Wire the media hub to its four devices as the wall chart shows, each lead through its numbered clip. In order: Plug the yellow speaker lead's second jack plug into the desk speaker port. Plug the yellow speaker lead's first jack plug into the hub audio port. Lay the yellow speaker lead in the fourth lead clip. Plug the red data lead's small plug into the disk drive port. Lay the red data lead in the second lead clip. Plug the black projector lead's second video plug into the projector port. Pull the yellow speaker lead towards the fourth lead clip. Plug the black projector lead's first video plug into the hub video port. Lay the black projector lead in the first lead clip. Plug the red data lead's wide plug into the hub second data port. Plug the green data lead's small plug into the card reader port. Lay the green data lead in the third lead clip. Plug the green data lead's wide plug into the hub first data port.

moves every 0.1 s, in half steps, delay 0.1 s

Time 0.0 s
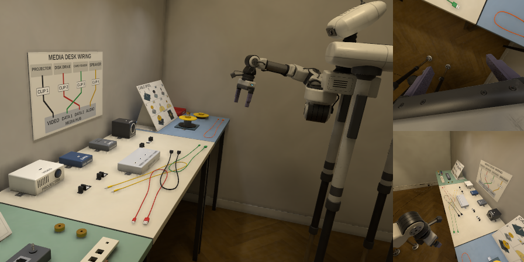C516 R569574653486599495464499593110e666532667

hold
R500494500
R500480500e500482500
R500464500e500464500
R500454500e500454500
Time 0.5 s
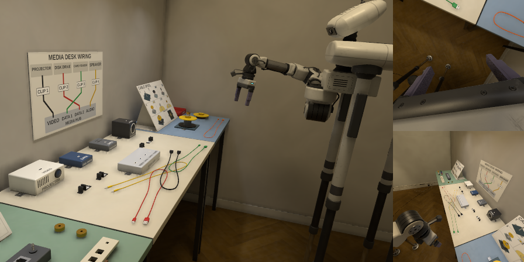C516 R569571653486599495464499593110e666531667

R500456500e500456500
R500462500e500460500
R500478500e500474500
hold
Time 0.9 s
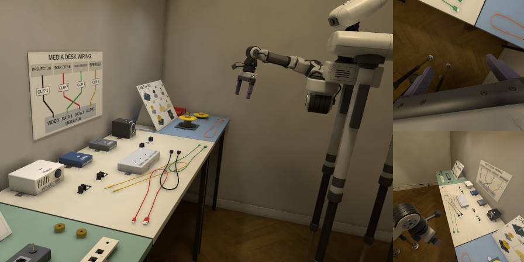C516 R569562653486599495464499593110e666522667

hold
hold
hold
hold
B503503501
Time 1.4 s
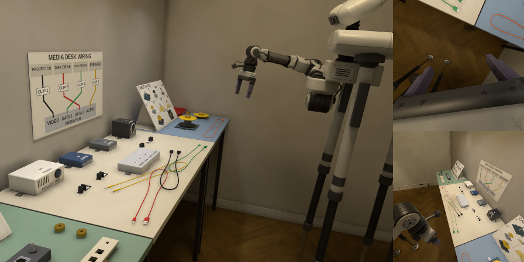C516 R569562653486599495464499593110e666520667

B509509502
B516515503
B522521504
B527526505
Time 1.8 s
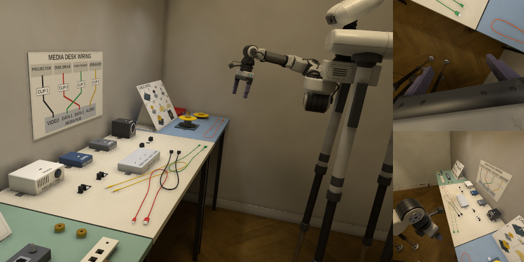C516 R561562648486599495464499593110e658520663

B531530506
B535534507
B539538507
B542540508
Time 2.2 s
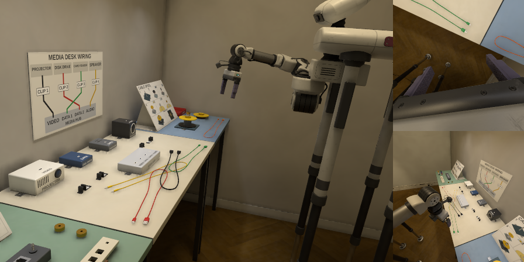C516 R541562637486599495462499592110e638520653

B544542508
B544543509
B545544509
B544543509
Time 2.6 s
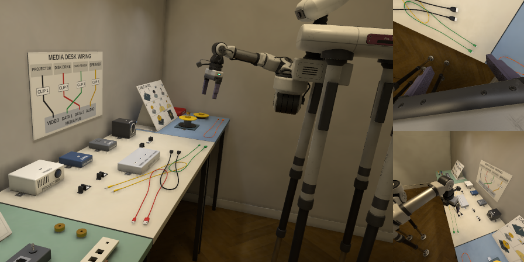C516 R516562621487599495460499591110e612520640

B543542508
B541540508
B538537507
B534533507
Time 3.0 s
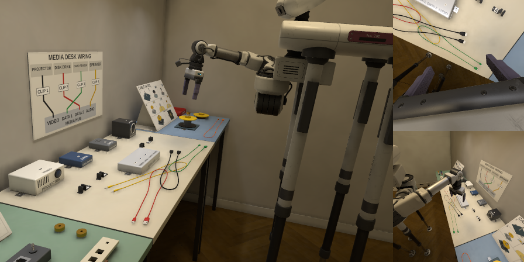C516 R495562608487599495458499591110e594520630

B529528506
B524523505
B519518503
B514513502
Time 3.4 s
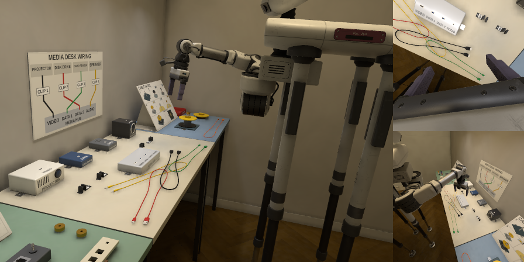C516 R480562597487599494456499590110e576520621

B507507501
hold
hold
hold
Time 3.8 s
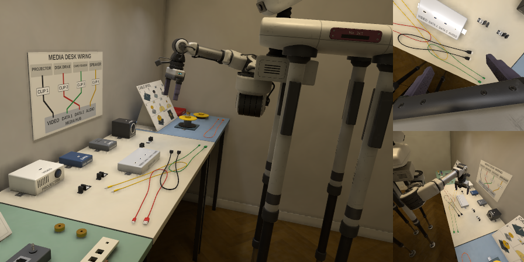C516 R477562595487599494456499590110e571520618

hold
hold
hold
hold
E492507
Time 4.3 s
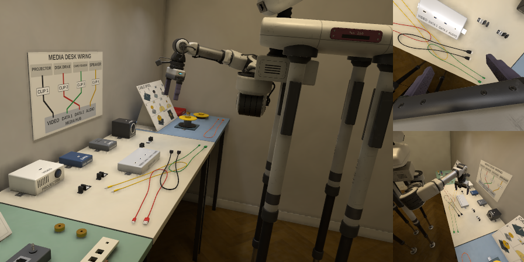C516 R477562595487599494456499590110e572520618

E470524
E445544
E433554
E444546
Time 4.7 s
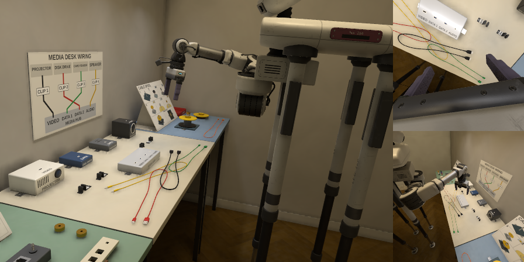C516 R477562595487599494456499590110e572520618

hold
hold
hold
hold
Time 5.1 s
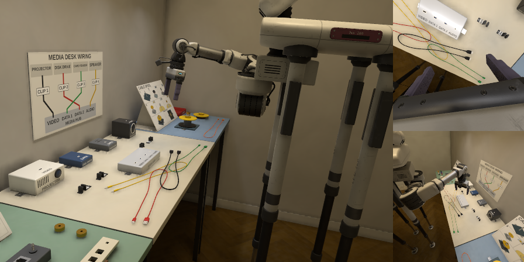C516 R477562595487599494456499590110e572520618

hold
hold
R499502496500500500460
R491510482497498503460
R480520460494494508460
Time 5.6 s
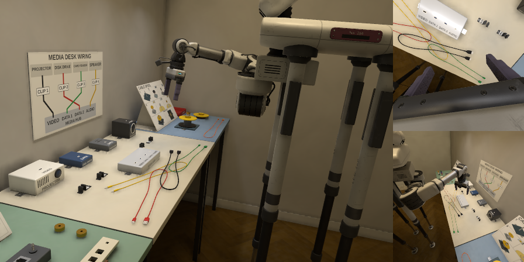C516 R476562594487599494456499590110e572520618

R465534433488492511500
R453544411483490516460
R446552398480488519460
R444554392481486521470
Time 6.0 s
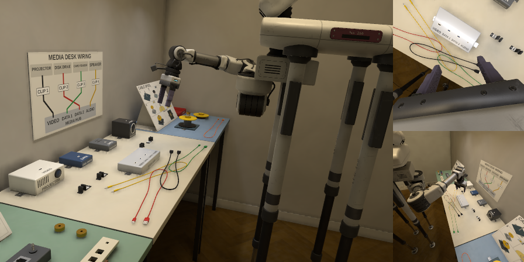C516 R467571577477596482449504586070e564529621

R443554388481486521500
R443552388481488523500
R444552390483488523500
R446552390483488523500
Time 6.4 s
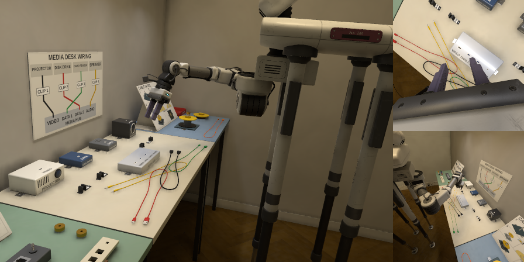C516 R457581556467589469441507581046e555538623

R446552390481490523500
R444552390482490525500
R444552390483490525500
R444554392483490525500
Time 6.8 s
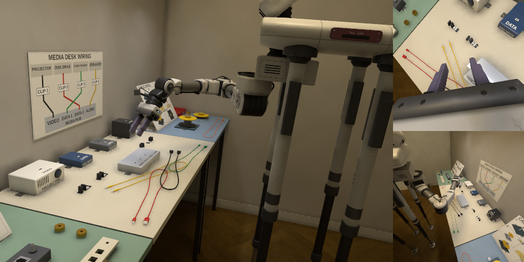C516 R444594530455576454433506574046e536553621

R448560398483490525500
R452570407485490524500
R463582425487492524500
R472590445488496519500
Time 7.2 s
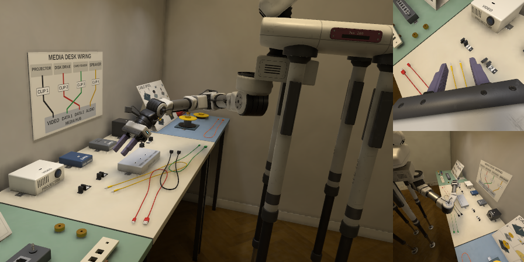C516 R436606512448564443428503569046e526566616

R485578471493498512500
R493558487498498507500
R498532499
hold
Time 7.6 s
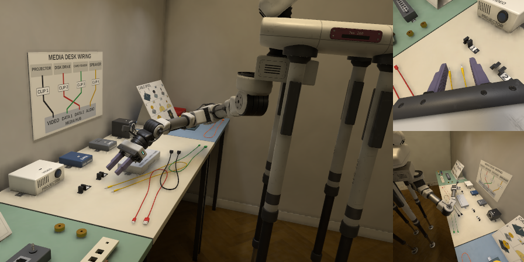C516 R433621506445558439426500567046e525582610

hold
hold
R495522497500498500472
R490542494500496500500
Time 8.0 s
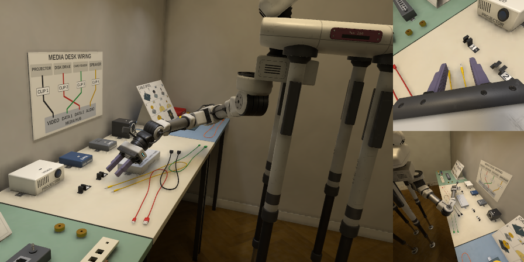C516 R433621506445557440426500567046e525583610

R490550494
R495544497500498500500
R498534499
R500522498
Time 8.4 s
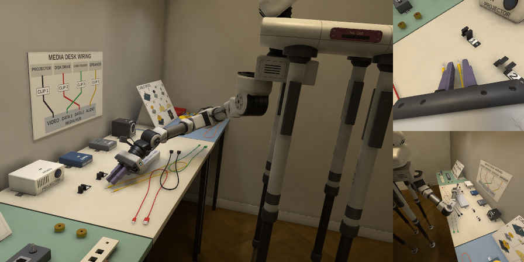C516 R431632505446557438424500566018e524587608

R500510500
hold
hold
R500500500
hold
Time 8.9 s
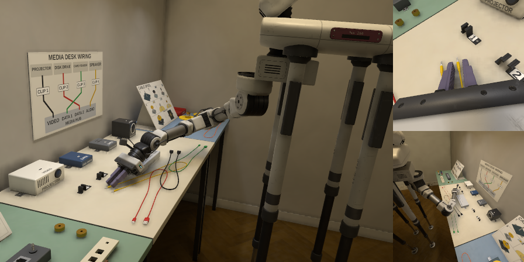C516 R431633505446558438425500566018e524588607

R500502500
R500504500
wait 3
R500502500
R500504500
hold
hold
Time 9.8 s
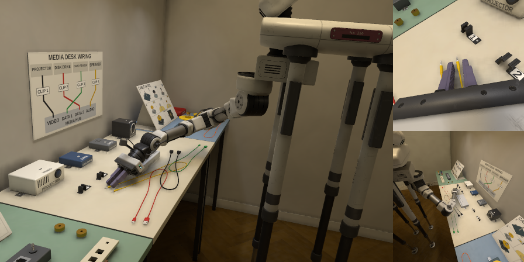C516 R431634505446557438425500566018e525588607

R500504500500500498482
R500502500
hold
hold
hold
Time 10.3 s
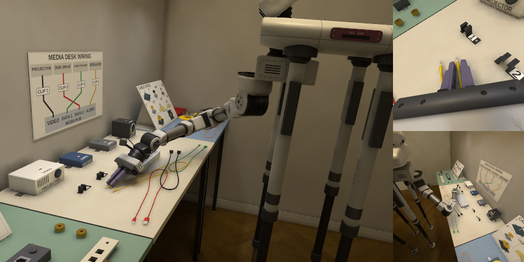C516 R431634506446557438425500566006e524588607

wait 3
R501502498500498500510
R501502498500498500507
hold
hold
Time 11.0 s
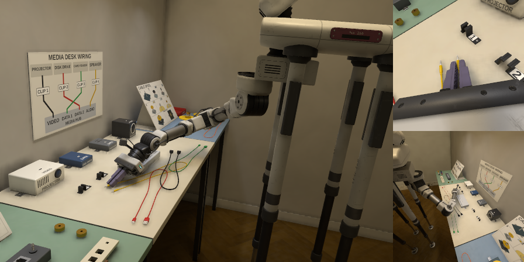C516 R431634505447557438424500565011e524587607

hold
R500500500
R498500499
R495500497
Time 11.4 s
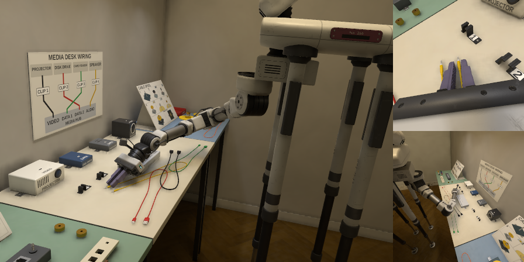C516 R431634505447557438424500565013e524587607

R495500495
R497502497
hold
R500502500
R500502500500500500487
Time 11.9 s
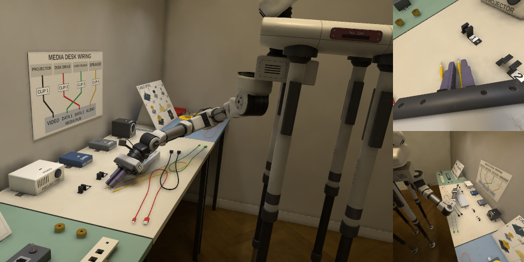C516 R431634505447557438424500565013e524588607

hold
hold
hold
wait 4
R500480500
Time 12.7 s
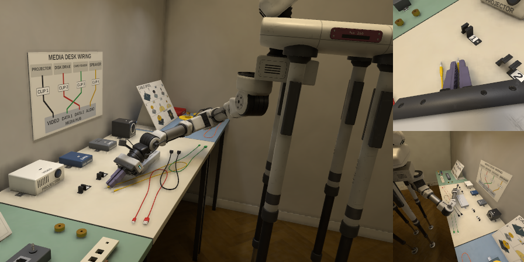C516 R431634505447557438424500565006e524588607

R503454503502500500500
R513422517508500498500
R526408537516500496500e505414538
R544414563521498493500
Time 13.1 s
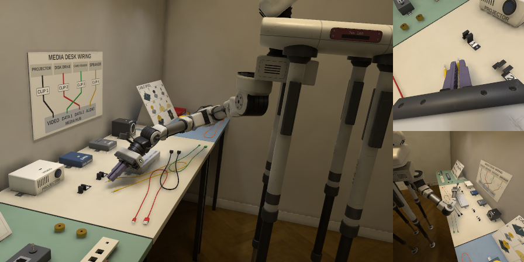C516 R432622507447560440424498565006e524578611

R558436583525498492500
R570466598525498492500
R576488607523498492500
R577502611522498490500
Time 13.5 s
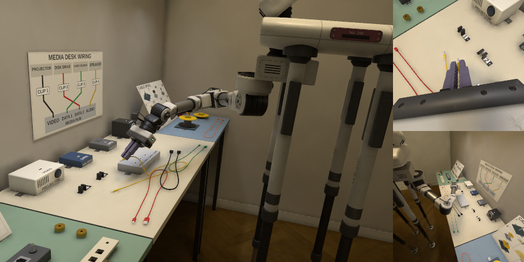C516 R445610525450572451423490564006e539557621

R575504613524496490500
R572504616525496492500
R565502620523496492500
R554504625522498490500
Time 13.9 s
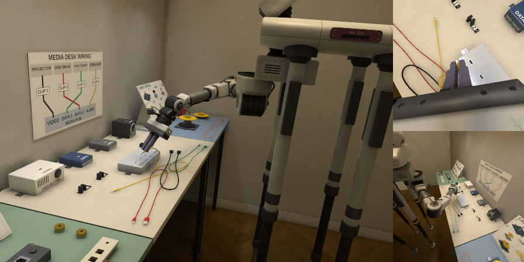C516 R458611546455581462422485560006e555546623

R540504630524498490500
R527504635524496490500
R518504638524496490500
R511504637522498490500
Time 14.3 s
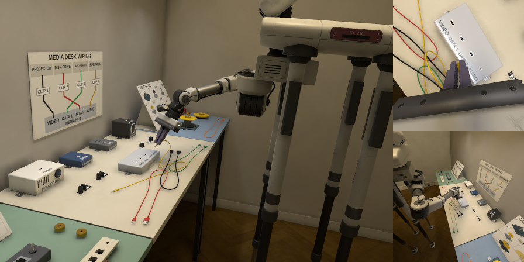C516 R467611577462589477419480555006e573535621

R507504636523498492500
R505502637523496492500
R503502637524496490500
R494498635526498489500
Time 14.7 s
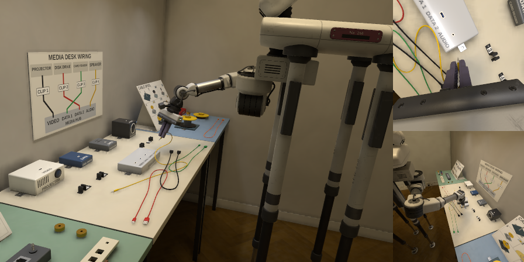C516 R469612602467594489417477550006e575533621

R479494633526498489500
R457484624526496487500
R437476612528496487500
R416468593530496486500
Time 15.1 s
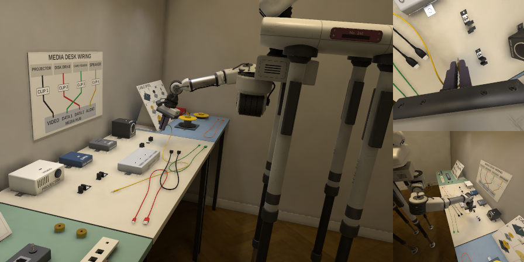C516 R464610630475597505414475544006e567530621

R399462576528496487500
R390458564526496487500
R389460558526496487500
R390470554526496489500
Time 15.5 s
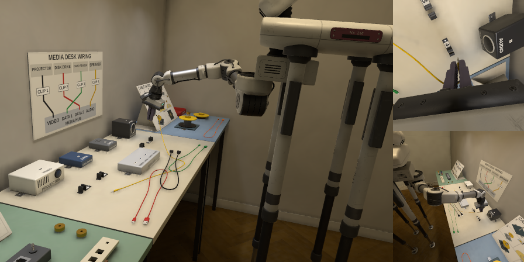C516 R445602647484596522410476536006e542528619

R397486550526496489500
R425510537520498491500
R455528519513498495500
R480524509
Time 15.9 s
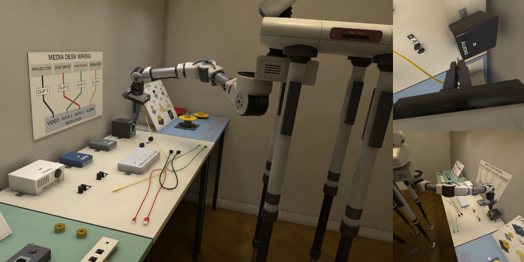C516 R425599657491592537407478531006e517532612

hold
hold
hold
hold
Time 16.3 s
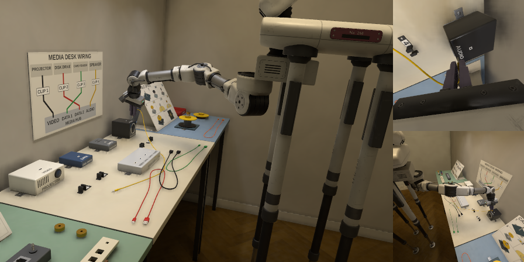C516 R422602658491591540407478529006e514534610

B501499500
B508497500
B520494500
B527493500
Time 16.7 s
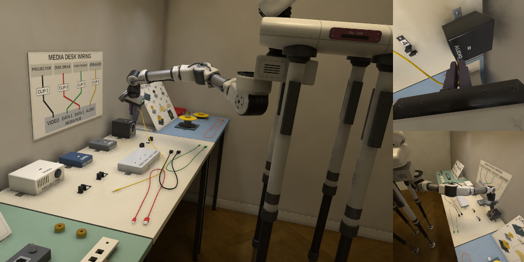C516 R421601659490591540407477529006e513534611

R496506501500500498500 B524494500
hold
hold
hold
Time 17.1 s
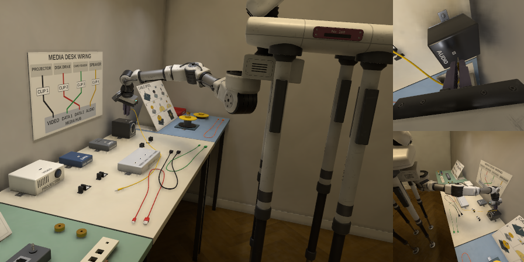C516 R413602663491592539407479529006e504534615

hold
hold
hold
hold
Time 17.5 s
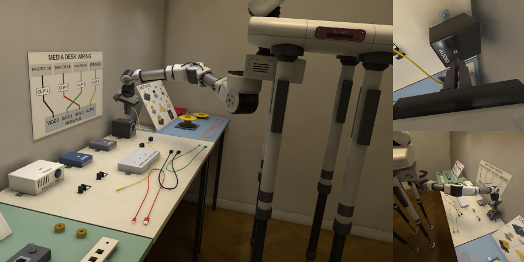C516 R414602663491591540407478529006e505534615

R500508498
R496520499
R496524499502500500500
R498520499
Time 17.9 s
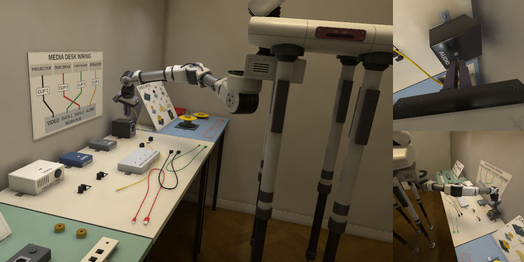C516 R413604662491591540407478529006e505535615

R498516499
R498512500
hold
hold
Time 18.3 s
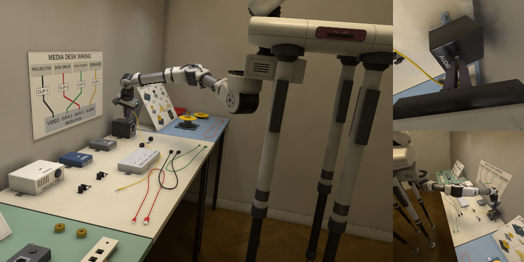C516 R413606662491591541407478529006e504537615

R500504502
R503502503
R505502503
R507502504
R507502504505500495500
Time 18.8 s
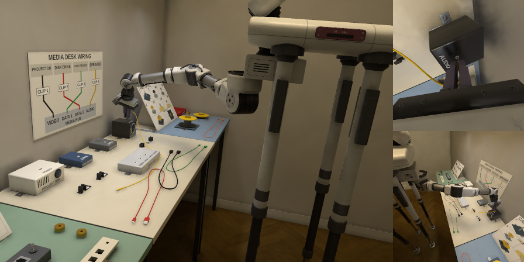C516 R413607662491591540407478529006e504536615

R505502505509500487500
R503502503515498478500
R502502501520498472500
R500504500521498470500
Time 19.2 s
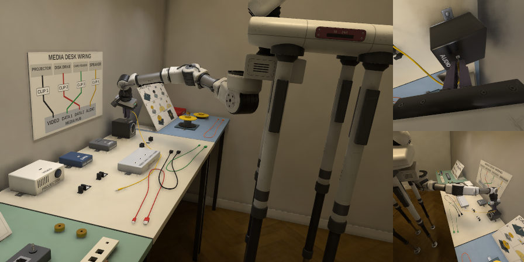C516 R413607662499588547405485526006e501536613

R498506499519500469500
R498506499518500475500
R498508499517500484500
R500508498507500494500
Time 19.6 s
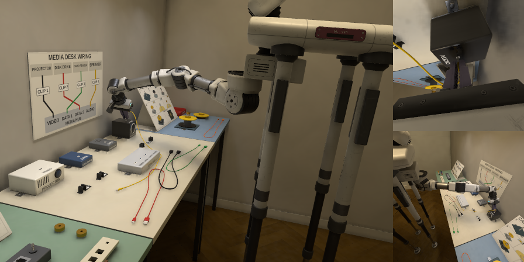C516 R412607662514579559403499525006e490539605

R500508500498500500500
R500506500494500501500
hold
hold
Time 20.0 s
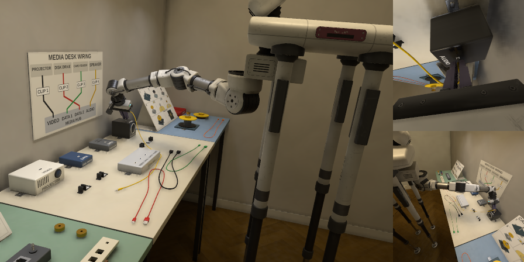C516 R412607662515579560403500525006e488540603

R500508498
R500510498
hold
R498512500
R500514500
R500518500
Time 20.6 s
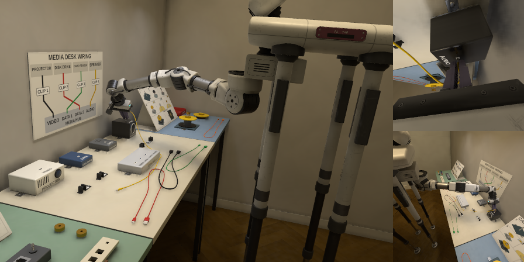C516 R412607661515579560403500525006e488541603

R502520500
R501522498
R500524498
R500528498
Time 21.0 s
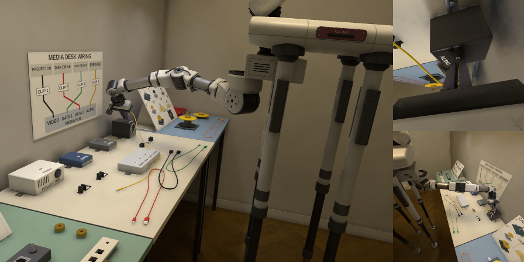C516 R412608661515578561403499525006e488541603

R500530500
R500534500
R500536500
R500538500
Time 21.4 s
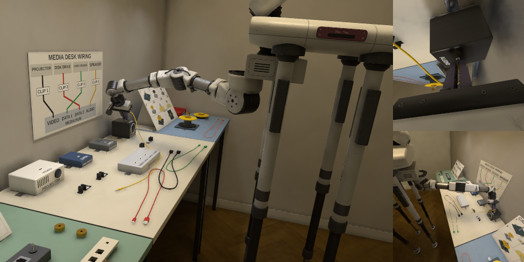C516 R412608661515578561403499525006e488541603

hold
hold
hold
hold
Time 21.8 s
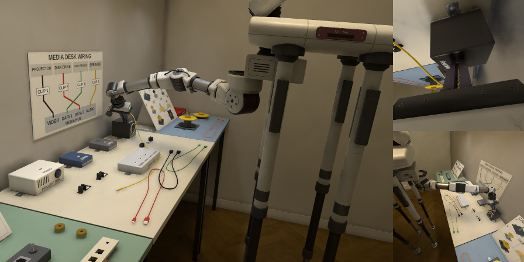C516 R412610661515579560403499525006e487542603

hold
R500514502
R500508502
R500502502
R502496501
hold
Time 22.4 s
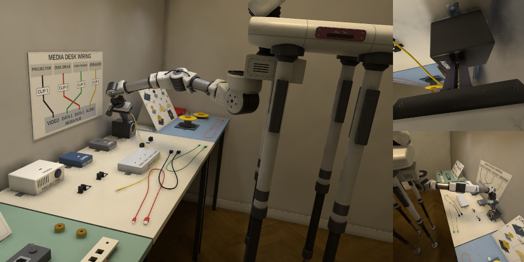C516 R412610661515579559403500525006e488542603

hold
R500496500500500500512
hold
hold
hold
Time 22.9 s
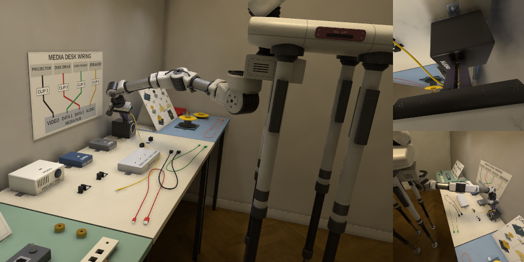C516 R412610662515580559403500524014e488541604

R500496498
R498482490
R496466483
R495456479
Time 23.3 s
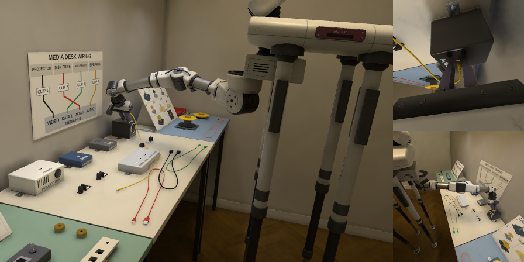C516 R412608661515580559403500524018e488540604

R495458479
R497474486
R499492496
hold
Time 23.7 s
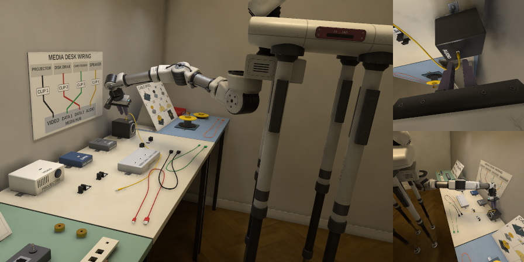C516 R411600656515580559403500524018e489535603

hold
R502500477497502503528
R508500451490502509500
R517500420483504515500
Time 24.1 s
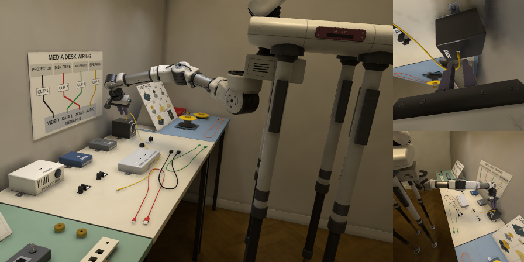C516 R411600653514581557403499525018e491533605

R524500395476506518500
R524500379472506521500
R524500372471508524500
R527500368468508522500
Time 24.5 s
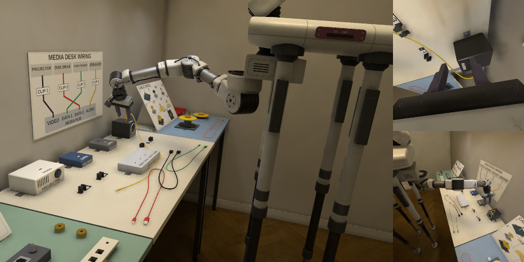C516 R415600635505589545405491528046e500526610

R527498368466508523500
R527498368466508521500
R525498368468508520500
R525498366468508520500
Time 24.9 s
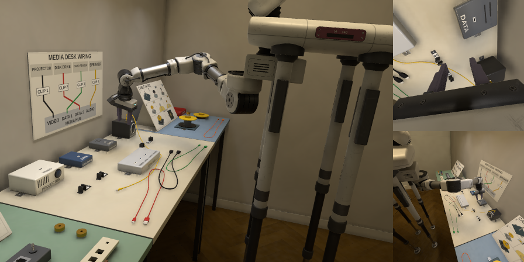C516 R421600608492597524408483536046e512522615

R525498366466508519500
R525496368466508519500
R527496368466508519500
R526494366466508519500
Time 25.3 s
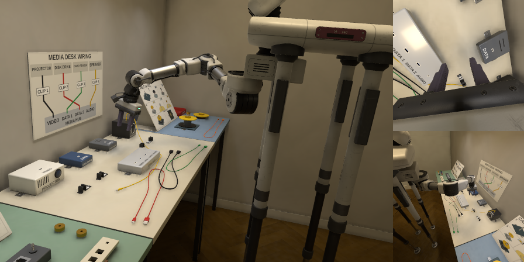C516 R428600577477597500414480547046e520524620

R525494366465508517500
R525494368465506517500
R525494368465506517500
R527492368463506517500
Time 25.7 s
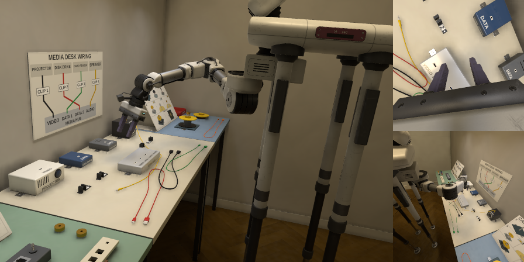C516 R433599550465591479419482556046e521530621

R527492368463506515500
R525496370465506515500
R524506372465506515500
R522536389463504515500
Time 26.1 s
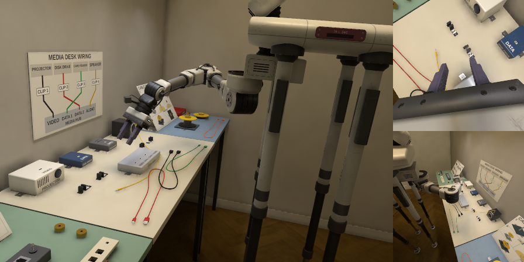C516 R438598526455580461423487563046e517537621

R517566411462504514500
R511586437466504513500
R508590457474504511500
R504578476485502506500
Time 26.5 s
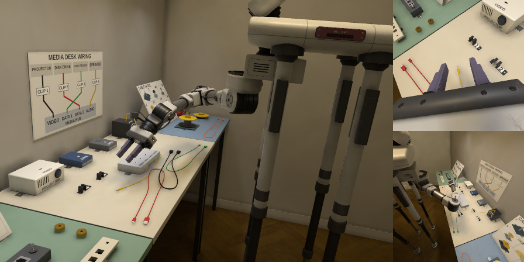C516 R442610506447563444426497567046e516567620

R502556491493500504500
R500532500
hold
hold
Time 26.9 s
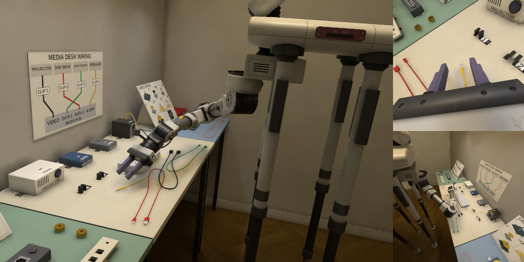C516 R443622503444557439426500568046e522583617

hold
R497520497500498500472
R493540496500494500500
R493548496
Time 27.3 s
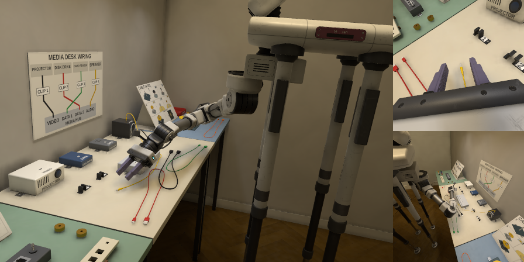C516 R443624503445557439426500567046e522584616

R493544498502496500500
R498534499
R500520498e497504497
R500510500
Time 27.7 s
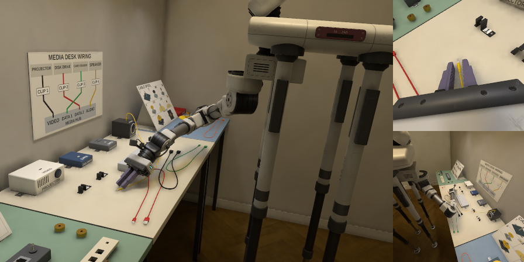C516 R442633502447558438424500565018e521586615

hold
hold
R500502500500500498482
hold
hold
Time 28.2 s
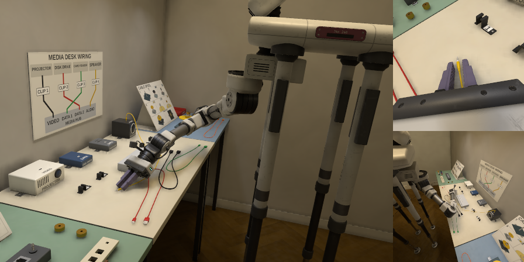C516 R442634502447558438424500565018e520586615

hold
hold
hold
hold
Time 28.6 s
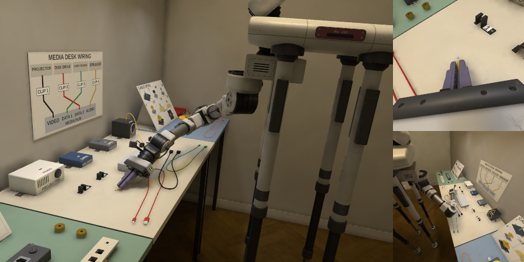C516 R442634503447558438424500565006e520586615

hold
R502478500
R503452503501502496500
R510424522502510477500e473416523
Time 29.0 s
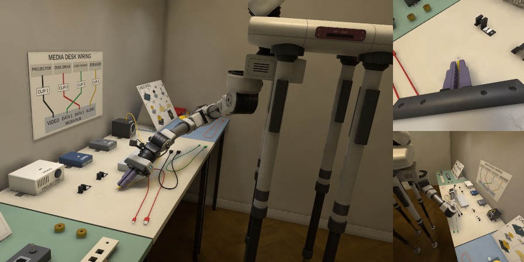C516 R442631503447558438424500565006e520585615

R519410543505518455500e465366531
R533416566510524442500
R543434584513528435500
R551462605515532435500
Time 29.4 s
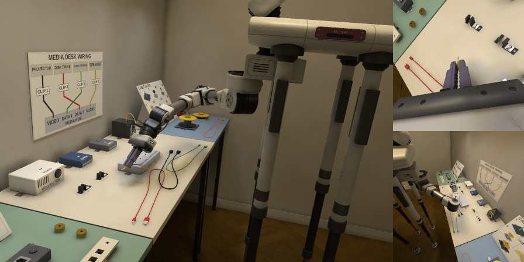C516 R446614513461576448437519576006e515562620

R557482620519536436500
R552492627522538439500
R544496627526540440500
R531498626529542443500
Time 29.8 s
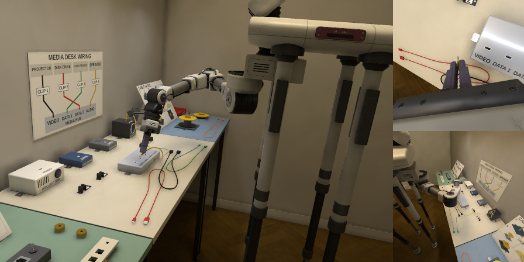C516 R458609541491595470476527593006e524537624

R519496625534542446500
R506496622536542448500
R496496618541542451500
R490504616543540456500
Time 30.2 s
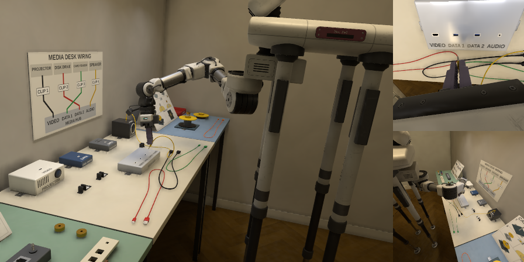C516 R460608563518598490508508599006e521527621

R488512610540536463500
R492526582529524476500
R494536549517512487500
R498528523509504496500
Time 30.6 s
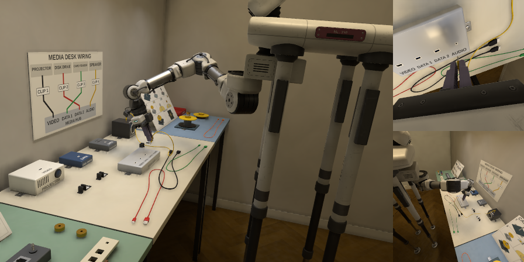C516 R458612582539592507528481594006e511523615

hold
hold
hold
R498512500
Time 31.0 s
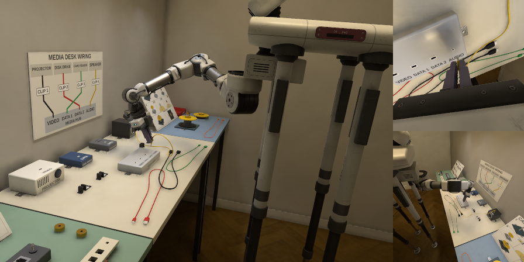C516 R458614584540591509529478593006e509524615

R496524499
R496528499
R496526499
R500520500
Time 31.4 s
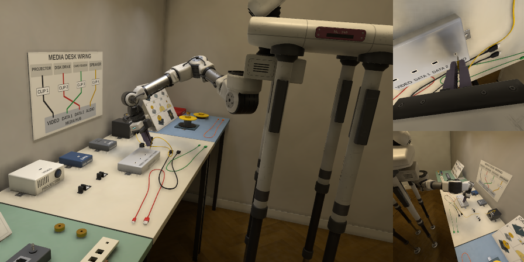C516 R457618584540591509529478593006e508526615

R500512500
hold
hold
R502504500
R501502498
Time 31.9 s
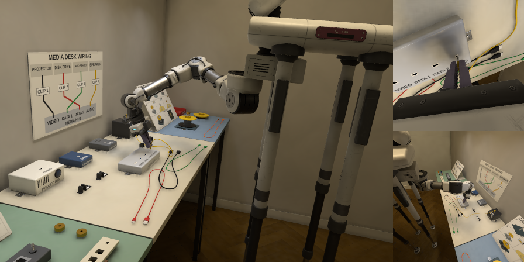C516 R457620584540591509529478593006e507528615

R503502495
R505502495
R503502495495500495500
R501500496487500489500
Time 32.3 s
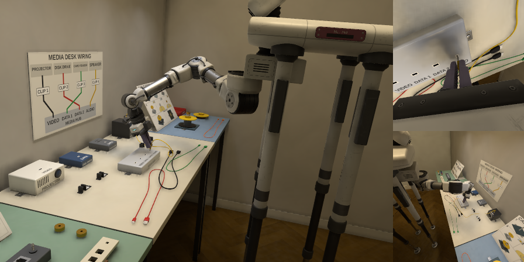C516 R457620583539591510529478593006e507527615

R500500498480498484500
R498502500473496482500
R497504503469498481500
R495504505469498481500
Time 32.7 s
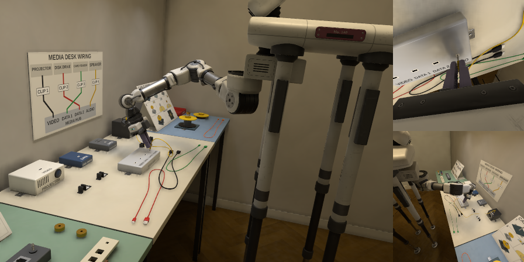C516 R457620584548587499526487596006e506532615

R495506505475500483500
R495506505484500485500
R495506503494500493500
R497506503500500502500
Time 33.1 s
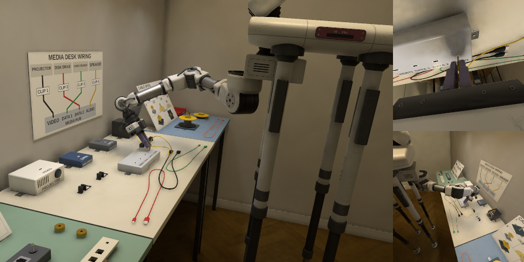C516 R456621585560578484525501597006e502541614

R499506502503500505500
R498504500
hold
hold
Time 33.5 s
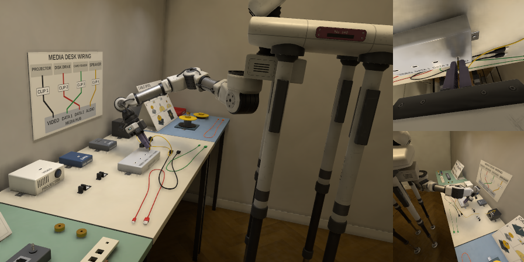C516 R456621585560579485525500597006e502541614

R496502501
R497502503
R497504503
R499506502
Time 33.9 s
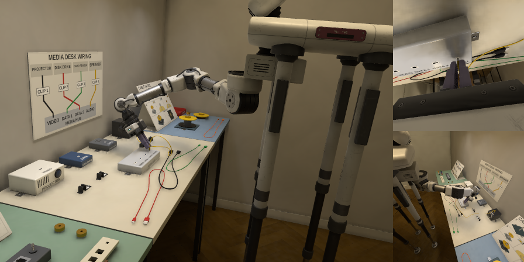C516 R456622585560579485525500597006e502541614

R500506500
R500508500
R500508500
R500510498500500502500
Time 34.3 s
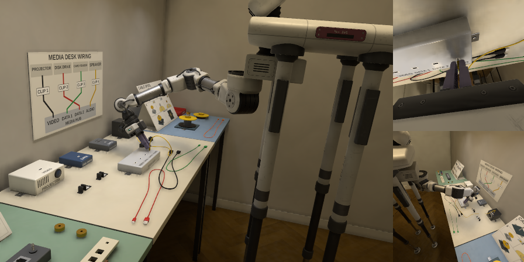C516 R456622585559579485525500597006e502541614

R498512500
R498512500
R500514502
R500518502
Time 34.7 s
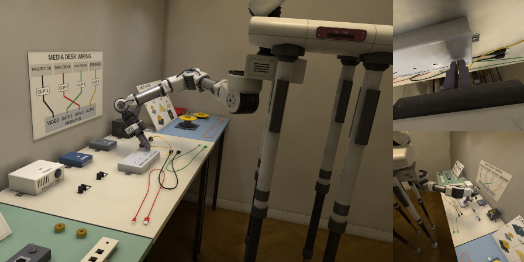C516 R456622585560579485525500597006e502541614

R500520500
R500514500
R500514500
hold
hold
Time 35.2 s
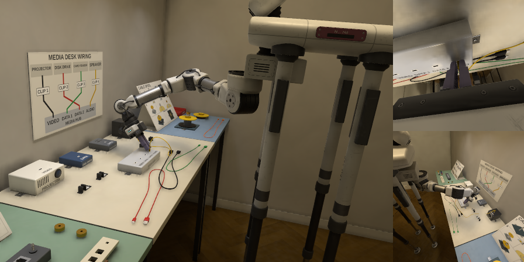C516 R456624585560579485525500597006e502542614

R500510500
R500506500
R500500500
R498496500
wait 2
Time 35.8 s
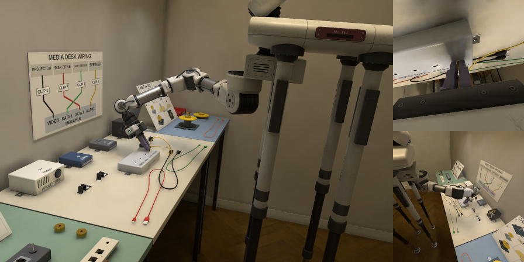C516 R456623585559579485525500597006e502542614

R500500500
hold
hold
hold
R500500500500500500512
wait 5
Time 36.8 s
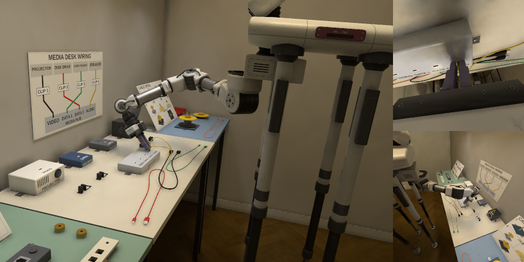C516 R456623585559580485525500597014e502542614

hold
hold
R496492501
R488474503
R479460505
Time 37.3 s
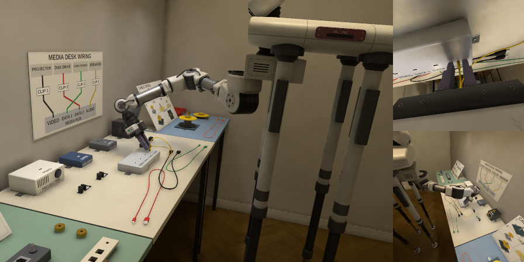C516 R455622585559580485525500597018e502541614

R477454508
R481462507
R490480502
hold
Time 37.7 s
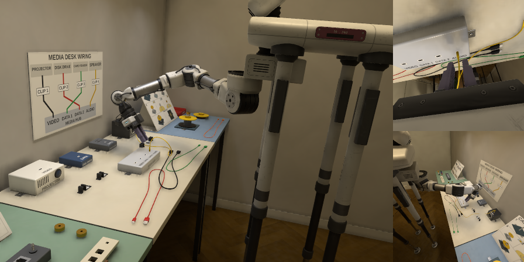C516 R451614586559580485525500597018e501537613

hold
R502498510502500508500
R507496519504500517500
R513492534507500529500
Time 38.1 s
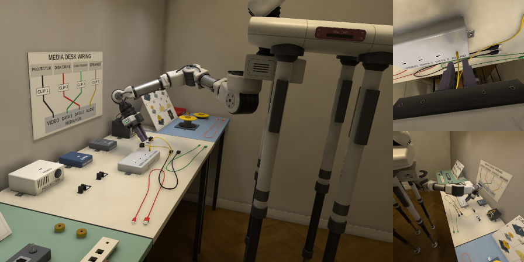C516 R451613587556582486525500597018e501537613

R517490543510500539500
R518488549513500546500
R518490549514500548512
R517498551512502549500
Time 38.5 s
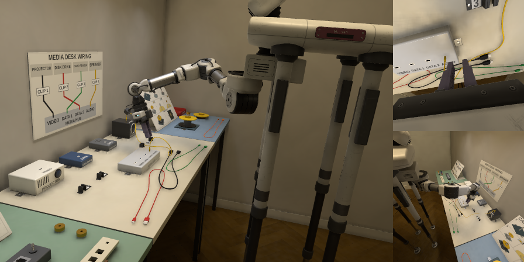C516 R455611598526597494524499597018e524526621

R517504551512502549500
R517508551512500549500
R516506550512500549500
R516506548512500547500
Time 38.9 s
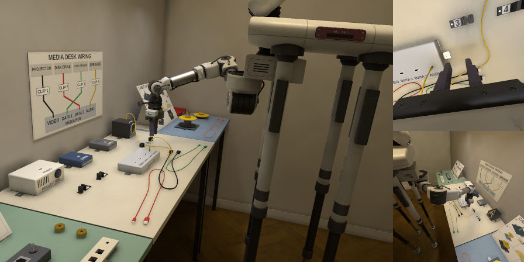C516 R458612609490600503525500597030e548524625

R515504546511500543500
R511504536509500535500
R508502525508500525500
hold
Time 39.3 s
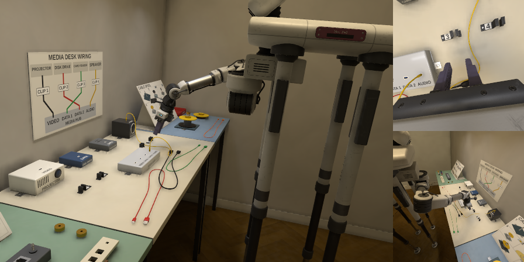C516 R461613616467594508525500597030e563526625

R501500504501500504500
hold
hold
R495518512500496500489
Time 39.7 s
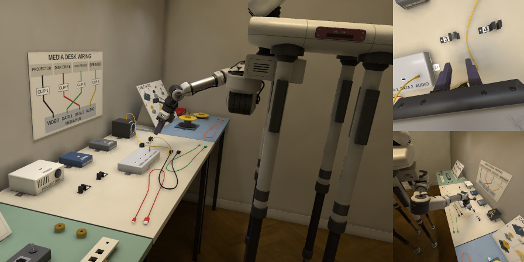C516 R461613617464593509525500597030e567527624

R485536524500492500500
R480550534500490500500
R478556536500488500500
R479556532500488500500
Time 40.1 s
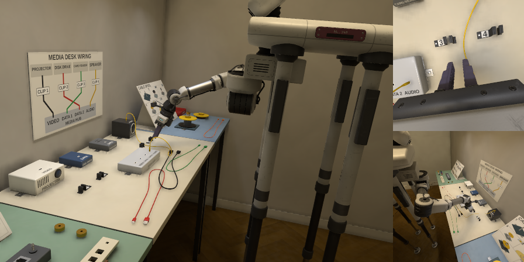C516 R458621622463593507519500598019e564532626

R482554525500490500500
R483550516
R487542507
R492524502
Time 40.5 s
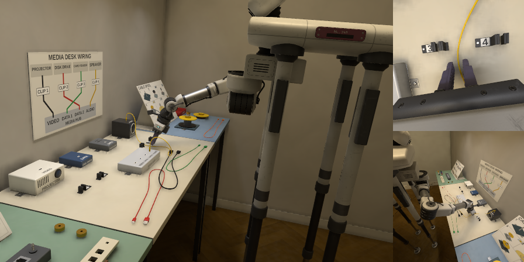C516 R454632627463593505513500599019e559541627

hold
R500500500
hold
hold
R500504500500504500500
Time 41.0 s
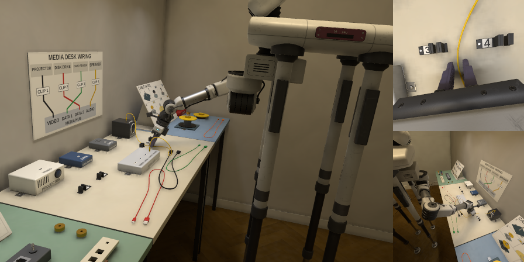C516 R453634627463593505513500599019e558543628

R500508500500508500500
R500508498500506500500
hold
hold
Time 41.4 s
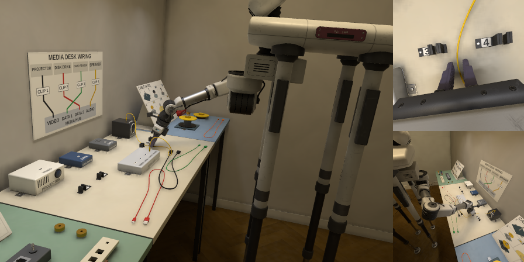C516 R453634627463593507517499599019e558543628

R501506498498500500481
R501504498
hold
hold
R499502496
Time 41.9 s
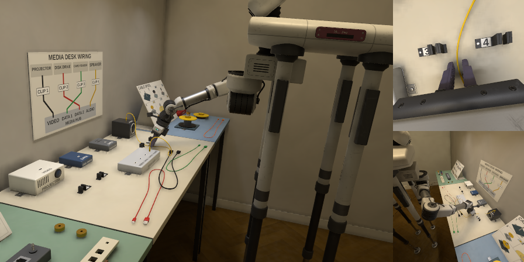C516 R454634628463592507517499598004e558543628

R499502496498500499500
hold
hold
R498482500
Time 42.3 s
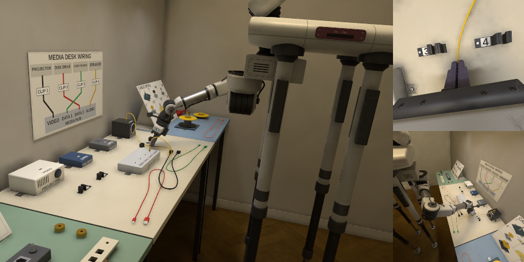C516 R454634627463593507517500598002e558543628

R500462508500502498500
R502448534499504496500
R506452558499506494500
R507472579499508494500
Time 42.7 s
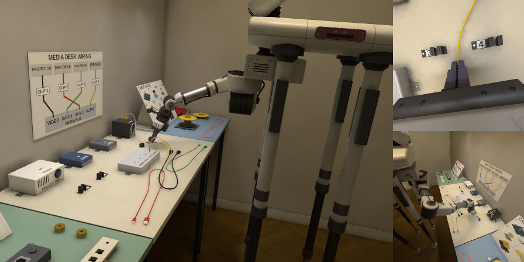C516 R454626632465593507519500598002e559538627

R507496587498508492500
R504514567499508494500
R501522539
R502518516501502498500
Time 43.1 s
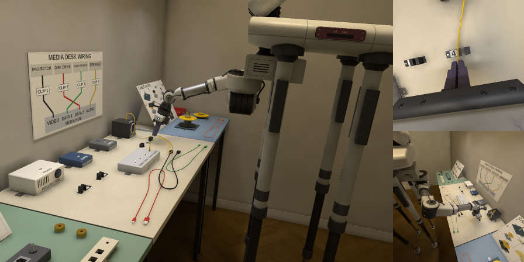C516 R455625646469595507524501597002e557540628

hold
hold
R500500500
R500502500
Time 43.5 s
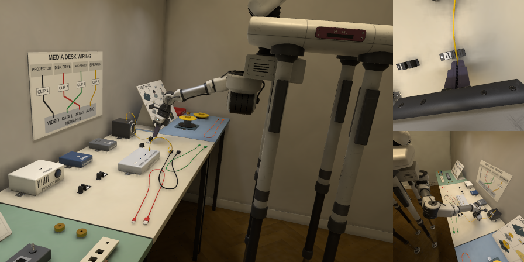C516 R455627648470595508525500597002e556541628

R500512500
R501522498
R501528498
R500526498
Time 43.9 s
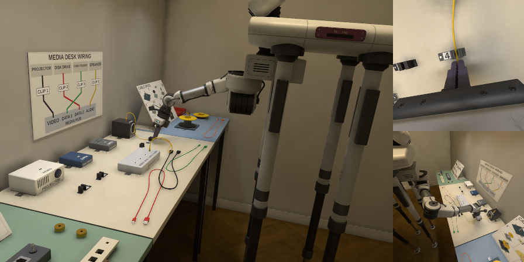C516 R455630648470595508525500597002e556542628

R499522494
R497514488
R498506490
hold
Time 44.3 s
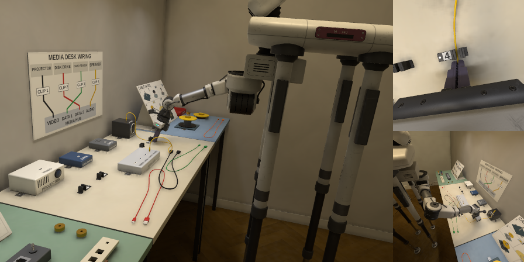C516 R455634647470595508525500597002e555544628

hold
R500502498498500500540
R500502498498500500540
R500502498500500500540
R500502498500500500540
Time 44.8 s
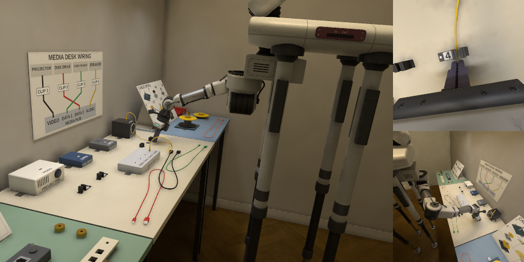C516 R455634646470595508525500597002e555544628

R500502498500500500540
R501502504500500500535
hold
hold
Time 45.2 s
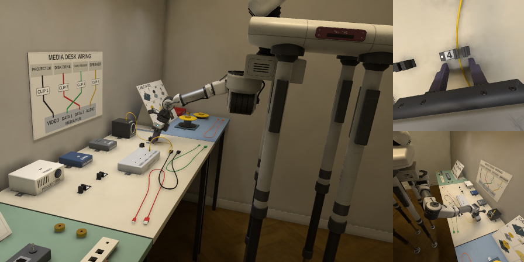C516 R455634646470595508525500597042e555544628

hold
hold
R497502503
R482496511
R467486514
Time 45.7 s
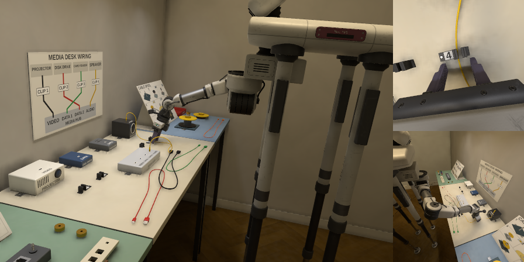C516 R453634647470595508525500597048e554544628

R470462512
R483442506
R497434503
R506446499
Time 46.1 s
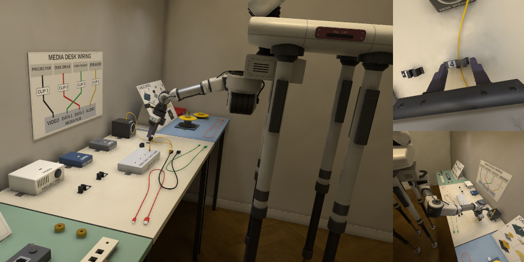C516 R449625648470595508525500597048e551542628

R506468499
hold
R500500500
hold
R500498498500500500497
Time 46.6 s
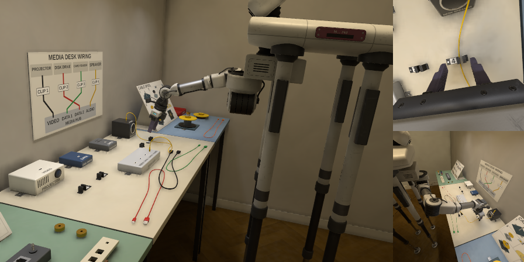C516 R450619648470595508525500597048e553537628

R501482487498494499497
R502462473496486499500
R503436452493476498500
R505422431491470496500
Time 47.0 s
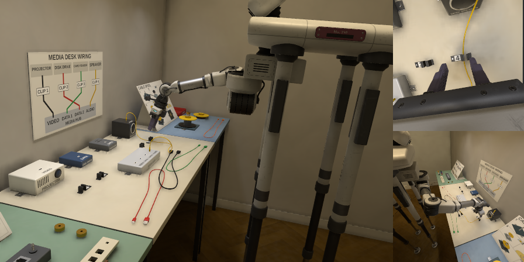C516 R450612642471596502516502599045e555534627

R506432406489466497500
R507456387489466499500
R508480372489466499500
R509492368490468500500
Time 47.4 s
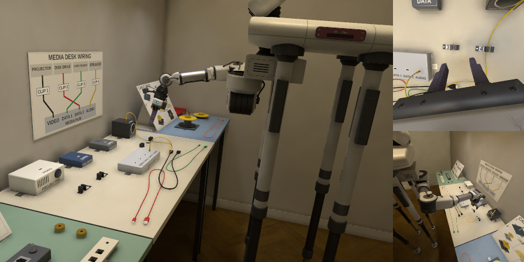C516 R452602620473596489492509599045e557529626

R508498366488470501500
R508500366488470501500
R506500367488470503500
R507498369489472505500
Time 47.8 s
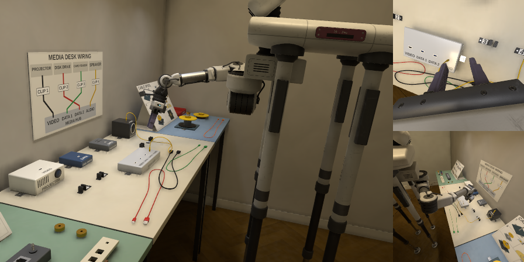C516 R454602592476594476470516594045e555530626

R509498368489472505500
R509498368489470505500
R509498368487470507500
R509498370487472507500
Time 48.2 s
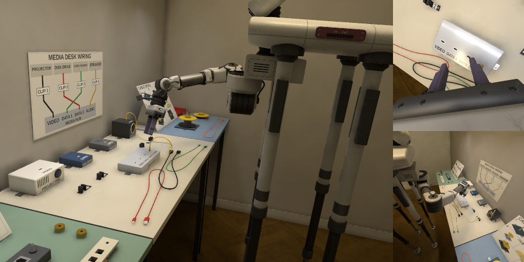C516 R456601568478592466453521586045e550532627

R507498371488472509500
R507498370488472509500
R509498368488474509500
R509498368488474511500
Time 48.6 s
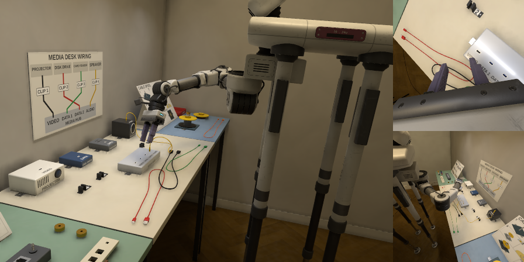C516 R458601540481587454435524572045e538536627

R509498370487474514500e415526482
R508496372487474514500e409532475
R507496370487474514500
R507496370487476514500
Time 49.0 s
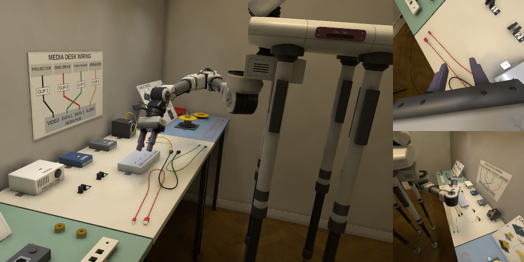C516 R460600509484580442419523554045e515542621

R509498370487476514500
R509498372487476515500
R507498370486478518500
R506502373486478518500
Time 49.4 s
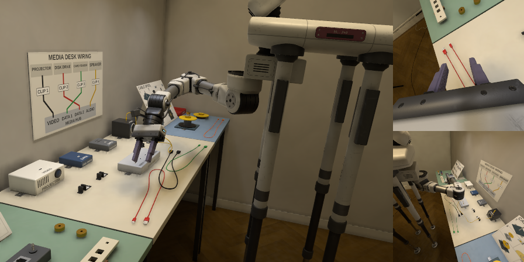C516 R462600485487574434410519539045e499546612

R506524381484476520500
R506552398481474523500
R504576423482476525500
R500588451485480522500
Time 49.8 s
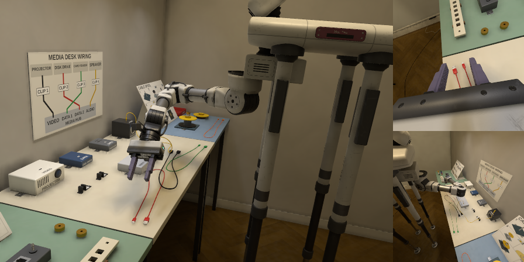C516 R464607461490563423402508520045e482557597

R500580475489486515500
R498560492
R498532500499498502500
hold
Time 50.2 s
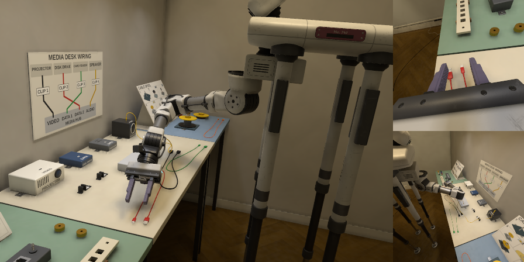C516 R464622456491557419401501511045e481571592

hold
R500500500
R500504498500500500476
R499522494500498500500
R496540491500494500500
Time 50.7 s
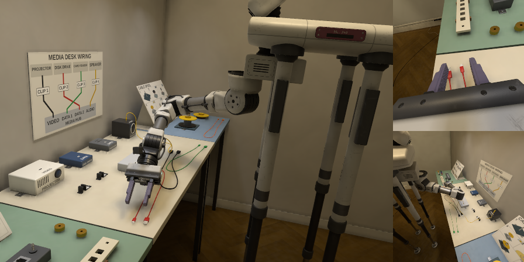C516 R464623456491557418401500511045e481573592

R496548491500494500500e485500479
R496544493500496500500
R499532496
R500520500
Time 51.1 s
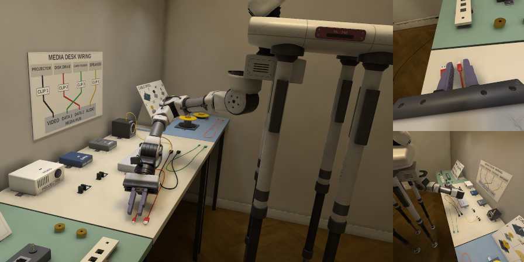C516 R463632454494557418400500507021e479574588

R500510500
hold
hold
R500504500502500500479
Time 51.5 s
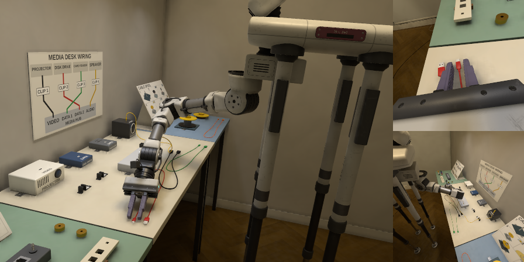C516 R463634454494557418400500507021e479574588

R500502500
hold
hold
hold
hold
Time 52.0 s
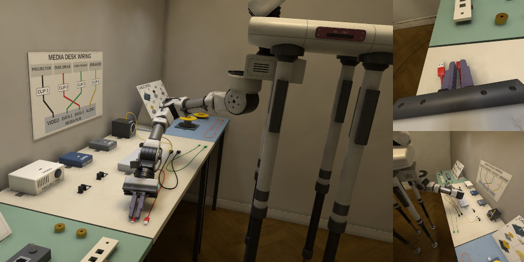C516 R463634454494557418400500507010e479574588

hold
hold
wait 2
R500478500
R499452502502498501500
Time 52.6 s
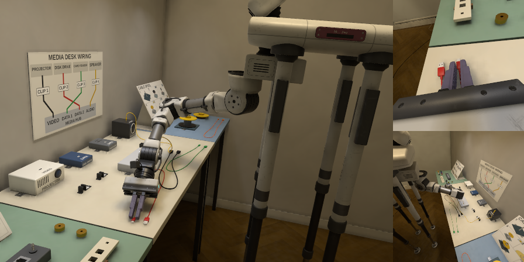C516 R463634454494557418400500507010e479574588

R487418515506496509500e486418512
R479398530512494514500e485372516
R466392547517490520500
R455400561521486526500
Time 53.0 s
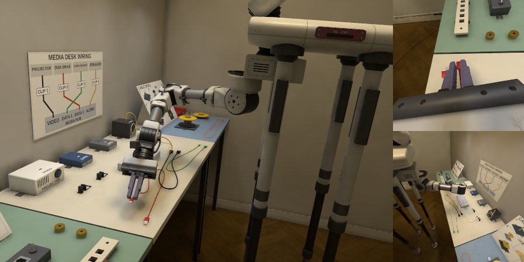C516 R460615459492562422400492504010e477558591

R439426579526482531500e532366521
R427456594531480534500
R417482607533478533500
R414498612533476533500
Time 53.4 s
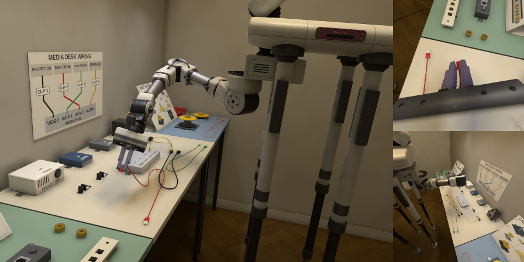C516 R446601476486574434405470487010e482531595

R414504612534476531500
R414506612536474530500
R414506612536472530500
R414506612538472528500
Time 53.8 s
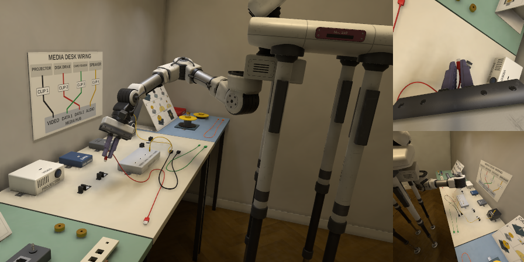C516 R428602499479584450419457461010e489529601

R415504614539474525500
R415502614539472525500
R415504614539470523500
R414504612540470521500
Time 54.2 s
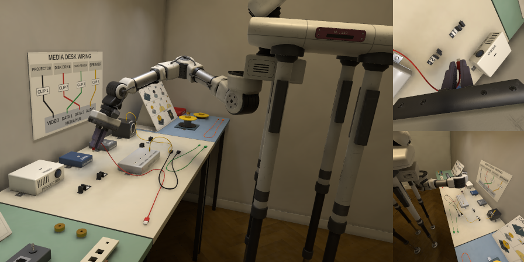C516 R410602523471590469438457435010e491528603

R414504612542470519500
R416508609544470518500
R426534599546468518500
R441562578547468515500
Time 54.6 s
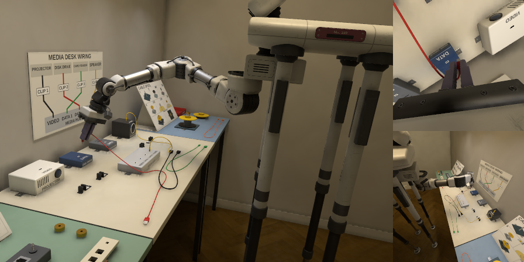C516 R390605549463592492463477410010e487529600

R464570548533478510500e472518478
R484558518518490506500e482516486
R497534503e490510492
hold
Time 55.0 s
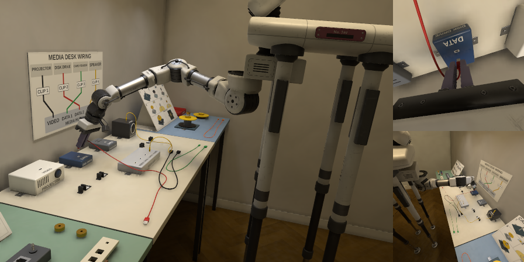C516 R385616555458591503473490404010e484531597

hold
hold
R500510498
R499518496500498500500
R499524496
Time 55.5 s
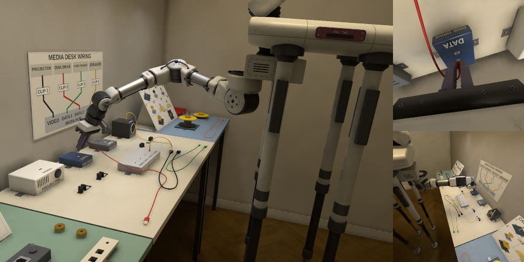C516 R385618555458591503473490404010e483532596

R499522496502500501500
R499516496
R500508498
R499504504
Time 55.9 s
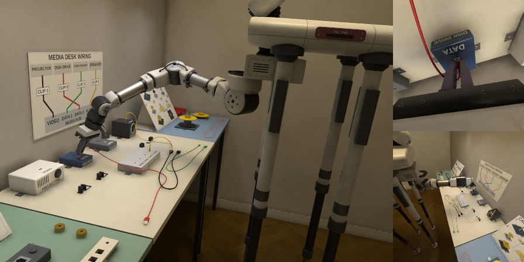C516 R385622554458590504473491404010e482534596

R498504507
R498504509502500500500
R500502508504498499500
R501502506510498506500
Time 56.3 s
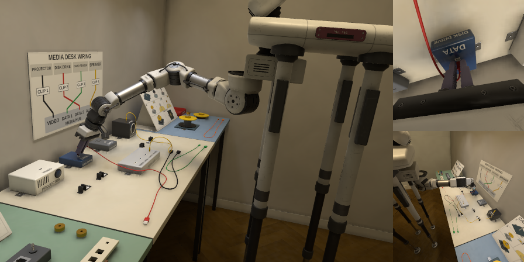C516 R385622555457590504474492404010e482535596

R503504503518500514500
R504504501521500518500
R504506501519500518500
R504508499514500515500
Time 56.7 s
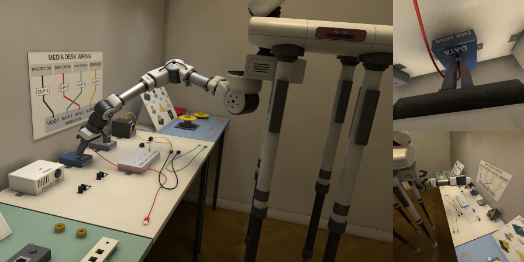C516 R385622554448584513475500403010e481531594

R502508500509500512500
R502510500
R502512500500500498500
R500514500
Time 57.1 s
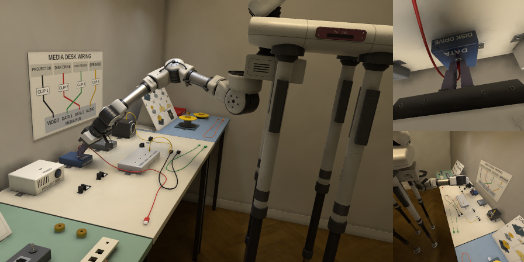C516 R386623554441579517475503403010e481532594

R500514500
R502514500
hold
hold
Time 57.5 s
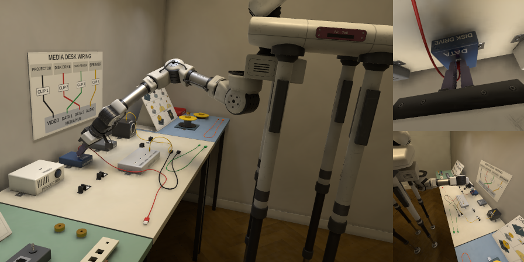C516 R386623554442579517475503403010e481532594

R500516500
R500520500
R500522500
R500524500
R502522500
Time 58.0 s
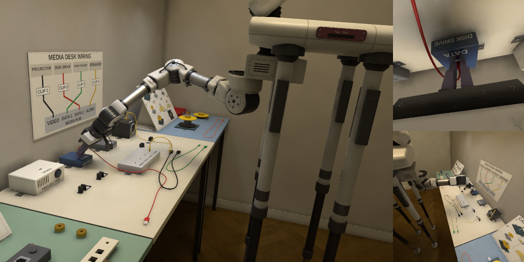C516 R386624554442579517475503403010e481533594

R502520500
R502522500
hold
hold
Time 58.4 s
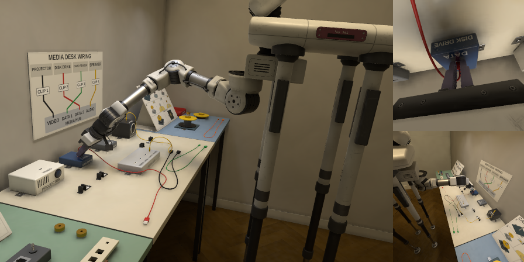C516 R385624554441579517475503403010e481533594

R502516500
R502510500
R502504500
R502498500
R504496499
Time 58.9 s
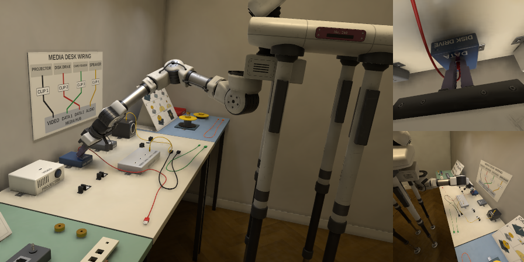C516 R385624554442580517475503403010e481533594

hold
hold
R500498500500500500500
hold
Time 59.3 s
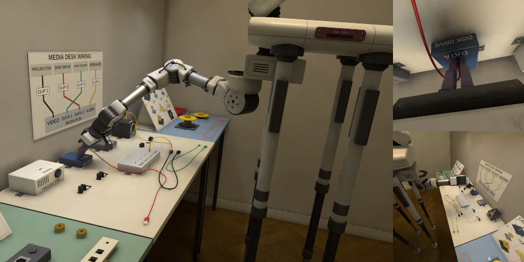C516 R386624554442580517475503403010e481532594

hold
hold
R500500500
hold
hold
hold
R500500500500500500512
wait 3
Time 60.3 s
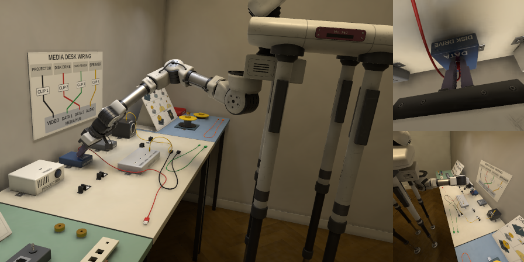C516 R386624554443580517475503403010e481532594

hold
hold
R502496500
R512478497
R519460495
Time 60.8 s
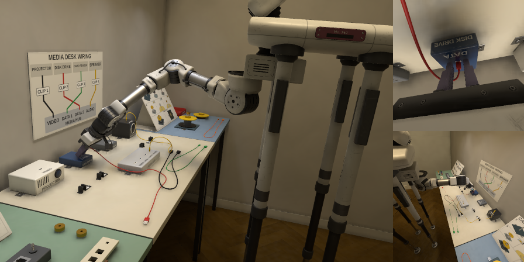C516 R386624554443580517476503403022e481532594

R523452494
R519458495
R512476497
hold
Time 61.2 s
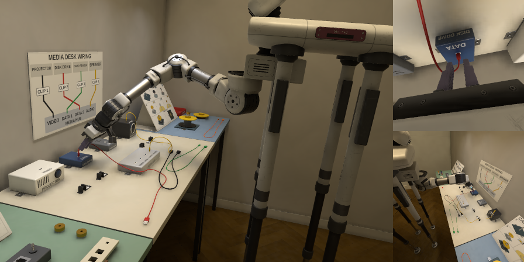C516 R390615553442580517475503403022e484525595

hold
R504500499500502498500
R520490491497502495500e506502507
R541482484495504487509e517504520
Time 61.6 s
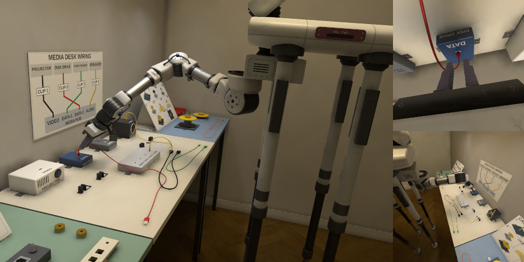C516 R391614553443580517475503403022e485524595

R575484486488510476500e527496526
R602492489483514465500
R617502498482516459500
R614510505483516457500
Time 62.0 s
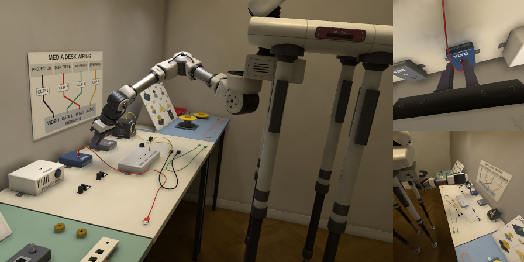C516 R408611550461591513468499405030e492522602

R594512506487514464500
R566508502491512473500
R535504502
R513502501499502494500
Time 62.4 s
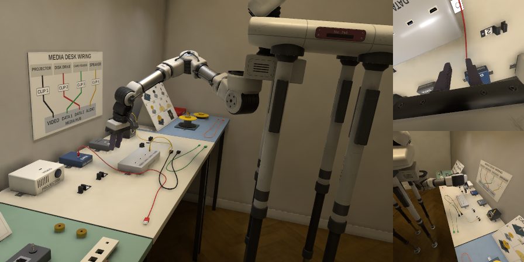C516 R426613551483598508459500409031e496521605

hold
hold
R494518491500504500489
R489536480500510500500
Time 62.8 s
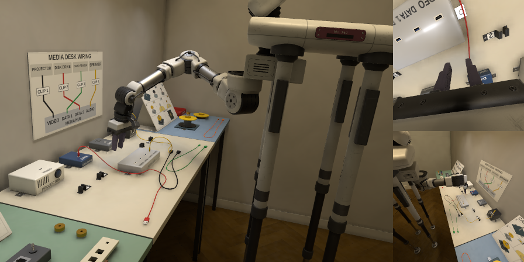C516 R426614551484598507458500409031e495522605

R485552473500514500500
R483556471500516500500
R489556474500512500500
R498552482500508500500
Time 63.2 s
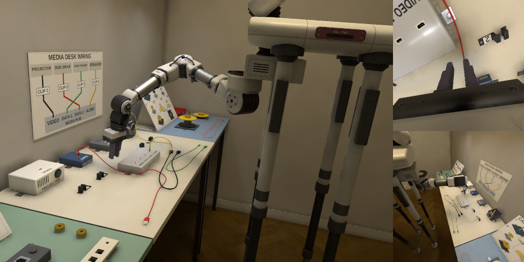C516 R423625546486599509449500414020e487529600

R503546489
R506538492
R505522497
hold
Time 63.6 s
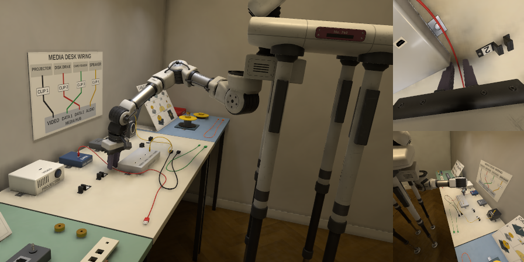C516 R423633543486599509447500415020e485533599

hold
R504510499498496500500
R504510499498494500481
hold
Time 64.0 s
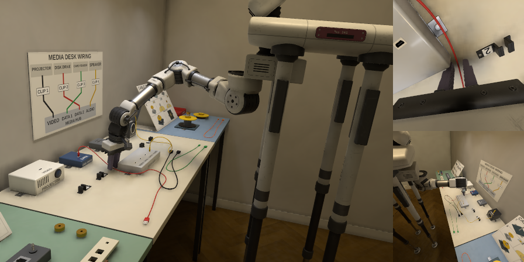C516 R424633543485598509449500414019e485533599

hold
hold
hold
hold
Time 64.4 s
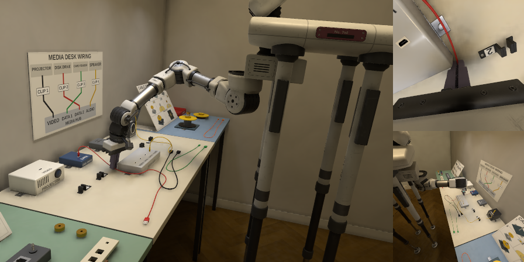C516 R424633544485599509450500414003e486533599

hold
hold
R487506481497498497500
R474498463494496493500
R459490450493494487500
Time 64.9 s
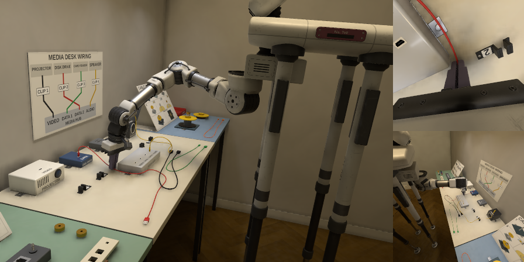C516 R423633542487599508450500413003e485534599

R454476446492494483500
R450472440490494484500
R451474442490494484500
R459480450492494485500
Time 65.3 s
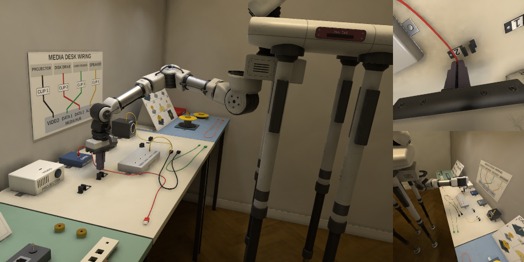C516 R412628528500600500455500411003e474539587

R472488462493496487500
R495502487494498493500
R515512509
R516510515
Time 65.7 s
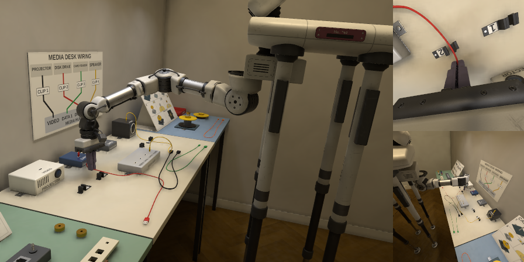C516 R409627524506600497456500410003e471542582

hold
hold
hold
R502502500501488498500
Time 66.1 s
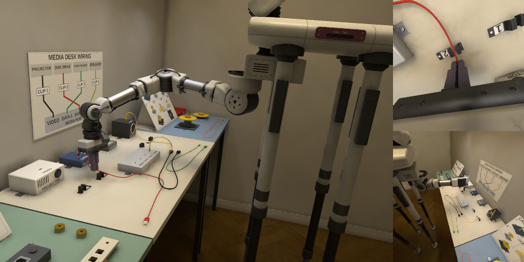C516 R411628525506600497456499410003e473542584

R506506499501480498500
R505514497500482500500
R504520499500488500500
R502526500500494500500
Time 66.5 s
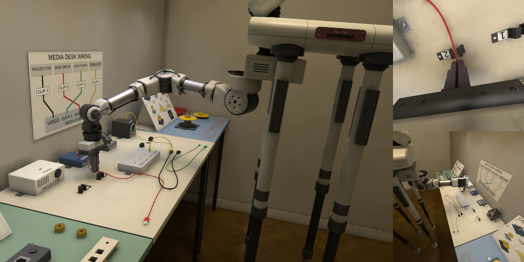C516 R412630525507600498467500405003e472543583

R500528500
R501522506
R503512512
hold
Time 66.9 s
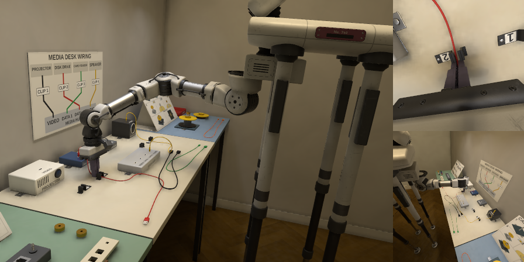C516 R412635526507600498468500405003e472546584

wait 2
R500502502500500500540
R500502502500500500540
R500502502500500500540
R500502502500500500540
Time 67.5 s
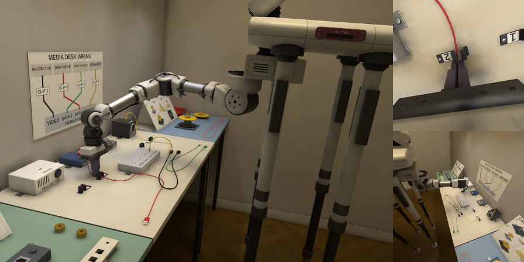C516 R412635526507600498468500405003e472546584

R501504504500500500540
R501504504500500500529
hold
hold
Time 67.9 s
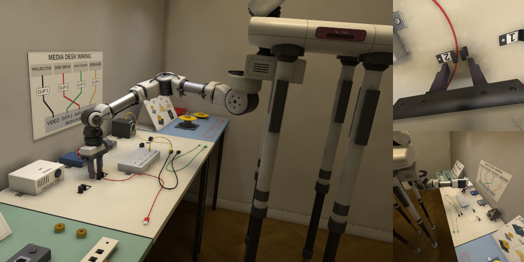C516 R412635526506600497469500405047e472546584

R503502503
R517496496
R532486486
R535460483
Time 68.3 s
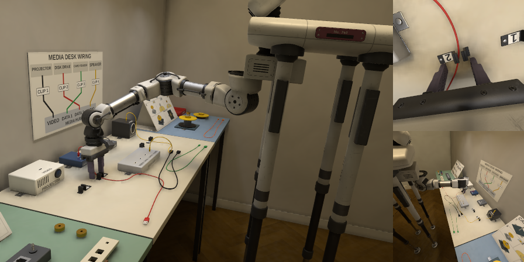C516 R413635527505600498469499405048e473545586

R539432482
R506490499500500502500
R484516512
hold
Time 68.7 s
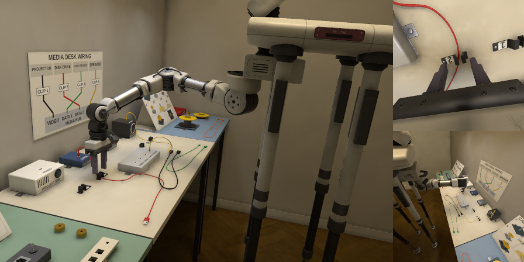C516 R415632526501600498470498404048e474544587

hold
hold
R502492500
R500480500
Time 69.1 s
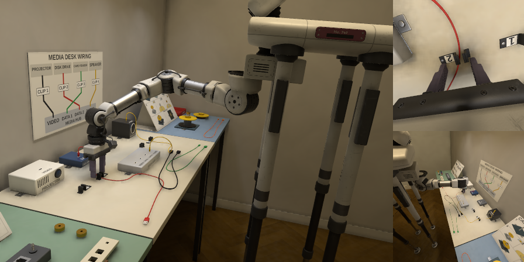C516 R414633526502600498470499405048e474543587

R500458500
R503434503500506500500
R507422513502518500466
R517412527506542500500
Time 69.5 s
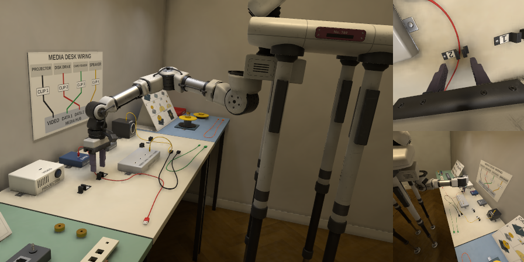C516 R414623527502600498467499406048e476536589

R531408542510566500500
R540416552513578501500
R544436559513582501500e549444533
R547464565511584503500e549474541
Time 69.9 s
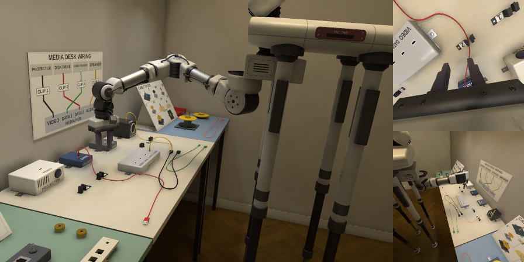C516 R420606534501600504433503426030e482524593

R550486568512586505500e552500551
R552496569512586507500e551500547
R552498569512586507500e553508549
R552498569513584509500e554500542
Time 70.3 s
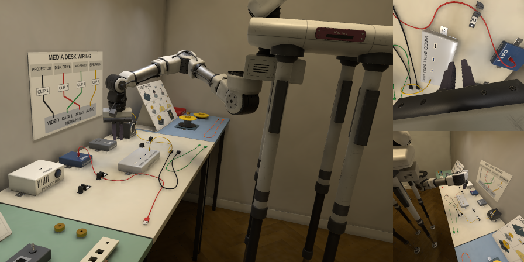C516 R430602548501599511402503480014e493521603

R550500568511584512500e555504540
R550500570512584516500e559504539
R552500569512584516500e562496534
R552500569512584516500e561496530
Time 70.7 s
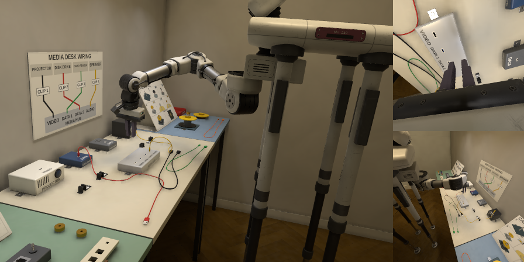C516 R440601563501598518409493540014e506522612

R552500568513584517500e562512532
R552500568513582519500e565508529
R552500569512582522500
R550498570512582524500
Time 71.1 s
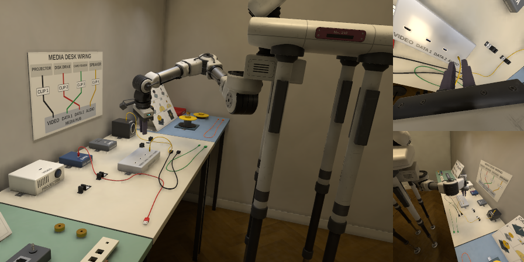C516 R451601578501597526449478583014e519523619

R550498570513582526500e571508521
R552500569513582526500e574528525
R552500569511580528500e574518517
R552500568512580530500e572506509
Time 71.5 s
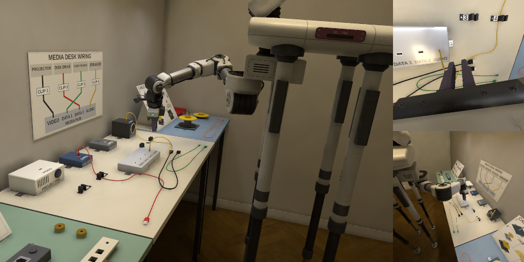C516 R462601593501594533510467594014e535524623

R552500568512580530500
R550504568512578532500
R547510567513578534500
R543532557511578536500
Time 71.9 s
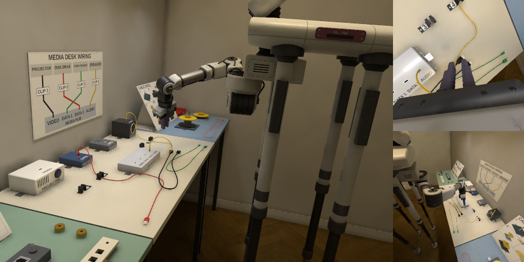C516 R474602610500591541571471564014e554526625

R537558549511576536500
R528584538511572536500
R522596530511566534500
R515584517508544523500
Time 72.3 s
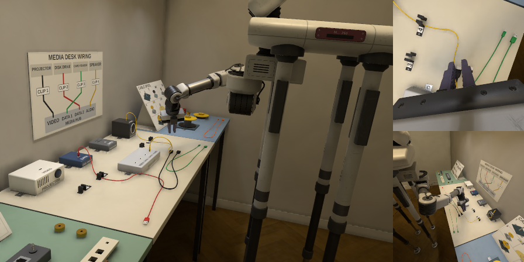C516 R481615620500588548599492515014e560539627

R506562509503522512500
R502532501501508506500
R500512500500502502500
R500500500
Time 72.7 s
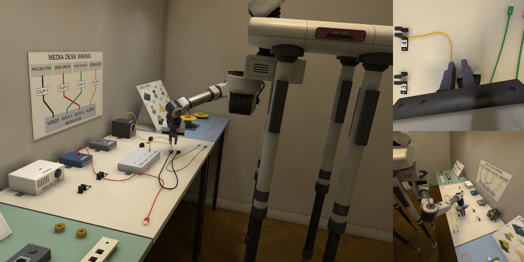C516 R482626622500587550600500499014e560545628

hold
hold
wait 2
R499498502
hold
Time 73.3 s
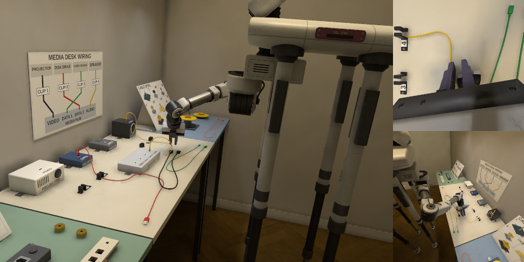C516 R482626622500587550600500499014e560545628

hold
hold
R504518499500508500500
R506536499500514500500
R504540499500514500500
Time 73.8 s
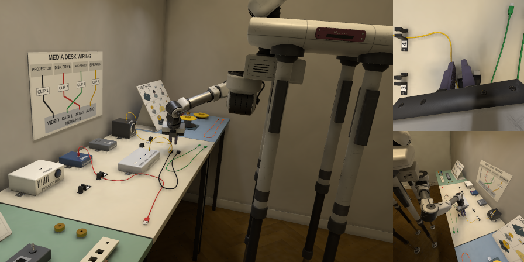C516 R483627622501587550600500497014e560546628

R498534499500512500500
R484522502
R472512503
R461506501
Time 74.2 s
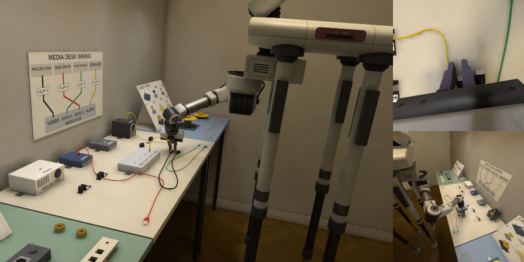C516 R482634622506587550599500488016e556552628

R460506496
R463506482
R470504470
R490490467
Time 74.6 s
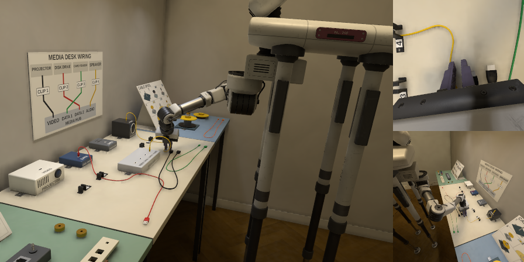C516 R475634620506586550599500488014e547554628

R509474469500498500532
R519464477514500499500
R519470479526500498500
R521474476536500495500e442480498
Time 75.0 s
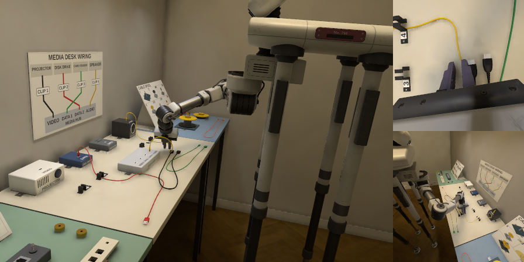C516 R477629614506583556599500488014e544551628

R521474476540500494500e419466491
R516478482536500495500e421470489
R511484487526500496500e435472487
R506492492e463480491
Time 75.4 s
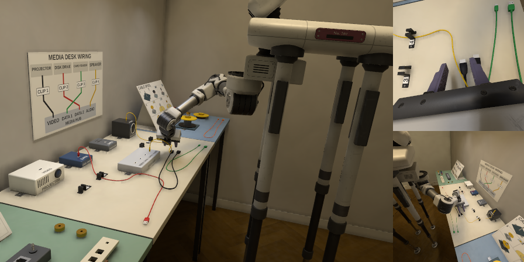C516 R480624610508567573599501489046e532546626

R503498497504500499500e486496495
Re500500500
hold
R501500504500502500473
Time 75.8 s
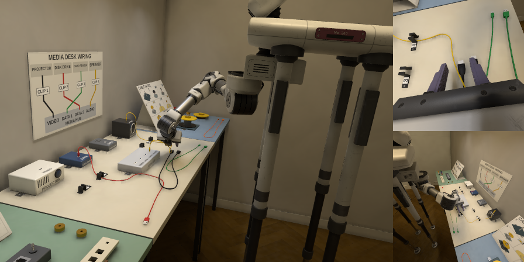C516 R481623609508563577599500489046e528544625

R504506516
R510512531502504500500
R513514542504504499500
R513516542504504499500
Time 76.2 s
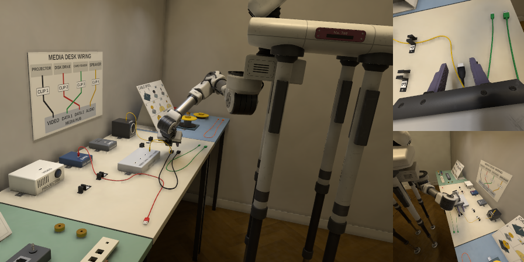C516 R482624612510562578599500487044e529544626

R512518538504504499500
R509522529
R506528515
R499530504500500500500
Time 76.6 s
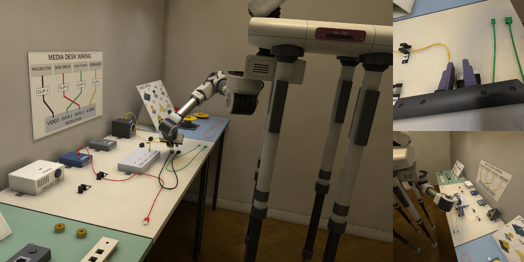C516 R484629621512560579599500485019e533545627

R494524500
R488516501500500500510
R492508500
hold
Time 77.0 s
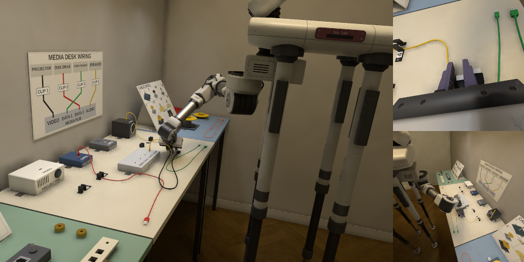C516 R483633621513560579599500484018e531547626

hold
R494506500
R491506488
R490506476
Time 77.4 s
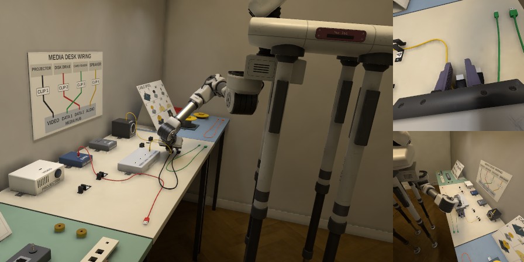C516 R484633621513560579599500484027e531548626

R489506464
R491506457
R492506459
R493508465
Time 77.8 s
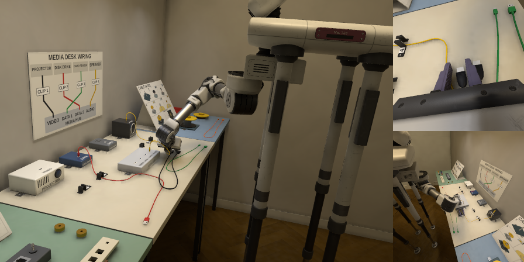C516 R482633615513558580599500484029e525551625

R496508474
hold
hold
hold
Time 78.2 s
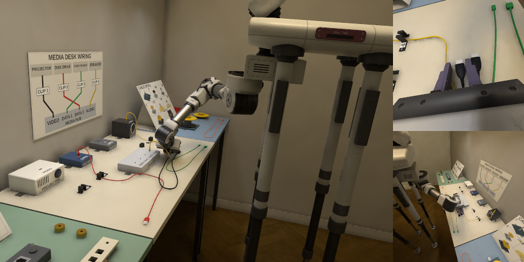C516 R481633613513559580599500484029e524552625

R500502492
R499498494
R499498494
R499498496
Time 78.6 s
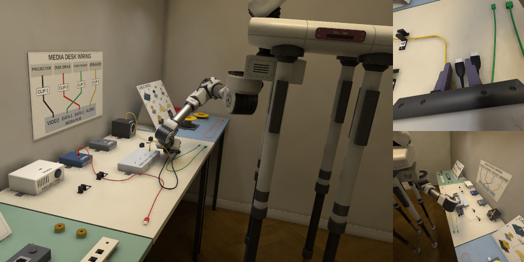C516 R481633612512560579599500485029e525551625

R501502498
R500506498
hold
hold
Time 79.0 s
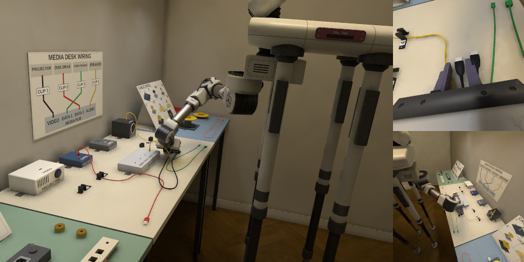C516 R481633612512560579599500485029e525552625

R500504500500500500472
R500502500
hold
hold
hold
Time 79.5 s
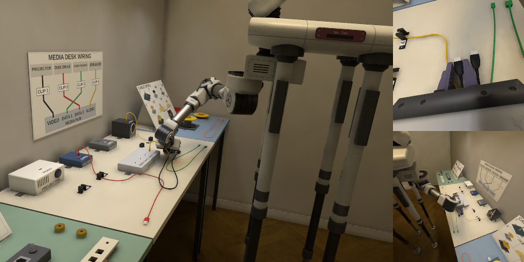C516 R481633611512560579599500485019e524552625

hold
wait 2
R503482505
R510464508498498499500
R536458503495496495500
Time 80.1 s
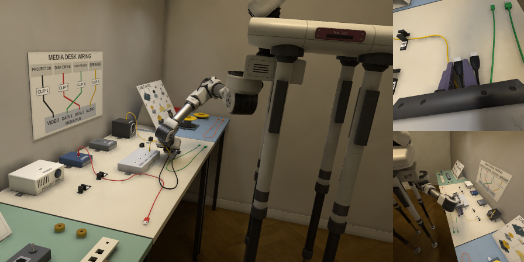C516 R482631612512560579599500485019e525551625

R562462493489492490500
R563460478486488487500
R544456460482484484500e533448498
R500450434479482482500e474430486
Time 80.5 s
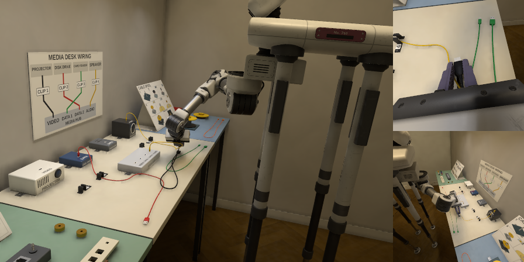C516 R493621608511567573599490494019e537539627

R460446415479482482500e421414470
R445448396479480482500e403438464
R451456384479480482500e410476469
R465466375478478485500e407476457
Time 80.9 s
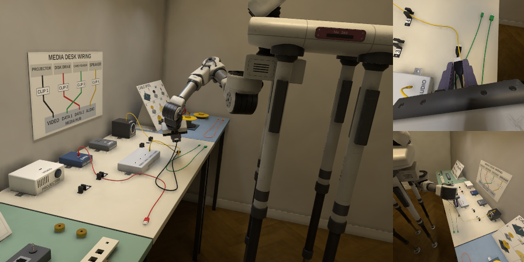C516 R486611590510575566597479509019e524527622

R474476370478478485500e403478450
R481486367478476485500
R481494367478474485500
R466498370478474487500e405518439
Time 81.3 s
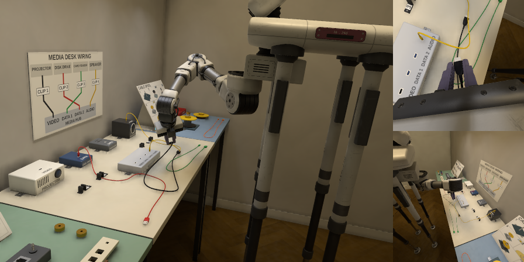C516 R481607560508584554590471532019e500526610

R446500375479476489500e409494426
R435502378479476489500e417500424
R431504379479476491500
R427506382480476493500
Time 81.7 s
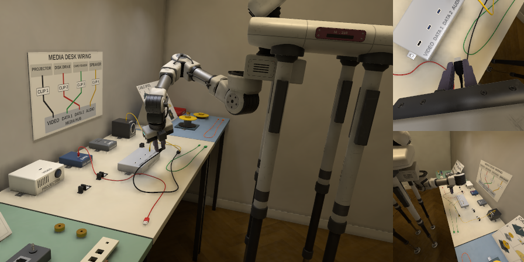C516 R469607534507590543580469551019e483527594

R424508385480476493500
R422510385480476495500
R421510388481476497500
R415510391481474497500
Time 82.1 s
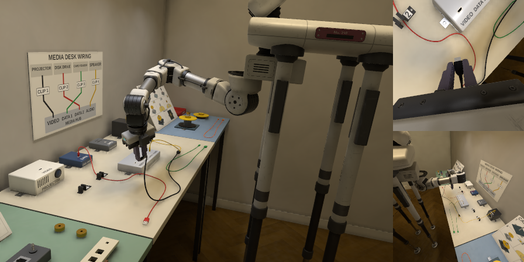C516 R454608510505595531568474568019e471533578

R407510399481474497500
R395508417481472497500
R382506439479470499500
R371502468480470501500
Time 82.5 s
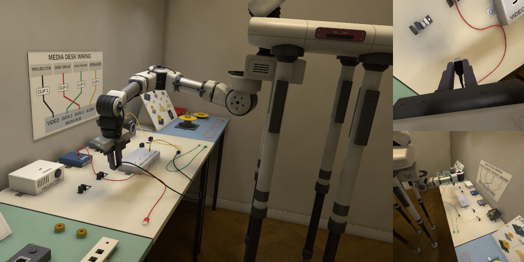C516 R436610493504598521554480582019e465538567

R366500492480470501500
R367498512480472501500
R370498524482474502500
R383500525484476504500
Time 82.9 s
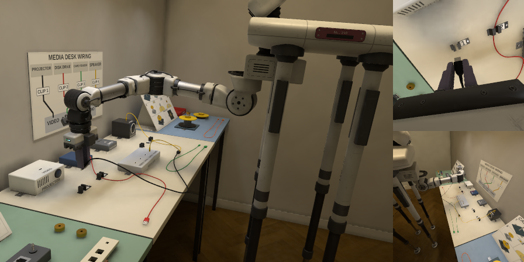C516 R409609492503600507536493593019e463543561

R399504523489482505500
R424516519495490503500
R446522515
R470516512
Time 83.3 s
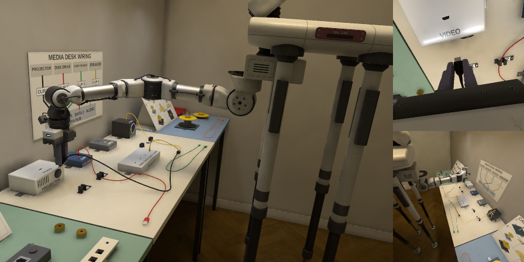C516 R391611496501600500525500597019e461547553

hold
hold
R500500500500500500500
hold
R498504499
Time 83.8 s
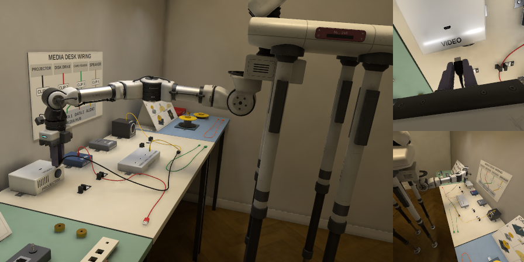C516 R388612497500600500525500597019e461548551

R491518498
R485530498
R479526499
R478514501500500502500
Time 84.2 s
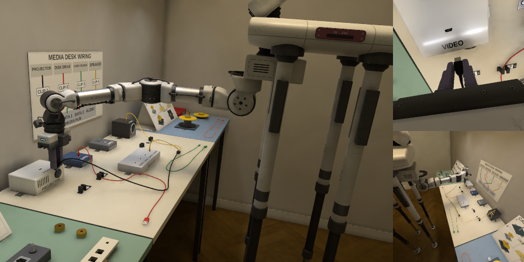C516 R386616496501600500525500597019e460551547

R482504502502500508500
R484498504503500514500
R483494504502500518500
R481492505503500520500
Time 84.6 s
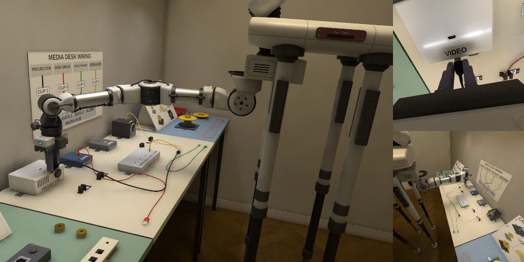C516 R384617496497600501525499597019e460551546

R481492507505500521500
R483494506505500521500
R483496506505502521500
R483496506505502519500
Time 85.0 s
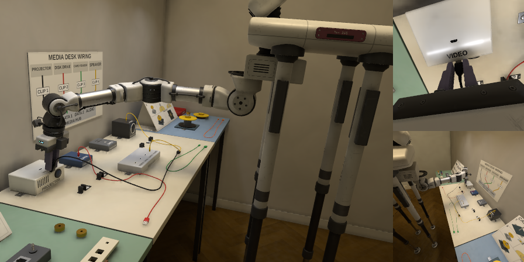C516 R382616497486599504524500597019e460549551

R485496506505500519500
R489494505502500518500
R493480504503500514500
R493468504504500509500
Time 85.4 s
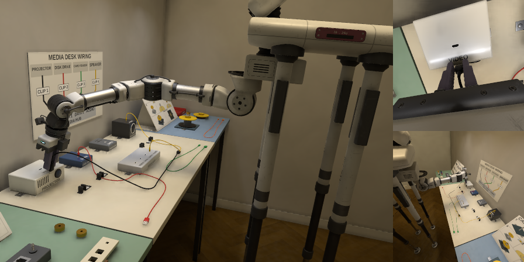C516 R380615497475597507525500597019e461547554

R480468509512502516500
R472482513519502520500
R470490512522502521500
R473494509518500516500
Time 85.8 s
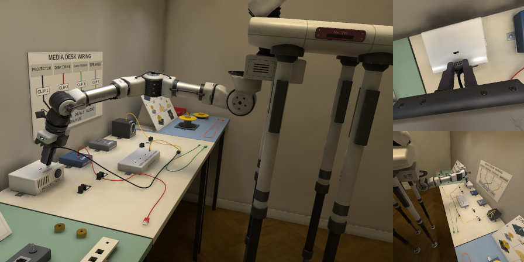C516 R375609499463591516526493596019e461542552

R485496506511500510500
hold
hold
hold
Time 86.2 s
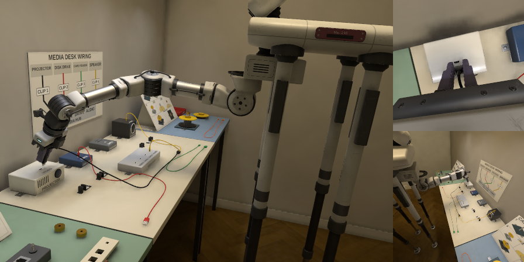C516 R373609500457588522527489596019e461542550

R494508501497500495500
R486516503496500491500
R483520504495502489500
R484520504496502491500
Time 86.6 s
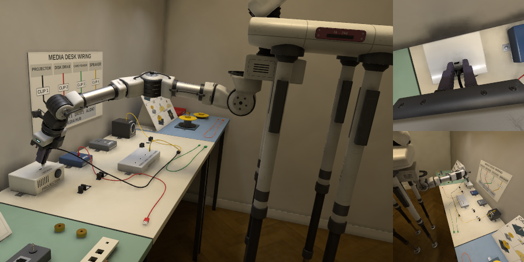C516 R371611500461590520526490596019e460545548

R490514502497500495500
R498510500
R503504495
R504506491
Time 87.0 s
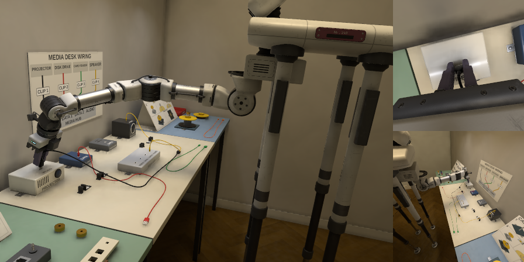C516 R369613501465592519527491596019e460546546

R501506489500500498500
R499506488499500494500
R497506488496500491500
R497506488495500487500
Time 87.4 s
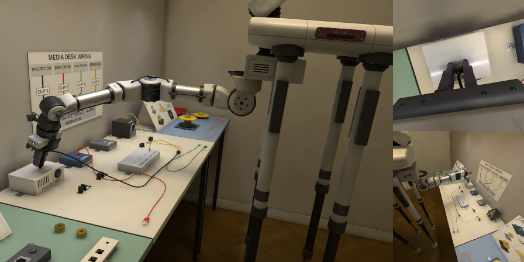C516 R369613499467592519527490596019e460547543

R496506493494500485500
R496506493489498482500
R497508495483498482500
R497508497480500484500
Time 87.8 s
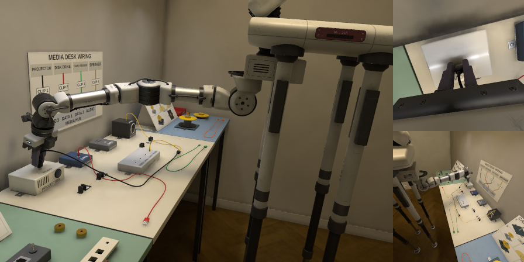C516 R369614499477596516526490596019e460549537

R498510500480500493500
R498510500482500500500
R500510500489500505500
R500510500499500504500
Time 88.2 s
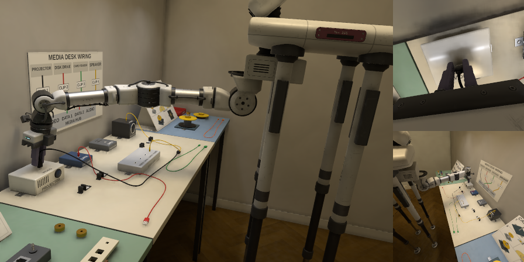C516 R369614500483598502525502597019e460551540

hold
hold
hold
hold
R498518500
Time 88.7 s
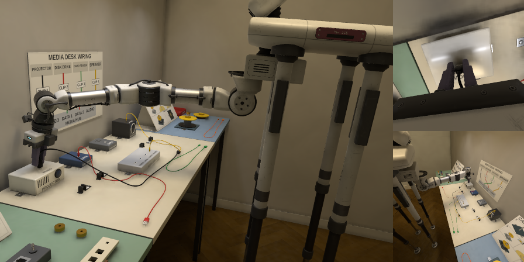C516 R369614500481598503525502597019e460551540

R498524500
R498528500
R498536500
R498540500
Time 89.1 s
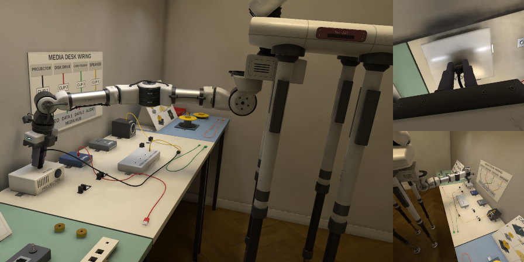C516 R369615500481598502525503597019e460551540

R498546500
R498546500502500500500
hold
hold
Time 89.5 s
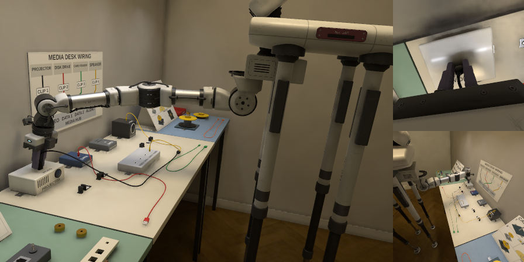C516 R368617500481598503525502597019e460552540

hold
R498524500
R500514500
R500506500
R500498500
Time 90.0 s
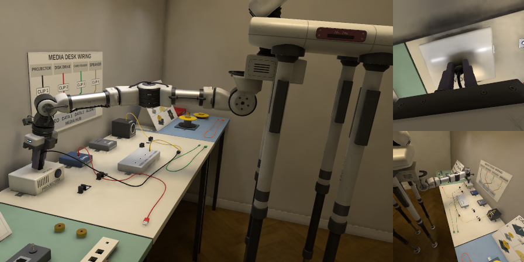C516 R368617500481598503525502597019e460552540

R500496500
hold
hold
R500496500500500500512
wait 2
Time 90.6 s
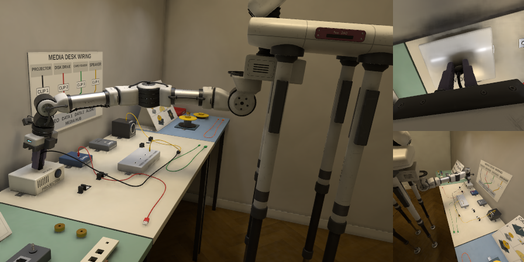C516 R368617500481598503525502597019e460552541

hold
hold
hold
R502490501
R504468501
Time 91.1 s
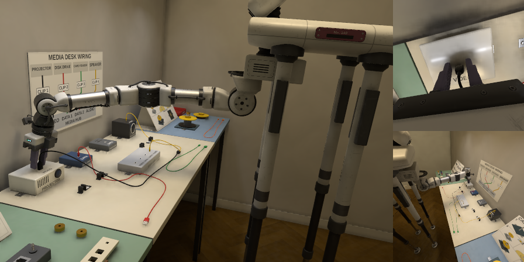C516 R368616500481598503525502597031e460551541

R506452499
R508450498
R506460499
hold
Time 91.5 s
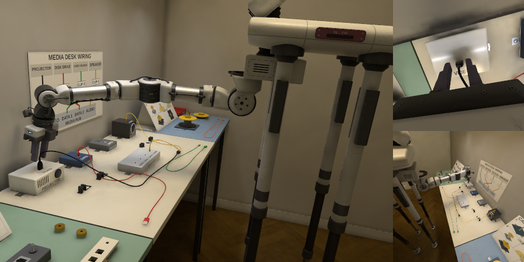C516 R370607500481598503525502597031e460546543

R500496500
hold
hold
hold
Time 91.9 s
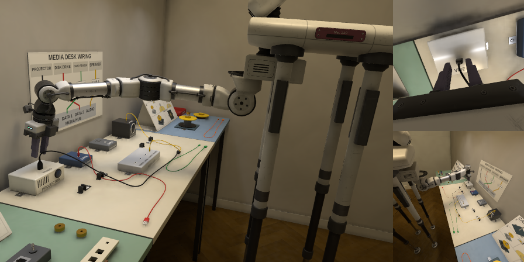C516 R370606500481598503525502597031e460546543

hold
R499502502
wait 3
R500478500500502500500
R502452501500506498500
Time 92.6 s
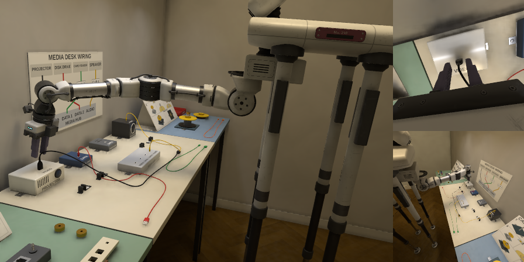C516 R370606500481598503525502597031e460546543

R515428513500512498500
R534424531501518498500
R561450557501522498500
R587484575501526498500
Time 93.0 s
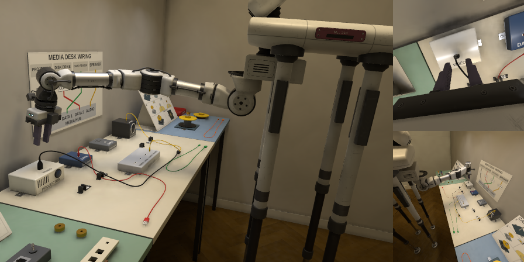C516 R373593503482598505533501594031e461539548

R600504587501528496500e544488637
R604506586503528495500e551488621
R602506586503528495500
R602506586503528497500
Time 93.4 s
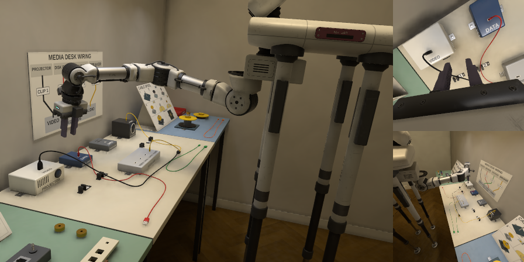C516 R395592522485598510552499585031e472533580

R602506588503528497500
R602506588503528497500
R602506586503528497500
R602506586503526497500
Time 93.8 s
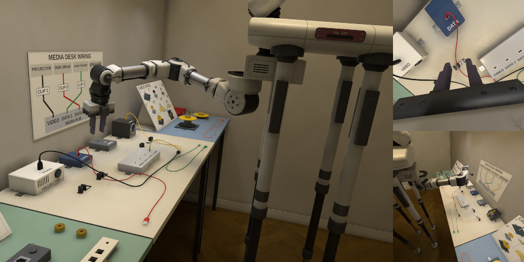C516 R413592539488598515567497575031e483530595

R602506586503526497500
R602506586504528499500
R602506586504528499500e600494562
R602508586504528499500
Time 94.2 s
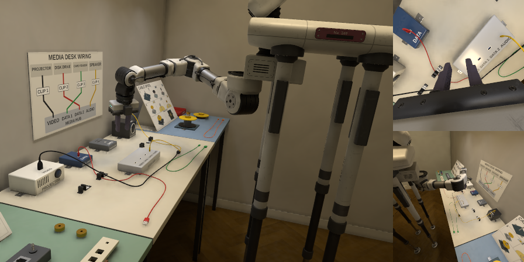C516 R433594557491598519580495560031e501526611

R600510587504530499500
R598514589506530500500
R594520590506532500500
R591528591507534502500
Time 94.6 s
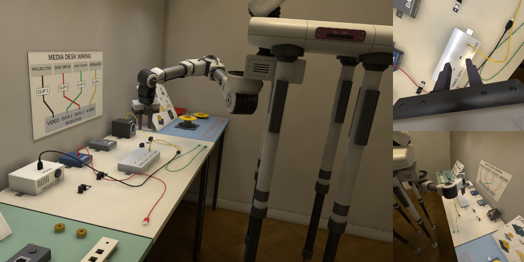C516 R454596576495597524591494542031e524525621

R585536592507534502500
R583542595509534502500
R579546596509536504500
R575550593510536506500
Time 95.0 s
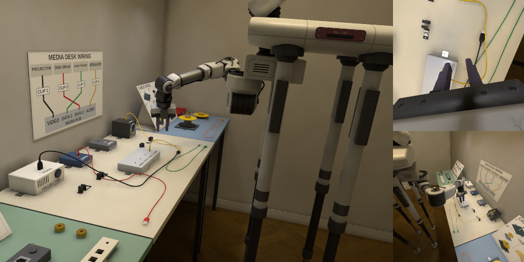C516 R472603596499595530598495518031e547525625

R560560586510534506500
R544570576509528504500
R524566554507518502500
R510550533504512501500
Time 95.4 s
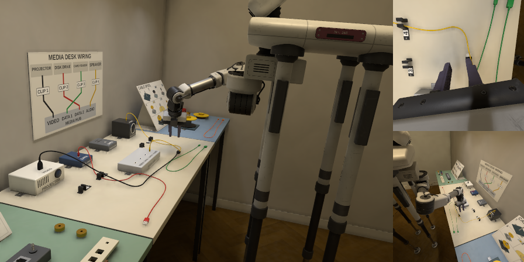C516 R485615614503593536600499494031e562531626

R502528516
hold
hold
hold
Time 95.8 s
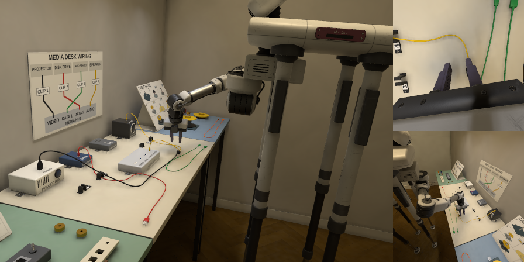C516 R486622619505593537599499489031e562535626

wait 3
R501498498
hold
R500500500
hold
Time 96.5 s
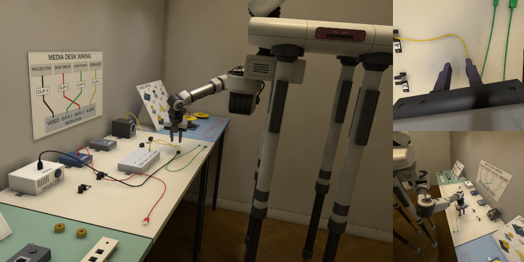C516 R486622619505593537599499489031e563534626

R502502501500500502489
R514510507500496502500
R527520516500494500500
R530532521500494500500
R526538520500494500500
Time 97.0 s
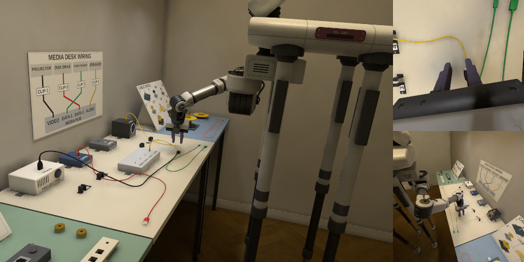C516 R490625621503593537600500492020e568536626

R516540517
R507536513
R502524508
hold
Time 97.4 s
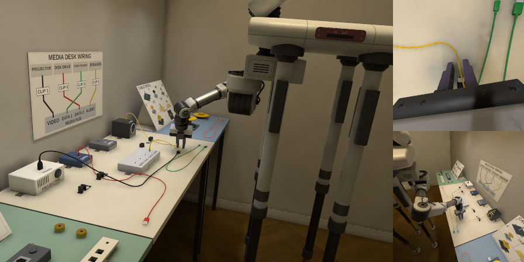C516 R493632624503593537600500494020e570539626

hold
hold
R500504500
R500508500498502500500
hold
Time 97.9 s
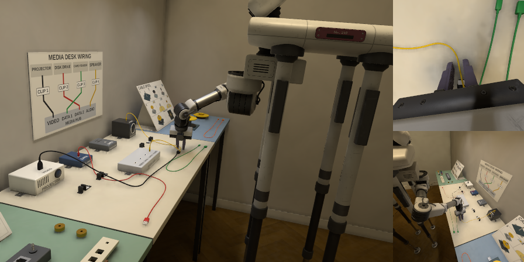C516 R493634625503593538600500494020e569540626

hold
R500504500500500500481
R500502500
hold
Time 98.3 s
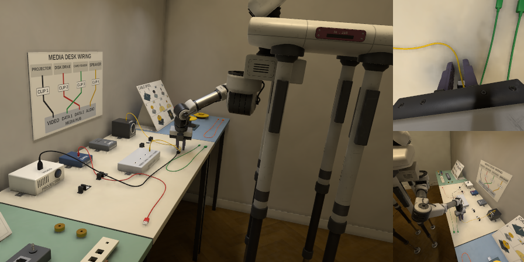C516 R493634625503593537600500493016e569540626

hold
hold
R498502500
hold
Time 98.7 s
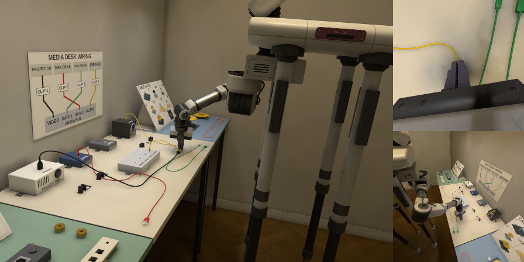C516 R493634625503593537600500493002e570540626

hold
R488490509
R476480520
R466476537
R458482547
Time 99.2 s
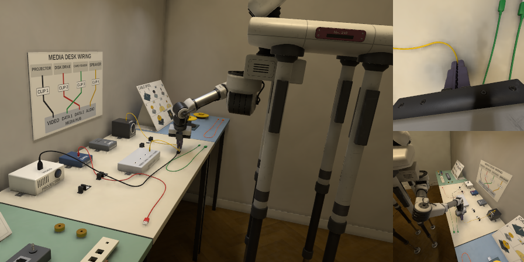C516 R490632626503593537600500493002e568539626

R456490556
R455498561
R467502566
R479506565
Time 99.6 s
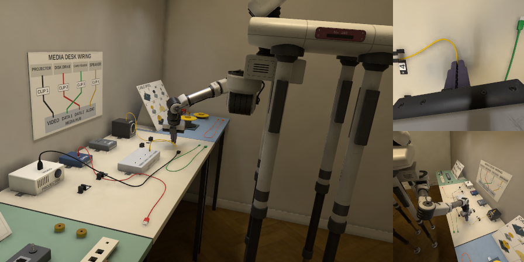C516 R480630639503593536600500493002e561540627

R492508566
R496512561
R499518546
R501520529
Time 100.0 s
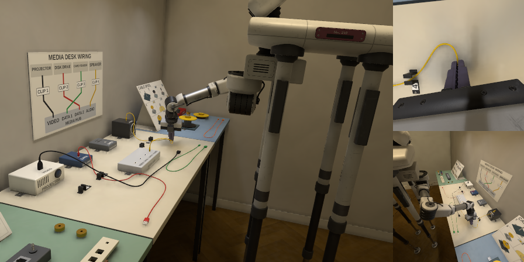C516 R478631651503593536600500493002e560542627

R501512512
R501504504
hold
hold
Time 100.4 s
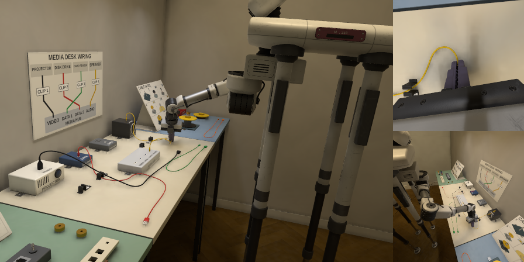C516 R478634655502593537600500493002e560543628

R500502500500500500528
hold
hold
hold
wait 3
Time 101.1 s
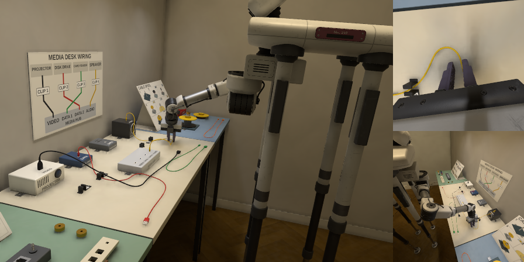C516 R478634655502593537600500493030e560543628

hold
R502492501
R502478501
R500458494
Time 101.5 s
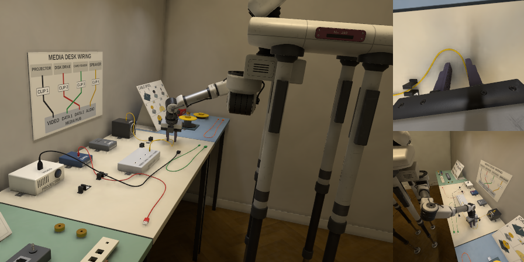C516 R478632655503593537600500493030e560542627

R498444484
R499444478
R499454478
R498472484
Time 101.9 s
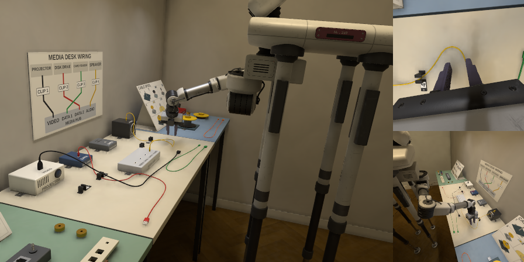C516 R478621651502593537600500493030e562536626

R498488492
hold
hold
hold
R505496480510502498516
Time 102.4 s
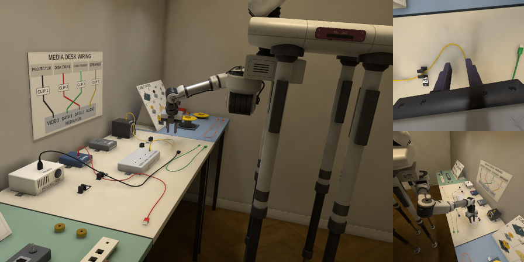C516 R478620650502593537600500493030e562535626

R514490455519506495500
R522482424531508492500
R530476404541510492500
R534474389548512492500
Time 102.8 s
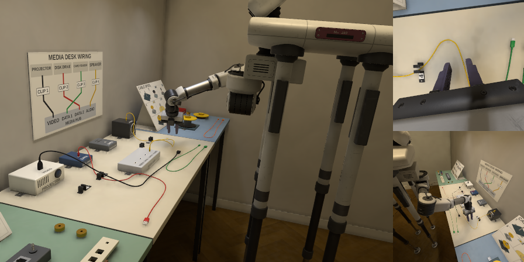C516 R481618641507587548599498489039e559531626

R535476384549514492500
R531498391546512493500
R526524405537508493500e364550492
R518542438523504494500e390536488
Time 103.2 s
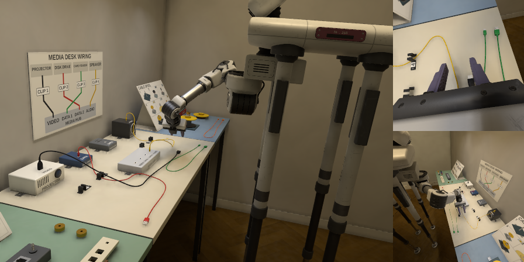C516 R489615615515564576598500480046e533534625

R509546471e431532486
R504532493502502500500e474518496
R501514498500502500500
hold
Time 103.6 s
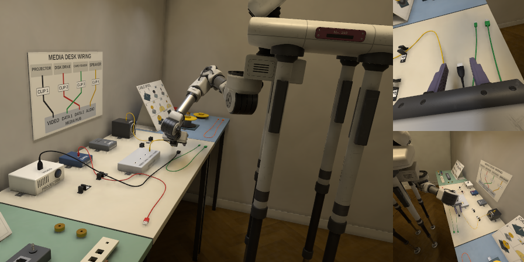C516 R490622610517557580598500479046e524538624

hold
R500520506500500498484
R499538513500498498500
R499546511
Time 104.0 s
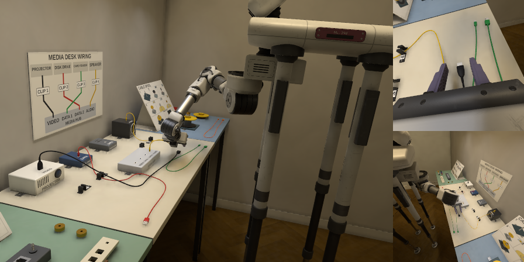C516 R490624610518557580598500478046e523539624

R500542506
R500532502
R500520500
hold
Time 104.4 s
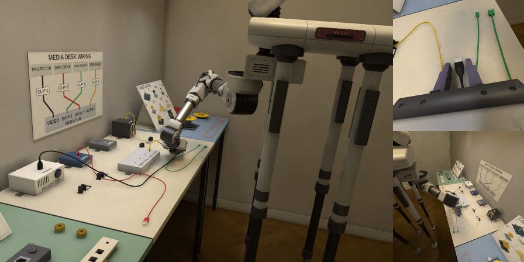C516 R490632612517557580598499479030e522544624

hold
R500504500498500500470
hold
R504502499
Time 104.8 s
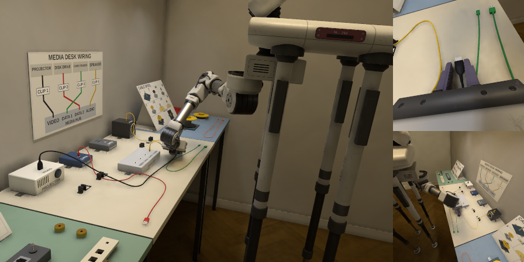C516 R490633612517557580598500479019e521545624

hold
hold
R502502500
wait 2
R502478500
R501450496495498495500
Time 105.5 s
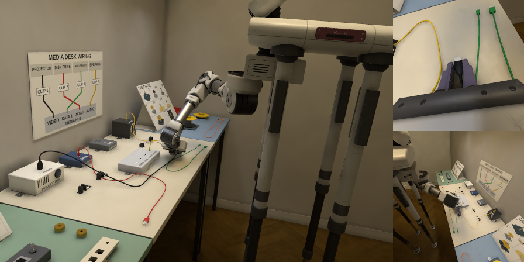C516 R490632612517557580598500479019e522544624

R495418481483490482500
R488402460467480467500
R477400434456472455500
R470412411449466451500
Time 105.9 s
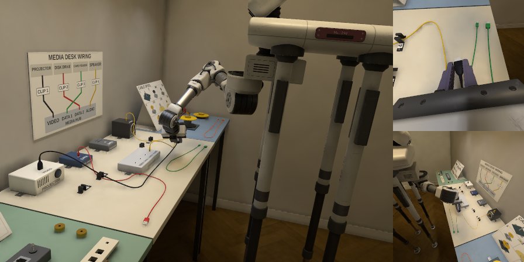C516 R488615606520567572598481491019e526531623

R461436392445462454500
R454454382444460458500e447484476
R443468376443456461500e429492472
R429474380441454463500
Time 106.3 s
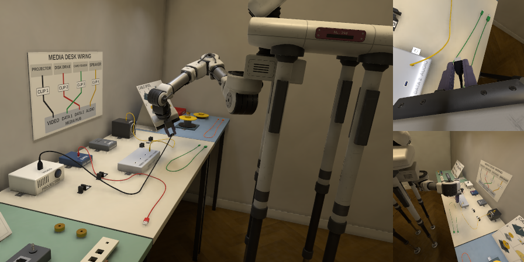C516 R480602583527582550584454530019e521523619

R415480389438452468500e423530474
R403488400435450471500e424528467
R393494407435450477500e423540465
R394504415436450481500e427542463
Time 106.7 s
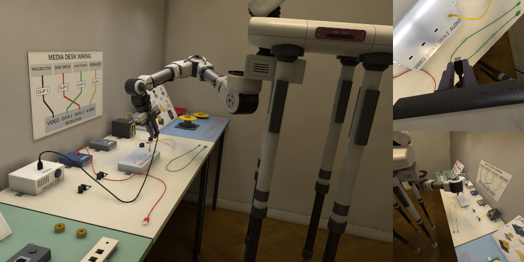C516 R459598558537591518550464579019e500528611

R421542437445458487500e446552474
R454578462459470494500
R480584484477482498500
R495566495490492500500
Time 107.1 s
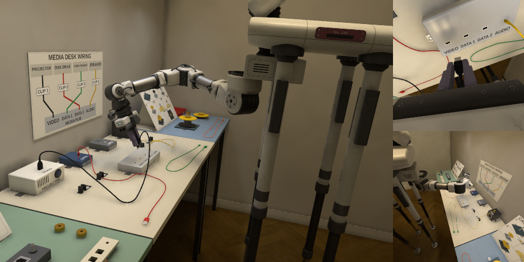C516 R448609548541591500528487595019e492537607

R500538498
hold
hold
hold
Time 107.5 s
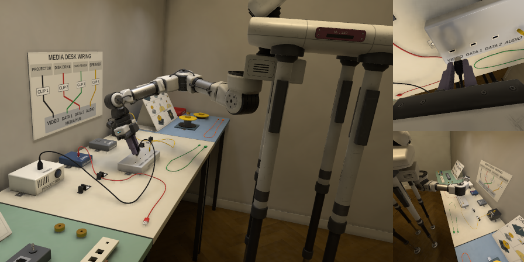C516 R448615548541591499526489596019e492543607

hold
hold
hold
hold
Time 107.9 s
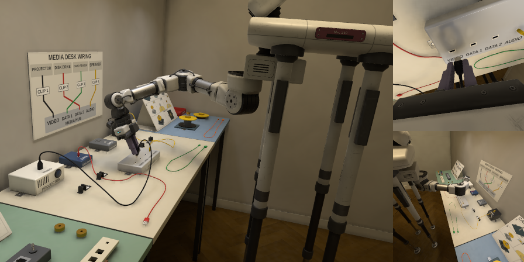C516 R448615548541591499526489596019e492543607

hold
R498512499
R498522499
R496528499498500500500
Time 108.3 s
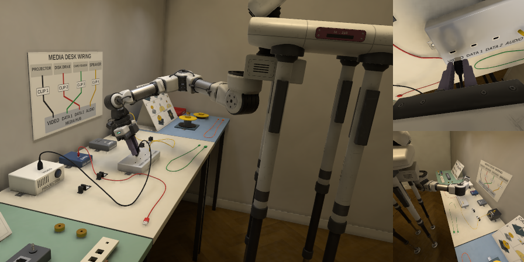C516 R448618548541591499526489596019e491544606

R496526499499500502500
R498518499
R501510498
R503504495
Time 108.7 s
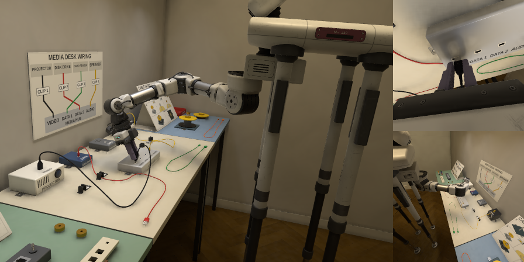C516 R447621548540592499527490596019e491546606

R504504491
R501504489500500498500
R501504487499500494500
R499504488496500491500
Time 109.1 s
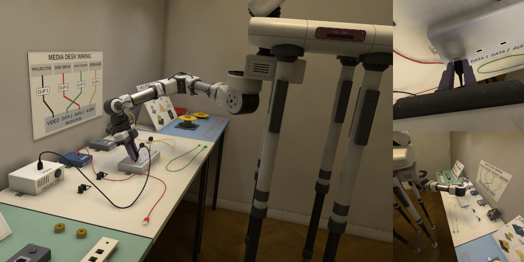C516 R447621547540591499526489596019e490546606

R500502490495500487500
R498504492492500483500
R498504492487500481500
R499506496481500482500
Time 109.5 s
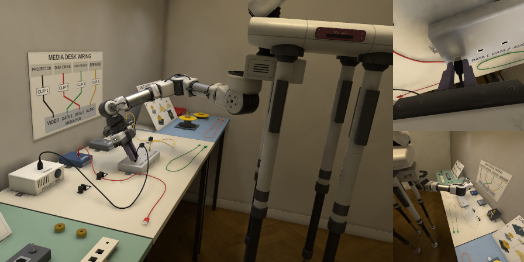C516 R447621546552586496525489596019e486549602

R499506496480500484500
R500508498478502493500
R500508500482502500500
R500510500
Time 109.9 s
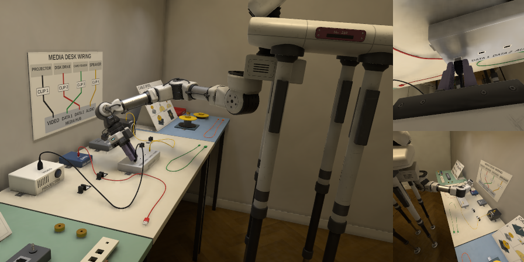C516 R446622547557581486525499597019e487553602

R500510500499500504500
hold
hold
hold
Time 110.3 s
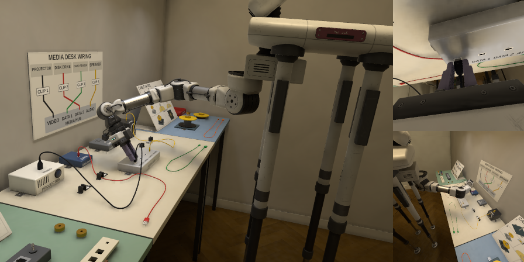C516 R446622547556581485525501597019e488554604

R500512500
R500518500
R502522500
R502524500
R502528500
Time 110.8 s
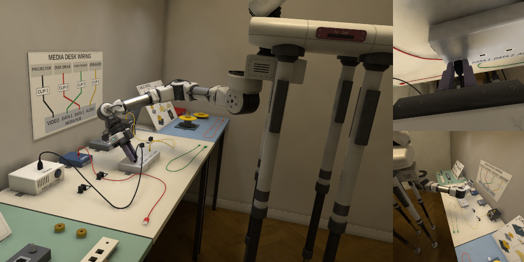C516 R446624547556581484525502597019e488555604

R502526500
R502526500
hold
hold
R502518500
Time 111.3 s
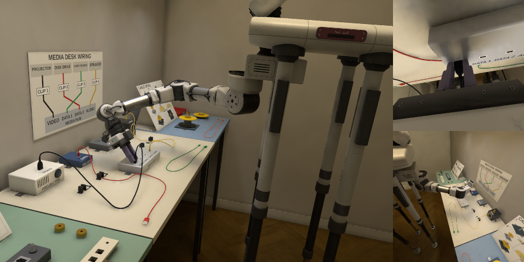C516 R446624547557581484525502597019e488555603

R502512500
R500504500
R500498500
hold
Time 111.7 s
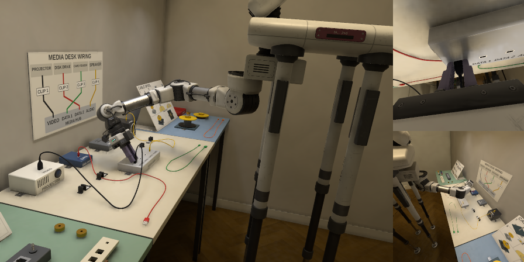C516 R446624547556581485525501597019e488555603

hold
R500496500500500500512
hold
hold
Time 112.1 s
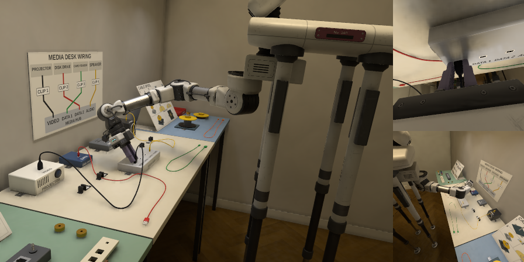C516 R446624547555582485525501597028e488555604

hold
hold
R494490501
R487472505
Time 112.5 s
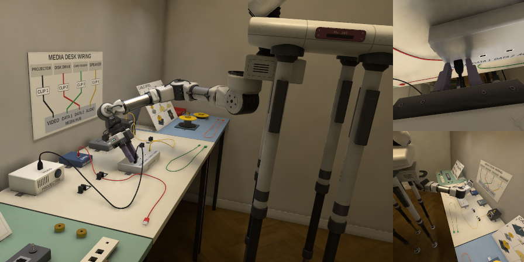C516 R446623547556582485525501597031e488554604

R481460507
R479456507
R483466504
hold
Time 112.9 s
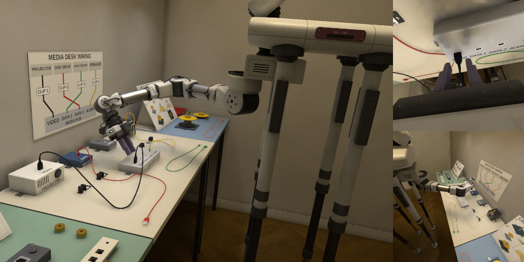C516 R442615548555582485525501597031e487551603

hold
hold
R500500500
R500496498500500502500
R494478491504500507500
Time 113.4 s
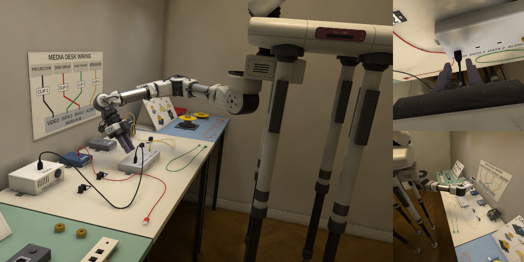C516 R442614548555582485525501597031e487550602

R489456480505502513500
R485436456508502525500
R485438430512504532500
R492468401515504537500e482456476
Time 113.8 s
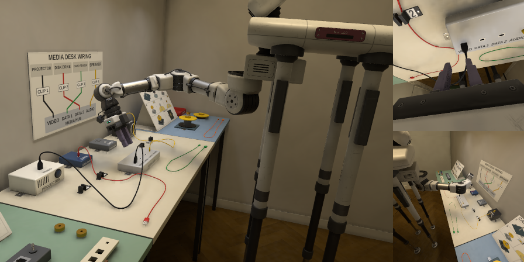C516 R440604542544589488526500597031e487543602

R500504383515504537500e471476466
R504524373514504538500
R506526373512504538500
R506524373512504538500
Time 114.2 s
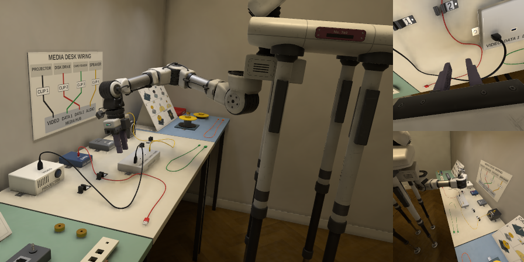C516 R440605517517598497529497596031e481536595

R506524373512504538500
R504524373512504538500
R504522373512504538500
R505520377512504538500
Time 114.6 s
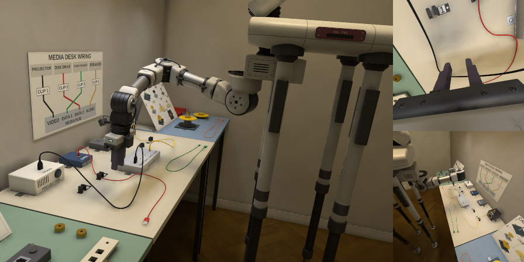C516 R441610490490599506532498595031e470530576

R505518387509504535500
R503514411507502527500
R502510440505502519500
R501504469503500512500
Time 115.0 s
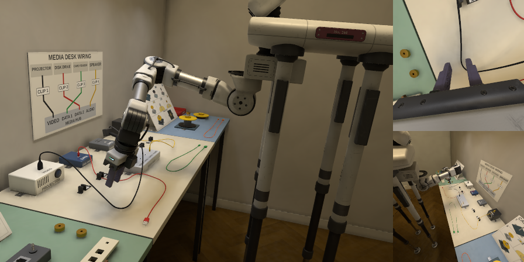C516 R442613467466593513535500594031e462529546

hold
hold
hold
hold
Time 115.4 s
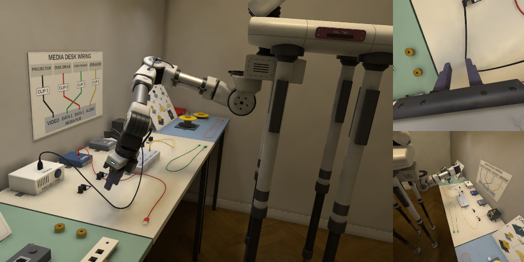C516 R442613466465593513535500594031e462529544

R495514512500510498489
R487530522500520498500
R481544531500526500500
R479548532500528500500
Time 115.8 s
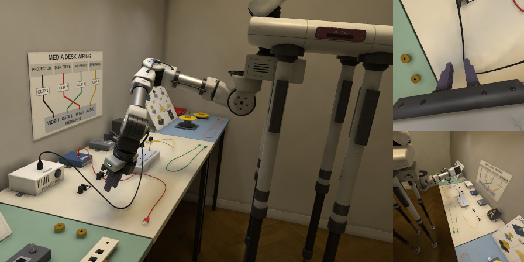C516 R441617469467593516543500590020e462530545

R484548527500522500500
R486544520500512500500
R490540511
R491536506500502500500
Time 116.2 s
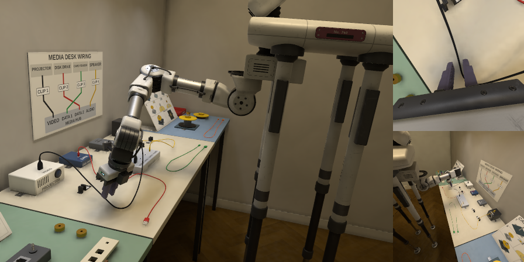C516 R437627474469593520555500584020e461536546

R495522503
hold
hold
hold
R500506500
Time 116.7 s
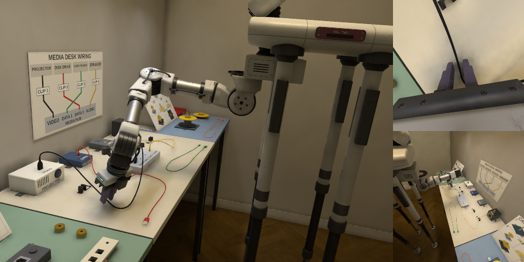C516 R436631475469593520555500583020e460539545

R502510500500500500481
R502508500
hold
hold
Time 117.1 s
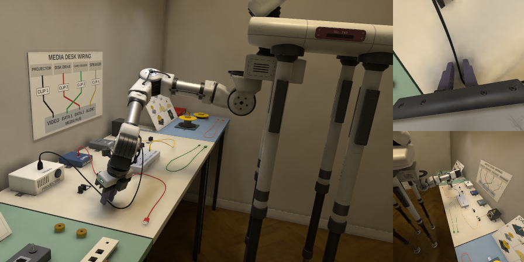C516 R436632475469593520555500583019e460540545

hold
hold
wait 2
R490478509504496509500
R476460520508490517500
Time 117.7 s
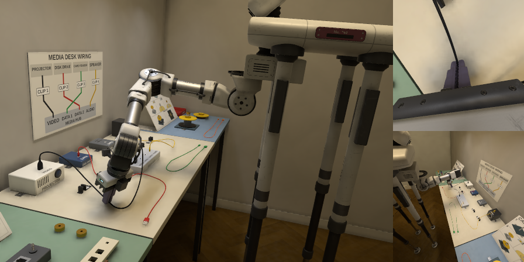C516 R436632475469593520555500584004e460539545

R456464546512484524500
R438482567515482527500
R433496572514484523500
R439504561513488517500
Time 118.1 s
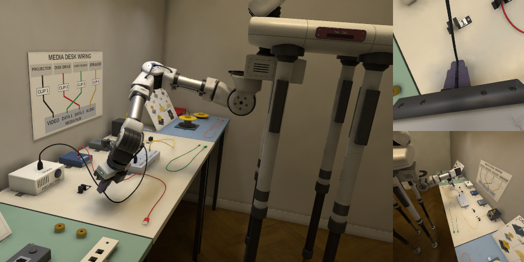C516 R426626485451584524545501589004e462532551

R446512540507494513500
R456514521
R473510509
R490504502
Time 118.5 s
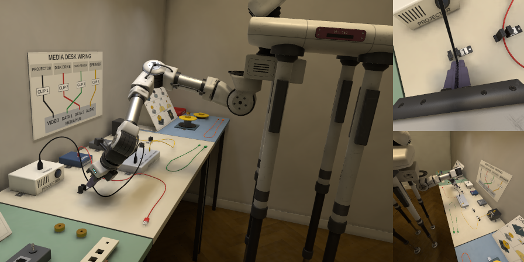C516 R416628492444579525541500591004e462533553

hold
hold
hold
hold
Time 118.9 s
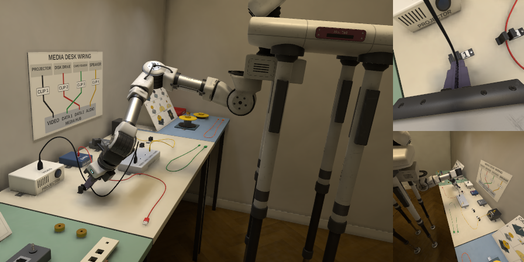C516 R415628493444579525541500591004e462534553

hold
hold
hold
R500502500
R501512498499496496500
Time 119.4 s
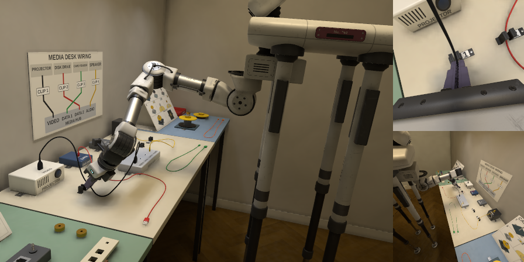C516 R415628492444579525541500591004e462534553

R501522496495492489500
R501526496490494478500
R501524498486498467500
R502518500481500457500
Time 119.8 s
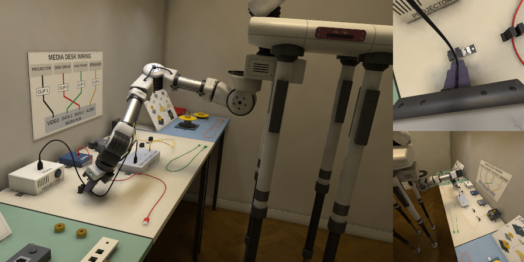C516 R415633492456588519538499592004e462537557

R502510500480500453500
R500506500482500459500
R500504500484500469500
R501504504491496482500
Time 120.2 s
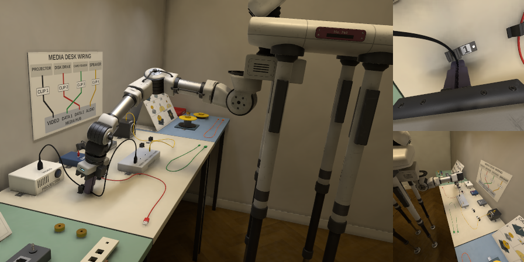C516 R415634492484598507538500593004e463542563

R504504507498486492500
R505504511500468498500
R505504513500452500500
R503504514500452500500
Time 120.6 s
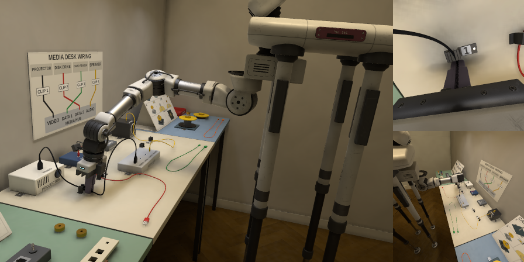C516 R416634493487599502523501597004e464543565

R503504512500460500500
R500504508502476501500
hold
hold
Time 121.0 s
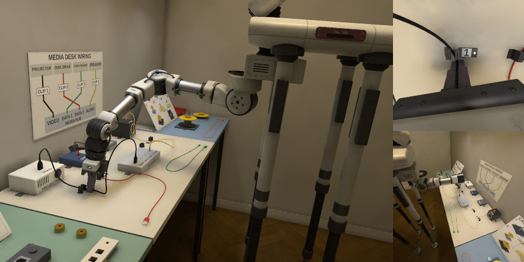C516 R417634494486599499499500600004e465543569

hold
R500500500500500500500
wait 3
R500500500500500500510
R500500500500500500505
hold
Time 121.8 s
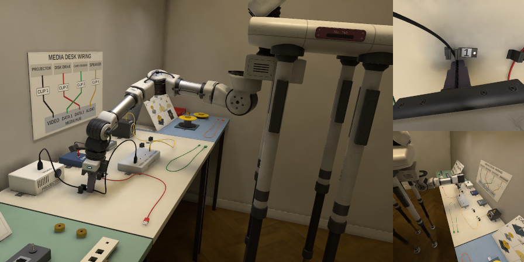C516 R417634494486599499499500600004e465543569

hold
hold
hold
R498500500500500500517
hold
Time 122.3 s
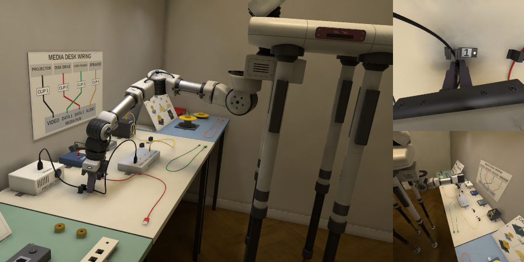C516 R417634494486599499499500600007e465543569

hold
hold
hold
hold
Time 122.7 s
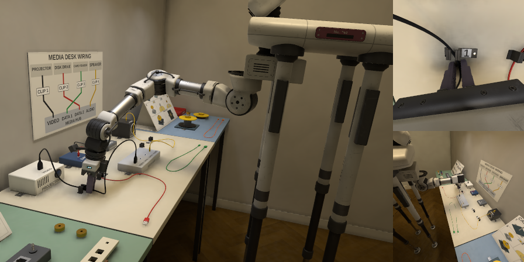C516 R416634494486599499499500600020e465543569

hold
R500490502
R499478504
R499468504
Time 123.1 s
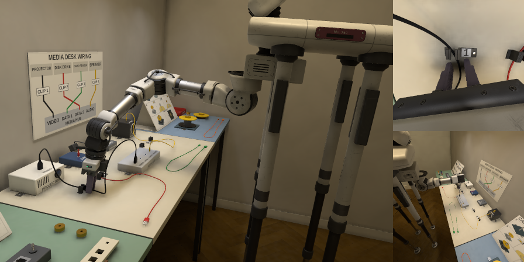C516 R416633494486599499499500600024e465543569

R499464502
R500456500
R500446500
R500446500
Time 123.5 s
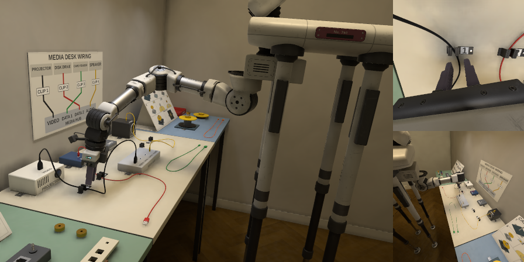C516 R416625495486599499499500600024e466538570

R500450500
R500470500
hold
hold
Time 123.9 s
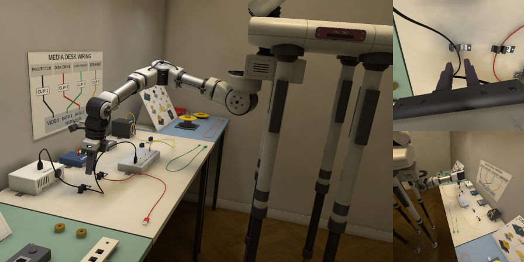C516 R416616495486599499499500600024e467533571

R500500500
hold
hold
hold
R500500498
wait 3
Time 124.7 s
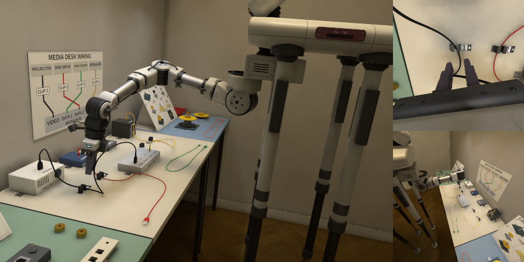C516 R416616495486599499499500600024e467533571

R500478500
R500454500
R500432500
R505428497500498500522
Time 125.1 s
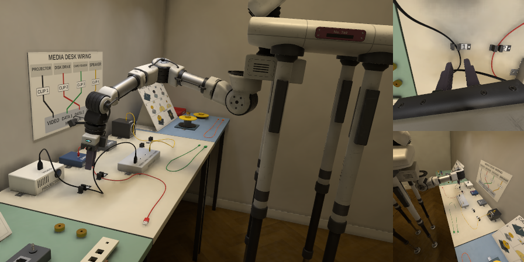C516 R416610495486599499499500600024e468530571

R530440478494486500500
R557458457486470501500
R583478436478456503500
R603492423473446507500
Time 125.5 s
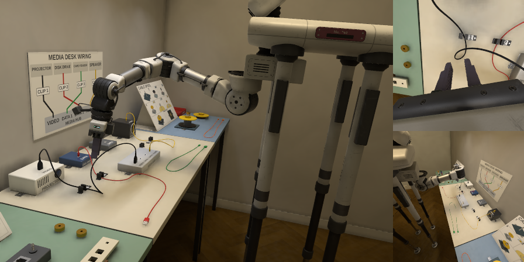C516 R425598489486599491484507598034e471525574

R611506417466438513500
R612516419464432519500
R607526426461428526500
R604532431457426533500
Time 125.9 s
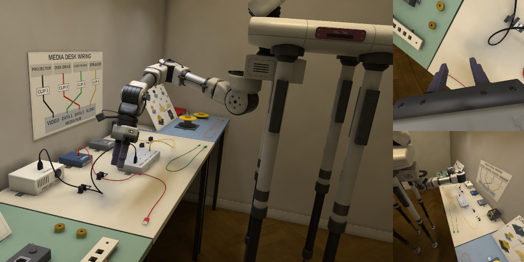C516 R448600472487592462441523577046e473531582

R603534435455430542500
R598538439456434548500
R578554450459442549500
R555570466464452546500
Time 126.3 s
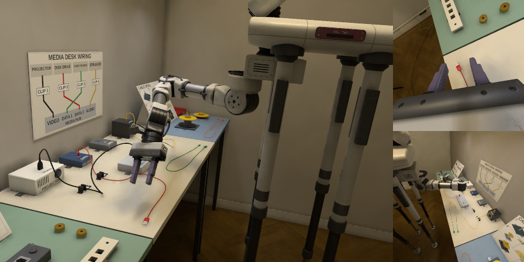C516 R470610458489568428404512526046e477555591

R531570482475470531500
R511558493487488515500
R502534500
R500514500500500500500
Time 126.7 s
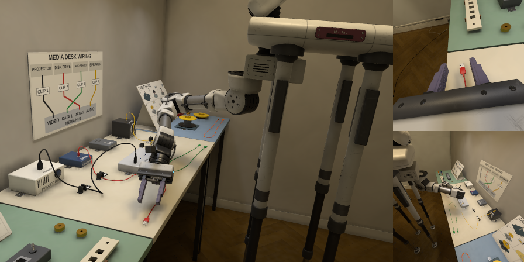C516 R474622456490557419401500512046e482571593

R500502500
hold
R500502500500498500481
R497520495
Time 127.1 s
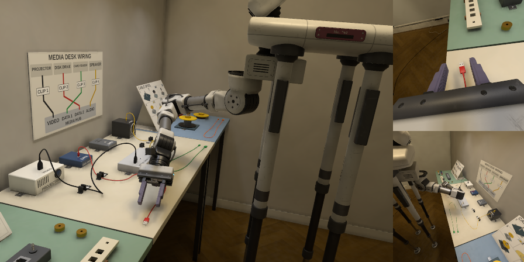C516 R474622456491557419401500511046e481570593

R496540491500496500500
R496548491e494518483
R497544495
R500532498
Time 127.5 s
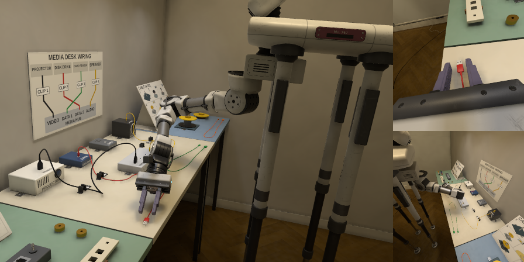C516 R473630455492557418400500509027e481573591

R500520500
R500510500
hold
hold
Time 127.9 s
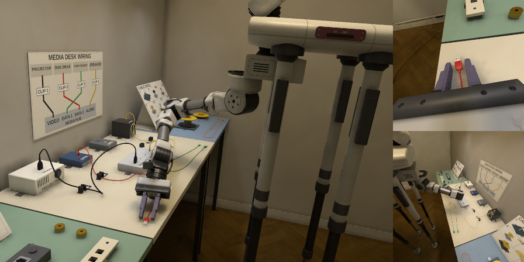C516 R473634455492557418400500509027e481576590

R500502500500500500473
hold
hold
hold
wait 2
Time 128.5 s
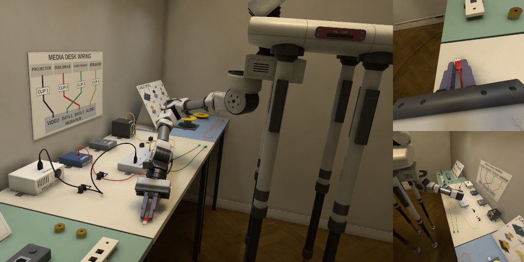C516 R473634455492557418400500510015e481576590

hold
hold
R502478500501500498500
R501452504503500495500
R501420522508506482500e480402509
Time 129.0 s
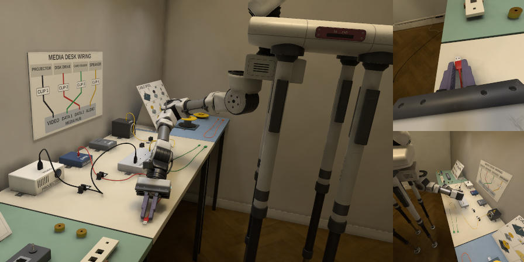C516 R473632455492557418400500510015e481575590

R501404545515516468500e483352516
R503410569520522458500
R503428586522524455500e530338532
R500450607523528453500e564406560
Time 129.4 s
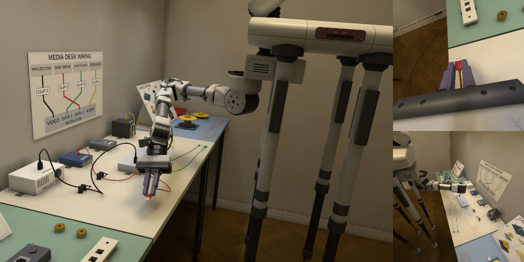C516 R473615463497566425404518520015e479548594

R500472626525530453500e582458572
R505482635526530454500e590474572
R503484637528530456500e590468562
R504486639531532457500
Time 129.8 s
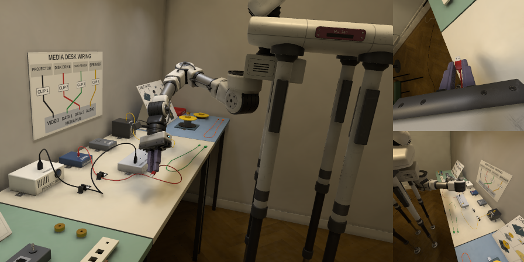C516 R473607488505578438421541545015e494533608

R502486642531534459500
R502486642532536463500
R502486642534536463500e570454518
R498486641536538464500e558476517
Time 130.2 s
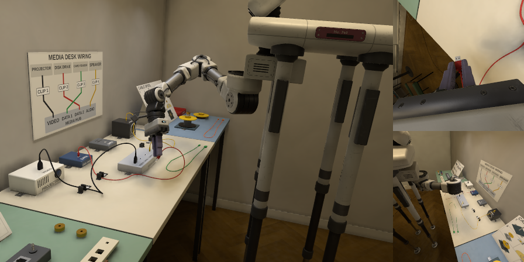C516 R474603521517588456453547575015e516521617

R490486641537540466500e545498516
R473488639542542469500e520502507
R455490633544542471500e491498496
R434490626547544472500e462502487
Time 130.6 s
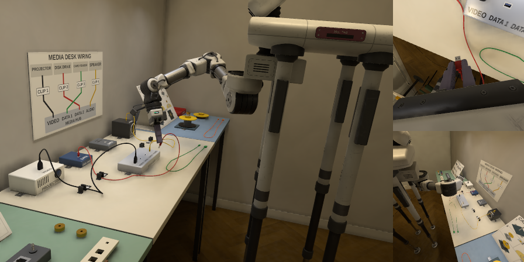C516 R470600549528593474487530594015e521521619

R422496616547544474500e441500478
R434526591544540479500e431506472
R455566561539534484500e431514472
R479582532528522489500
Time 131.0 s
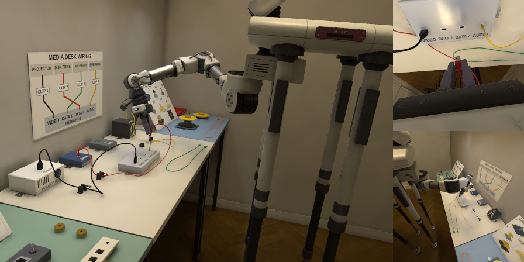C516 R456602570539592493519499598015e509522614

R491572515516510496500
R499546504
hold
R500504500
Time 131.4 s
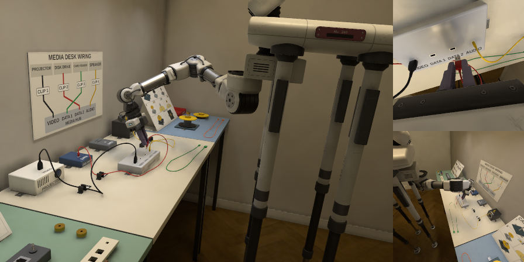C516 R454614573541591499526489596015e504526613

hold
hold
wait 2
R498510500
R496522501500502502500
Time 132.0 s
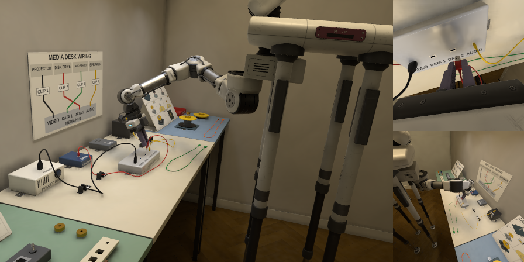C516 R454614573541591499526489596015e504526613

R496528501502502501500
R496524501502500501500
R498516499
R500510498
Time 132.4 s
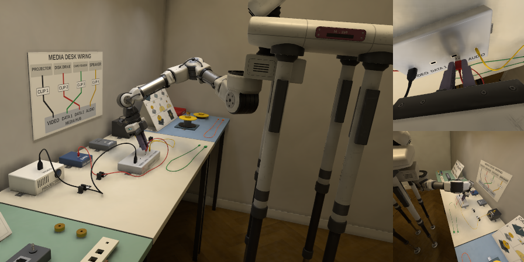C516 R453620573540592500527488596015e503529612

R503506495
R504502493
R503502489500500498500
R500502490499500496500
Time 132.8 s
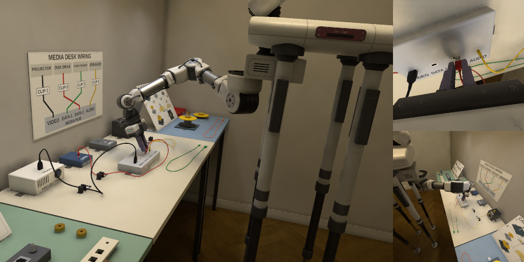C516 R454620572540592500527488596015e503529612

R498502490498500492500
R496502493495500487500
R497502495492500483500
R495504495487500481500
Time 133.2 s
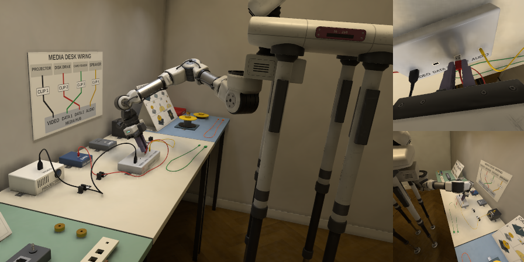C516 R453620571545589500526487596015e499531611

R495504497483500482500
R496506501480500486500
R497506503478502493500
R497508503479502497500
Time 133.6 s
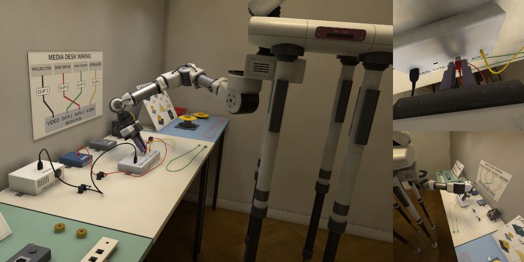C516 R453621572558581490524494597015e496539610

R499508502488500503500
R499508502499500504500
hold
hold
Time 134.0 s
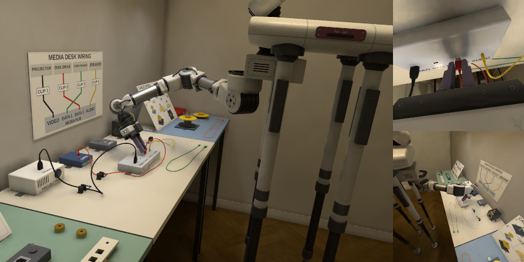C516 R453622572557580485525501597015e497540611

R499508502
R499512502
R499516502
R499520502
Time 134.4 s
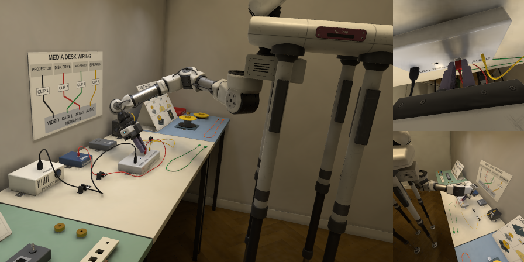C516 R453622572558580484525501597015e497541611

R499524502
R500524502
hold
hold
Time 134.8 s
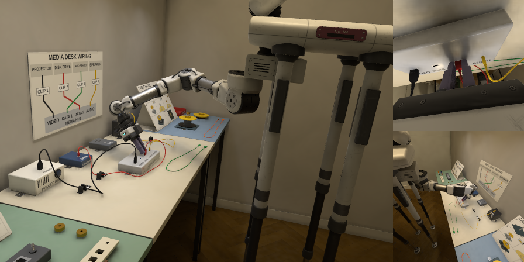C516 R453624572558580484525501597015e497542610

R500514502
R499508502
R499502502
R499498502
R499496502
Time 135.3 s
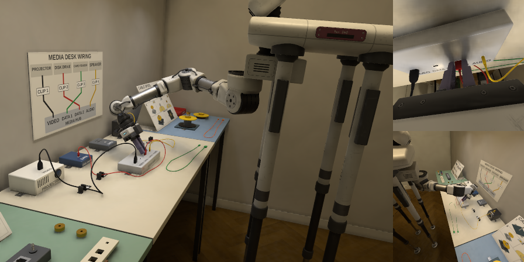C516 R453624572558580484525501597015e497541611

hold
hold
R500500500500500500500
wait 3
R500500500500500500512
hold
hold
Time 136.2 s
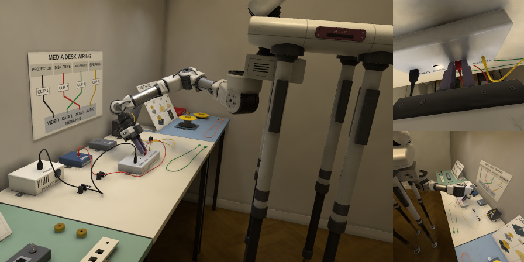C516 R453623572557581485525501597015e497541611

hold
hold
hold
R496492501
R487474505
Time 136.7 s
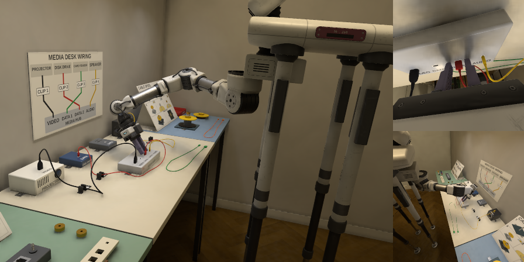C516 R453623572557581485525501597027e497541611

R479458507500500502500
R477454508
R481462507
R490480502
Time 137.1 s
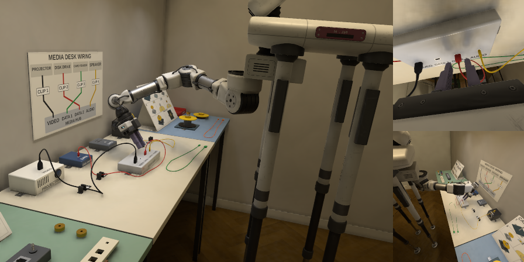C516 R449616573556581485525501597027e497537610

hold
hold
R500500500
R503494503504502499520
R514480513512506499500
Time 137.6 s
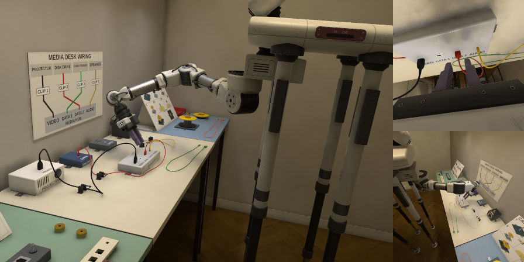C516 R448614574556581485525501597027e496536610

R530462528523512501500
R547442548536520503500
R563440565548528504500
R581460579560534508500e583428521
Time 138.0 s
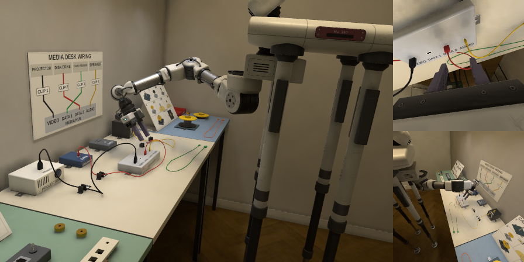C516 R453606579554584493533486593047e502526611

R592482587564538511500e596462532
R595494592566540517500e603484534
R593498592567540521500e605494532
R593498592565540523500e603494524
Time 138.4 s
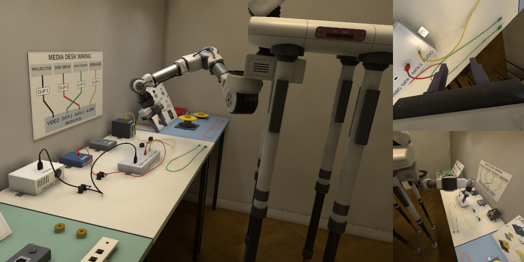C516 R471601598548586518559454566047e522515617

R593498592562540526500e606500519
R593496592561540530500e608494510
R592496590562538534500e613508509
R594496590561536538500e613508499
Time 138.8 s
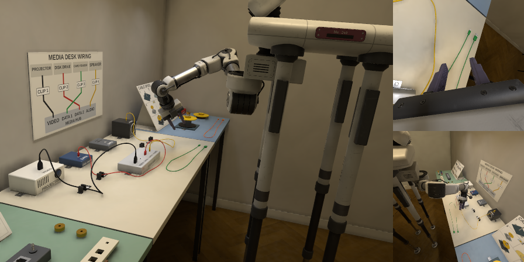C516 R491600618540581544582448522047e545515621

R591508587560534541500e611522497
R582532581556530542500e590536498
R568560566549526541500
R546582546542520535500
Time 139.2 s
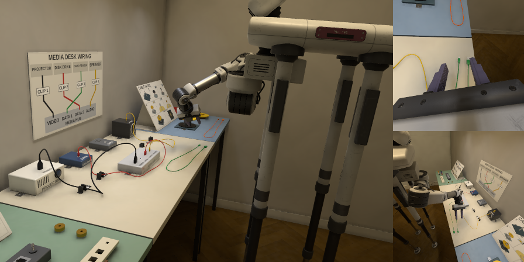C516 R511604638530566569595479479047e570522622

R528588528529514526500
R512576514515506513500
R505552505505502505500
R500526500
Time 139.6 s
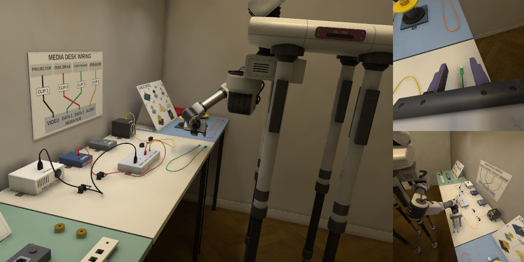C516 R517620644526557578595499468047e571535625

hold
hold
hold
R501520506500506500475
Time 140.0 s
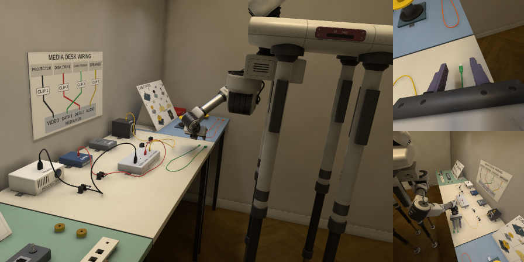C516 R517622644526557578595500468047e570536625

R503538514500510500500
R503548512500508500500
R502542508500506500500
R502532501
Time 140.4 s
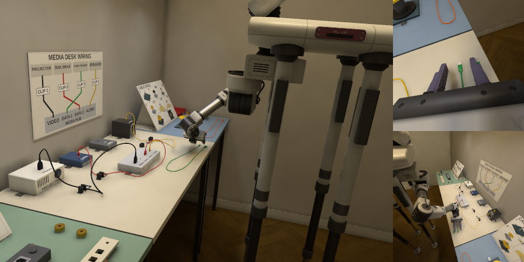C516 R517631646531557576593500463034e568543626

R500520500
R500510500
hold
hold
R500502500500500500479
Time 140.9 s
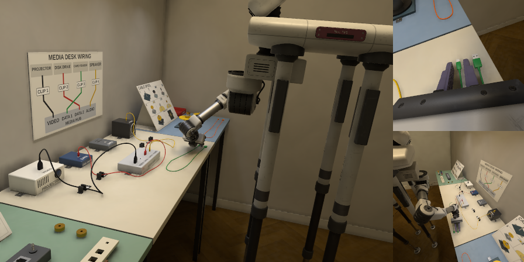C516 R518633646531557576593500462022e567545627

hold
hold
hold
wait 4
R499478502498498500500
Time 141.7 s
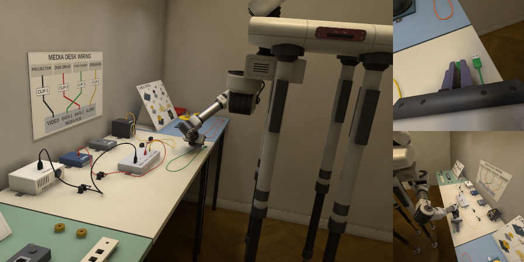C516 R518633646531557576593500462010e567545627

R496452501495494497500
R484432504485480481500
R468426506472462464500
R452428508464448455500e487404483
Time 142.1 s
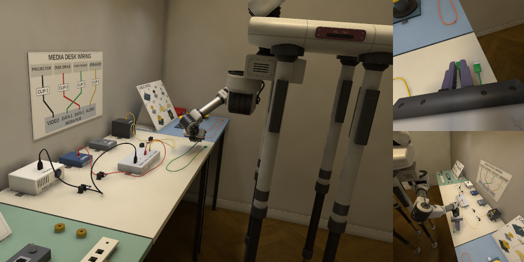C516 R515622646529560575595489472010e568531625

R444440508462442454500e501440485
R434460510462438454500e499482494
R425478512464436455500e482490500
R415492513467432457500e471508507
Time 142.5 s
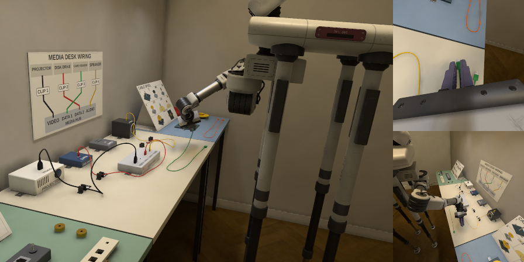C516 R505612648522569568590458513010e567524623

R409500514469430458500e461512510
R408504512471428460500e451504508
R408504510472426462500
R409502506475426465500
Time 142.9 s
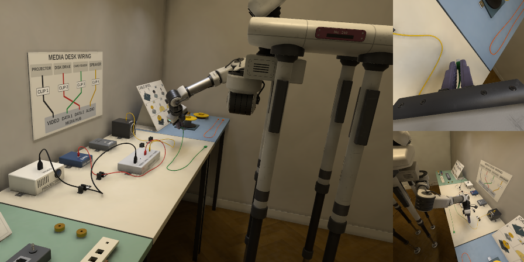C516 R486611650514578560554443562010e558525625

R409502500475424467500
R409502492478422470500
R410502485481420472500
R410502479483418473500
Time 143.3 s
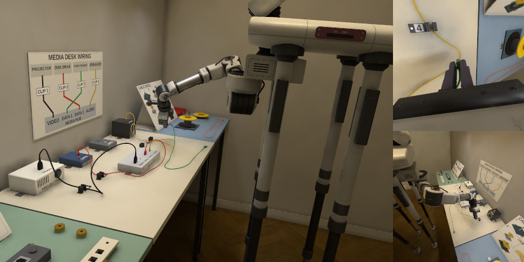C516 R467612650504586551498449586010e547523625

R411502473485418475500
R412502468488418478500
R411502466491416480500
R413500466494416483500
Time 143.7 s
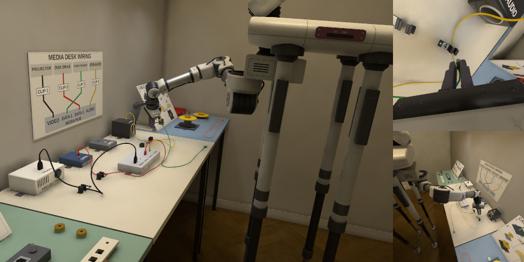C516 R446612643493592539435466568010e533526624

R415500465494416485500
R421498462497414486500
R423496457500414490500
R431494453502414491500
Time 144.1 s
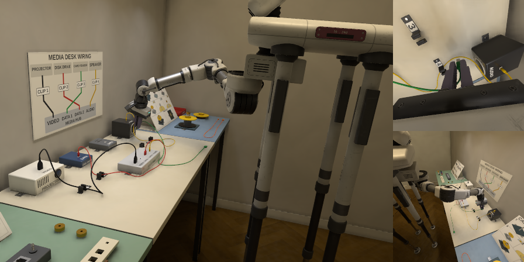C516 R430612636484594530406476525010e526529623

R434492450502414493500
R440488449505414497500
R441488447508414500500
R443486446511414501500
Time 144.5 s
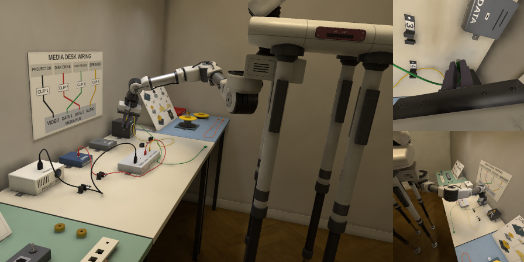C516 R415610624472595517411481457010e518533621

R445490444513414503500
R445506444514418507500
R448526447515424509500
R462540462512444507500
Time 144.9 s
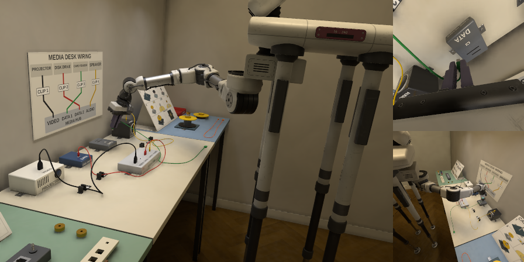C516 R403610612462592506452486413010e513539620

R476542477507466504500
R489528490503484503500
hold
hold
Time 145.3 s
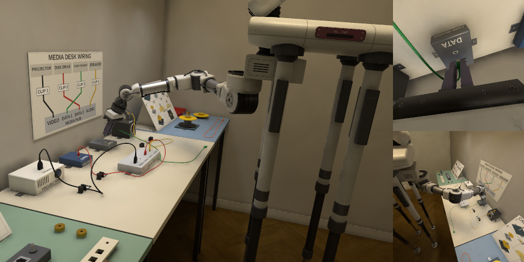C516 R399617608459591501474489404010e511544619

hold
R502510500
R502520500502500500500
R502524500
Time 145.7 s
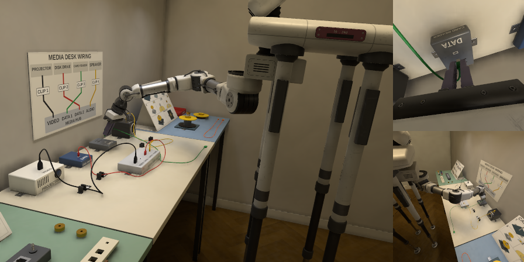C516 R399618608459591501474489404010e511544619

R501522498
R501516498
R500510500502500501500
R499506502
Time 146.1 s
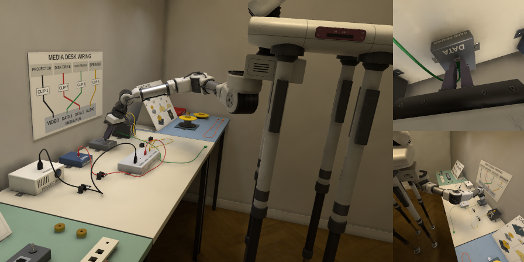C516 R399622608459591502474490404010e510546619

R497504505
R498502507
R500504508504500499500
R500504506512500505500
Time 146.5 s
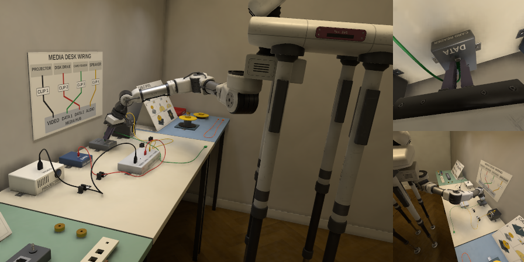C516 R399623608458591503474491404010e510546619

R501504504518500514500
R502504501519500520500
R504506501519500518500
R504508499514500515500
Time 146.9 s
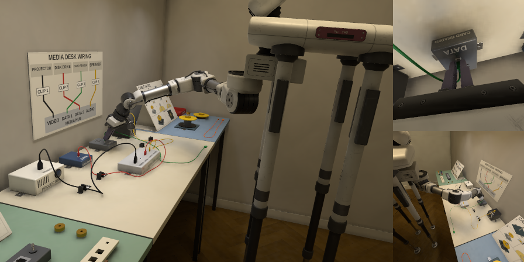C516 R399623608448585513475499403010e513543620

R504508499509500512500
R502508500
R502510500498500499500
R502512500
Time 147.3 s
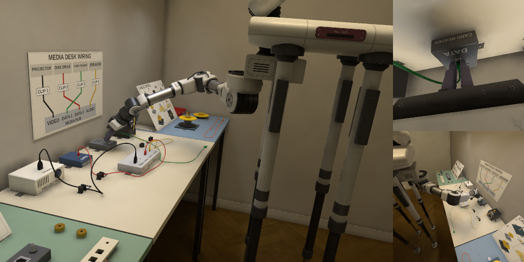C516 R399623608442580517475503403010e515544621

R502514500499500496500
hold
hold
hold
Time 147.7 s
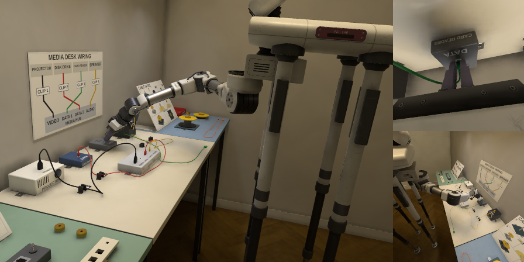C516 R399623608442580517475502403010e515544621

R500516500
R500520500
R500522500
R500526500
R502526500
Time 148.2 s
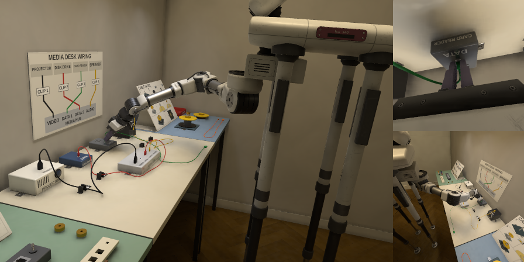C516 R399624608442580517475503403010e515545621

R502524500
R502522500
hold
hold
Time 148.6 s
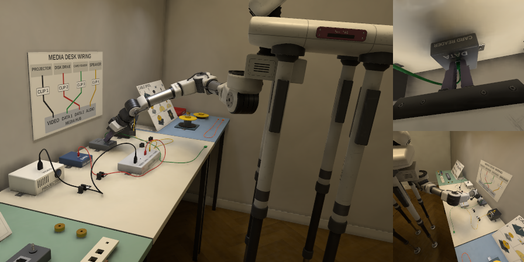C516 R399625608442579517475503403010e515546621

R502516500
R502510500
R502502500
R502498500
R502496500
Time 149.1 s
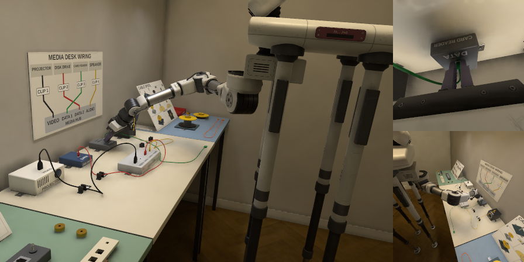C516 R399625608443580517475502403010e514545621

hold
hold
R500500500
hold
hold
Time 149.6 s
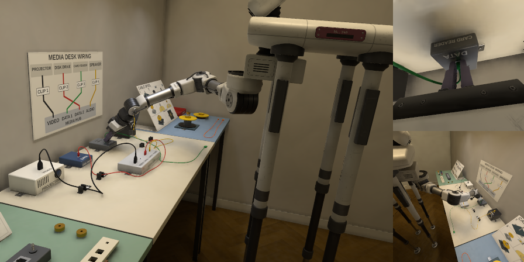C516 R399625608443581517475502403010e514545621

hold
R500500500500500500512
hold
hold
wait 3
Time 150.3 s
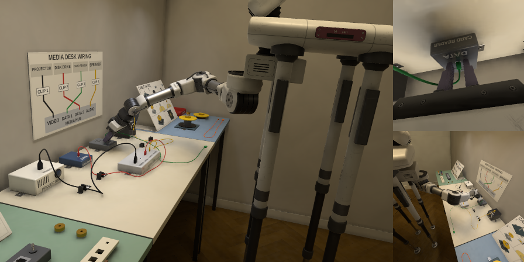C516 R399625608443581517475502403022e514545621

R504492499
R514474497
R521458495
R523452494
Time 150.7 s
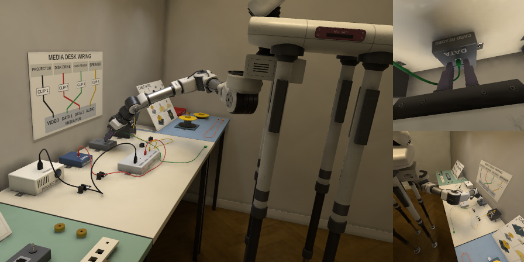C516 R402620607443581517475503403022e517541622

R517462494
R510480498
hold
R500500500
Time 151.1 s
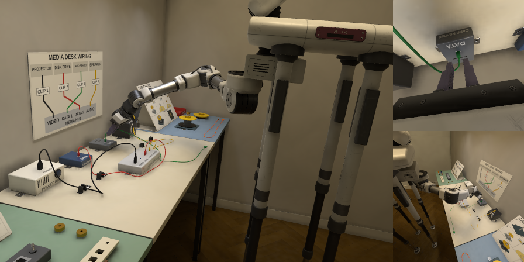C516 R404615607443581517475502403022e519537622

hold
R503498497496504501500
R512490497488516501500
R523480494480530503500
R537470491468548506500
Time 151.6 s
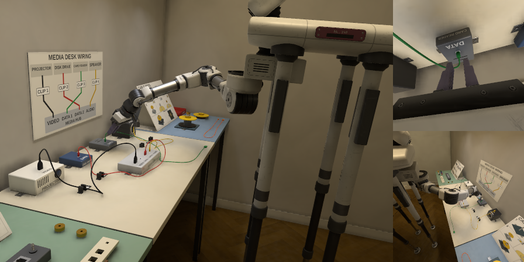C516 R407613606444581517464495407022e522537623

R548464486460560506500
R553468489456568507500
R552476493454570507509
R549490500454572507500
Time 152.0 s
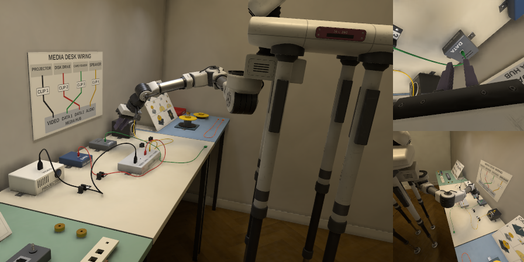C516 R417606604448584516428467439022e531538626

R548502504456572507500
R548508504459572508500e541540508
R549508506459574508500e541544506
R549510506458574506500
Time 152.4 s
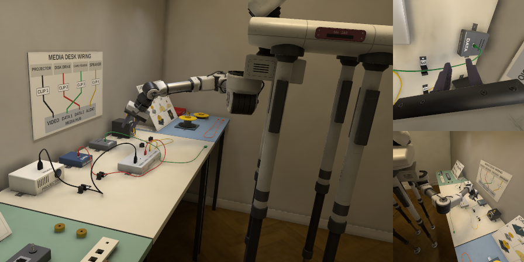C516 R426607605451586516413453488031e538544627

R549508506461574508500
R549510506463574507500
R549508506463576507500
R549510506463576507500
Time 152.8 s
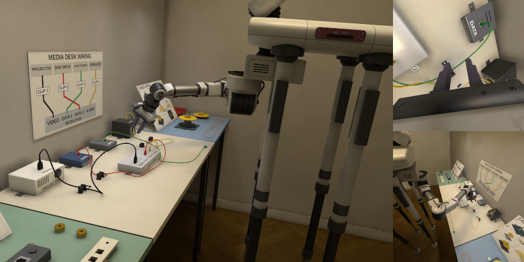C516 R437608606456588516425454548031e547552628

R549510506463576507500
R547510507465576507500
R549510506465576507500
R549510506467578506500e540548488
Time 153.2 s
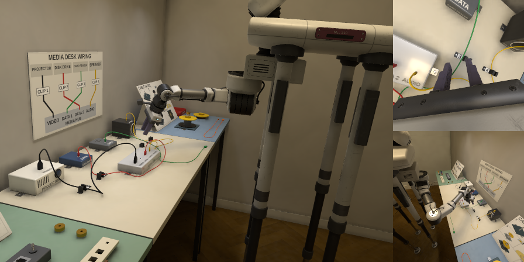C516 R447611608460590516467470589031e556560627

R549508506468578506500
R547508507470576505500
R542508504473566507500
R532506504479552505500
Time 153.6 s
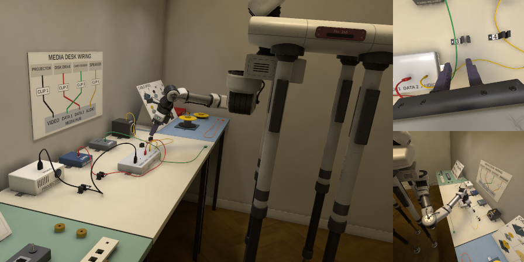C516 R458613609465592516527494596031e566572624

R519504503486534501500
R509502502494516500500
hold
hold
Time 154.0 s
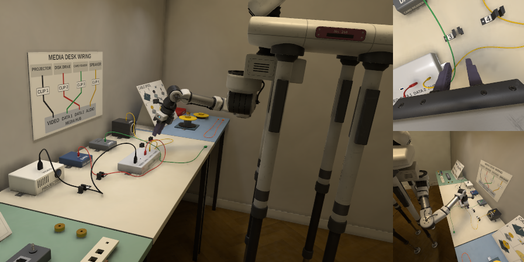C516 R461613610466593515542500591031e568574623

R487510499502496500489
R473522498500494500500
R460532497500492500500
R459536500500492500500
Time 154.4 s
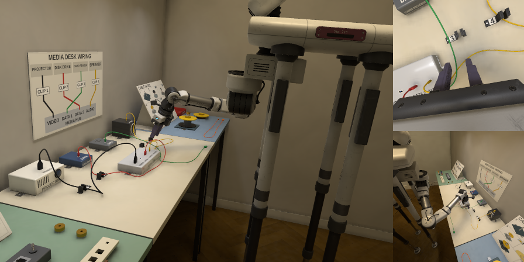C516 R457616610466593514539500592030e566575623

R465538500
R478538501500498502500
R486536501
R490532502
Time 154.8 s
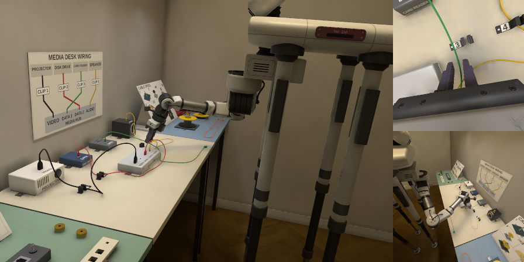C516 R451624610465593513536500593020e560578623

R494520501
R498508500
hold
hold
R500492502500498500500
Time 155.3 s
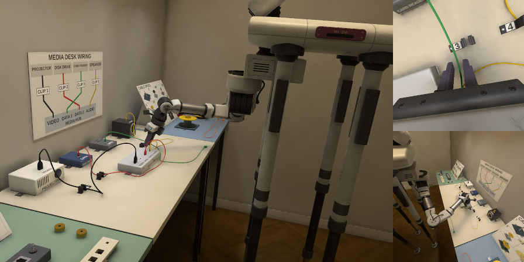C516 R450628610465593513536500593020e559580622

R500486502500498500481
R502488501
hold
R500500500
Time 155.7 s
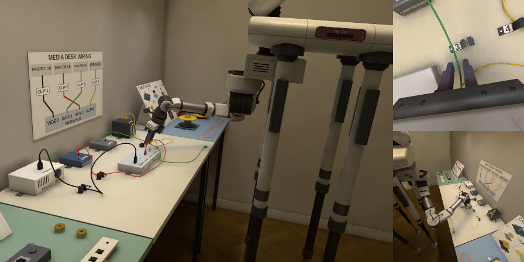C516 R450626610465593513535500594009e559579623

hold
hold
hold
hold
R492498518496506493500
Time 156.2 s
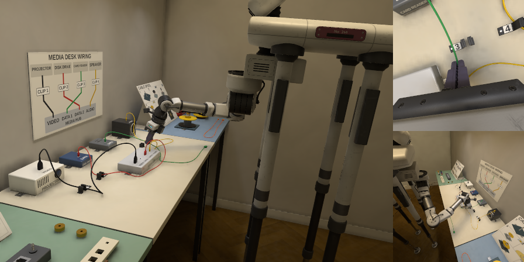C516 R450626610465593513535500594002e559579623

R484496537492514485500
R478496553491522480500
R480500552490524478500
R493506522494518485500
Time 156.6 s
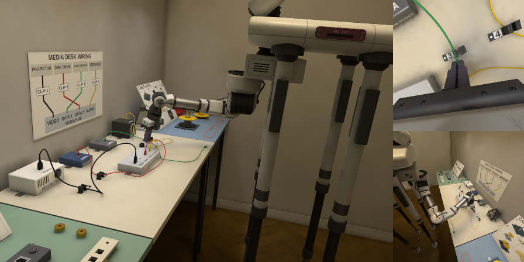C516 R446625620479597511548500588002e549574625

R508514490
R512512481
R506504492500500500500
hold
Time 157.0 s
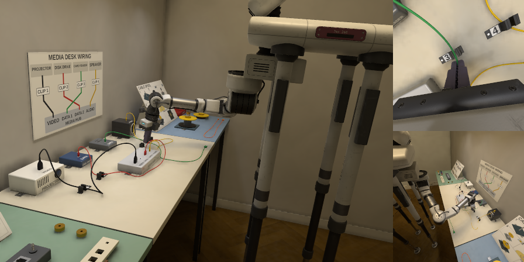C516 R448627618482598511551500586002e548575624

hold
R502510500500492500500
R504520501500486500500e507514496
R502530501
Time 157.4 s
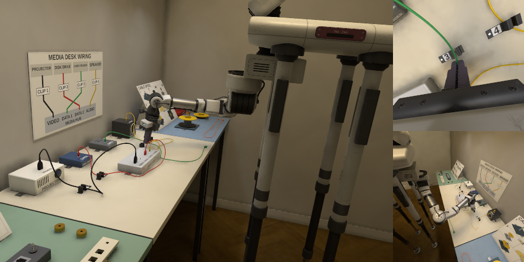C516 R448628618482598510547500588002e548575624

R500530500
R498524492
R497518488
R498508490
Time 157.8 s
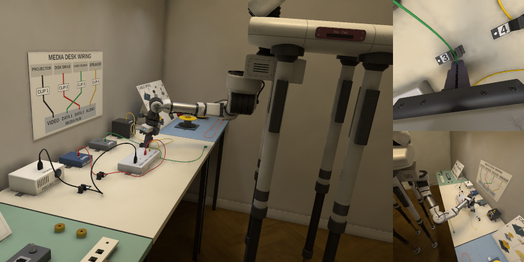C516 R448634617481598510545500589002e549578623

R499502496
hold
hold
R500500500500500500522
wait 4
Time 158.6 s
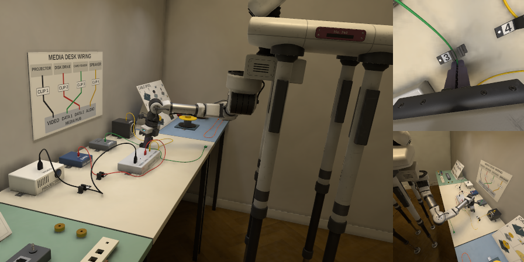C516 R448635616481598510545500589002e549579623

hold
hold
hold
R502492500
R507480496
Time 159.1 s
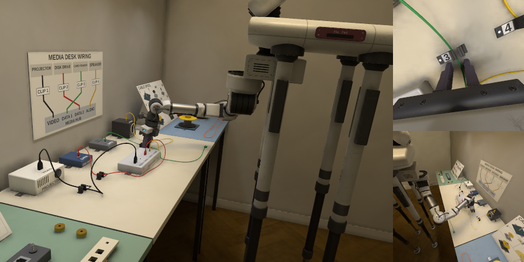C516 R448635616481598510545500589024e549579623

R513462493
R517446492
R517444492
R515454494
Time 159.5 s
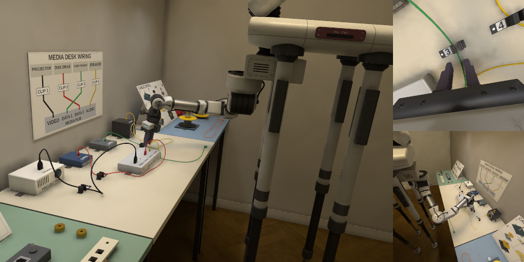C516 R450627615481598510545500589024e551576624

R509472496
R503488497
hold
R500500500
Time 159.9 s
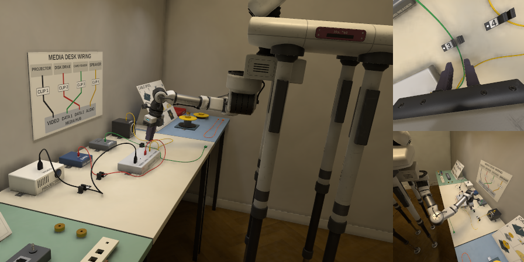C516 R452620614481598510545500589024e552573625

hold
R509494504502504500522
R525484508503510497500
R549472517509520496500
R576462524516534496500
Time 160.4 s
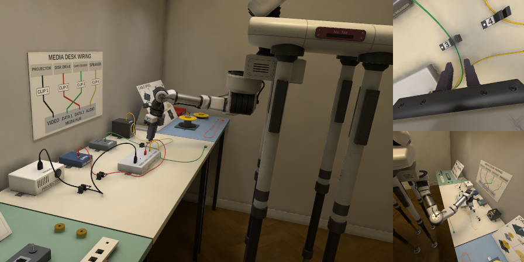C516 R455618615483598513550498587027e555570626

R597466534522548497500e565482496
R612480538528558497500e573470494
R619492540533562500500e579452493
R622494542538562503500e581428492
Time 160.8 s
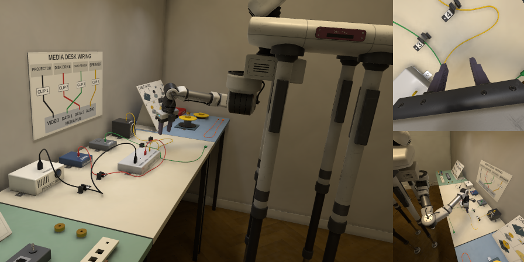C516 R473613622491595530573486567046e566567625

R622496542539560509500e575418486
R624496541540558513500
R622496542544556518500e562422474
R618496543545554522500e551406475
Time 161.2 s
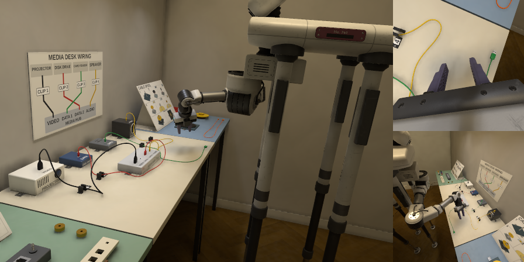C516 R499612631504582557595479524046e583553622

R609510539545548522500e526422481
R593536526538542521500e502462493
R564550515529528518500e490502502
R532550506517514510500e491530506
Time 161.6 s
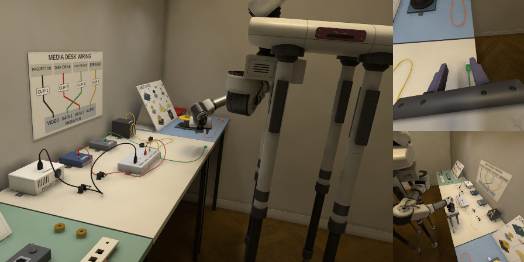C516 R522614639515562577599494485046e590538618

R511538501
R502518500500502500500
hold
hold
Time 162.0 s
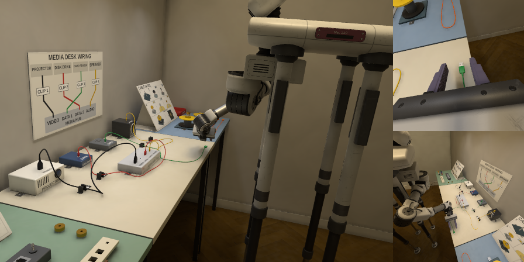C516 R526622640518557580598500478046e589543619

hold
R501522506500502500480
R505540511
R505548511500502500500
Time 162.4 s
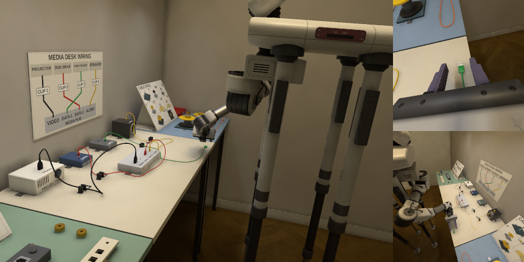C516 R526625641519557580597500477046e589544619

R502542508500502500500
R500532502
R500520500
R500510500
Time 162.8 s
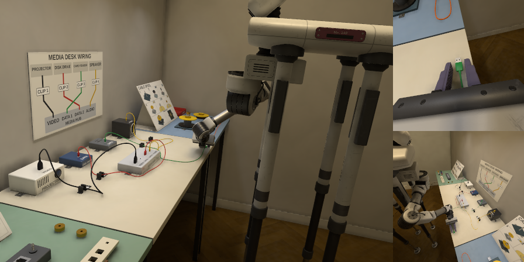C516 R527633642519557580597500477026e588550620

hold
hold
R500502500498500500474
hold
hold
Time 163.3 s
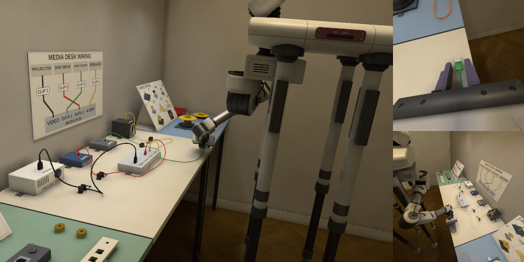C516 R527633642520557580597500476018e587551620

R499502502500500500500
hold
hold
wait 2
R500480500
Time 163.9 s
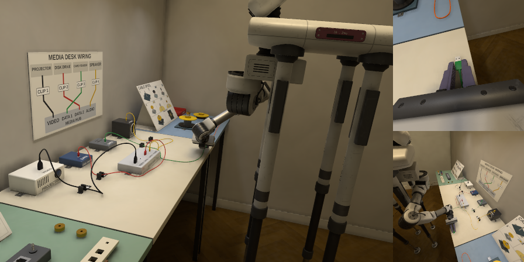C516 R527633642520557580597500476015e587551620

R497452497498498499500
R490422484489494488500
R477404466478486477500e485414499
R455408449470480468500
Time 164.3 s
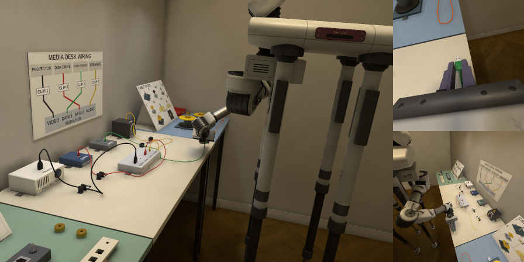C516 R526624641520559578598496478015e589544620

R435424436465476465500e428432518
R425452415463476466500e395436524
R427472397463476468500e378458524
R434482382464476470500e374462517
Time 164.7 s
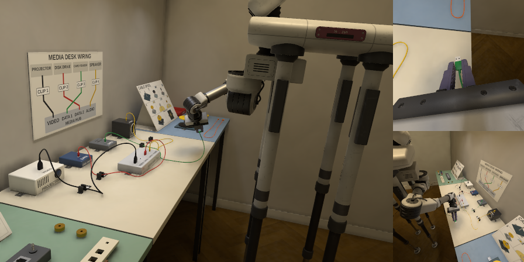C516 R512607624524573564595467501015e568526624

R443486376462474472500e383472508
R446484375463474474500
R446486375461472475500
R441484379461472475500e387496493
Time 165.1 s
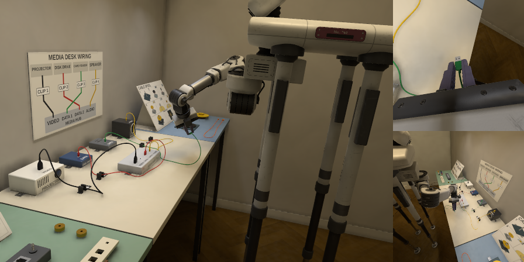C516 R500604598529582549584453528015e544524625

R432484383459470477500e384492481
R419484390458468480500
R409486401456466480500
R396488421454464482500e405520474
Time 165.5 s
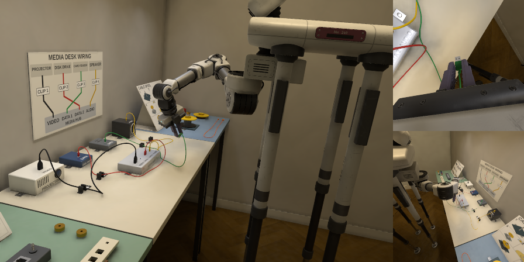C516 R486601574534588532565453559015e521526620

R382492441453464485500e414516470
R373494461452464487500e422524470
R374504475452466491500e431528470
R406540486459470494500e448544480
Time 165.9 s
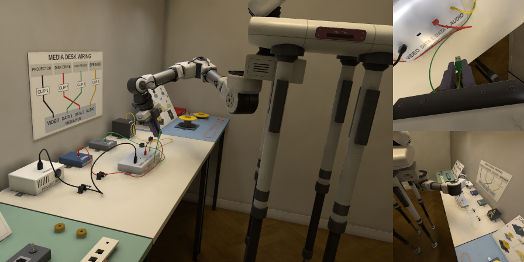C516 R461599563540591511541472587015e504530614

R446576491468474498500
R478582495481484499500
R493564498492494500500
R498534500
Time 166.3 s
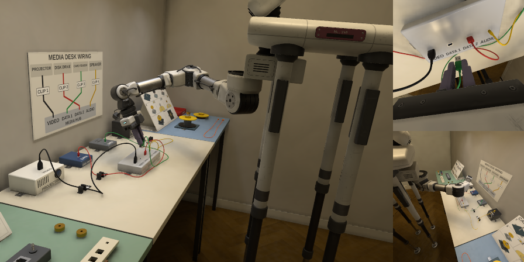C516 R451610561542591500527488595015e500539612

R500512500
hold
hold
R498512500
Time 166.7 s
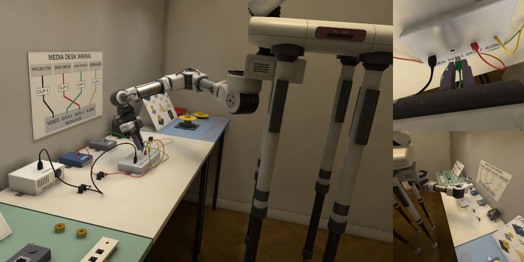C516 R451615561542591499527489596015e499542612

R498522499
R498528499
R498526499
R498518499499500502500
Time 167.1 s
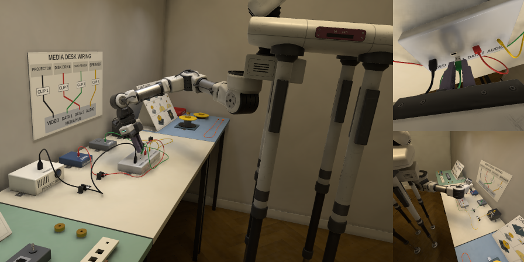C516 R451619561542591499527489596015e498544612

R500510498
R503504495
R504504491
R501504489499500496500
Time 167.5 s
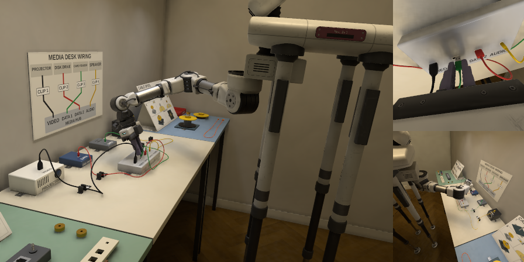C516 R450621560541591499527490596015e498545612

R500504490499500494500
R500504490496500491500
R500504490495500489500
R498504490492500483500
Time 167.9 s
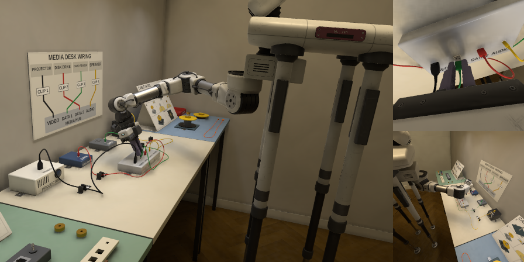C516 R450621559544590499526488596015e496546610

R498506492487500481500
R497506497483500482500
R498508499480500486500
R498508500477500491500
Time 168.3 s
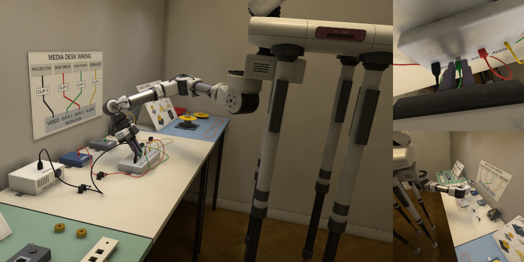C516 R450621559556583494525491597015e492549608

R499508502479502497500
R499510502
R500510502497502505500
hold
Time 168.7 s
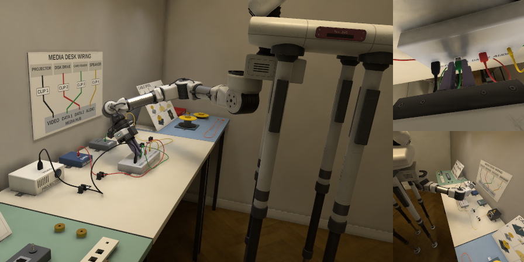C516 R449622560559579483525502597015e494554608

hold
hold
R500510500
R500516502
R500520502
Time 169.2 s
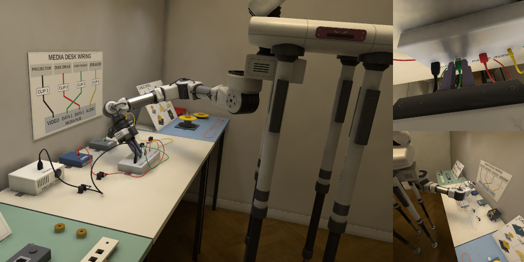C516 R449622560558580483525502597015e494553609

R500522502
R500524500
R502524500
R502520500
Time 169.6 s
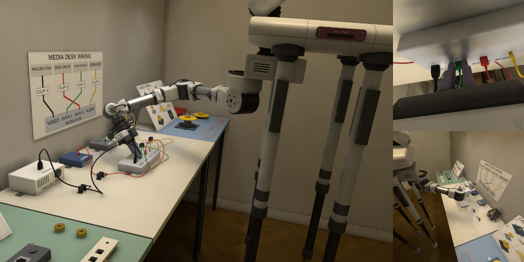C516 R449624560559579483525502597015e494555609

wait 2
R502514500
R500510500
R500504502
R500500502
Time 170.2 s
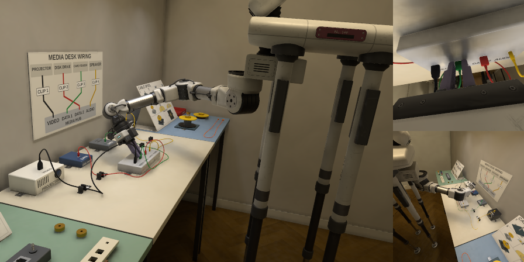C516 R449624560559579483525502597015e494554608

R500498500
hold
hold
R500498500500500500512
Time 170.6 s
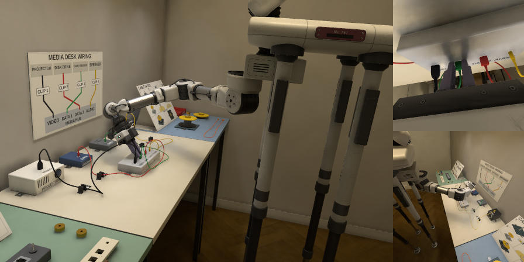C516 R449624560558580483525502597015e494554609

hold
hold
hold
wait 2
R495492503
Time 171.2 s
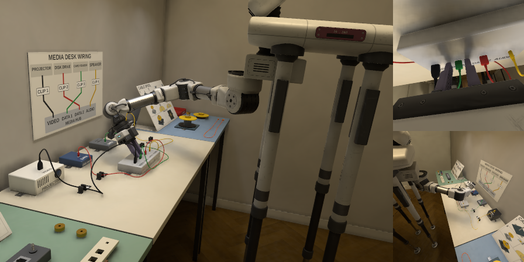C516 R449623560558580483525502597027e494554609

R487474505
R481460507e485462491
R477456506
R481464505
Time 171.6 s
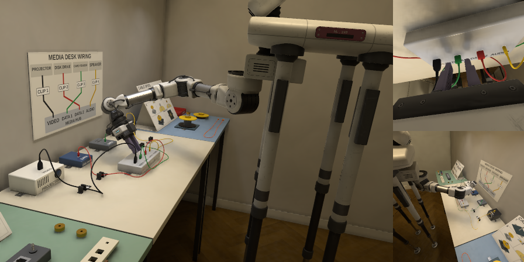C516 R446618561558580483525502597027e493550608

Re495484495
hold
hold
hold
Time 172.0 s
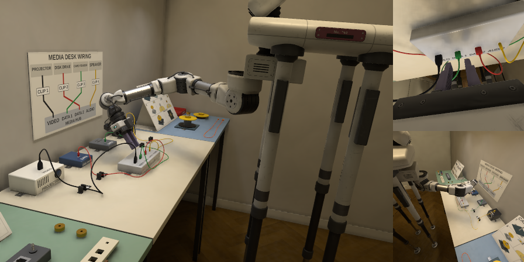C516 R445614561558580483525502597027e492546607

hold
hold
hold
R500502500
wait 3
R498478500501500504500
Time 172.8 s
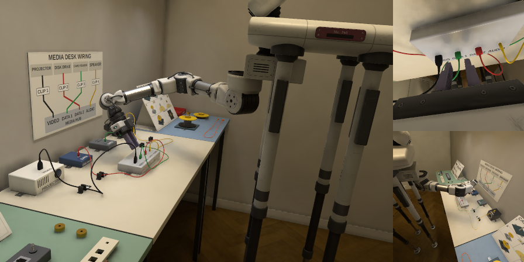C516 R445614561558580483525502597027e492546607

R498452500502500508500
R499420502503498514500
R499400502505498519500
R504400499507500529500
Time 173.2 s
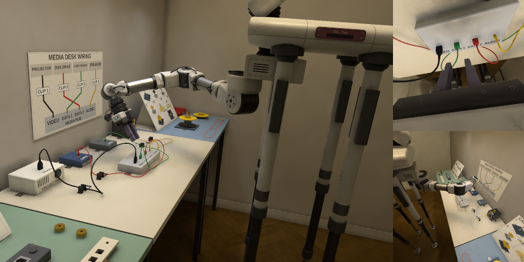C516 R444602561552584485524502597027e494540608

R511416495509500537500
R521448495511500543500
R527476493512500547500
R531492492512500549500
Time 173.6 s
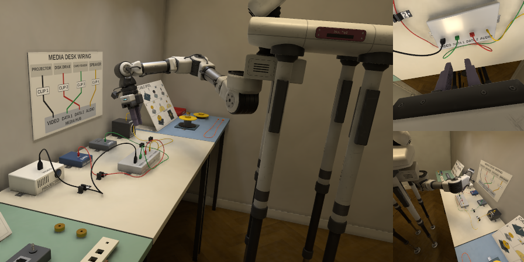C516 R448587560521597493523502597027e511523615

R531492490514500548500
R531490490514498548500e580486523
R529490493512498549500e577518528
R529490493512498549500e575522527
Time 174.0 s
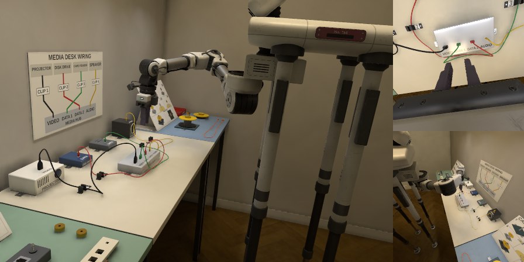C516 R454586559490600501522501598027e524518619

R527488493511500545500
R521490493509500535500
R513492495506500523500
R508496498503500512500
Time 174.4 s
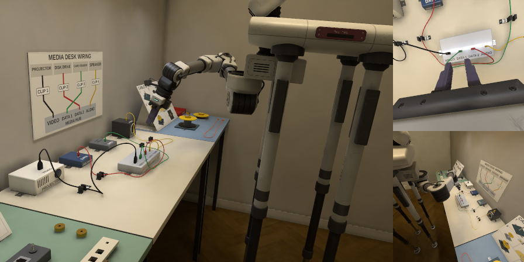C516 R459584557462592508521500598027e538521623

hold
hold
hold
hold
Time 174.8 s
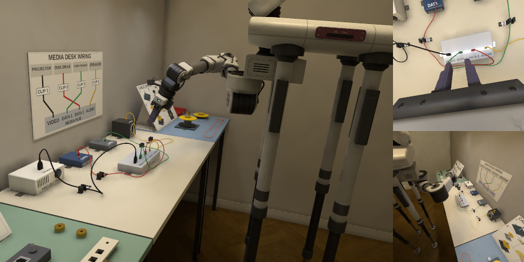C516 R460583557459591509521500598027e540521623

hold
hold
hold
hold
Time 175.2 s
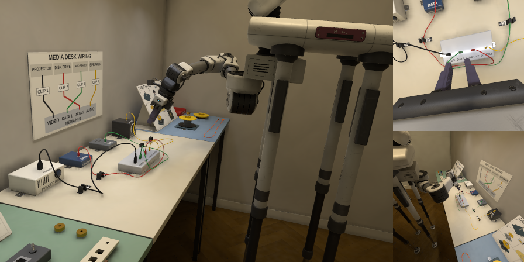C516 R460583557459591509521500598027e540521623

hold
hold
hold
hold
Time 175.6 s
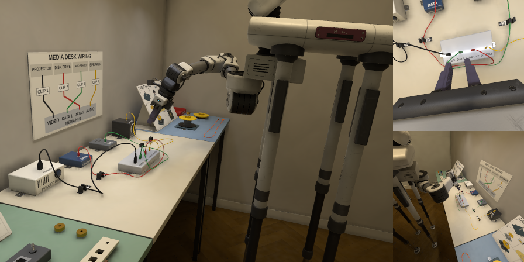C516 R460583557459591509521500598027e540521623

done
